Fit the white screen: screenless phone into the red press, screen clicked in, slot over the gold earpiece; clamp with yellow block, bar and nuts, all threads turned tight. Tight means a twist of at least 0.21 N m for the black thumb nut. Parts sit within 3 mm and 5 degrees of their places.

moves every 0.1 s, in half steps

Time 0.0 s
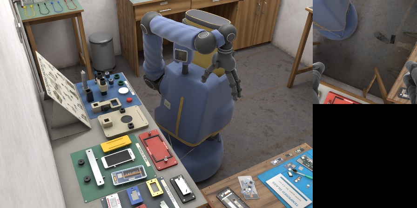C539 R567709539501600500571500430152t500408677i515590678m485590678e490669622

R502498502
R502496502
R500490502e498492498
R500482500e500482500
R502472502e500472500
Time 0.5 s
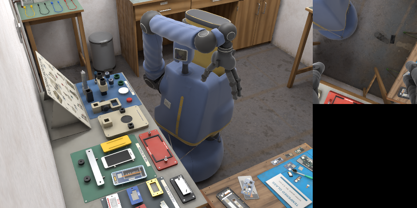C539 R567707539501600500571500430152t500408677i515590678m485590678e490667622

R502464502e500466498
R502456502e498460498
R502450500e496460496
R502446500e494460495
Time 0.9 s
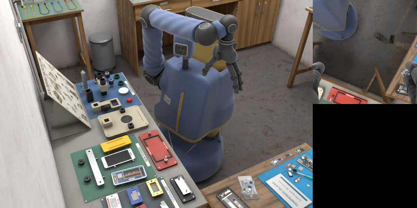C539 R567698539501600500571500430152t500408677i515590678m485590678e490659622

R500452502e496460498
R500456502e498460500
R502458502e498460498
R502456502e498458498
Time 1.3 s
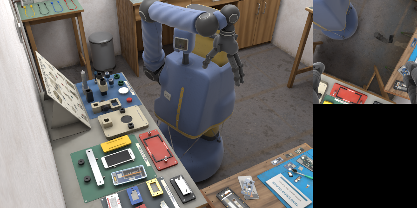C539 R567688539501600500571500430152t500408677i515590678m485590678e489651621

R502456502e500458498
R502458502e500458500
R502458502e500460498
R502458500e498460498
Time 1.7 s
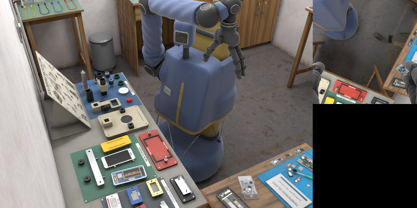C539 R567680539501600500571500430152t500408677i515590678m485590678e489641621

R500458500e500460498
R500456502e498460500
R502456502e498460500
R502460502e500460498
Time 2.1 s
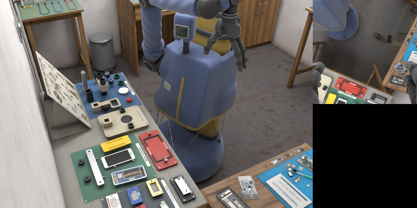C539 R567670539501600500571500430152t500408677i515590678m485590678e489633621

R502458502e498460498
R502458502e498460498
R502456502e498460498
R502460502e500458500
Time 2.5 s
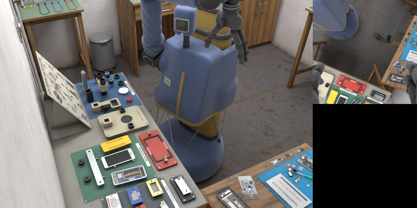C539 R567662539501600500571500430152t500408677i515590678m485590678e489624621

R502456502e500458500
R502456502e500458498
R502456502e498458498
R500456502e498458498
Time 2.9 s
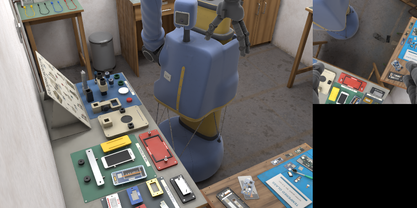C539 R567653539501600500571500430152t500408677i515590678m485590678e489615621

R502456502e498458498
R502456502e500458498
R502458500e500458500
R502462502e502458500
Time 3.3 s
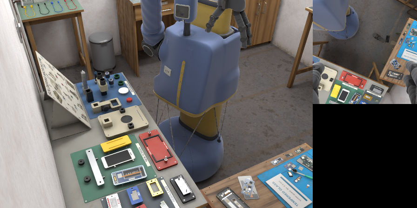C539 R567644539501600500571500430152t500408677i515590678m485590678e489605621

R502470502e504460502
R502480502e504472500
R502490502
hold
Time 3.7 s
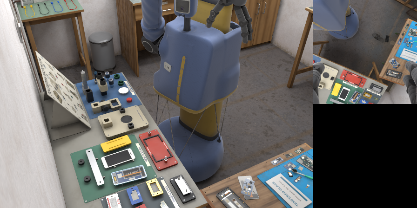C539 R567639539501600500571500430152t500408677i515590678m485590678e490599622

hold
hold
hold
hold
Re512490519
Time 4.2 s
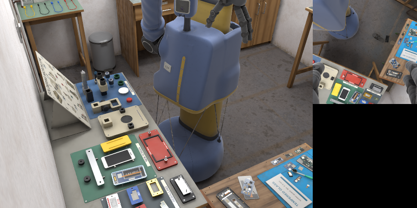C539 R567639539501600500571500430152t500408677i515590678m485590678e490599622

Re526480539
R502496504e530478545
Re526482541
Re522484538
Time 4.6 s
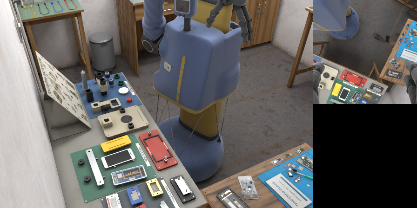C539 R567640539500600500571500430152t500408677i515590678m485590678e496595630

Re522486538
Re517488532
R502496502
hold
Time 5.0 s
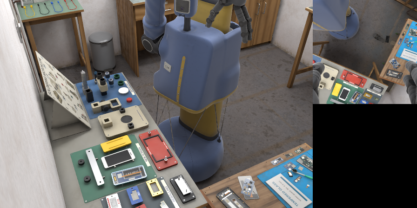C539 R567639539501600500571500430152t500408677i515590678m485590678e499593636

hold
B501502500
B506510500
B513523500
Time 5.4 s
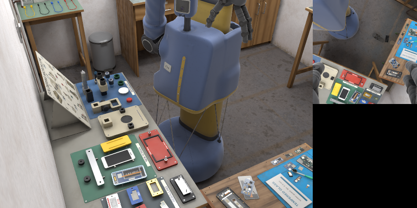C539 R567639538501600500571499430152t500408677i515590678m485590678e499593634

B520535500
B525544500
B527549500
B528550500
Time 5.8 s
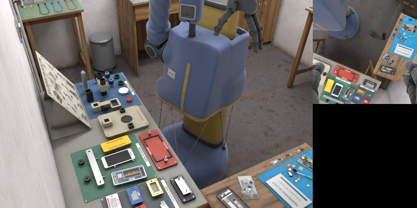C539 R573640517501600500571500430152t500408677i515590678m485590678e505593614

B527547500
B523540500
B517530500
B509517500
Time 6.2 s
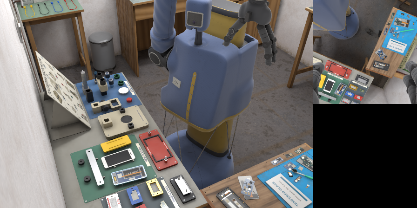C539 R578640497500600500571500430152t500408677i515590678m485590678e510593596

hold
hold
hold
hold
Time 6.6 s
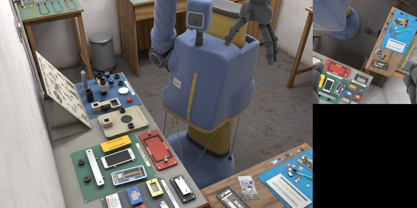C539 R579639497501600500571499430152t500408677i515590678m485590678e511593595

hold
hold
hold
hold
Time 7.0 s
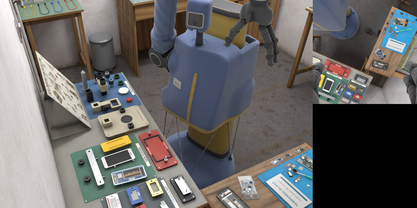C539 R579639497501600500571500430152t500408677i515590678m485590678e511593594

R502500500500502500500
R500500498500506498500
R498502496502510496500
R497504492503516494500
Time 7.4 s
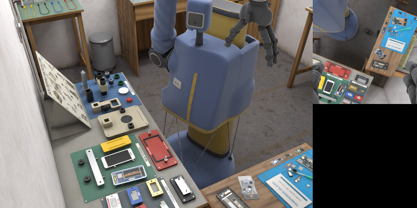C539 R579640496502600501568499427152t500408677i515590678m485590678e510593594

R495506487505522494500
R496506483505526492500
R492508477505532490500e479502492
R490512475507538489500e477502494
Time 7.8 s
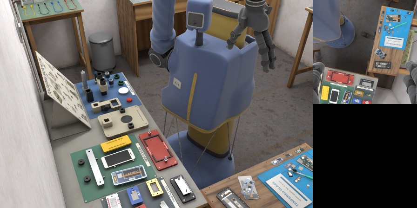C539 R577642492508600504553499415152t500408677i515590678m485590678e506594591

R487514471507544489500e473504491
R484514464507548489500e471506489
R480516460509552487500e467506489
R475522453511558487500e463506486
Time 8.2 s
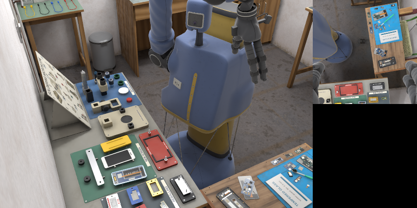C539 R574645484519598507520503402152t500408677i515590678m485590678e500596588

R469526449511562487500
R463530444511564489500
R458534439513566489500
R450538437513570489500
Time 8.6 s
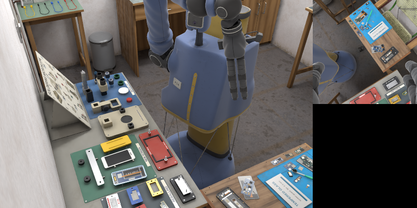C539 R566652472530595505473514405152t500408677i515590678m485590678e491598583

R442544436515572491500
R432548437515574493500e453514487
R426554436515576493500
R416562439517578496500
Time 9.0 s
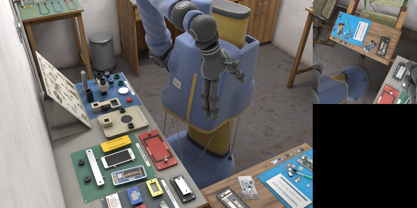C539 R552662457538593499429528435152t500408677i515590678m485590678e481602579

R409566445516576498500
R405568450516576500500e455518483
R400572458518574502500e454522481
R397578467518572504500e460522480
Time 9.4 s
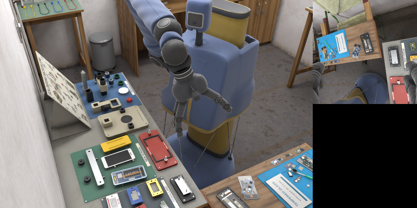C539 R531678445537593492407536487152t500408677i515590678m485590678e471606575

R394578475517572508500e464522482
R393578485517570510500e466522482
R396576494517566510500e468522483
R397574502517562512500e470522483
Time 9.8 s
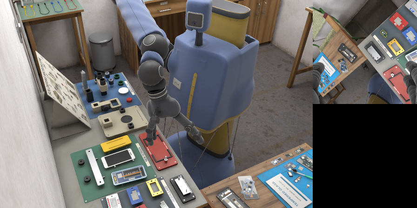C539 R508695441528595488413530540152t500408677i515590678m485590678e462611571

R401572508515558512500e472522483
R408568515515554514500e476522483
R413560521515550514500e480522484
R421554526515546514500e482520484
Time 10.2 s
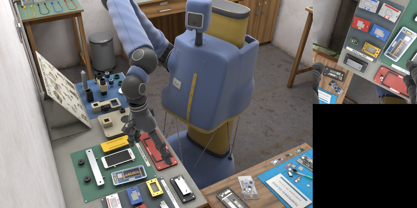C539 R486710444516598490435518574152t500408677i515590678m485590678e454616569

R429550527513540513500e483518484
R439544526513536513500e485516484
R447536527511530511500e489516485
R455528524509526511500e491514487
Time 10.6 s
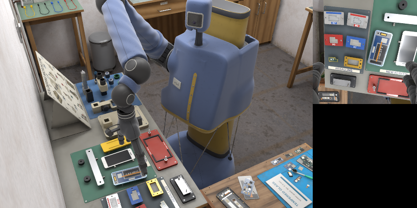C539 R472720449506600496457507590152t500408677i515590678m485590678e449620567

R464522520507522509500e495512487
R474516517505516509500e497510490
R483512512505510507500
R493504507
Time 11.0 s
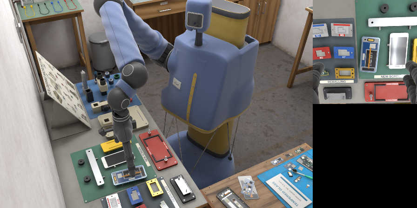C539 R465725453501600499469501595152t500408677i515590678m485590678e448622566

R500500502502502502500
hold
hold
hold
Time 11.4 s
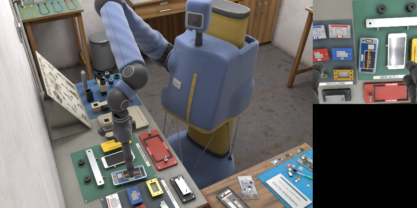C539 R464725453500600500470500595152t500408677i515590678m485590678e448622566

hold
hold
R506496501
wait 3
R502502500t500507500i500493500m500493500
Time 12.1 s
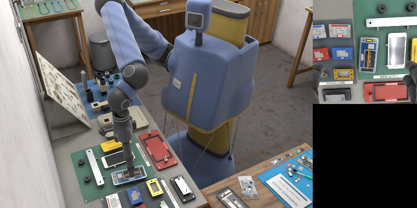C539 R465725453500600500470500595152t500408677i515590678m485590678e448621566

R504508502t500512500i500488500m500488500
R503514506t500511500i500489500m500489500
R503520508t500509499i500490499m500490499
R501522508t500507500i500489500m500489500
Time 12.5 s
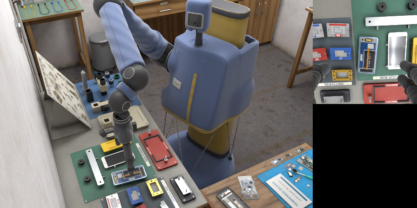C539 R465728454500600500470500595134t500421677i515577678m485577678e446623566

R501522508t500506500i500489500m500489500
R503522508t500506500i500488500m500488500
R503522506t500507500i500489500m500489500
R503520506t500507500i500489500m500489500
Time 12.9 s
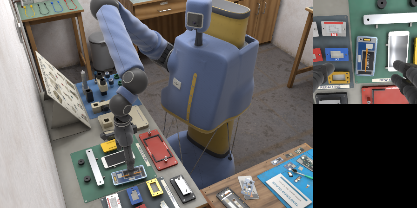C539 R465733456500600500470500595112t500429677i515563678m485563678e443625566

R503520506t500508500i500488500m500488500
R501522506498500500500t500508500i500488500m500488500
R502524504t500509500i500488500m500488500
R504522504t500509500i500488500m500488500
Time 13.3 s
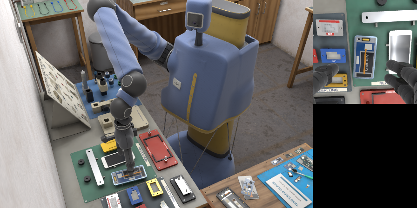C539 R465738457500600499470501595089t500438677i515550678m485550678e439627566

R504522502t500510500i500489500m500489500
R504522502t500509500i500495500m500495500
R502522502t500509500i500496500m500496500
R502522500t500511500
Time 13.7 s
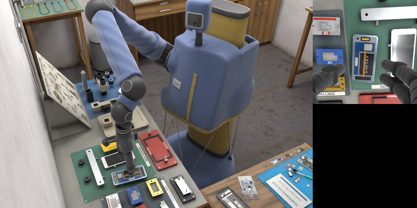C539 R465744458500600499470501595069t500449677i515541678m485541678e437629565

R502524500t500500499
R504522500t500507499i500492499m500492499
R504518500t500504500i500499500m500499500
R502514500t500505500
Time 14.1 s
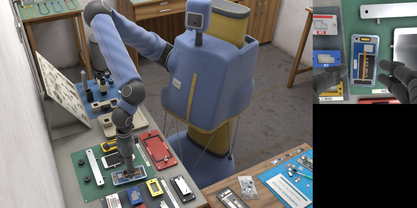C539 R465749458500600499470501595057t500456676i515536678m485536678e436632563

R502510500t500503500i500501500m500501500
R502504500t500502500i500502500m500502500
hold
hold
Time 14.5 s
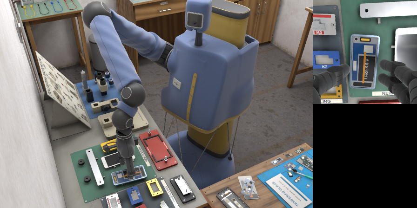C539 R465750458500600499470501595056t500459676i515538678m485538678e435632563

R502510500
R502524500500498500500
R502530500
R502524500
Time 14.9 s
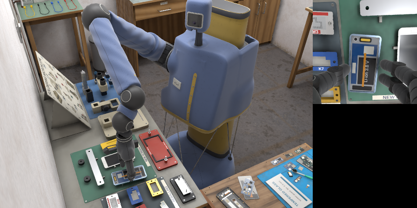C539 R465755458500600499469501595056t500460677i515538678m485538678e434635561

R504514500
R504506500
hold
hold
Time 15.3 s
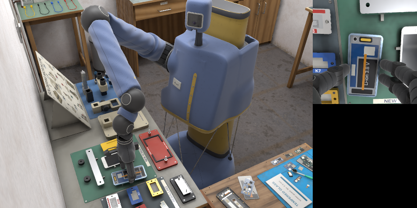C539 R465757458500600499469501595056t500460677i515538678m485538678e433636561

hold
Rt500505500i500495500m500495500
hold
Rt500505500i500495500m500495500
Rt500505500i500495500m500495500
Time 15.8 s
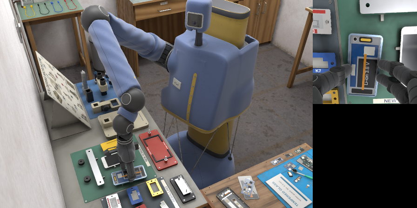C539 R465757458500600499469501595047t500464677i515534678m485534678e433636561

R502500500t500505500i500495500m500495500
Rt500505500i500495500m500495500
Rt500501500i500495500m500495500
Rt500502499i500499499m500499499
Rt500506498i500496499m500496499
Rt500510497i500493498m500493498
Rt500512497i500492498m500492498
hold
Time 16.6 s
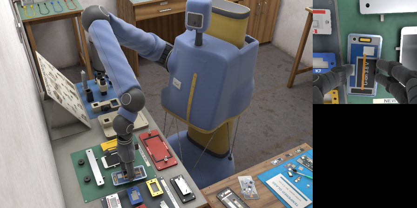C539 R465757458500600499469501595043t500466677i515532678m485531678e433636561

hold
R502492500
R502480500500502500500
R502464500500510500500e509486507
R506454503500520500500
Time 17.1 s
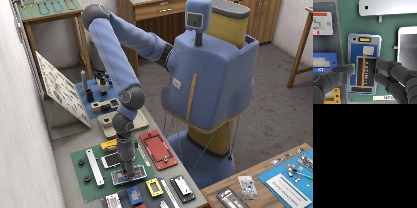C539 R465753458500600500472501596032t500473675i515527677m485527677e434634562

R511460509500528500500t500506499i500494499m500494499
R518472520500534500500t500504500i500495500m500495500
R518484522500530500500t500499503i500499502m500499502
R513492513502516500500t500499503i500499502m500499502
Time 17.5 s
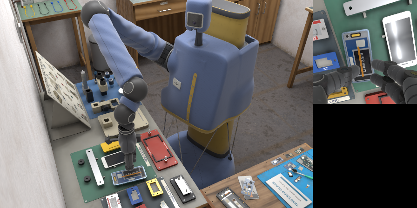C539 R467747461500600499494501600020t500479675i515522677m485521677e432632565

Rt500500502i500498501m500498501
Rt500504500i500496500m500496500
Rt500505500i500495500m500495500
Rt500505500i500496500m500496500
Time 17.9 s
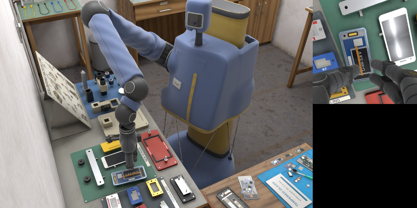C539 R468747462500600500496500600016t500481676i515519678m485519678e433632565

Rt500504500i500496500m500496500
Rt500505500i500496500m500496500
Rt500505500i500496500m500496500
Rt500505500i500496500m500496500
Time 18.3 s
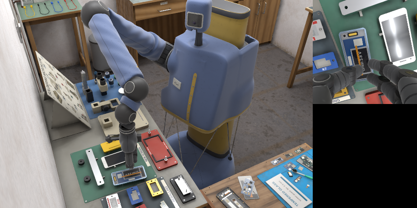C539 R468747462500600500496500600006t500486677i515514678m485514678e433632565

Rt500505500i500496500m500496500
Rt500504500i500496500m500496500
R500500498500496500500t500489500i500508500m500509500
R497504494500488500500t500479500i500518500m500518500
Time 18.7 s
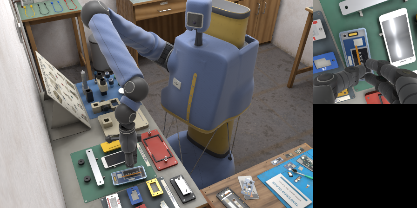C539 R468747461500600500495500600000t500489677i515512678m485511678e433632565

R493508487500480500500t500472500i500526500m500526500
R490512483500472500500t500479500i500521500m500521500
R489512485498472502500
R493508487498478502500
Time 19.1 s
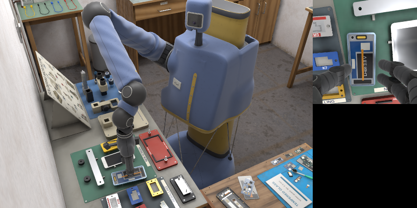C539 R465750458500600500477500597053t500462677i515537678m485537678e434633563

R497502494500488500500
R500500498
hold
hold
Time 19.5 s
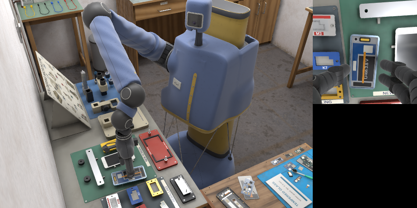C539 R465750457500600500472500596056t500460677i515538678m485539678e435633562

hold
R504512498498498502500
R504524498
R502528500
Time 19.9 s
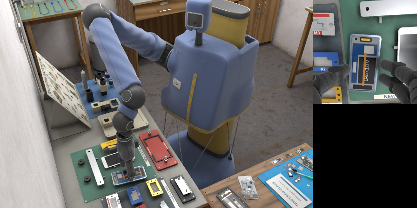C539 R465754457500600499471501596056t500460677i515538678m485539678e434634561

R502522500
R504514500
R504508500
hold
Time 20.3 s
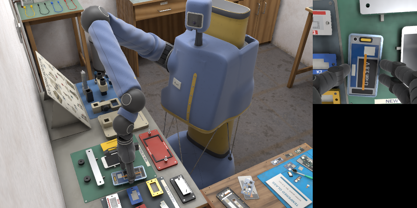C539 R465757457500600499471501596056t500460677i515538678m485539678e433636560

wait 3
Rt500504500i500496500m500496500
Rt500505500i500495500m500495500
Rt500505500
Rt500505500i500495500m500495500
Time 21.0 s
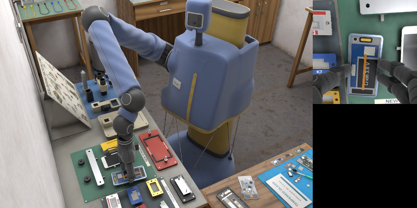C539 R465757457500600499471501596049t500464677i515535678m485535678e433636560

Rt500505500i500495500m500495500
Rt500505500
Rt500505500i500495500m500495500
Rt500502500i500499500m500499500
Rt500505498i500496499m500497499
Rt500509497i500494498m500494498
Rt500511497i500492498m500492498
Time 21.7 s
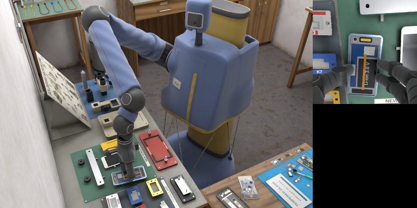C539 R465757457500600499471501596043t500467677i515533678m485533678e433636560

hold
hold
R502492500
R502480500500502500500
R502464500500510500500
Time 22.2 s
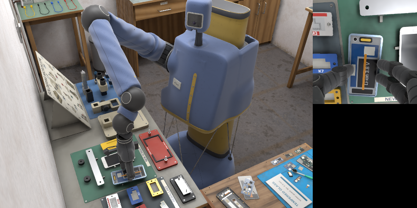C539 R465754457500600499472501596043t500468677i515533678m485533678e433635561

R506456503500518500500
R511460511500528500500
R516470520500534500500
R523482526500536500500e493496511
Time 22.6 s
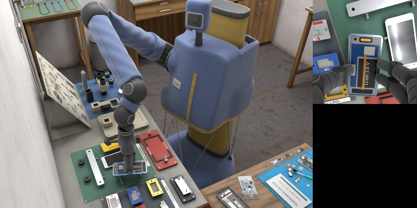C539 R467747460500600499493501600043t500468677i515533678m485533678e432633564

R529490533502536502500e491498511
R533492535502536502500e485504509
R532494537500536500500e481506510
R532496537500536500500e481506512
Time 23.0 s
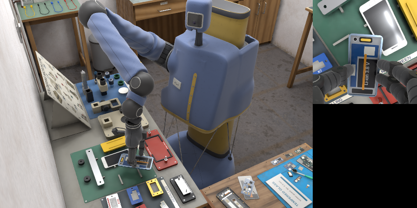C539 R472746467499600499517501598043t500468677i515533678m485533678e430633567

R532496537500536500500e483508508
R534496538502536500500e485508507
R534496538502536498500e485508507
R532496537502536500500
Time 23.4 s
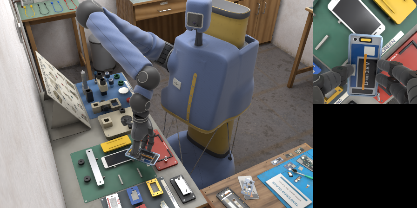C539 R480746476499600499546501589043t500468677i515533678m485533678e426634570

R530494537500536500500
R532494537500536500500
R532496537502536500500
R532496537502536500500
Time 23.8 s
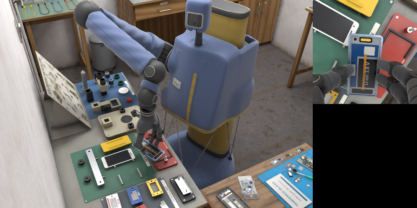C539 R485745483498600499566502575043t500468677i515533678m485533678e424635571

R532496537500536500500
R532496537500536500500e491502507
R532500537502536500500e505486511
R533514535502534500500e511482509
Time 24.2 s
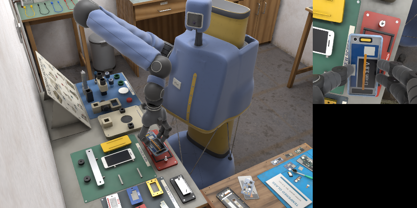C539 R492746493498600500586502552043t500468677i515533678m485533678e423634573

R529530531500530500500e500500498
R518540518500518498500e489520487
R507538507
R502522500
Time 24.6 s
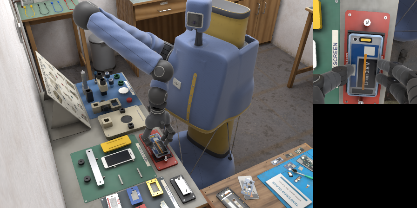C539 R495753496499600500591501542043t500468677i515533678m485533678e422635571

R502504500500500500500
hold
hold
R502504500500502500500
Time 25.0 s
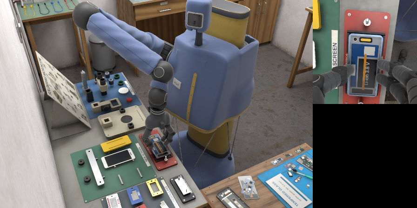C539 R495754496499600500591501541043t500468677i515533678m485533678e422636571

R502510500
R502510500
R502506500500500498500
R502504500
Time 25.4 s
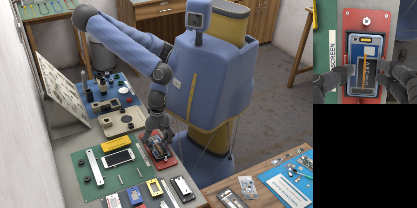C539 R495756496500600500591500540043t500467677i515533678m485533678e421638570

R502502500500500500500
hold
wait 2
R502498500t500506498i500495499m500495499
R502496500t500499499i500501499m500501499
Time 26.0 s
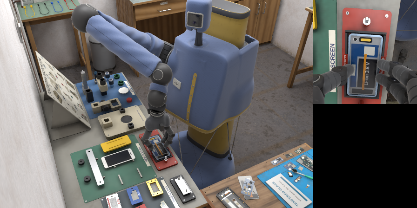C539 R495757496500600500591500541043t500467677i515533678m485533678e421638570

R502492498t500493500i500505500m500505500
R502476498500506500500t500492500i500506500m500506500
R498458498500516500500
R481446494500538500500t500497500
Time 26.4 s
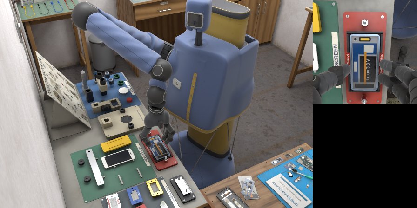C539 R494750496500600500595500532056t500460677i515538678m485538678e421636572

R457448486500558502500e489490527
R434468477500570500500e489490529
R420490472500576500500e493488527
R415502469500578502500e484502517
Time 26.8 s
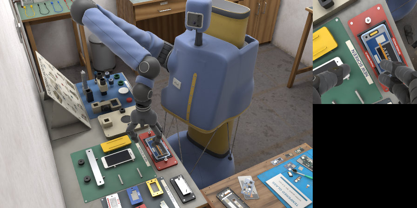C539 R479745490500600500598500480056t500460677i515538678m485538678e419634578

R415504469500578502500e473520507
R415504469500578500500e485508511
R414504471500576502500e493500511
R422504474500574502500e485512505
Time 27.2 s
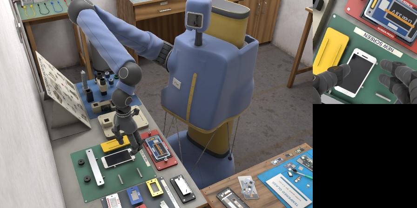C539 R460746484500600501571500429056t500460677i515538678m485538678e415635581

R432512475500570502500e474530495
R453522483500554502500e475532491
R479524492500536502500
R496514498500518502500
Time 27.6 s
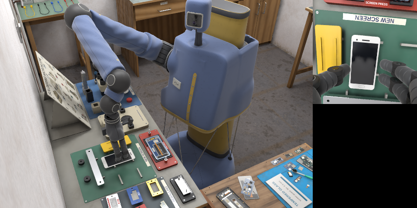C539 R452751481501600501541500409056t500460677i515538678m485538678e410641580

hold
hold
R502512500498500502500
R502526500
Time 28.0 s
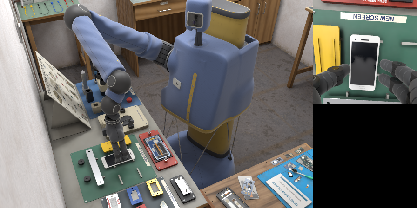C539 R452753481500600500540500408056t500460677i515538678m485538678e410642580

R502530500
R502522500
R504512500
R504506500
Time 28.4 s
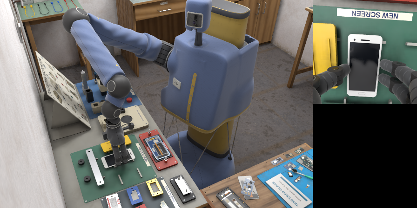C539 R452758481500600500540500408056t500460677i515538678m485538678e408645578

hold
hold
hold
Rt500505500i500495500m500495500
hold
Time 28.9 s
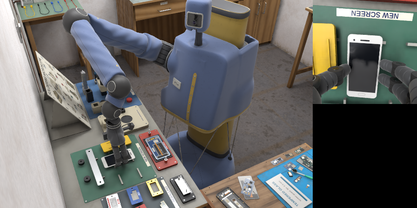C539 R452758481500600500540500408053t500462677i515537678m485537678e408645578

Rt500505500i500495500
Rt500505500i500495500m500495500
Rt500505500i500495500m500495500
Rt500501500i500499500m500499500
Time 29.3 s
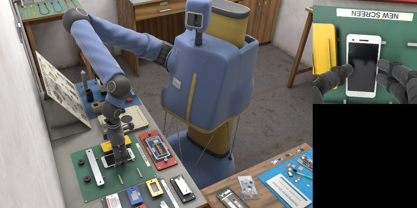C539 R452758481500600500540500408046t500465677i515533678m485533678e408645578

Rt500503499i500498499m500499499
R502500500t500506498i500497499m500498499
Rm500497499
hold
hold
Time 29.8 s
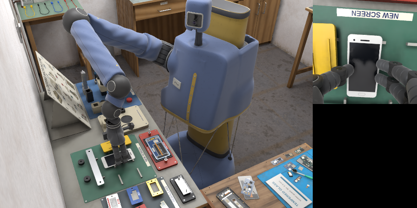C539 R452758481500600500540500408042t500467676i515531677m485531677e408645578

R502490500500500502500
R502480500500498502500
R504466500500490500500e511480509
R504458500500480500500e515474512
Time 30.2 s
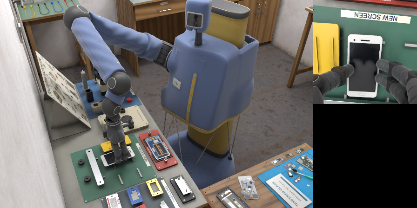C539 R452753481500600500545500411042t500467676i515532678m485532677e409643579

R512462503500472500500e517474510
R521472506500468500500
R529482509500466500500
R535488512500464500500
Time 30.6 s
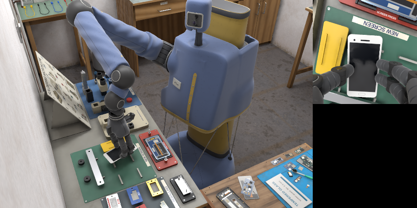C539 R456748482500600499565500424042t500467676i515532678m485532677e412638581

R537494512500464500500
R539494512500464500500
R541494514500464500500e516486500
R543494514500464500500e516484500
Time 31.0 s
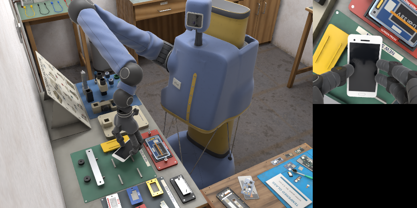C539 R464748485500600499583500444042t500467676i515532678m485532677e415634582

R541496514500464500500e514488497
R541496514500464500500
R541496514500466500500
R541496514502466500500
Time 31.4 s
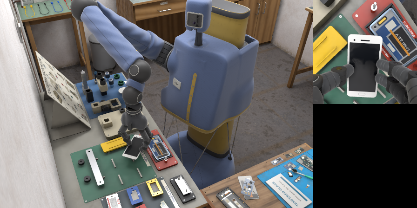C539 R472747488499600499595500468042t500467676i515532678m485532677e419631582

R541496512502464498500
R541496512500464498500
R541496514500464500500e516486500
R541494514500464500500e520484498
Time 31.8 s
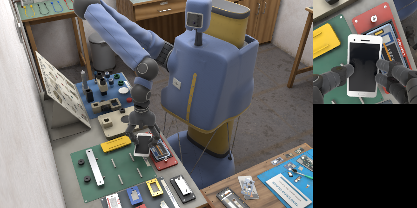C539 R481747491500600499600500495042t500467676i515532678m485532677e422629581

R541494514500464500500
R541496514500464500500
R541498512500466500500
R541500512500466500500
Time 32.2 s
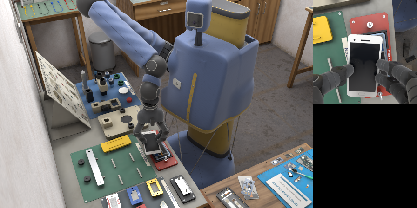C539 R489747494500600499598501522042t500467676i515532678m485532677e426626581

R539510514500466498500e513496491
R535520512500468498500
R523530508500480500500
R514534503500490500500
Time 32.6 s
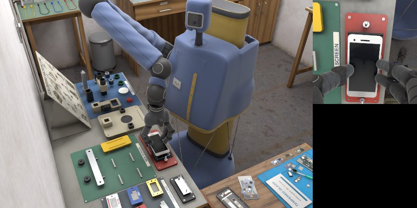C539 R495752497500600499592500540042t500467676i515532678m485532677e429625578

R506522501
hold
hold
hold
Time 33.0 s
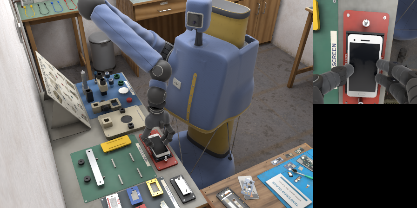C539 R495754497500600499591500541042t500467676i515532678m485532677e428627576

R502504500
R502510500502500500500
R502510500
R502506500
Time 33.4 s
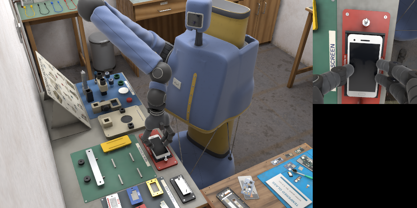C539 R495756497500600500591500541042t500467676i515532678m485532677e428628575

R502504500
R502502500
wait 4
R502498500t500503500i500498500m500498500
R502492500t500499500i500501500m500501500
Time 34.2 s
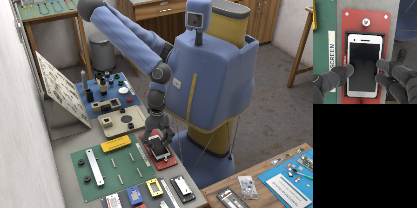C539 R495756497500600500591500541042t500467676i515532678m485532678e427629575

R502490500t500497500i500502500m500502500
R502492500t500497500i500503500m500503500
hold
hold
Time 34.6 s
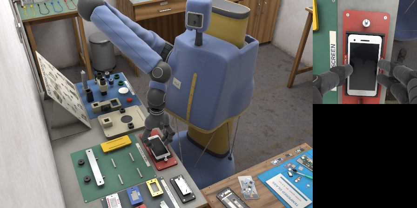C539 R495755497500600500591500541048t500464676i515534678m485534678e427628575

hold
R502496500t500503500i500496500m500497500
Rt500504500m500496500
Rt500504500i500496500
Rt500504500i500496500m500496500
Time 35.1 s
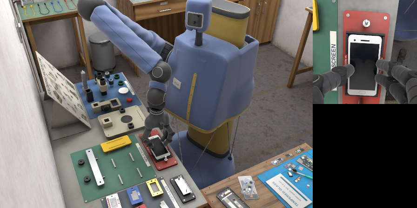C539 R495755497500600500591500541040t500468676i515531678m485531678e427628576

R502502500t500504500i500496500m500496500
R502504500t500502500i500498500m500499500
R504508500t500512497i500491498m500492498
R504512500t500503500i500498500m500498500
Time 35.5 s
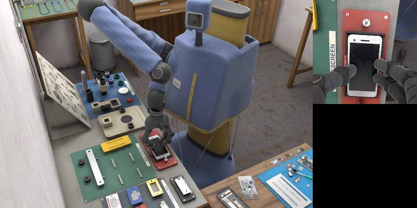C539 R495756497500600500591500541028t500475675i515525677m485526677e427628575

R502514500t500510497i500493498m500493498
R502518500t500509497i500492498m500492498
R502522500t500506498i500495499m500494499e499510490
R500522500t500499501i500500501m500499501
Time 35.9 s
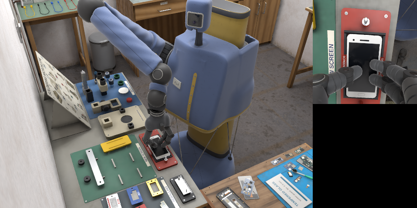C539 R495757497501600500591500541013t500484672i515518674m485519674e427629574

R500518500t500494503i500504502m500503502
R500516500t500492504i500506503m500505503
R500508500
R500500500t500491504i500507503m500506503
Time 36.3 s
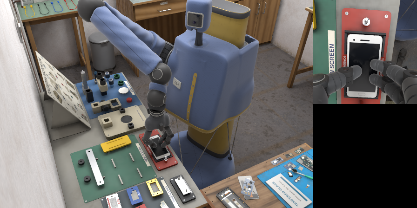C539 R495757496501600500591500541016t500482673i515520675m485520675e427629575

R502492502t500491504
R502488502i500505502m500505502
R502488500t500496501
Rt500497501i500502501m500502501
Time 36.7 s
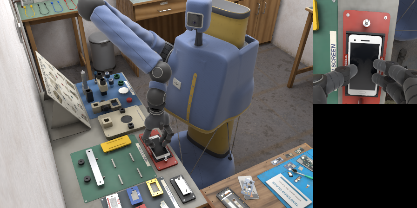C539 R495755497500600500591500541029t500474676i515525678m485525678e428628576

Rt500498500
hold
Rt500499500i500501500m500501500
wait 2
R502500502
hold
R502498500
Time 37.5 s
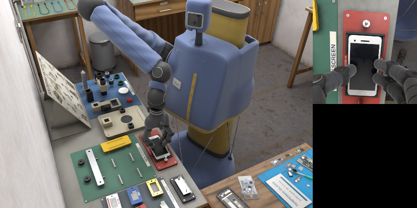C539 R495755497500600500591500541033t500472677i515527678m485527678e427628576

hold
hold
R502480500500508500500t500493500i500507500m500507500
R496460500500520500500
R472450503500540502500e491486533
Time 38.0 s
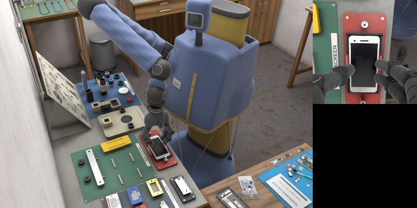C539 R494751497501600500594500534042t500467677i515531678m485531678e427627578

R445454507502560502500e476492542
R425472509502570500500e457508544
R415492509500574500500e450520539
R410500511500574502500
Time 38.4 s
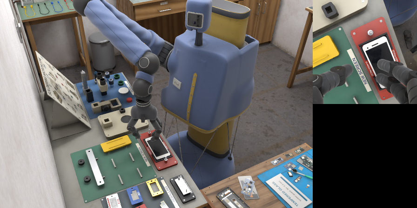C539 R479745498501600500599499486046t500465677i515534678m485534678e419627587

R410500511502574502500
R410500511502572502500
R413500509500572502500e460522536
R417504510500572502500e465520533
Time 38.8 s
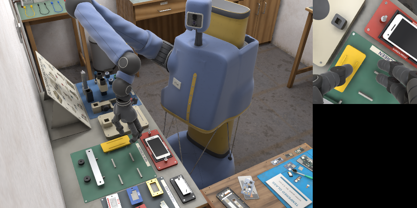C539 R459745500501600500577499436047t500465677i515534678m485534678e409633596

R427510509502568502500
R451520505502552502500
R476524504500534504500
R494514501500518504500
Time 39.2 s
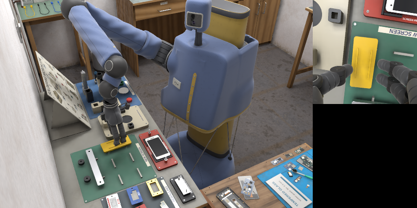C539 R447749502500600500546500411047t500465677i515534678m485534678e402638599

hold
R502498500
hold
R502502500
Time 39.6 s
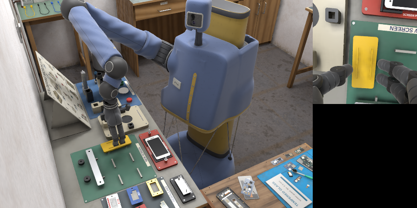C539 R447750502499600501543501410047t500465677i515534678m485534678e402639598

R502512498
R502522498498498498500
R502526500
R502522502e492512497
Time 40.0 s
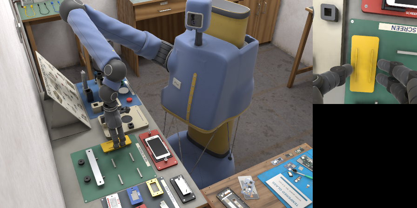C539 R447754502501600500544500410047t500465677i515534678m485534678e400642598

R502514500
R504506498
hold
hold
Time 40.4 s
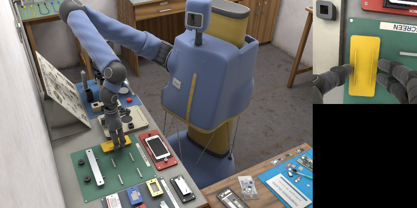C539 R447757502501600500544500410047t500465677i515534678m485534678e400642597

R502498500
hold
Rt500504500i500496500m500496500
Rt500505500i500495500m500495500
Rt500505500i500495500m500495500
Rt500505500i500495500m500500499
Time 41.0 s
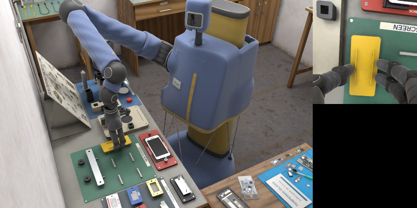C539 R447756502501600500544500410040t500468677i515530678m485530678e400642597

Rt500505500i500494500m500501500
Rt500505500
Rt500505500i500494500
Rt500501500i500494500
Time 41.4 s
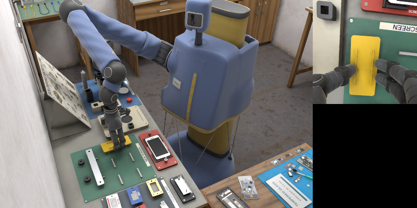C539 R447756501501600500544499410036t500472677i515528679m485532678e400642597

Rt500503499i500497499m500498500
Rt500507498i500494498m500495499
Rt500511496i500491497m500492498
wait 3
R502492500
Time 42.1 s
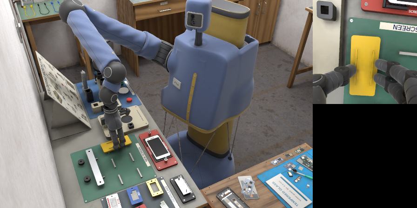C539 R447756502501600500544499410034t500472677i515528679m485528678e400642597

R502480500
R504466500500490502500
R506456501500480502500
R514460497500470500500
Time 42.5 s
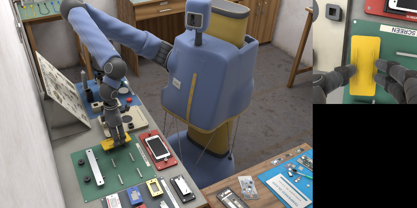C539 R447751502500600499551499414034t500472677i515528679m485529678e402639599

R524470496500464500500e521478496
R537484496502462500500e523480488
R543490494502462500500e522484484
R547494495500462500500e520488482
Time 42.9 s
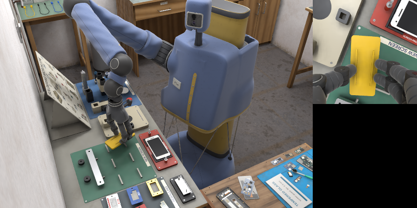C539 R454747501500600500572500431034t500472677i515528679m485529678e407634597

R547494495500462500500
R549494495500462500500
R549494493500462500500
R549494495500462500500
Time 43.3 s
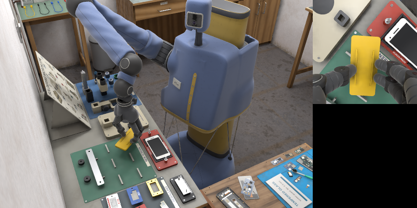C539 R464746500500600500589500454034t500472677i515528679m485529678e412631593

R549496495500462500500e522488482
R549496495500462498500e522488484
R547496495500462498500
R547496495500462500500
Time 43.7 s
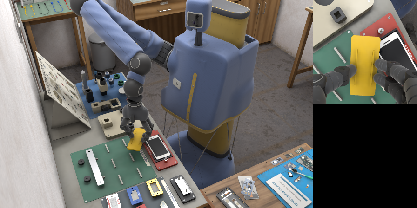C539 R473745499500600500598500478034t500472677i515528679m485529678e417628589

R547494493500464500500
R549494493498462500500
R549496495498462498500
R547496495500462498500e528488483
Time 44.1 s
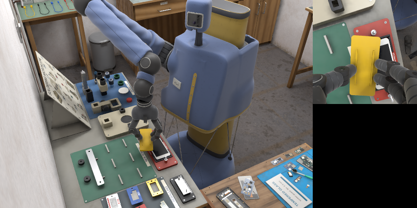C539 R484745497500600500600500510034t500472677i515528679m485529678e422626585

R547498495500462500500
R549504495500464500500
R543516496500468500500
R528528497500478500500
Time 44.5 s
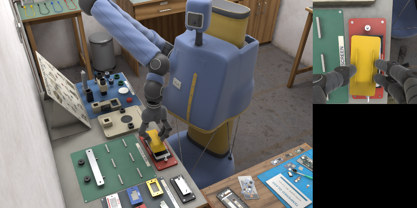C539 R493747496500600500593500536034t500472677i515528679m485529678e429624580

R516534498500488500500
R508522499
hold
hold
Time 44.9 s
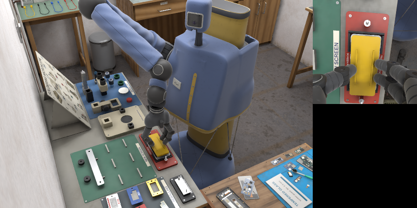C539 R495752496500600500591500541034t500472677i515528679m485529678e429626577

hold
R502498500
R502502500
R502506498502500500500
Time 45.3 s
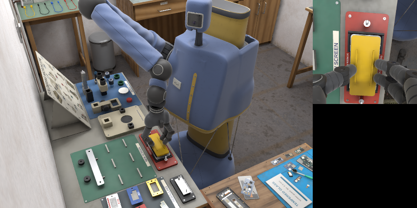C539 R495752496500600500591500541034t500472677i515528679m485529678e429626577

R502508498
R502506498
R502504500
R502504502
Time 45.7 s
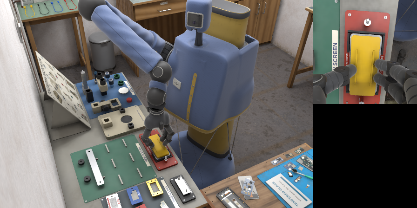C539 R495754496500600501591499541034t500472677i515528679m485529678e429627575

hold
hold
R504498498
hold
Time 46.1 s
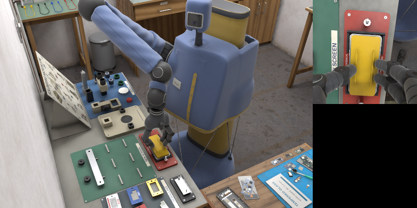C539 R495754496500600501591499541034t500472677i515528679m485529678e428628575

hold
Rt500509497i500492497
Rt500503498i500496498m500499499
Rt500496500i500502499m500502500
Rt500494500i500504499m500504500
R502496500t500494501i500504500m500504501
hold
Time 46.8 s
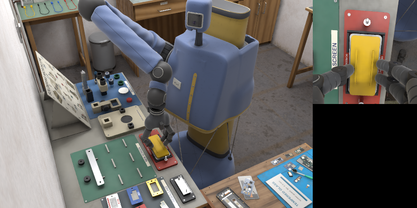C539 R495754496500600501591499541043t500467677i515532678m485532678e428628575

Rt500499500
R502496500
R502492500
R502486500e505492507
R502486500
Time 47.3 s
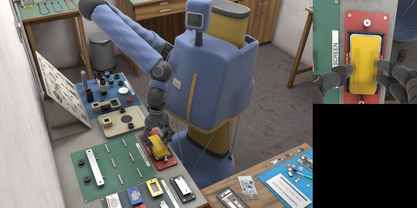C539 R495753496500600501591499541043t500467677i515532678m485532678e429627576

hold
hold
hold
R496478498t500508500i500492500m500491500
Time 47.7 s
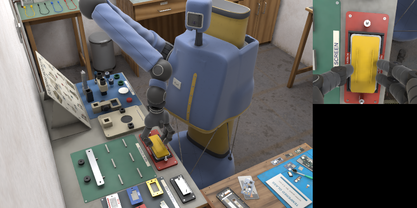C539 R495751496500600501591499541043t500467677i515532678m485532678e429626576

R485460492t500512500i500489500m500488500
R452462481t500512500i500488500m500487500
R421478468t500503499i500497499m500497499e486498521
R405490462t500512496i500490497m500490497e482504516
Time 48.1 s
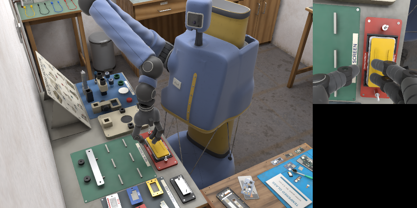C539 R482745491500600501591499541021t500478676i515522677m485521678e428624581

R404496460t500503499i500498499m500497499e481508510
R404498460498500502500t500513496i500491498m500489497e481510504
R404500460t500497503i500501502m500502502e486510503
R403500462t500503500i500498500m500497500e488512499
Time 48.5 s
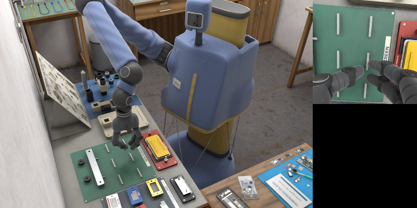C539 R461745482501600501591499541008t500485675i515516677m485515677e424626583

R401498462t500493503i500503502m500505502e491512493
R402498460e491512489
R406500460e493514485
R409502463e494518483
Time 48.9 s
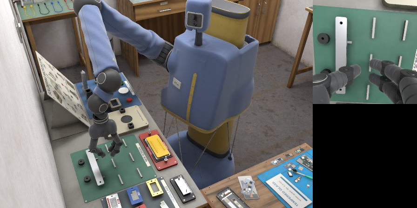C539 R439745473501600501591499541015t500480677i515518678m485518678e422629581

R417506466e494518481
R442518476498500502500e492520481
R471524487e489520487
R490516495
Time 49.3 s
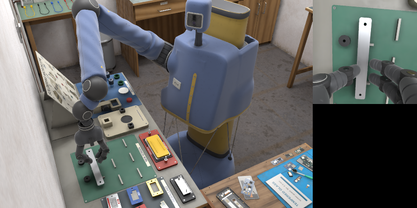C539 R428750469501600500591499541016t500480677i515518678m485518678e421632578

hold
hold
hold
R502512500500500502500
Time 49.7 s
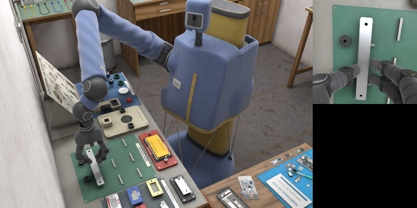C539 R428750469500600500591500541016t500480677i515518678m485518678e420633578

R502524502
R502528502
R500522500500502502500
R502514500
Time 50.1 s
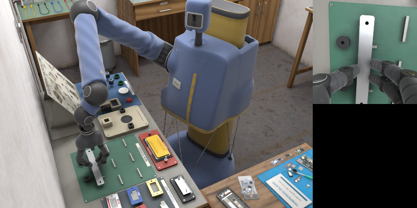C539 R428756469499600500592501540016t500480677i515518678m485518678e419635577

R504506500500500500500
hold
hold
Rt500504500i500496500m500496500
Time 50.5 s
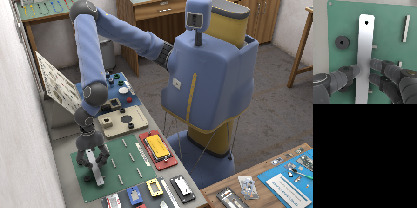C539 R428756469499600500591501541016t500480677i515518678m485518678e418636576

Rt500505500i500495500m500495500
Rt500505500
Rt500505500i500495500m500495500
Rt500505500i500495500m500495500
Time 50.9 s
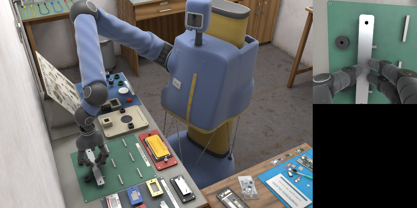C539 R428756469499600500591501541006t500485677i515514678m485514678e418636576

Rt500505500i500495500m500495500
Rt500503499i500498499m500498499
Rt500506496i500495497m500496497
Rt500510495i500492496m500493496
hold
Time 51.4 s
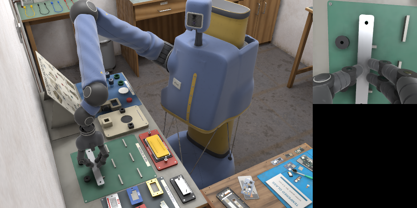C539 R428756469499600500591501541006t500485677i515513678m485514678e418636576

Rm500492497
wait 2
R502490500
R502478500
R506452503
R518434506
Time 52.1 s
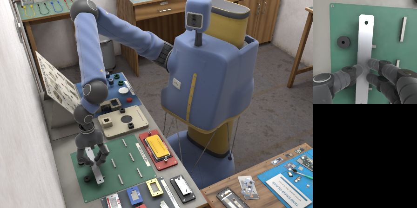C539 R428752469500600500591500541006t500485677i515513678m485513678e419634578

R551442517e520468518
R583468531e516474518
R599484538e511482515
R603492538e505488511
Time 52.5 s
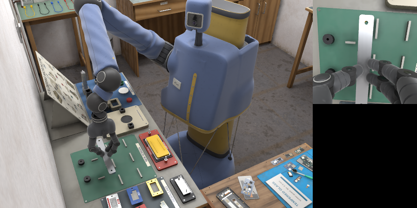C539 R443744475499600499591501540006t500485677i515513678m485513678e423627582

R605492539e505490507
R604494541e508490505
R604494541e510492501
R605494539e512492497
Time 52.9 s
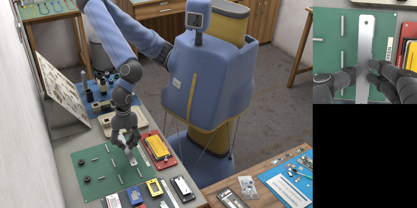C539 R465743484499600499591502541006t500485677i515513678m485513678e425624584

R605494539
R603494538
R599494538
R591496535502500500500e522492486
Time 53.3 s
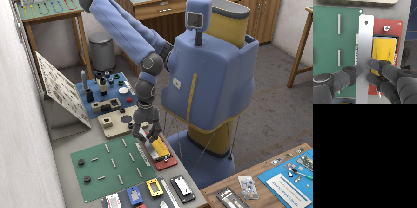C539 R486742493499600499591502541006t500485677i515513678m485513678e429622583

R566508525e516498485
R539518512e502508484
R516514504500500498500
hold
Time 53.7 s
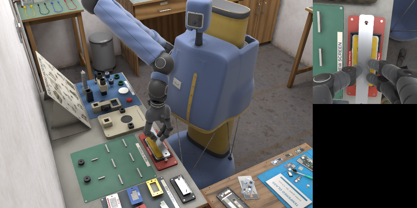C539 R495745496498600500591502541006t500485677i515513678m485513678e432622580

hold
R504502500500500498500
R502508500
R500510500502502498500
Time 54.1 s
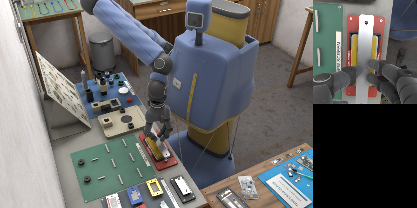C539 R495746496499600500591501541006t500485677i515513678m485513678e430623580

R502508500
R502510498500500500500
R502512498
R502514498
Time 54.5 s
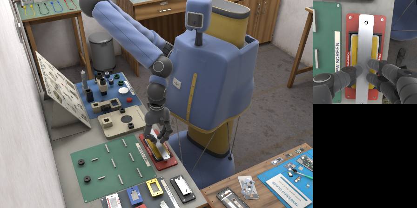C539 R495749496500600500592500540006t500485677i515513678m485513678e429625578

R502510498
R502504500
R504500502
R506500505
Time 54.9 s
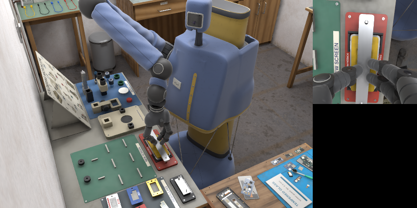C539 R495751496500600500592500540006t500485677i515513678m485513678e429626577

R506498505
R504502502
R502504500
hold
hold
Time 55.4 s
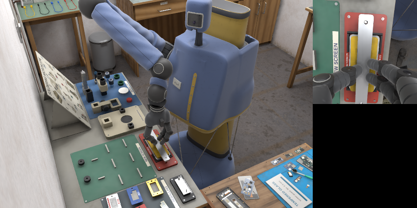C539 R495751496500600500592500540006t500485677i515513678m485513678e429626577

R504502500
R506500501
R504500500
R500500500
R498500498
hold
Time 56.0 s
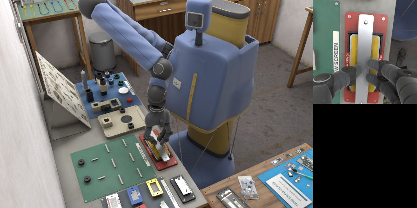C539 R495751496500600500592500540006t500485677i515513678m485513678e429626577

hold
R504500500
hold
R504500500
hold
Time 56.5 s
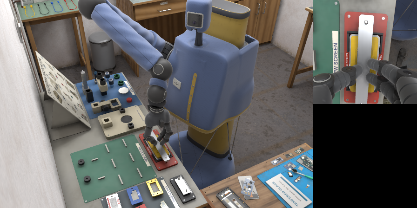C539 R495751496500600500592500540006t500485677i515513678m485513678e429626577

hold
Rt500509496i500494497m500495498
R502498500t500500498i500502499m500502499
R502496500t500490499i500511499m500511500
R502492500500498500500t500486500i500514500m500514500
R494476495500482500500t500486501i500513501e511482513
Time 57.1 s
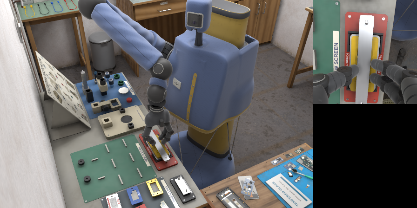C539 R495750496500600500591500542026t500475676i515523678m485523678e429626577

R481462488500464500500t500493500
R453468471500450500500t500498500
R424486454500442500500i500501500
R411498445500440500500e506496503
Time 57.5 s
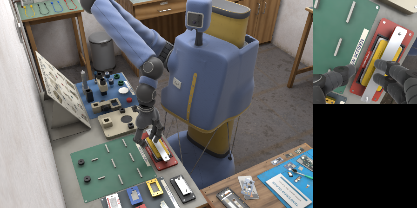C539 R483745489501600500568499573034t500471676i515528678m485527678e430622581

R409502445500442502500e510496497
R409502447498442502500e511498491
R409504447498442500500e509500487
R409504447498444502500
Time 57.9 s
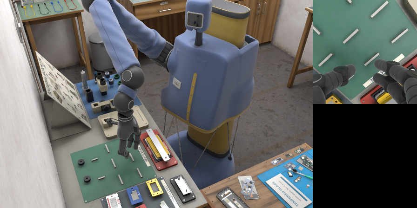C539 R463747477501600501532499595034t500471677i515528678m485527678e432622580

R409504445498444502500
R409502445498444502500
R409502445498442502500
R409502447498442502500e498528462
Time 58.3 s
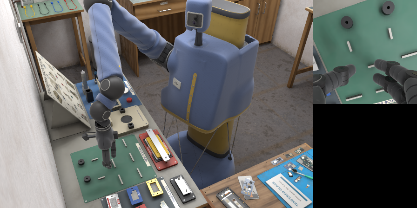C539 R443747465501600500489500599034t500471677i515528678m485527678e436623574

R411504447498444502500e476548457
R413508449498444502500e464560456
R422512452498446502500e468562455
R449520467500452502500e480548464
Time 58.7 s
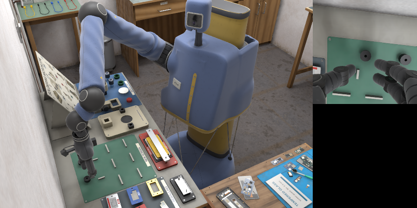C539 R424750454501600500451500587034t500471677i515528678m485527678e430634566

R476526481500462502500e486534475
R495516493498480502500e491518485
R500506498e495510493
Re497506494
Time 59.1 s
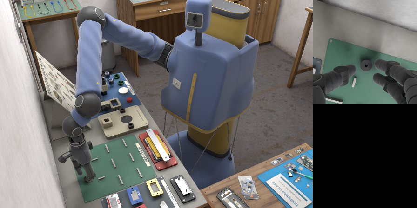C539 R422753452501600500440501580034t500471677i515528678m485527678e428637563

R504498500
R504500500
R504512500
R502524500500498502500
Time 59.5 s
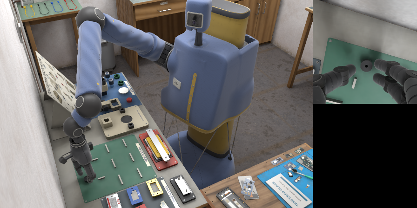C539 R423755452501600500440501580034t500471677i515528678m485527678e427638563

R502526500
R502522500
R502514500
R502508500
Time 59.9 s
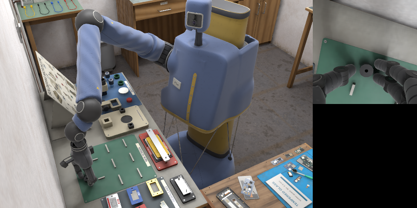C539 R422760452500600500440500580034t500471677i515528678m485527678e426640562

hold
hold
hold
Rt500505500i500495500m500495500
hold
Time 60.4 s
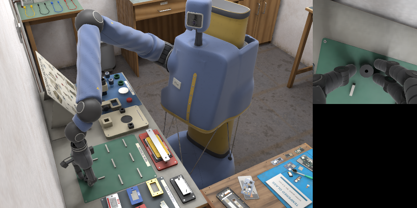C539 R422760452500600500440500580030t500473677i515526678m485526678e426640562

Rt500505500i500495500
Rt500505500i500495500m500495500
Rt500505500i500495500m500495500
Rt500505500i500495500m500495500
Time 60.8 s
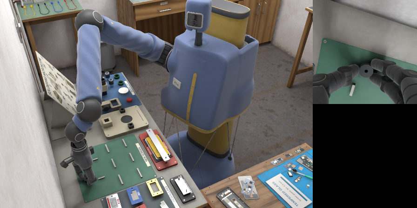C539 R422760452500600500440500580019t500478677i515520679m485520678e426640562

Rt500499500i500499500m500499500
Rt500505498i500496499m500496499
Rt500511496i500492497m500492497
Rt500516494i500489496m500489496
hold
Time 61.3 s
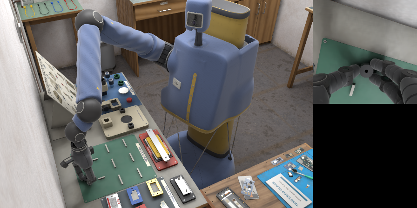C539 R422760452500600500440500580017t500480676i515520678m485519678e426640562

Ri500488496m500489496
hold
hold
R502488500
R502476500500498500500
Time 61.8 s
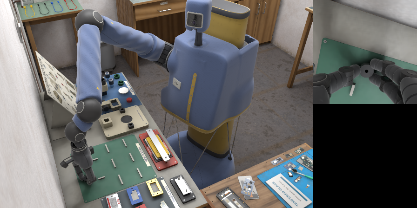C539 R422760452500600500440500580016t500481676i515519678m485519678e426640562

R504456500500488500500e502498500
R510440501500476500500e508490503
R535442508500458500500e523472508
R567454517500446500500
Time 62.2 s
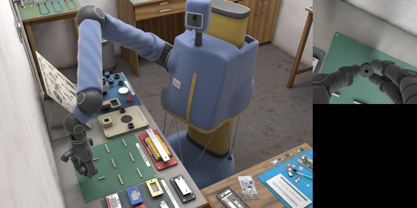C539 R425749453500600499426500567016t500481676i515519678m485519678e428636565

R588472523502442500500
R596486526502444500500
R598496526500448500500
R596496526500448498500
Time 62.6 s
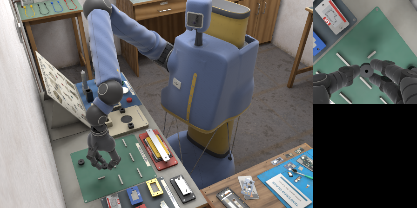C539 R445746459499600500405499532016t500481676i515519678m485519678e436627569

R596494526500448498500
R598496526500448498500
R598494526500448500500
R598494528502448500500
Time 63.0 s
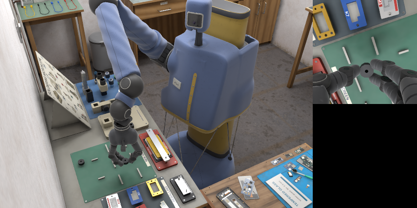C539 R465745464499600499400499493016t500481676i515519678m485519678e443621571

R598494526502446498500
R598496526500448498500
R596496526500448498500
R598496526500448498500
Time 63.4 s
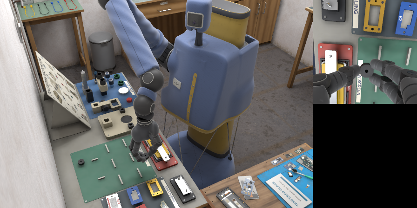C539 R486744470499600499411499455016t500481676i515519678m485519678e452615572

R594496524500450498500
R584498523502454498500e542484498
R559508516502468498500
R533520509500482498500
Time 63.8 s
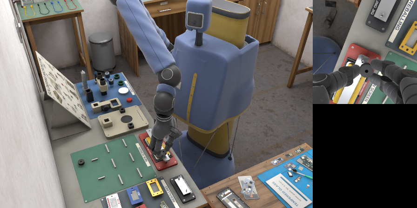C539 R503745475499600500430500428016t500481676i515519678m485519678e461611572

R512516503
hold
R502498500
hold
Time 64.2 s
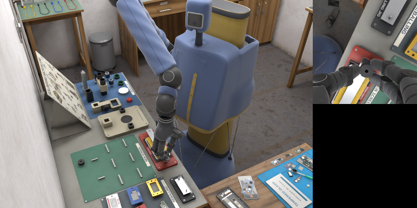C539 R504747476500600500432500426016t500481676i515519678m485519678e461612571

hold
R502502498
R502506498
R502508498
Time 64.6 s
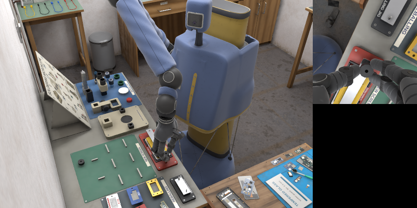C539 R504748475501600500432500426016t500481676i515519678m485519678e460613570

R502508500
R502508500
R504506500
R504504500
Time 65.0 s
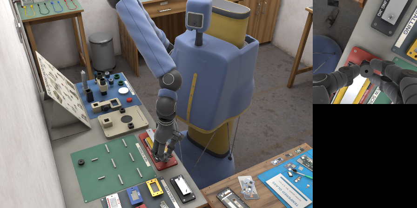C539 R504750475500600500432500427016t500480676i515519678m485519678e460614569

hold
hold
R504500500500528500500
R504500498500558500500
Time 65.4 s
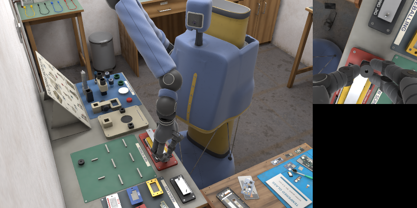C539 R504750475500600499423500437016t500480676i515519678m485519678e459614569

R504500498502580500500
R504500498502594500500
R504500496500602502500e466530480
R504500496500602502500
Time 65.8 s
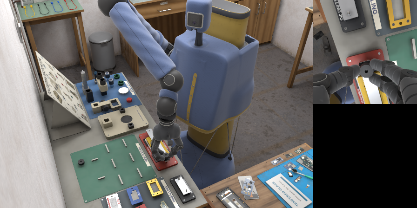C539 R505750475500600500400500500016t500481676i515519678m485519678e452620566

R504500496500602500500
R502500496500602500500e466534480
R502500498500602500500
R502500498500604500500
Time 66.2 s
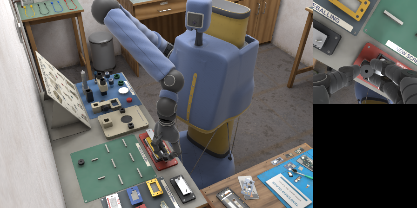C539 R504750474500600500428500569016t500480676i515519678m485519678e445626562

R500500498500604500500
R500500498502602500500e476532481
R502500498502602500500
R502500500500602502500
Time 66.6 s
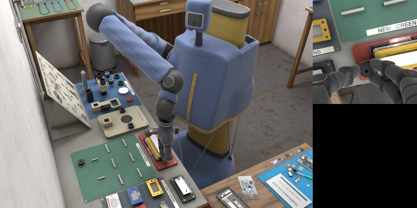C539 R504750474500600500495500600016t500481676i515519678m485519678e439633559

R500500500500602502500
R500500500500602500500e477532486
R500500500500602500500
R502500502500600502500
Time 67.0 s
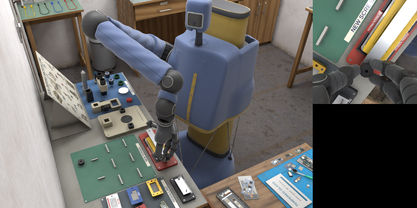C539 R503750474500600500565500576016t500481676i515519678m485519678e433640556

R502500502500600502500
R502500502500600500500e481530488
R502500502500598500500
R504500502500596500500
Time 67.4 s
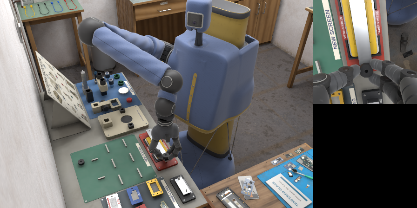C539 R503750475500600500599500512016t500480676i515519678m485518678e429646554

R504500502500596500500
R504500502502594502500e495516491
R504500502502592502500e510488503
R506500503500592502500e506490503
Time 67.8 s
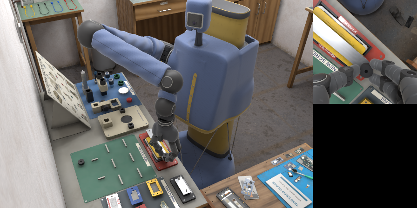C539 R503750475500600500584500446016t500480676i515519678m485518678e428648553

R506500503500592500500
R506500503500594500500e494512495
R506500503500592500500e506490505
R506498503500590502500e506494501
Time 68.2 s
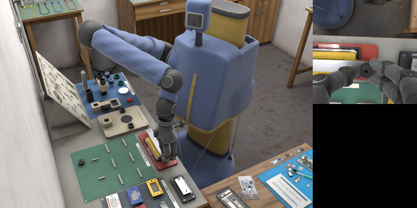C539 R503750476500600500530500405016t500480676i515519678m485518678e428648553

R506498501500582500500e510484505
R506500501500570500500e524460517
R506498501500546500500e522462516
hold
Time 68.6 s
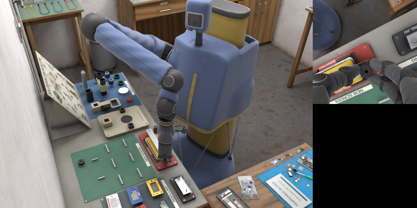C539 R504750476500600500487500401016t500480676i515519678m485519678e432642556

hold
hold
R504498500500496500500t500508497i500493497m500494498
R504498500500490500500t500501500i500499500m500499500
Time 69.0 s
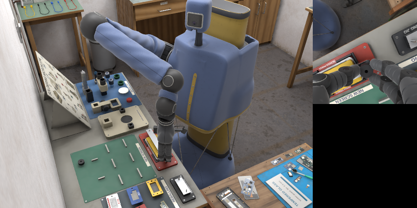C539 R504750476500600500488500401016t500480676i515519678m485519678e432641556

R502498500500472500500t500499500i500501500m500501500
R502498500500452500500t500498500i500502500m500502500e510486505
R502498500500428500500t500497500i500503500m500504500
R502498498500410500500t500495500i500505500m500505500
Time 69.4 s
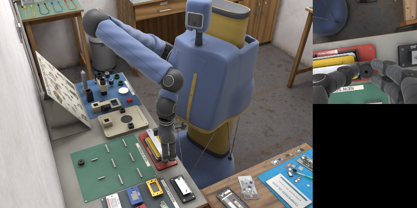C539 R504750476500600500530500405023t500477677i515522678m485522678e434638557

R498498498500402500500t500495500m500506500e521474512
R498496498500400500500m500504500
R500496498500402500500m500501500e523470512
R500498498500402500500
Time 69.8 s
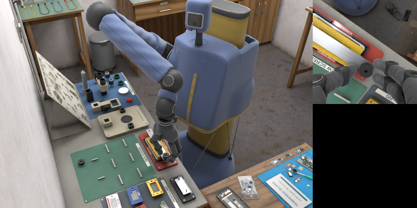C539 R503750475500600500586500449031t500473677i515525678m485526678e439632560

R502498498500400500500e525472513
R502498498500400500500
R502498498500400500500e531470513
R502498498500400500500
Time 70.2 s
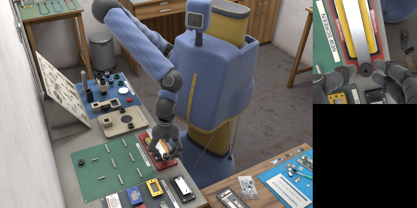C539 R503750475500600500598500522031t500473677i515526678m485526678e445625563

R502498498500398500500e533472511
R502498498500396498500
R504498498500396498500e537472514
R504498500500396500500
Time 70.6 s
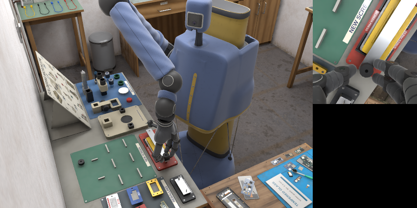C539 R504750474500600501555499584031t500473677i515526678m485526678e453619566

R506498501498396500500
R504496498498396500500e541474512
R502498500500396500500
R504498502500398500500e547476511
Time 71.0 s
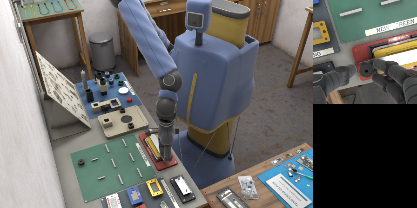C539 R504750474500600500480500598031t500473677i515526678m485526678e463613569

R504498500500398498500
R504496500500396498500
R504498502500396500500e549478511
R504498504498396500500
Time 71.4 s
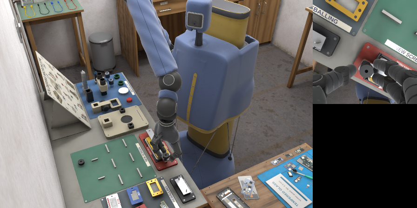C539 R505750475500600500417500556031t500473677i515526678m485526678e473608572

R502496502498396500500e549482511
R500498502500398500500
R502498504500398500500e554486505
R502498504500396498500
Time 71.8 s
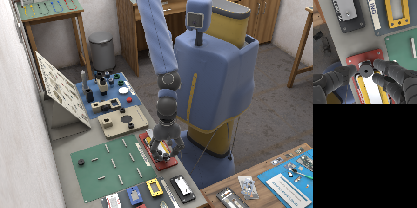C539 R505750475500600500402500483031t500473677i515526678m485526678e485604574

R502498502500402498500
R500498502500410500500e548494503
R500498502500416500500e526498501
R500498502500424500500e480504496
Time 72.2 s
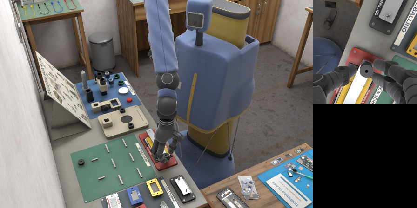C539 R505750475500600500433500426031t500473677i515526678m485526678e494602576

R498500502500438500500e452508493
R500498502500464500500
R502498500500488500500
hold
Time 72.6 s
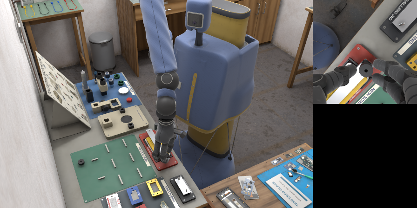C539 R504750475500600500452500412031t500473677i515526678m485526678e488603575

hold
R502498500500502500500t500505500i500494500m500495500e482506496
R502498500500506500500e470508495
R502498500500510500500t500505500i500494500m500495500e469508493
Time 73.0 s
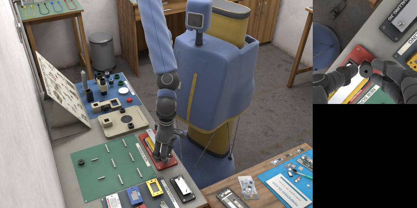C539 R504750475500600500450500413024t500476677i515522678m485523678e485604575

R502498502500516500500t500505500i500494500m500495500e465510492
R504498500500532500500t500502500i500494500m500495500e443518488
R502498500500550502500i500498500m500499500e437524486
R502500500500572502500t500508497i500493497m500494498
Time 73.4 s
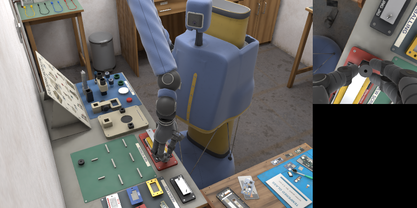C539 R504750475500600500427500432019t500477677i515518679m485520679e475607573

R504500500500592500500t500517493i500489495m500489495
R504498498500602500500t500522490i500484493m500485493
R504498498502602500500t500520491m500485494e458526482
R504498498502602500500t500521491i500483493
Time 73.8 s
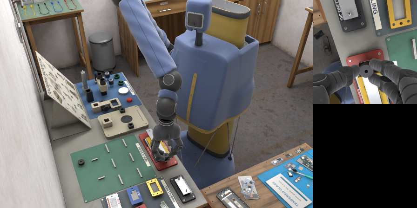C539 R505750475500600500400500490015t500480676i515518678m485518677e464612570

R502498498500604502500m500485495
R502498498500604502500
R502498498500602500500e462528482
R502498498500602500500
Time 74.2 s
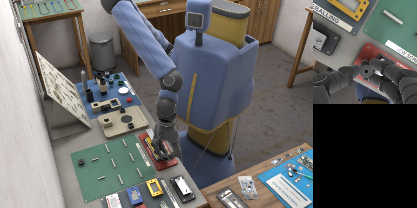C539 R504750474500600500428500570015t500480676i515518678m485518678e455618567

R502498498500602502500
R500498498500602500500
R500498500500604500500e464534482
R502498500500604500500
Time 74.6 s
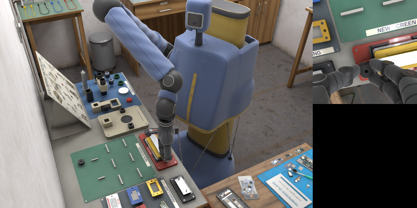C539 R504750474500600500497500600015t500480676i515518678m485518678e446624563

R502498500500602502500
R500498500500602500500e472532483
R502498500500602500500
R502498500500596500500e485518490
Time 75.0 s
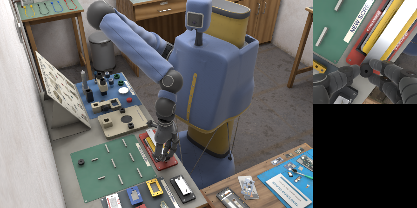C539 R503750474501600500566500575015t500480676i515518678m485517678e440631560

R502498500502590500500
R502498502500590502500e485522488
R502498502500592502500
R504498502500596500500e479530486
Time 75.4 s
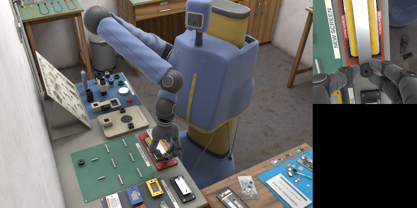C539 R503750475500600500599500516015t500480676i515518678m485518678e436635558

R504498502500598500500
R504498502500598502500
R504498502500598502500e483530484
R506498501500598500500
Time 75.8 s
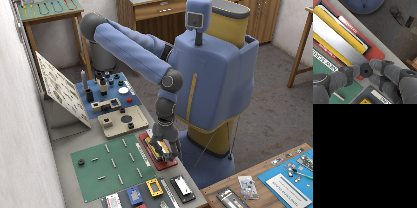C539 R503750475500600499584500446015t500480676i515518678m485518678e431642556

R506498501500598500500e485528486
R506498503502598500500
R506498501502598500500e489526487
R506500501500594500500e493518491
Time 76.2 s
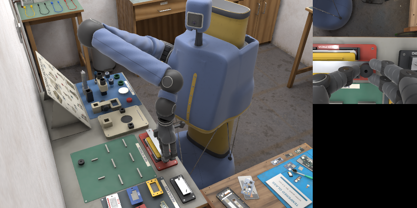C539 R503750475500600500527500404015t500480676i515517678m485517678e428647553

R506498501500584502500e512482505
R506498501500566502500e526456517
R506498501500538500500e521466514
hold
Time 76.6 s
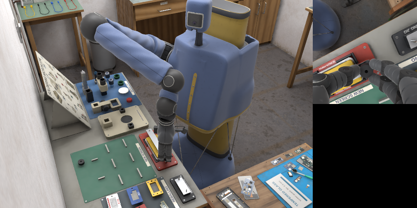C539 R504750476500600500487500401015t500480676i515518678m485518678e432642555

hold
R502498500500498500500t500519492i500484494m500486494
R504498500500496500500t500509497i500492498m500493498
R504498500500490500500t500499500i500500501m500501500
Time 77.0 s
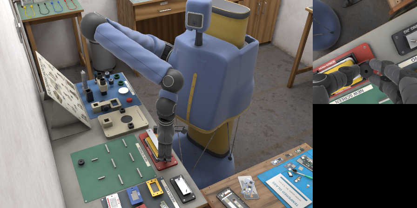C539 R504750476500600500488500401016t500480676i515518678m485518678e432641556

R502498500500472500500t500498500i500501500m500502500
R502498500500450500500t500497500i500502500m500503500
R502498500500428500500t500497500i500504499m500504500e515480508
R500498500500410500500t500495500i500507499m500506500
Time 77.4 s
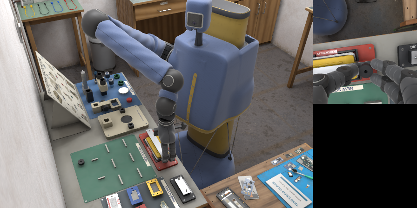C539 R504750476500600500530500405023t500476676i515521678m485522678e434639557

R500498500500402500500e521472512
R500496498500402500500t500498500i500504500
R500498498500402500500i500501500m500501500e525472511
R500498498500400500500
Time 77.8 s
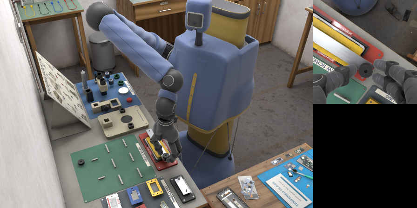C539 R503750475500600500586500449031t500473676i515526678m485526678e438632560

R500498498500400500500e525472511
R500498498500402500500
R502498498500400500500e531472511
R502498498500398500500
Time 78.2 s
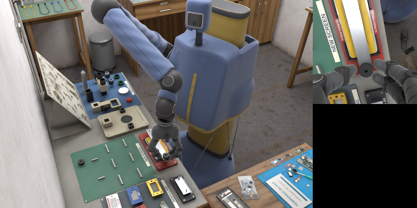C539 R503750475500600500598500522031t500473676i515526678m485526678e445626563

R502496498500398500500e535470514
R504498498500396500500
R504498498500396500500e537472512
R504498498500396498500
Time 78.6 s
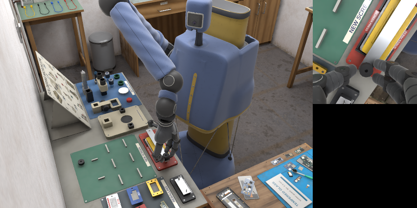C539 R504750474500600500555500584031t500473676i515526678m485526678e453619566

R504498500500396498500e541472514
R502498500498398500500
R504496500498398500500
R504498500500396500500e543476510
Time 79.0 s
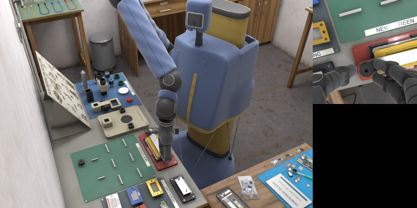C539 R504750474500600500481500598031t500473676i515526678m485526678e462613569

R504498500500396500500
R504498502500396500500e547478511
R504498502500396498500
R504496502500398498500e549480511
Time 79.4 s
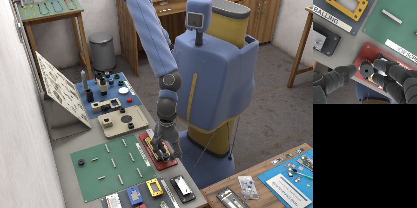C539 R505750474500600500417500556031t500473676i515526678m485526678e473608571

R502496502500398500500
R502498502498396500500
R502498504500396500500
R500498504500396498500e552488505
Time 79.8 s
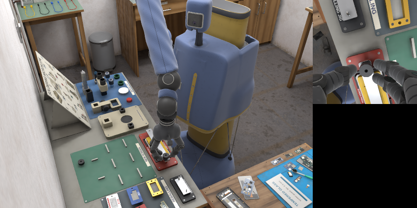C539 R505750475500600500402500482031t500473676i515526678m485526678e484604574

R500498502500396498500
R500498502500398500500
R500500502500406500500e524498500
R500500502500420500500e478504498
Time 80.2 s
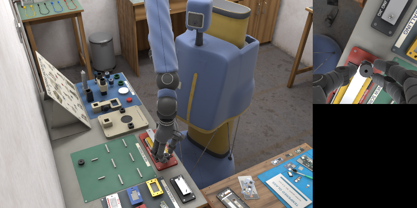C539 R505750475500600500438500422031t500473676i515526678m485526678e494602575

R500500502500448500500e462508494
R500498502500478500500
hold
hold
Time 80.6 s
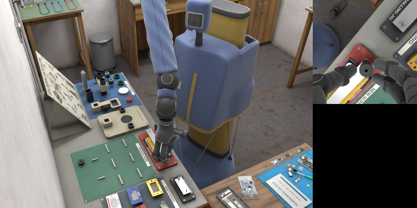C539 R504750476500600500452500412031t500473676i515526678m485526678e490603575

Rm500499500
R502500500500502500500t500505500i500495500m500495500e484504494
R502500500500506500500e475506493
R502498500500510500500t500505500m500495500e471508493
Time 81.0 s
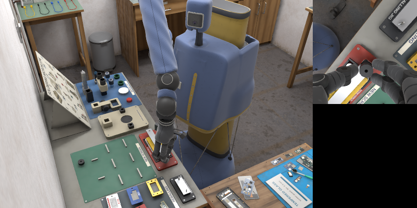C539 R504751476500600500449500414023t500477676i515522678m485522678e487603575

R502498500500516500500t500505500i500495500m500495500e464510494
R502496500500532500500t500502500i500495500m500495500e451514491
R504498498500550500500t500499500i500499500m500495500
R504498498500572500500t500505498i500497499m500497499
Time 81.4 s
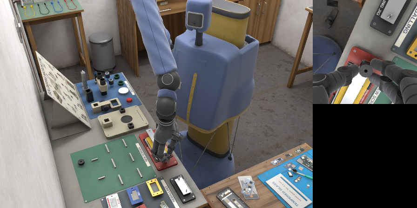C539 R504750475500600500426500432020t500477677i515519678m485519679e478605573

R504500500500592502500t500514495i500492497m500492497
R504500500500600502500t500521491i500487495m500486494
R502498498500602500500t500522491i500485494m500483493
R502498498500602500500e453526485
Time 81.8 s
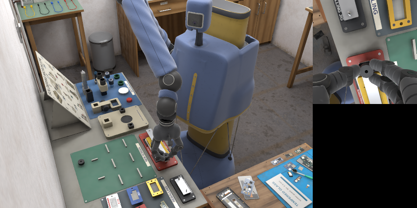C539 R505751475500600500400500500015t500481676i515518677m485519678e467610571

R502498498500604500500m500483493
R502498498500604502500
R502498500500602500500e460528482
R502498500500602500500
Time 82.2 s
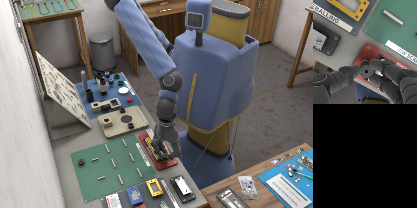C539 R504751474500600500428500570015t500481676i515518677m485519678e458615568

R502498500500602500500
R502498500502604500500
R502498500502604500500e466532480
R502498500500602502500
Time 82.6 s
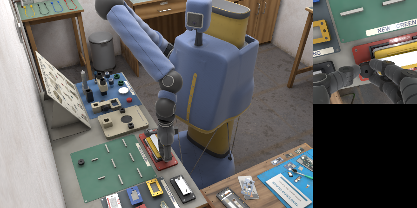C539 R504751474500600500497500600015t500481676i515518677m485519678e449622564

R502498500500602502500
R502498500500602500500e468534483
R502498500500604500500
R504498500500602502500
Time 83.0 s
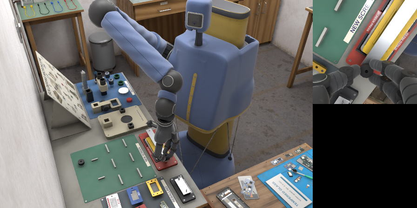C539 R503751474500600500567500574015t500481676i515518677m485519678e442629561

R504498500502602500500e474532483
R504498500500600500500
R504498500500600502500
R504498500500598500500e478532484
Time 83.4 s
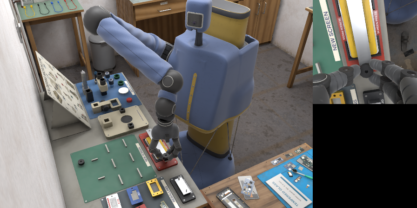C539 R503751475500600500600500508015t500481676i515518677m485518678e436636558

R504498500500598500500
R504498500500598500500e481530486
R506498501500598500500
R506498501500598500500
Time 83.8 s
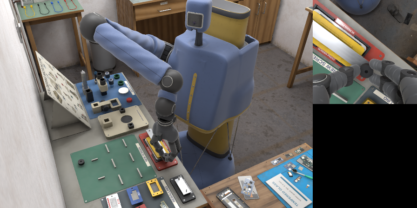C539 R503751475500600500580500440015t500481676i515518677m485518678e431642556

R506498501500598500500e487528485
R506498501502598502500
R506498499500598502500
R506500499500590500500e498506496
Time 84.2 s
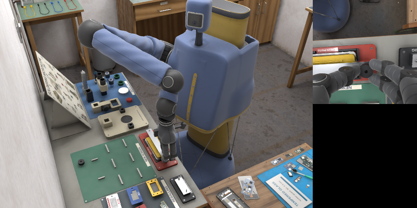C539 R504751476500600500520500402015t500480676i515517677m485518678e428648553

R504498500500578500500e518466516
R504498500500556500500e526456519
R502498500500526500500
hold
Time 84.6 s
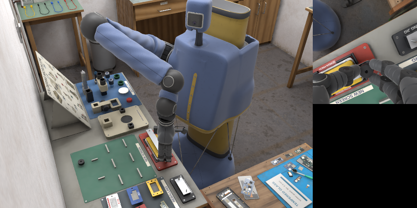C539 R504751476500600500487500401015t500481676i515517677m485519678e432642556

hold
R502498500500496500500t500515494i500490497m500487495
R502498500500490500500t500505498i500497499m500495498
R502498500500474500500t500499500i500501500m500501500
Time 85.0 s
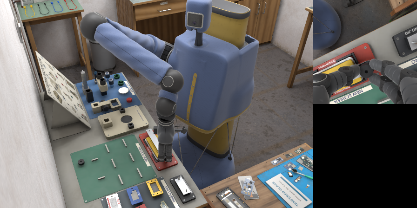C539 R504751476500600500493500400017t500480676i515518678m485519678e432641556

R502498500500454500500t500498500i500502500m500502500e512484505
R500496500500428500500t500497500i500503500m500503500
R500496498500410500500t500496500i500504500m500504500
R500496498500402500500t500495500i500505500m500505500e521472512
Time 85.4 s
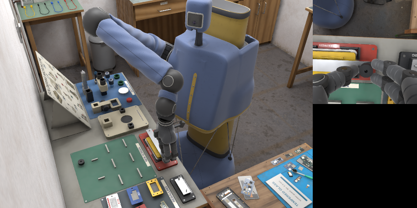C539 R504750475500600500547500412024t500476676i515522678m485523678e435637558

R500496498500402500500
R500496498500402500500e523472514
R500498498500402500500
R502498498500400500500e525472515
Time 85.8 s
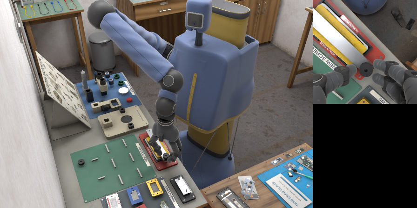C539 R503750475500600500594500466031t500473677i515525678m485526678e440630561

R502498498500400498500e527470513
R502498498500400498500
R502498498498398500500e531472513
R502498498498398500500
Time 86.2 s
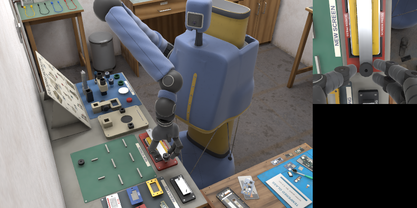C539 R503750474500600500592500540031t500473677i515525678m485526678e447624564

R504498498500398500500e537470512
R504498498500396500500
R504498498500396500500e541472512
R504498500500396500500
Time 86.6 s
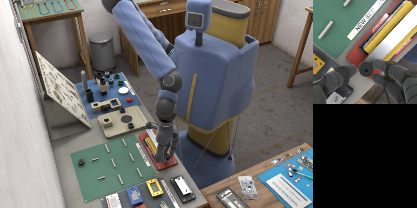C539 R504750474500600500538500593031t500473677i515525678m485526678e456617567

R504498500500396500500e541474512
R504498500500396498500
R504498500500396498500e543476512
R504496500498396500500
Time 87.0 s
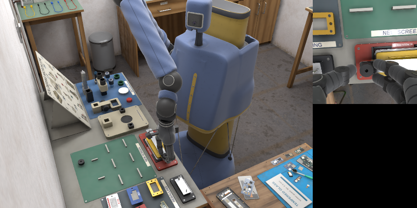C539 R504750474500600500462500592031t500473677i515525678m485526678e465611569

R504496502498398500500
R504498502500398500500e545480509
R502498502500396500500
R502498502500396498500e551482509
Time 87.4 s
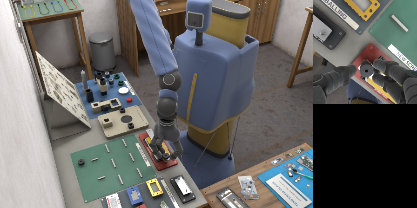C539 R505750474500600500408500539031t500473677i515525678m485526678e476606572

R502498504500396498500
R502498504500396500500
R500498504500396500500
R500498502500402500500
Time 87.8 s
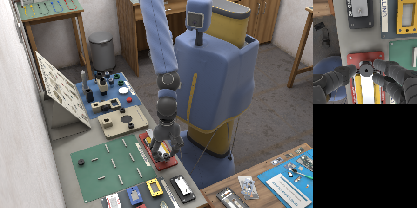C539 R504750475500600500407500464031t500473677i515525678m485526678e488603575

R500498502500412500500e546494503
R500500502500418500500e522498498
R502500502500424498500e478504496
R500502502500436498500e452510493
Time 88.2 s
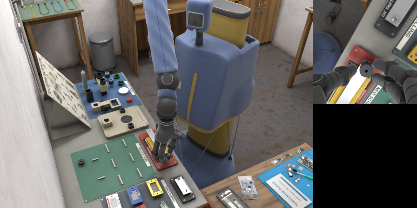C539 R505751475500600500443500418031t500473677i515525678m485526678e492602575

R500500500500464500500
hold
Re492502497
R502498502500500500500
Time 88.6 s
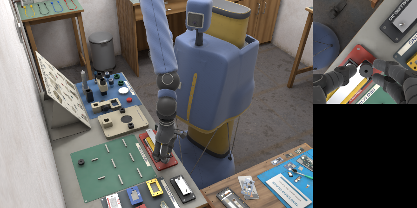C539 R504751475500600500451500413031t500473677i515525678m485526678e488603575

hold
hold
R504498500500502500500t500505500i500496500m500495500e490504495
R502498500500506500500e479506494
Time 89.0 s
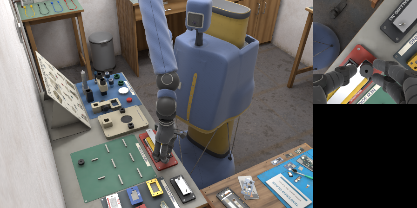C539 R504751476500600500451500413027t500475677i515524678m485524678e487603575

R502498500500510500500t500505500i500496500m500495500e471508493
R502498500500516500500t500505500i500496500m500495500e463510492
R502500500500532502500t500505500i500496500m500495500e443520488
R502498500500550502500t500501500i500496500m500499500
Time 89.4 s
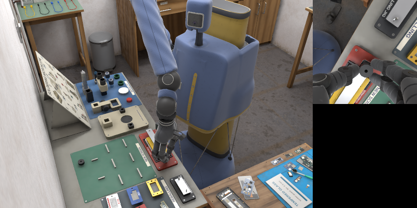C539 R504751475500600500435500424019t500479677i515520678m485520679e478606573

R504498500500572500500t500504498i500498499m500496498
R504500498500592500500t500513495i500493497m500491496
R504500498500600500500t500520491i500487495m500485494
R504498498500602502500t500521491i500486495m500484494
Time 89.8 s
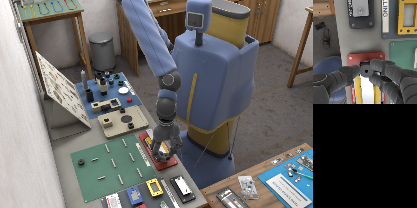C539 R505751475500600500402500481016t500481676i515519677m485519677e467610571

R502498498500604502500i500485495
R502498496500604500500
R500498498500602500500
R500498498500602500500e462528482
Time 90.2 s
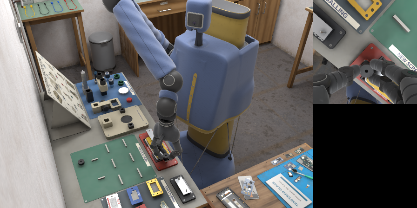C539 R505751475500600500416500554015t500481676i515519677m485518677e457616567

R500498498500604500500
R500498498502604500500
R500498498502602502500
R500498500500602502500e470530483
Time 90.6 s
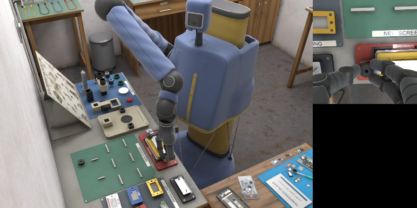C539 R504751474500600500478500597015t500481676i515519678m485518677e449623564

R500498500500602502500
R500498500500602500500
R500498502500604500500e467534485
R502498502500602500500
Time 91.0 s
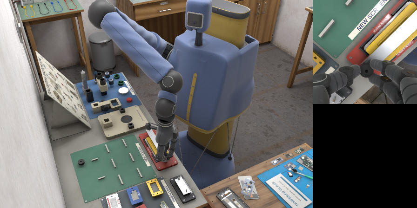C539 R503751474500600500552500585015t500481676i515519678m485518677e441630561

R502498502500596502500e485520490
R502498502500590500500e491512493
R504498502500590500500
R504498502500592500500
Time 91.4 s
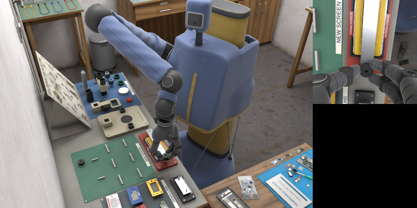C539 R503751475500600500594500533015t500481676i515519678m485518677e437634559

R504498502502596500500e479530486
R504498502502598500500
R504498502500598502500
R506498503500598502500e483530486
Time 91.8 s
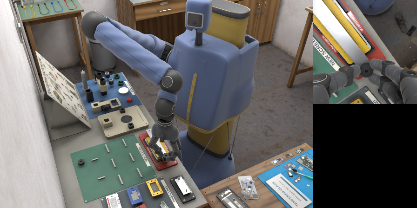C539 R503751475500600500596500471015t500481676i515519678m485518677e432640556

R506498503500598500500
R506498501500598500500
R506498501500598500500e487528485
R508498501500598502500
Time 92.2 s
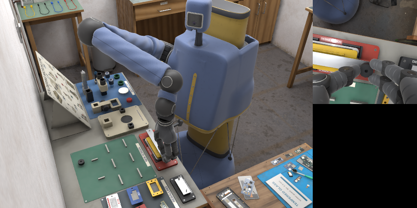C539 R503751476500600500543500410015t500481676i515519678m485518677e429646554

R508498501500594502500e495516489
R506498501500582500500e512482505
R506498501500566500500e526456519
R506498499500538500500e521466514
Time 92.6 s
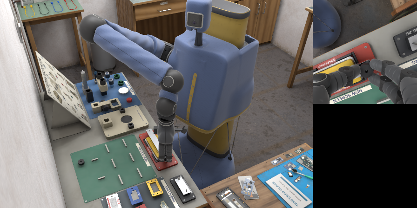C539 R504751476500600500489500401015t500481676i515518678m485518677e431643555

hold
hold
hold
R504496498500496500500t500514495i500489496m500490497
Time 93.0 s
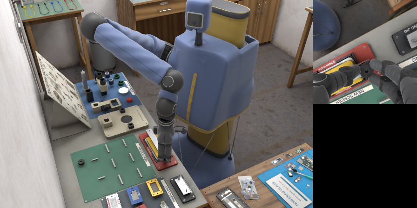C539 R504751476500600500487500401015t500481676i515518678m485518677e432641556

R504496498500490500500t500504499i500497499m500497499
R502496500500472500500t500499500i500501500m500501500
R502496500500450500500t500498500i500502500m500502500
R502496500500428500500t500497500i500503500m500503500e515480510
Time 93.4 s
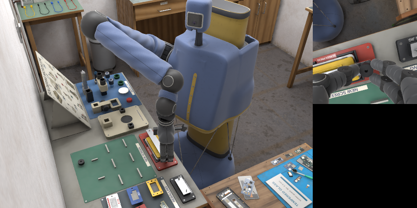C539 R504751476500600500513500401020t500478677i515521678m485520678e433640556

R502496498500410500500t500496500i500504500m500504500
R500496498500402500500t500495500i500505500m500506500e521472512
R500496498500402500500
R500498498500402500500t500498500m500503500e521472512
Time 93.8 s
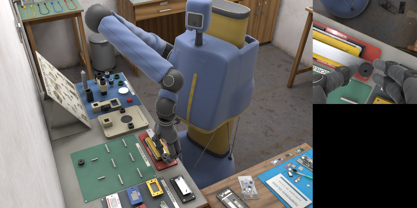C539 R504750475500600500575500434030t500473677i515525678m485526678e437634559

R500498498500400500500
R500498498500400500500e525472513
R500498498500402500500
R502498498500400500500e531470513
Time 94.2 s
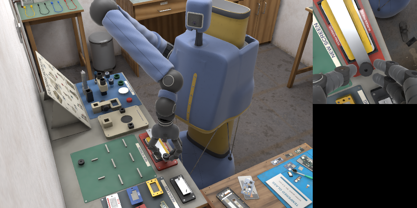C539 R503750475500600500600500502031t500473677i515526678m485526678e443627562

R502498498500398500500
R502498498500398500500e535470514
R504498498500396498500
R504498498500396500500e537472512
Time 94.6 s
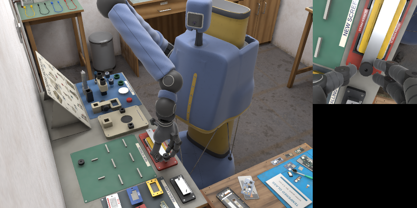C539 R504750474500600500570500572031t500473677i515526678m485526678e451621565

R504498500500396500500
R504498500500396500500e541472512
R504496500500396498500
R504496500500398498500e543474512
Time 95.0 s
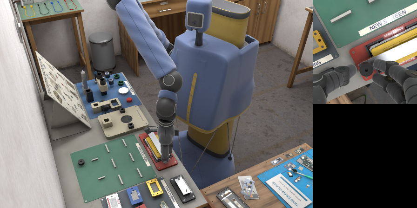C539 R504750474500600501500499600031t500473677i515526678m485526678e460614568

R504498500498398500500
R504498500498396500500
R504498502500396500500e545480511
R502498502500396500500
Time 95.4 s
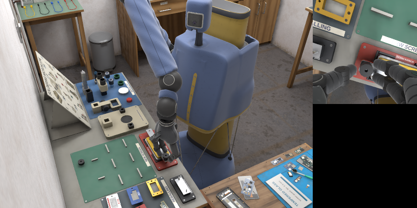C539 R505750474500600500430500571031t500473677i515526678m485526678e470609571

R504496502500396498500e549480511
R502496502500396498500
R502498504500398500500
R502498504500398500500
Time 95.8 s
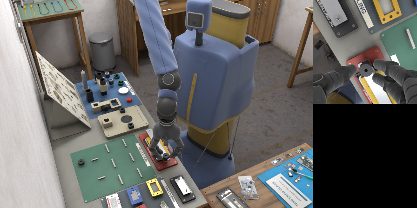C539 R505750475500600500400500502031t500473677i515526678m485526678e482605574

R502498502500396498500e552488505
R500500502500402498500
R500500502500410500500
R500500502500416500500e518498500
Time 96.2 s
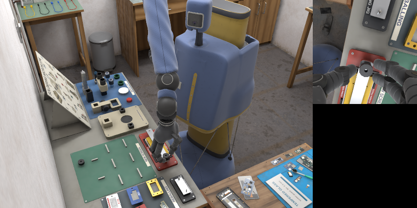C539 R505751475500600500423500436031t500473677i515526678m485526678e493602575

R500498502500424500500e476504498
R498500502500438498500e452508495
R500500502500464500500e466508497
hold
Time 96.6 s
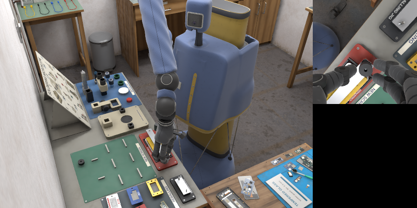C539 R504751476500600500452500412031t500473677i515526678m485526678e487603575

hold
R504496500500500500500
R502498500
Rt500505500i500495500m500495500
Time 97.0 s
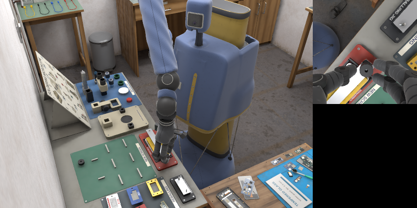C539 R504751476500600500452500412031t500473677i515526678m485526678e487603575

R502498500500504500500
R502498500500506500500t500505500m500495500e477506494
R502498500500510500500t500505500i500495500m500495500e465508492
R500500500500518500500t500505500i500495500m500495500e459512492
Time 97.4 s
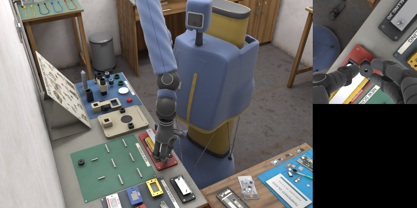C539 R504751475500600500446500416020t500478677i515520678m485520678e483604574

R502500500500532500500t500501500i500495500m500501500e441520488
R504498500500550502500t500506498i500497499m500497499e437522486
R504500498500576502500t500514494i500492496m500491496
R504500498500594500500t500522490i500486494m500484494
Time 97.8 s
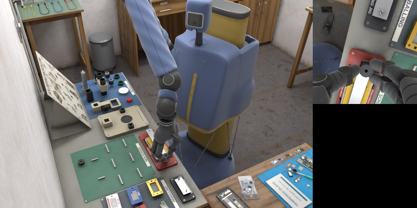C539 R505751475500600500420500440018t500479677i515519678m485519678e471608572

R502498498500602500500t500522490i500485494e453524485
R502498498500604502500m500485495
R502498498500604502500
R502498498500604500500
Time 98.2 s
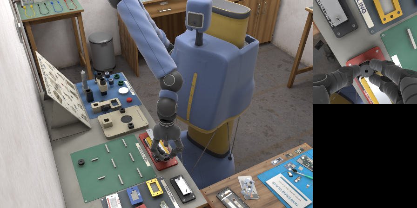C539 R505751475500600500402500522015t500481676i515518677m485518678e461613569

R502498498500604500500e458530482
R500498498500602502500
R500498498500602502500
R500498500500604500500e461534484
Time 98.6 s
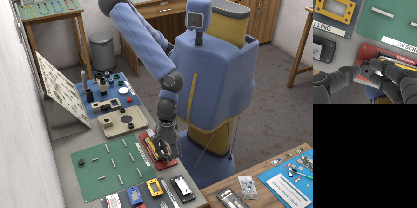C539 R504751474500600500445500583015t500481676i515518677m485519678e452620565

R500498500500604500500
R502498500500602500500
R502498500500602500500e466534482
R502498500500604500500
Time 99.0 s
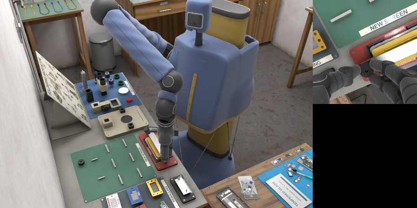C539 R504751474501600500509500600015t500481676i515518677m485518678e444627562

R502498502502604502500
R502498502502602502500e474532483
R504498502500602502500
R504498502500600500500e475530485
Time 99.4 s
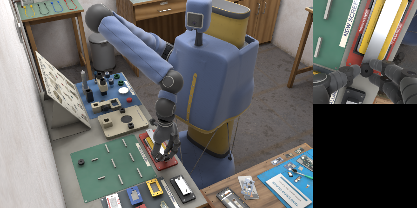C539 R503751474500600500581500558015t500480676i515518677m485518678e438634559

R504498502500598500500
R504498502500598500500e483526488
R504498500500592500500e493514493
R504498500500582502500
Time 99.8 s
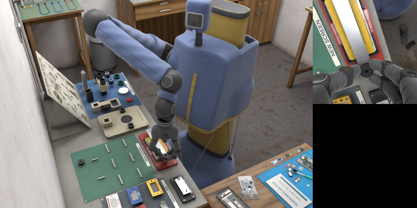C539 R503751475500600500600500492015t500481676i515518677m485519678e434638557

R504498500500566502500
R504498498500548500500
R504498498500528500500m500484494
hold
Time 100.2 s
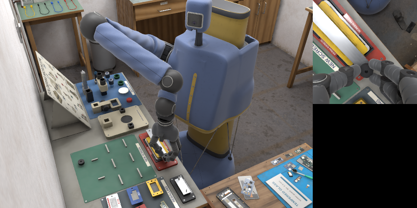C539 R503751475500600500593500463015t500481676i515516677m485519678e432641556

hold
R504498498500532500500e517476508
R504498498500566500500t500527487i500483493m500478491e513480507
R504498498500580500500t500528486i500481492m500477490
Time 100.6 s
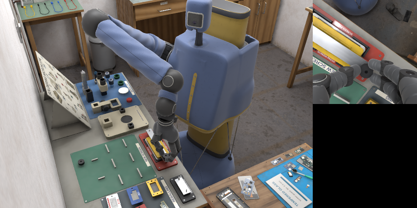C539 R503751476500600500578500437014t500481676i515515677m485520678e434638557

R502498498500578500500t500529485i500482492m500476489e498506498
R502498498500564500500i500483492e512486505
R502498498500548502500
R500498496500528500500
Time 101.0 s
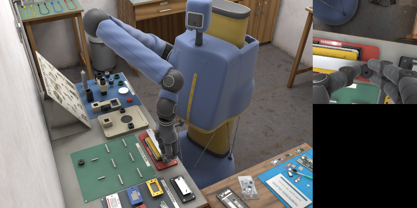C539 R504751476500600500546500411014t500481676i515514676m485521678e434638557

R500498496
Rt500528486i500485493m500473489
hold
Rt500522490i500489495m500479492
R498496496t500508498i500496499m500493498
Rt500499500i500501500m500501500
R498494496t500498500i500502500m500502500
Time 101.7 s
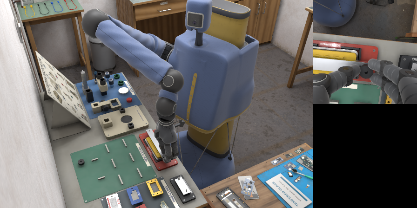C539 R504751476500600500544500410018t500479677i515515677m485522678e434639557

R498490498500498500500t500497499i500503499m500503500
R494478497500482500500t500497499i500503499m500504500
R484464498500462500500t500494500i500509500m500505500e512468525
R456466502500440500500i500510501m500503500e502462538
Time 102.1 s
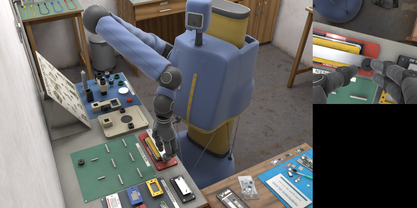C539 R501746475501600500560500420028t500474676i515522677m485527678e435635560

R427478503500426500500i500508502e487470545
R405494501500422500500i500503501e477480546
R396502500498424500500e475484544
R396502500498426500500e478486542
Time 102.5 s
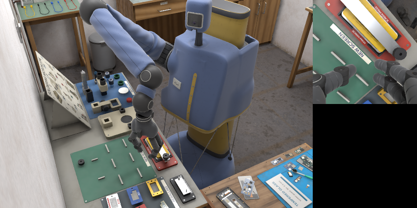C539 R480745475501600500594499465033t500472676i515528678m485527678e431630570

R395502502500426502500t500499500e484486537
R395504502500426502500e489486533
R396504500500426502500e491486529
R393504501500426502500e493488525
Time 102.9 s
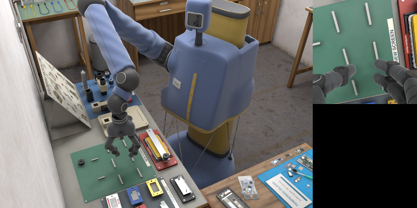C539 R457746475501600500598499520034t500471676i515528678m485527678e427626578

R395504502500426500500e496490522
R398504500500426500500e498490518
R396504500498426502500e503490512
R395502502498426502500
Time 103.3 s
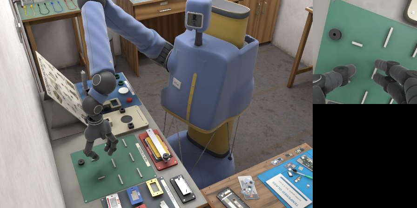C539 R434748475501600500573499568034t500471676i515528678m485527678e427624582

R395504502498424502500
R401508500500424502500
R412514499500428502500
R444520500500440502500
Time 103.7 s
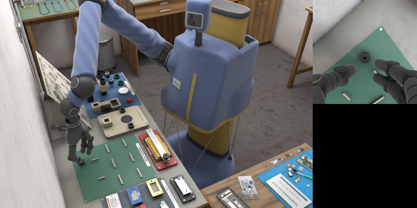C539 R413751475501600501528499596034t500471676i515528678m485527678e428623582

R474522501498456502500e485518492
R494514499498474502500e480518496
Re488512497
R504498500
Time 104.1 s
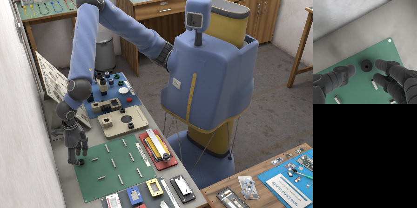C539 R411754475500600500512500599034t500471676i515528678m485527678e426625582

hold
hold
hold
R504512500e479520494
R504524500e462534494
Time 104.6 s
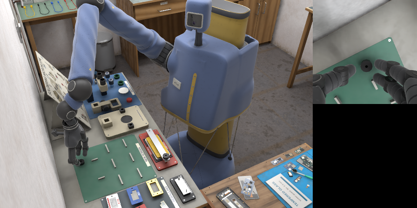C539 R411754475500600500512500599034t500471676i515528678m485527678e425626582

R502528500e460536494
R502522500e468532495
R504512500e476526496
R504506500e480522496
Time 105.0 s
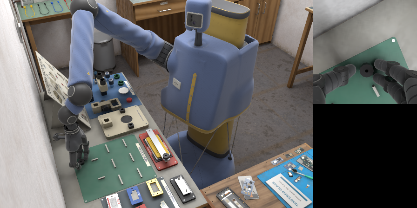C539 R411760475500600500512500599034t500471676i515528678m485527678e418632581

Re488514497
hold
hold
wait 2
Rt500504500i500496500m500495500
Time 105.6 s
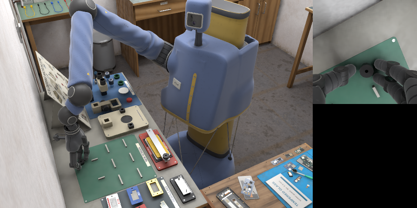C539 R411760475500600500512500599034t500471676i515528678m485527678e417633582

Ri500495500
Rt500504500i500495500m500495500
Rt500504500i500495500m500495500
Rt500504500i500495500m500495500
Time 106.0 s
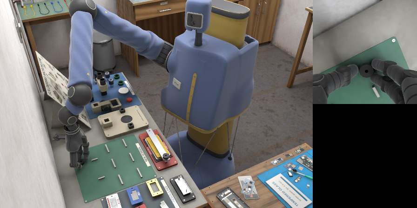C539 R411760475500600500512500599023t500476676i515522678m485521678e417633582

Rt500504500i500495500m500495500
Rt500504500i500495500m500494500
Rt500501500i500499500m500499500
Rt500506498i500496498m500495498
Rt500512495i500492496m500492496
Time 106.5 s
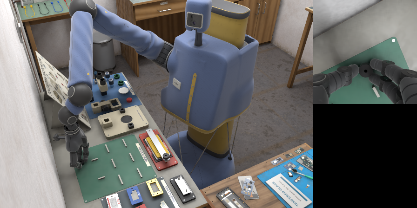C539 R411760475500600500512500599018t500478677i515519678m485518678e417633582

Rt500515494i500489496m500489495
hold
Rm500489496
Ri500489496
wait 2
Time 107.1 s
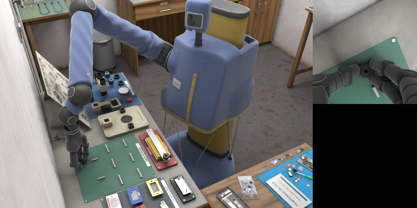C539 R411760475500600500512500599016t500479676i515518678m485517678e417633582

R502490500e494506497
R504476500500498500500e490506503
R504454500500482500500e489504507
R508440503500462500500e489504511
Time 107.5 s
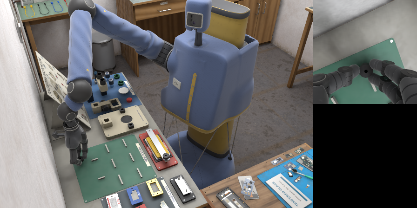C539 R411753475500600500503500600016t500479676i515518678m485517678e415633583

R531442515500440500500e488500521
R557456530500424500500e501482528
R578474542500420500500
R588486547502420500500
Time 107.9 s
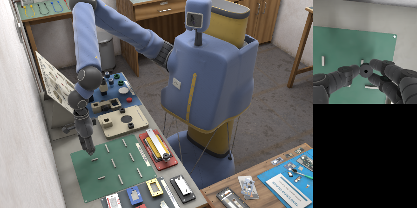C539 R422746481500600499457501590016t500479676i515518678m485517678e416629590

R590494549502422500500
R590496547500422498500
R590496549500422498500
R589496551500422498500e530466525
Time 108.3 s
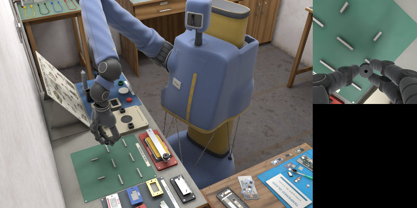C539 R443745493500600499410500544016t500479676i515518678m485517678e421621597

R592494549502422498500
R592494547502422498500
R590494547500422498500
R590496549500424498500
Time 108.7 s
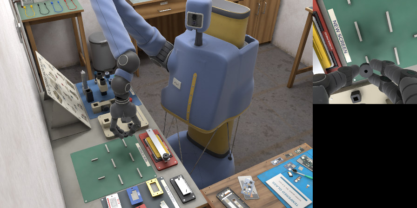C539 R462745504499600499401499487016t500479676i515518678m485517678e429613602

R590494549500424498500e532472519
R590496549502422498500e534474518
R588496547502424498500e531478515
R580500542502432498500e525482511
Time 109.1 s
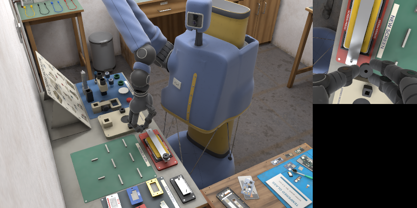C539 R480744515499600500423499436016t500479676i515518678m485517678e437607606

R557510528500454498500e512492499
R531520515500474498500
R512516505
hold
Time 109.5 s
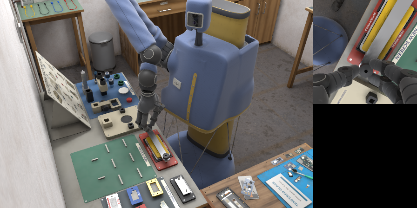C539 R486748518500600500436500423016t500479676i515518678m485517678e439606605

hold
R504496500
hold
hold
R502500496
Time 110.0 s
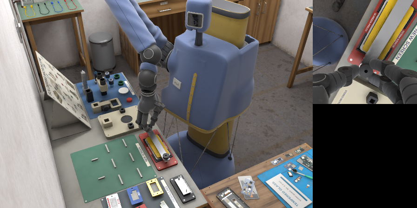C539 R486747518500600500435500424016t500479676i515518678m485517678e439606606

R500502496
R502502496
R502504498
R502506500
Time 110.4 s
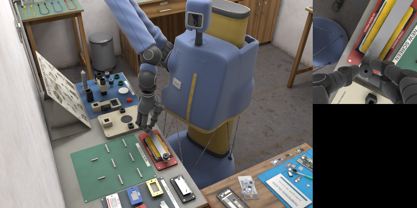C539 R486748517500600500435500424016t500479676i515518678m485517678e438607604

R502506502
R504506500
R504506500
R502504500
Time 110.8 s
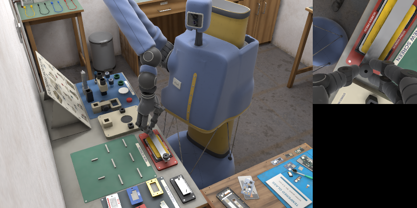C539 R486750517500600500435500424016t500479676i515517677m485517678e438607603

hold
hold
R502498498500526500500
R502498498500556500500e484510494
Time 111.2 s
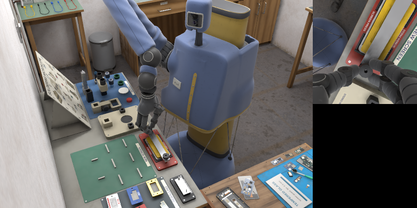C539 R486750517500600500430500429016t500479676i515517677m485517678e437608603

R502498498500580500500
R502498498500592500500t500514494i500491497e481514494
R502498498500596500500
R502498498500598500500e481518492
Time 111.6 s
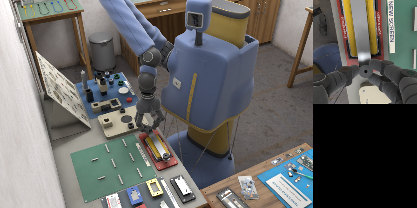C539 R486750517500600500401500485016t500479676i515517677m485517678e433610602

R502500498500598500500
R502498498500598500500e481516492
R502498498502598500500
R502498498502598500500e483516492
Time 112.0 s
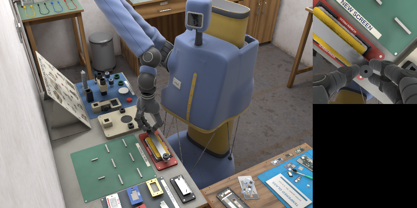C539 R486750517501600500416501555016t500479676i515517677m485518678e429614600

R500498498500598502500
R500498498500598502500
R500498500500598500500e479516494
R500498500500596500500
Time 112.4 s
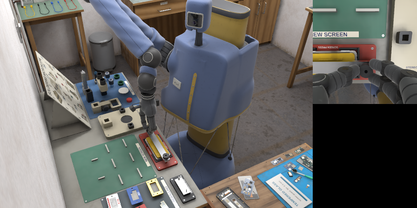C539 R485750516500600500475500597016t500479676i515517677m485518678e425617599

R502498500500596502500e484514494
R502498500500598502500
R500498500500598500500e482516494
R502498500500598500500
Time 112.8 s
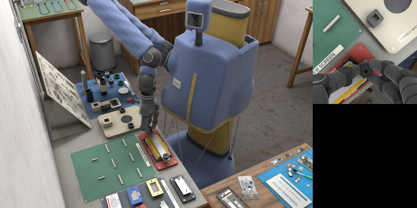C539 R485750516500600500545500589016t500479676i515517677m485518678e422620598

R502498502500598502500e484516494
R502498502500598502500
R502498502500598500500e484516494
R502498502500598500500
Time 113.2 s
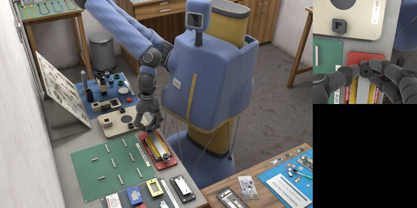C539 R485750517500600500593500537016t500479676i515517677m485518678e419623597

R502498502500598500500e486516495
R502498500500596502500
R504498500500596502500e487516493
R504498500500598500500
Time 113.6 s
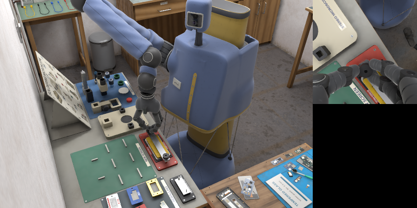C539 R485750517500600500594500466016t500479676i515517677m485517678e416626595

R504498502500598500500e484516494
R504498500502598500500
R504498500502598500500e489514493
R504498500500598502500
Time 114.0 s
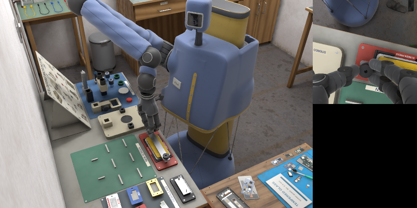C539 R485750517500600501547500412016t500479676i515517677m485517678e413629594

R506498501500592502500e490514495
R504498500500580500500
R504498500500558500500
R504498500502528500500
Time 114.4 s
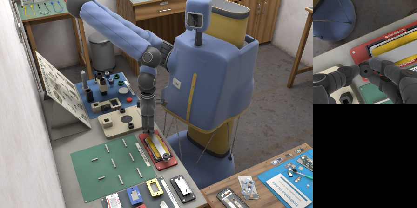C539 R485750517500600500491500400016t500479676i515517677m485517678e411632593

R504498500502508500500
hold
hold
R502498500500496500500t500508497i500495498m500494498
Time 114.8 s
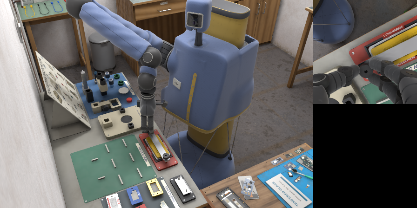C539 R485750517500600501487501401016t500479676i515517677m485518678e411632592

R502498500500490500500t500501500i500499500m500499500
R502498502500474500500t500499500i500501500m500501500e503494506
R502498500500454500500t500497500i500502500m500503500
R500498500500430500500t500496500i500503500m500504500
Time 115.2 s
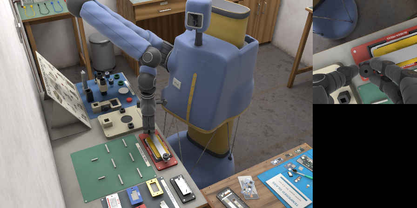C539 R485750518500600500507500400020t500477676i515519678m485519678e412631593

R500498500500414500500i500503500m500504500e507488507
R500498500500408500500i500503500m500503500
R502496498500406500500t500501500e511486507
R500498498500406500500t500501500i500503500m500503500
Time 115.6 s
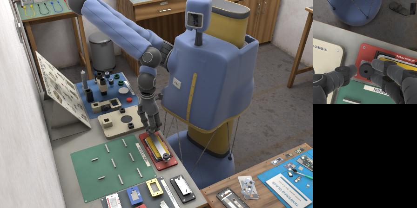C539 R485750517500600500567500426026t500474676i515522678m485523678e414628594

R500498498500406500500t500499500i500503500e509486507
R502498498500404500500
R502498496500402500500e512486505
R500498498500402500500
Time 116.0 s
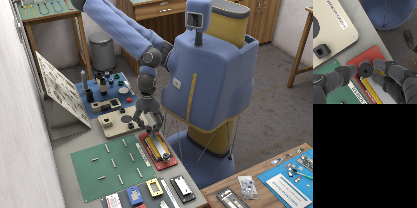C539 R485750517500600500599500488030t500473676i515525678m485525678e417625595

R502496498500402500500e511486509
R504498498500402500500
R504498498500402500500e513486507
R504498498500402498500
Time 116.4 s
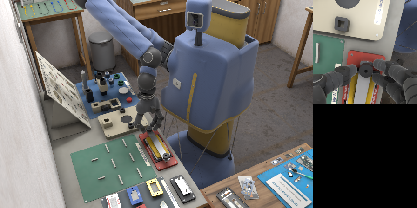C539 R485750516500600500582500558030t500473676i515525678m485526678e420622597

R504498498500400500500e511486507
R504498498498400500500e516484506
R504498498500402500500
R504498500500402500500e511488507
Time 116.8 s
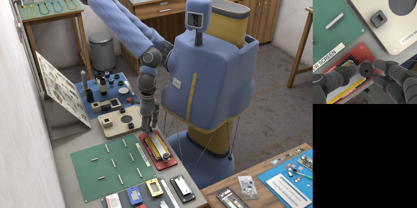C539 R485750516500600500521500598030t500473676i515525678m485526678e423619598

R504498500500402500500
R504496500500402500500e513486509
R506498501500400498500e515486510
R506498503500400498500
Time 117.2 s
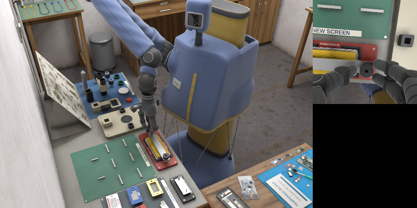C539 R486750516500600500458500591030t500473676i515525678m485526678e427615599

R504498502500402500500e513488507
R502498502498402500500
R504498502500402500500e515486508
R502498502500402500500
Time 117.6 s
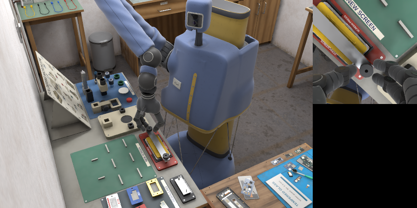C539 R486750517500600500405500531030t500473676i515525678m485526678e431613601

R502498502500400500500e518484506
R502498502500400498500
R502498502500402500500e517486508
R500498502500402500500
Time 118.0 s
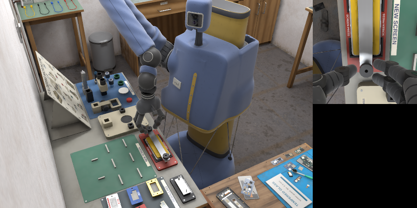C539 R486750517500600500409500459030t500473676i515525678m485526678e435609602

R502498502500406500500e519488506
R500498500500418500500
R502498500500440500500
R502498500500470500500
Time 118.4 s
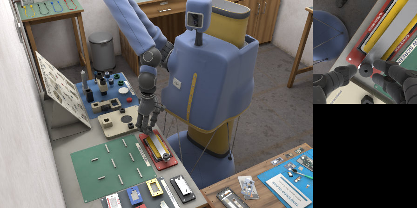C539 R486750517500600500448500415030t500473676i515525678m485526678e438607604

hold
R502498500500500500500
hold
Rt500504500i500495500m500495500
R502498500500502500500e502498500
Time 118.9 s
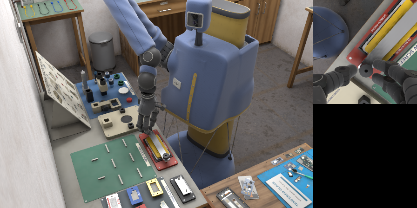C539 R486750517500600500451500413027t500475676i515524678m485524678e438607604

R502498500500506500500t500504500m500495500
R504498500500512500500t500504500i500495500m500495500
R504500500500520500500t500504500i500495500m500495500
R502498500500536500500t500504500i500501500m500499500
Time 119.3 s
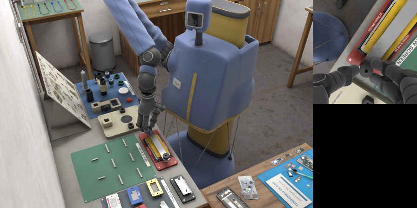C539 R486750517501600500441500419019t500478677i515520678m485520679e438607604

R502498498500556500500t500505498i500496498m500495498
R504500498500576500500t500512495i500490496m500489496e485512492
R504500498500592502500t500519491i500484494m500484493
R504498498500598502500t500519491e483514492
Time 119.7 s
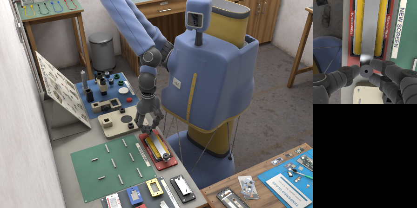C539 R486750517500600500406500466016t500480676i515519677m485518678e435609602

R502498498500598500500t500519492i500484495m500484494
R502496498500598500500e479516494
R502498498500598500500
R502498498500598500500i500486494e483516492
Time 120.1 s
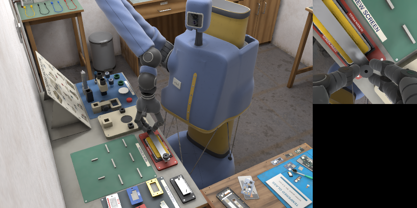C539 R486750517500600499404501529015t500480676i515518678m485518678e430612601

R502498498502598500500
R502498498502598500500
R502498498500598502500e481516494
R502498498500598502500
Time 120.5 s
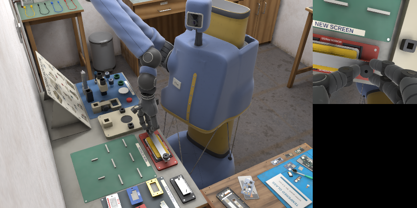C539 R486750516500600499456500590015t500480676i515518677m485518678e427616599

R502498500500598500500e484514494
R500498500500598500500
R500498500500598502500
R502498500500598500500e482516494
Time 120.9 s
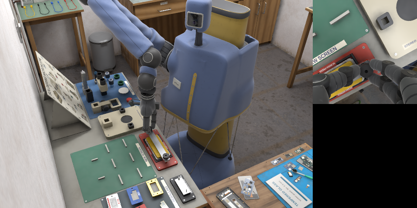C539 R485751516500600500527500596015t500480676i515518677m485518678e423619598

R502498500500598500500
R502498500500598500500e484516494
R502498500500598502500
R502498500502598502500
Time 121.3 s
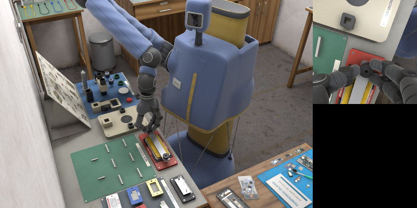C539 R485751517499600500585501553015t500480676i515518677m485518678e420622597

R502498500500598500500e482516494
R502498502500598500500
R502498502500598500500e484516496
R502498500500598500500
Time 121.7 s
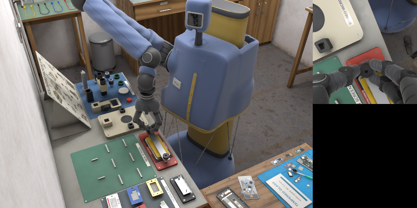C539 R485751517500600500599500483015t500480676i515518677m485518678e417625596

R504498500500598502500e486516495
R504498500500598502500
R504498500502598500500e486516495
R504498500500598500500
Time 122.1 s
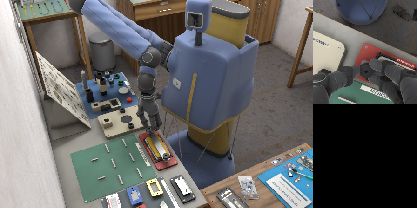C539 R485751517500600500562500422015t500480676i515518677m485518678e414628594

R504498500500598500500e486516495
R504498500500598500500
R504498500500586500500
R504498500500572500500e492512495
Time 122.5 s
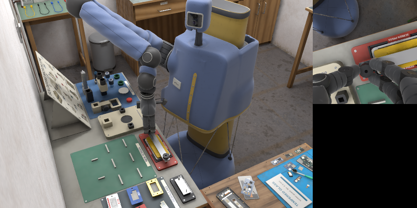C539 R485751518501600500500500400015t500480676i515518677m485518678e411632593

R504498500502544502500
hold
R502498500500502500500
hold
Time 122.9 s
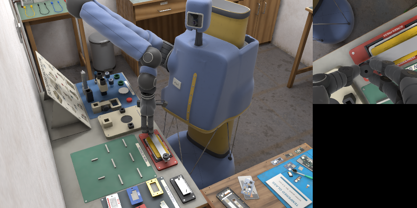C539 R485751518500600500487500401015t500480676i515518677m485518678e411632593

Rt500516494i500489496m500487495
R502498500500496500500t500506498i500496499m500495499
R502498500500492500500t500499500i500501500m500501500
R502498500500476500500t500498500i500502500m500502500
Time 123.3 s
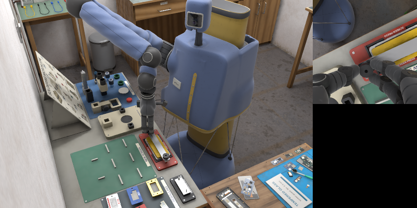C539 R485750518500600500492500400018t500479676i515520678m485519678e411632593

R502498500500456500500t500497500i500503500m500503500
R502498500500432500500t500496500i500503500m500504500e508490505
R500496500500414500500i500503500m500504500
R500496498500408500500t500499500e511486507
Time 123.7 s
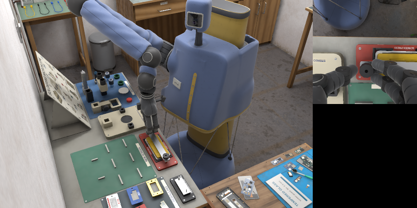C539 R485750518500600500544500410026t500475676i515523678m485523678e412630594

R500496498500406500500t500499500i500502500m500503500
R500498498500406500500t500499500i500502500e512488505
R500498498500406500500
R502498496500406500500t500499500e512488505
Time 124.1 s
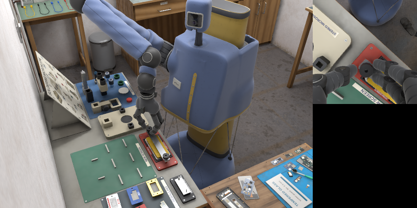C539 R485750517500600500592500460029t500474676i515525678m485525678e415627595

R502498498500404500500i500501500
R502498498500402500500t500499500e511486507
R502498498500400500500
R504496496498400500500e511486507
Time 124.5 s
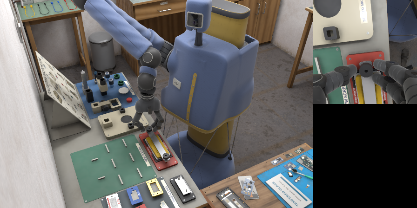C539 R485750517500600500595500532030t500473676i515526678m485526678e418624596

R504498498500402500500
R504498498500402500500e514486505
R504498498500402500500
R504498498500400500500e513484509
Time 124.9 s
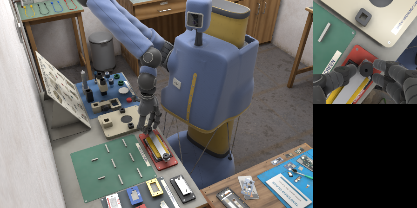C539 R485750516500600500549500587030t500473676i515526678m485526678e422621597

R504498500500400500500
R504498500500402500500e511488507
R504498500500402498500e511488509
R504498500500402498500
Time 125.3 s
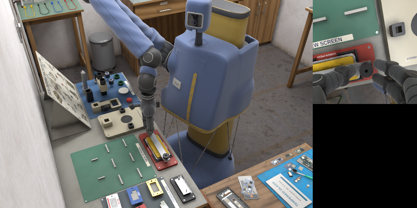C539 R485750516500600500478500597030t500473676i515526678m485526678e425617599

R506498501500402500500e512488505
R504498502498402500500e517484510
R504498502500400500500
R504498502500400500500
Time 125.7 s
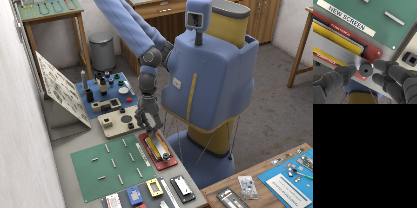C539 R486750517500600500418500557030t500473676i515526678m485526678e429614600

R504498500500402500500e513488507
R502498502500402500500
R502498502500402500500e515486510
R502498502500400498500
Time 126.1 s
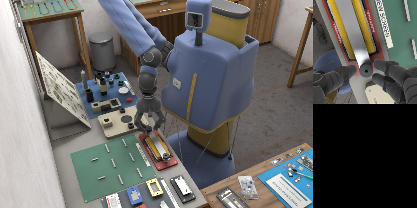C539 R486750517500600500401500487030t500473676i515526678m485526678e433611601

R502498502500402498500e517486508
R500498502500402500500
R502498502500404500500
R500498502500416500500e514490505
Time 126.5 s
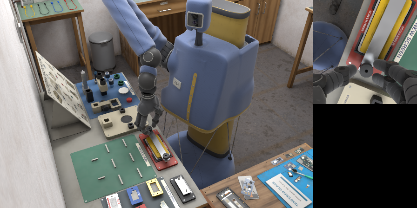C539 R486750517500600500434501425030t500473676i515526678m485526678e437608603

R500498500500436500500
R502498500500466500500
R502500500
hold
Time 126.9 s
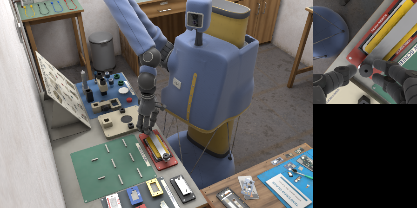C539 R485751518500600500452501412030t500473676i515526678m485526678e439607603

hold
R504498500500502500500t500504500i500496500m500495500
R504498500500506500500
R502498500500510500500t500504500i500496500m500495500
R502498500500516500500t500504500i500496500m500495500
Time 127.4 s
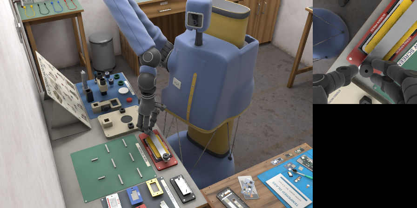C539 R486750518501600500448501414023t500476676i515522678m485521678e438607603

R502498498500532500500t500504500i500496500m500495500e494504499
R504498498500548502500t500504500i500501500m500495500
R504498498500570502500t500503499i500498499m500497499
R504498498500588500500t500511495i500492497m500491496e477516494
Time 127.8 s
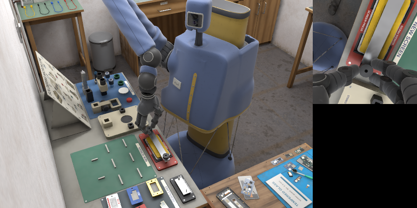C539 R486750517500600500422500438019t500479677i515521678m485519679e436608603

R502498498500596500500t500518492i500485495m500485493
R504498498500598500500t500520491i500485494m500484493e479516494
R504498498500598502500i500485495m500484494
R504498498500598502500
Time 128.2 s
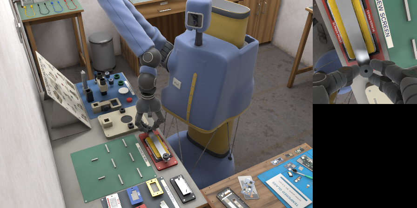C539 R486751517500600500400500505016t500480676i515519677m485518678e432611601

R502498496500598500500e479516494
R502498498500598500500
R502498498500598502500e483514492
R500498498500598500500
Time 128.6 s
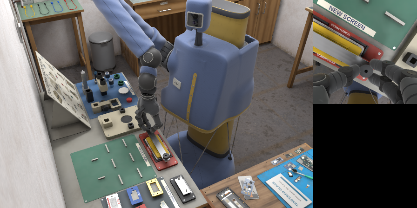C539 R486751517500600500429500571016t500480675i515518677m485518678e428615600

R500498498500598500500e481516494
R500498498500598500500
R502498498500598502500e482516494
R500498500500598500500
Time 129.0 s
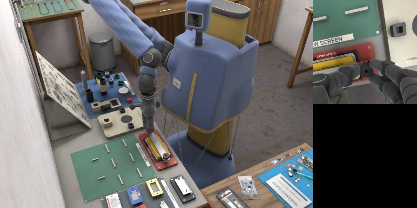C539 R485751516500600499494501600016t500480675i515518677m485518678e424618598

R500498500500598500500e482516494
R500498500500598500500
R502498500500598502500e487514493
R500498500500598502500
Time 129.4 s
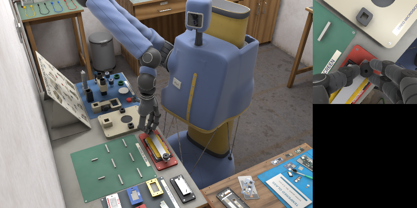C539 R485751516500600500563500578016t500480675i515518677m485518678e421621597

R502498500500598500500e484514494
R502498502500598500500
R502498502500598500500e484516494
R502498502502598500500
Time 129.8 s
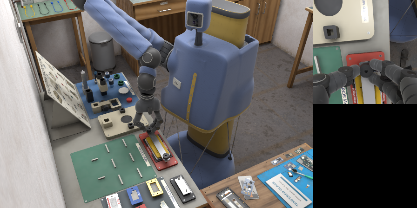C539 R485751517500600500599500516016t500480676i515518677m485518678e417624596

R502498502500598502500e486516495
R504498502500598502500
R504498502500598500500e486516495
R504498502502598500500
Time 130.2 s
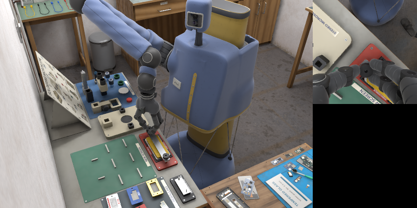C539 R485751517500600500584500446016t500480676i515518677m485518678e414627595

R504498502502598502500e489516493
R504498500500598502500
R504498500500598500500e486516497
R504498500500590500500
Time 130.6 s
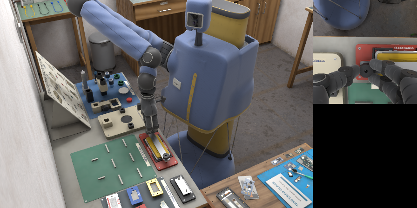C539 R485751517500600500527500404016t500480676i515518678m485518678e412631594

R504498500500578500500
R504498500500552500500
R504498500502524500500e500500498
hold
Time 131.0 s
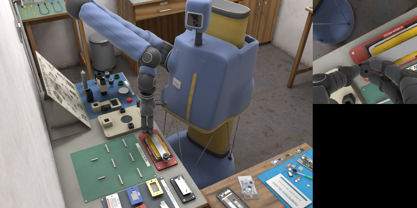C539 R485751518501600500487500401016t500480676i515518677m485518678e411632593

hold
R502498500500498500500t500518493i500487495
R502498500500496500500t500509497i500494498m500492498
R502498500500490500500t500499500i500500501m500501500
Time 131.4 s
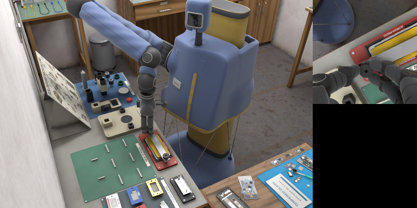C539 R485751518501600500488500401016t500480676i515518678m485518678e411632593

R502498500500472500500t500499500i500502500m500502500
R502498500500454500500t500498500i500503500m500503500
R502496500500432500500t500497500i500503500m500504500e508490505
R500496500500414500500t500496500i500503500m500504500
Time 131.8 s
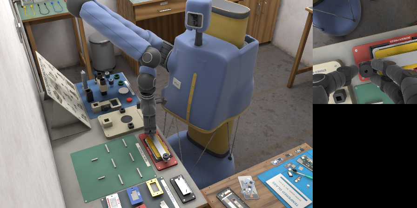C539 R485751518501600500521500402022t500477676i515521678m485521678e412631593

R500496498500406500500e511486507
R500496498500406500500t500499500i500503500m500503500
R502496498500406500500t500499500e511486507
R500498498500406500500i500502500m500502500
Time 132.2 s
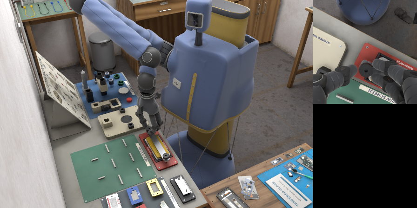C539 R485750517500600501579500439028t500474676i515524678m485525678e415628595

R502498498500404500500e512486505
R502498498498404500500
R502498498498402500500t500499500e511486507
R502498496500402500500
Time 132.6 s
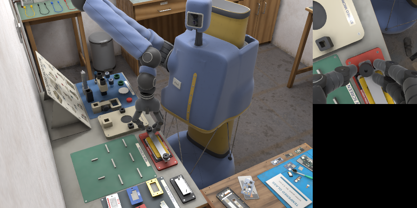C539 R485750517500600500600500506030t500473676i515525678m485526678e417624596

R502498496500400500500e514486505
R502498498500400500500
R504498500500402500500e513488507
R504498498500402500500
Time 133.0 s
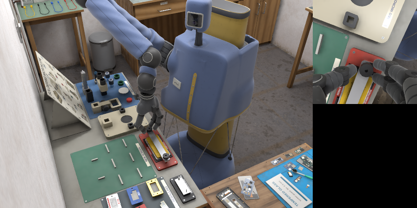C539 R485750516500600500570500572031t500473676i515525678m485526678e421621597

R506498499500402500500e513486507
R504498498500402500500
R504498500500400500500e513486507
R504498500500400498500
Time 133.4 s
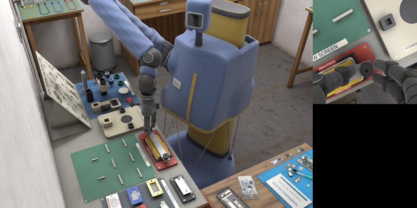C539 R485750516500600500503500600031t500473676i515525678m485526678e424618598

R504496500500402500500e511486507
R506498501498402500500e515484510
R506498503498402500500
R504498502500402500500e513488509
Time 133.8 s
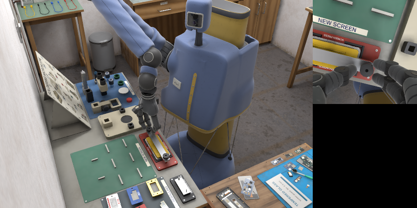C539 R486750516500600499435501576031t500473676i515525678m485526678e428615600

R502498502500402500500
R504498502500402498500e515486508
R502498502500400500500
R502498502500400500500
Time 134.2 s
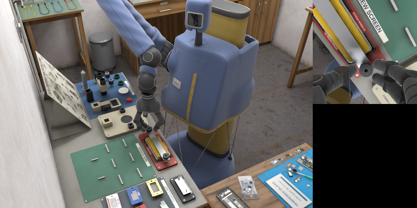C539 R486750517500600500401500513031t500473676i515525678m485526678e432611601

R502498502500402500500e516488506
R502498502500402500500
R502498502500402500500e519486506
R500500502500406500500
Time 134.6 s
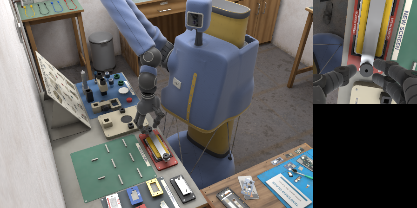C539 R486750517500600500418500443031t500473676i515525678m485526678e436608603

R500500500500418500500e516492506
R502500500500438500500
R502498500500468500500
hold
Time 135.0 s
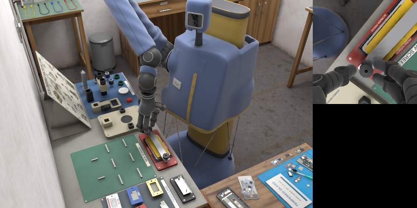C539 R486751517500600500452500412031t500473676i515525678m485526678e439607604

hold
hold
R504498500500502500500t500504500i500495500m500495500
R504498500500506500500
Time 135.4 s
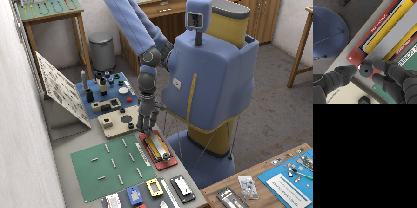C539 R486751518500600500451500413027t500474676i515524678m485524678e439607604

R502500500500510500500t500504500i500495500m500495500
R502500500500516500500t500504501i500495500m500494500
R504498500500532500500t500504501i500499500m500495500e494502495
R504498498500550500500t500504500m500494500
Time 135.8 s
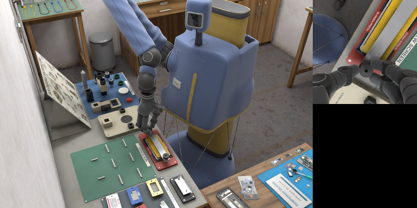C539 R486751517501600500435500424020t500478677i515520678m485520679e438607603

R504498498500570500500t500504498i500496498m500496498
R504498498500588500500t500511495i500489496m500490496e481516494
R504498498500596502500t500518492i500484494m500484493
R504498498500598502500t500520491i500483494m500483493e481516492
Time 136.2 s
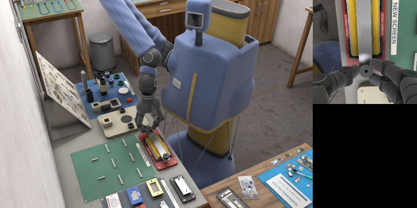C539 R486751517500600500402500478016t500480676i515519677m485518678e434610602

R502498498500598500500t500520491m500483493
R502496496500598500500e479516494
R502496496500598500500
R502496498500598500500e484514494
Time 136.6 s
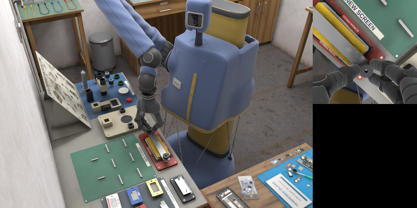C539 R486751517501600499413501549015t500480676i515518678m485518678e430613600

R502496498500598500500
R502496498502598502500
R500496498502598500500e483516492
R500496498500598500500
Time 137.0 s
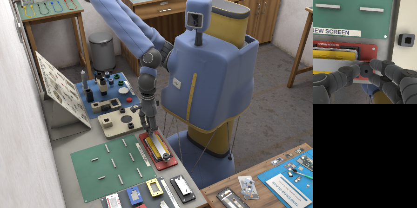C539 R486751516500600500468500595015t500480676i515518678m485518678e426616599

R500496498500598502500e481516494
R500496500500598502500e484514494
R500496500500598502500
R500496500500598500500e482516496
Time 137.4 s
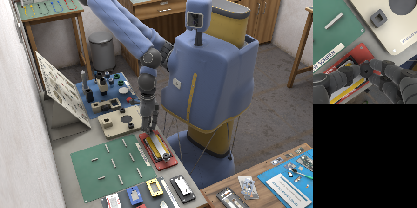C539 R485751516500600500539500592015t500480676i515518678m485518678e423620597

R500496500500598500500
R500496502500598502500e482516496
R500496502500598502500e484514496
R502496502500598500500
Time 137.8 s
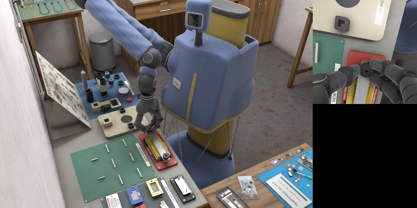C539 R485751516500600500586500550015t500480676i515518678m485518678e419623596

R502496502500598500500e484516496
R502496502500598500500
R504496502500598502500e488514495
R504496502500598502500
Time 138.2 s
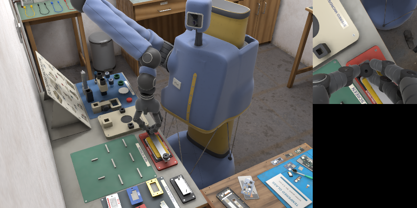C539 R485751517500600500596500471015t500480676i515518678m485518678e416626595

R504496502502598500500e486514495
R504496502502598500500
R504496502500598502500e486514495
R504496502500598502500
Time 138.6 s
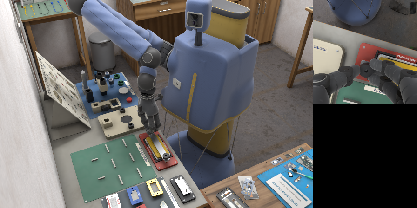C539 R485751517500600500552500415015t500480676i515518678m485518678e413629594

R506496501500598500500e486516497
R506496501500590500500
R506496501500578500500e490510497
R504496500500552500500
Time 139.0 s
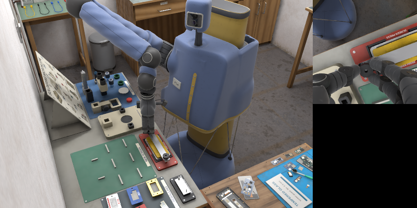C539 R485751518501600500492500400015t500480676i515518678m485518678e411632593

R504496500500522500500
hold
hold
R504496500502496500500t500514495i500489496m500489496
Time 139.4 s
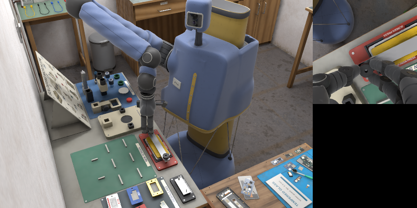C539 R485751518501600500488500401015t500480676i515518678m485518678e411632593

R504496500502490500500t500504499i500497499m500497499
R502496500500472500500t500499500i500501500m500501500
R502496500500452500500t500498500i500502500m500502500
R502494500500430500500t500497500i500503500m500503500e509488507
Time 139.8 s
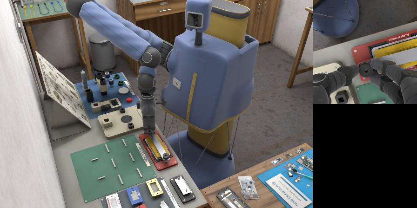C539 R485751518501600500514500401021t500478677i515521678m485520678e411632593

R502494500500414500500t500496500i500504500m500505500
R500496500500408500500t500495500i500505500m500506500e511486509
R500498498500406500500t500497500
R500498496500404500500e511486507
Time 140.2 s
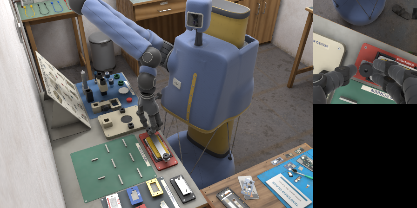C539 R485750517500600501573500432030t500473677i515525678m485526678e414628594

R500498498500404500500m500501500
R502496498498402500500e509488507
R502498498498402500500
R500498498500402500500e512486505
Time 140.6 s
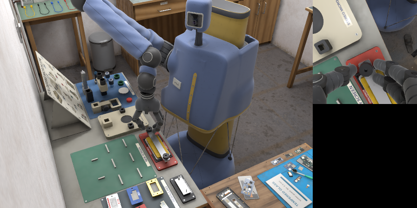C539 R485750517500600500600500498031t500473677i515526678m485526678e416625596

R502498496500402500500
R504496496500400500500e515484508
R504498498500400500500
R504498498500402500500e513486507
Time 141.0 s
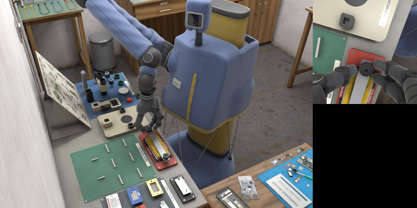C539 R485750516500600500575500566031t500473677i515526678m485526678e420622597

R504498498500402500500
R504498500500402500500e513486507
R504498500500402500500
R504498500500402500500e511486507
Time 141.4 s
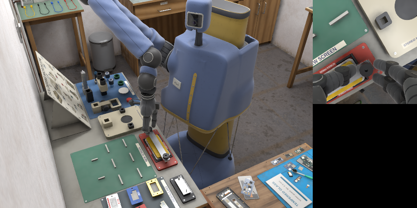C539 R485750516500600500511500599031t500473677i515526678m485526678e423619598

R504498500500402500500
R504498500500400498500e513486509
R506498501500400498500
R504498502498402500500
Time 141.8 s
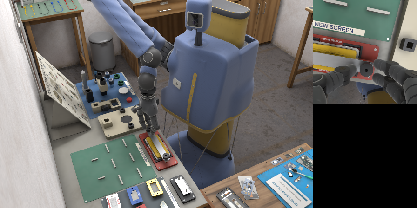C539 R486750516500600500441500581031t500473677i515526678m485526678e427616599

R504498502498402500500e515486510
R504498502500402500500
R504496502500402500500e518486506
R502498502500402500500
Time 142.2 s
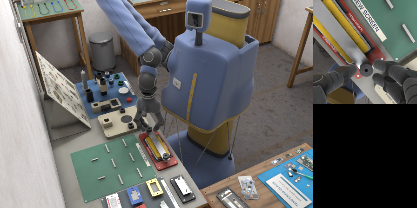C539 R486750517500600500402500521031t500473677i515526678m485526678e431612601

R502498502500400500500e515488508
R502500502500402500500
R502500502500402500500e518488506
R502500502500406498500
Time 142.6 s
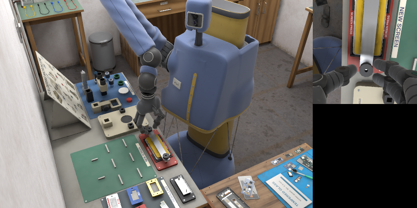C539 R486751517500600500413500450031t500473677i515526678m485526678e435609602

R502498500500416500500e516490506
R500500500500436500500
R502498500500466500500
R502498500
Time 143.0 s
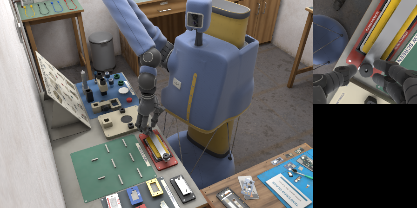C539 R486751517500600500439500421031t500473677i515526678m485526678e437608603

hold
hold
R502498500500502500500t500505500i500495500m500495500
R502498500500506500500
R502498500500510500500t500505500i500495500m500495500
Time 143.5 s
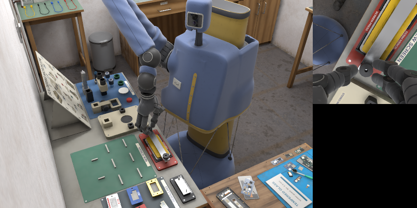C539 R486751518501600500438500422027t500475677i515524678m485524678e437608603

R504498498500516500500t500505500i500495500m500494500e500500496
R504498498500532502500t500501500i500495500m500495500
R504498498500548502500i500499500m500494500
R504498498500570500500t500505498i500497498m500497498e480514496
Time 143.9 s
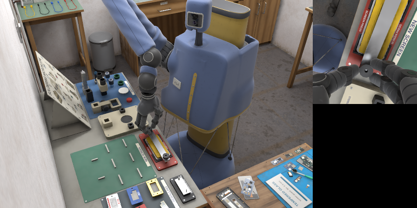C539 R486751517500600500421500439020t500478677i515520679m485520679e436608602

R502498500500588500500t500513495i500492497m500490496
R502498500500596500500t500521491i500486494m500485493e479516494
R502498498500598500500t500522490i500484494m500483493
R502498498500600502500t500521491e481514492
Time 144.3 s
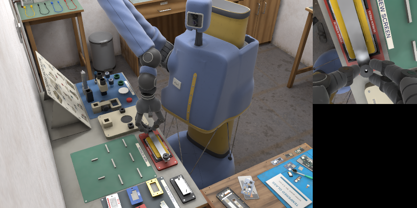C539 R486751517501600500400501503016t500480676i515518677m485519678e432612601

R502498498500598502500i500486495
R502496498502598500500e483516492
R502496500500598500500
R502498500500598500500e481516494
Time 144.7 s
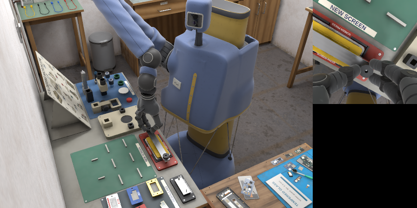C539 R486751516500600500428501569015t500481676i515518677m485519678e428615600

R502498500500598500500
R502496500500598500500e483516492
R502496500500598502500
R502496500500598502500e483516492
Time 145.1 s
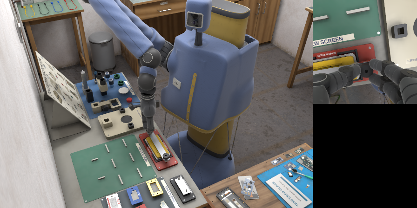C539 R485751516500600499492501600015t500481676i515518677m485519678e424618598

R502498500500598500500e482516494
R502496500500598500500
R502496500500598500500e482516494
R502498500500598500500
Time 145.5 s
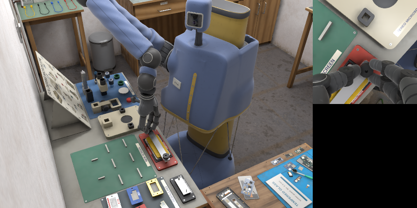C539 R485751516500600500561500580015t500481676i515518677m485519678e421621597

R502496500500598500500e484516494
R502496500500598500500
R504496500500596502500e486516495
R504496500500590500500
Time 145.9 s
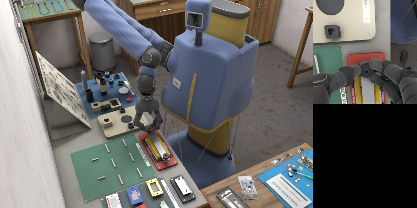C539 R484751517500600500598500519015t500481676i515518677m485519678e418624596

R504496500500578500500e488512497
R502496500500562500500
R504496498500544500500
R502496498500522500500
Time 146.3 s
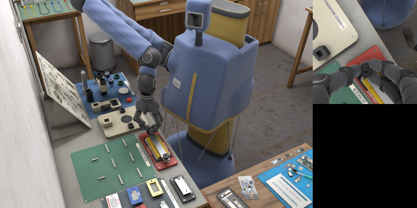C539 R485751517500600500596500473015t500480676i515517677m485519678e415626595

hold
hold
R502496498500536502500t500523489i500484493m500480492e498504500
R504496500500572502500t500528487i500480492m500477490
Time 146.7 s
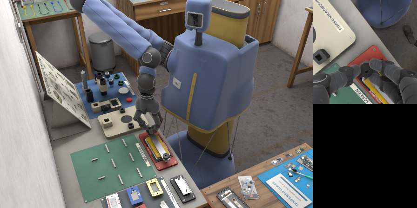C539 R485751517500600500592500462015t500481676i515517677m485519678e415627595

R504496500500586500500t500528486i500479491m500476490e488512497
R504496500500584500500
R504496500500570500500
R502498498500550500500
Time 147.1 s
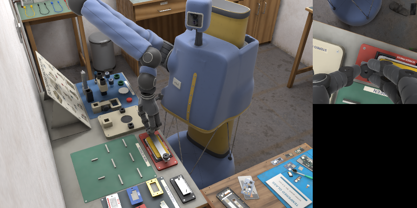C539 R485751518500600500557500418013t500481676i515514677m485519678e413629594

R500498498500526500500t500528486i500485493m500475489
R498496496500510502500
hold
hold
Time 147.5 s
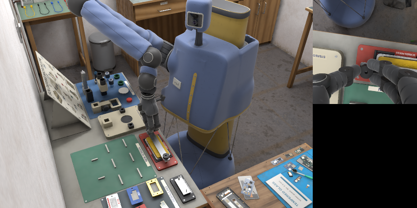C539 R485751518500600500547500412013t500481676i515513677m485520678e413630593

Rt500515494i500493497m500486495
R498494496t500501500i500499500m500499500e501496506
Rt500499500i500502500m500501500e501496506
R498490496t500497500i500503500m500502500
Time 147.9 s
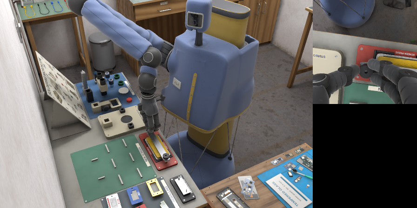C539 R485751518500600500547500412018t500478677i515515677m485522679e413629594

R498476498500502500500t500497499i500504499m500503499
R498456498t500493500i500511500m500508500
R500432500t500484500i500521500m500515500e515470534
R504416500t500483500i500522501m500516500e524462541
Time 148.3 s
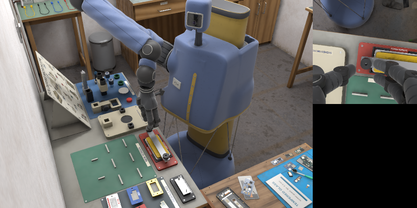C539 R485740517500600500546500411040t500468676i515529677m485532678e415626598

R504410500t500487500e524462541
R502418498e523468534
R502436498
R502456498
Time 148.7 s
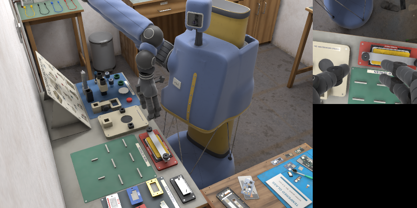C539 R485724517500600500546500411059t500459676i515540678m485540678e419618606

R502476500
hold
hold
hold
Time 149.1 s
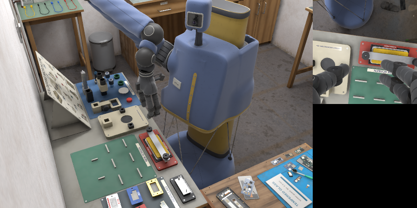C539 R485723517500600500546500411059t500459676i515540678m485540678e420617607

hold
hold
hold
hold
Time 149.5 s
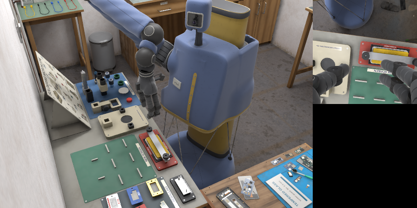C539 R485723517500600500546500411059t500459676i515540678m485540678e420617607

done
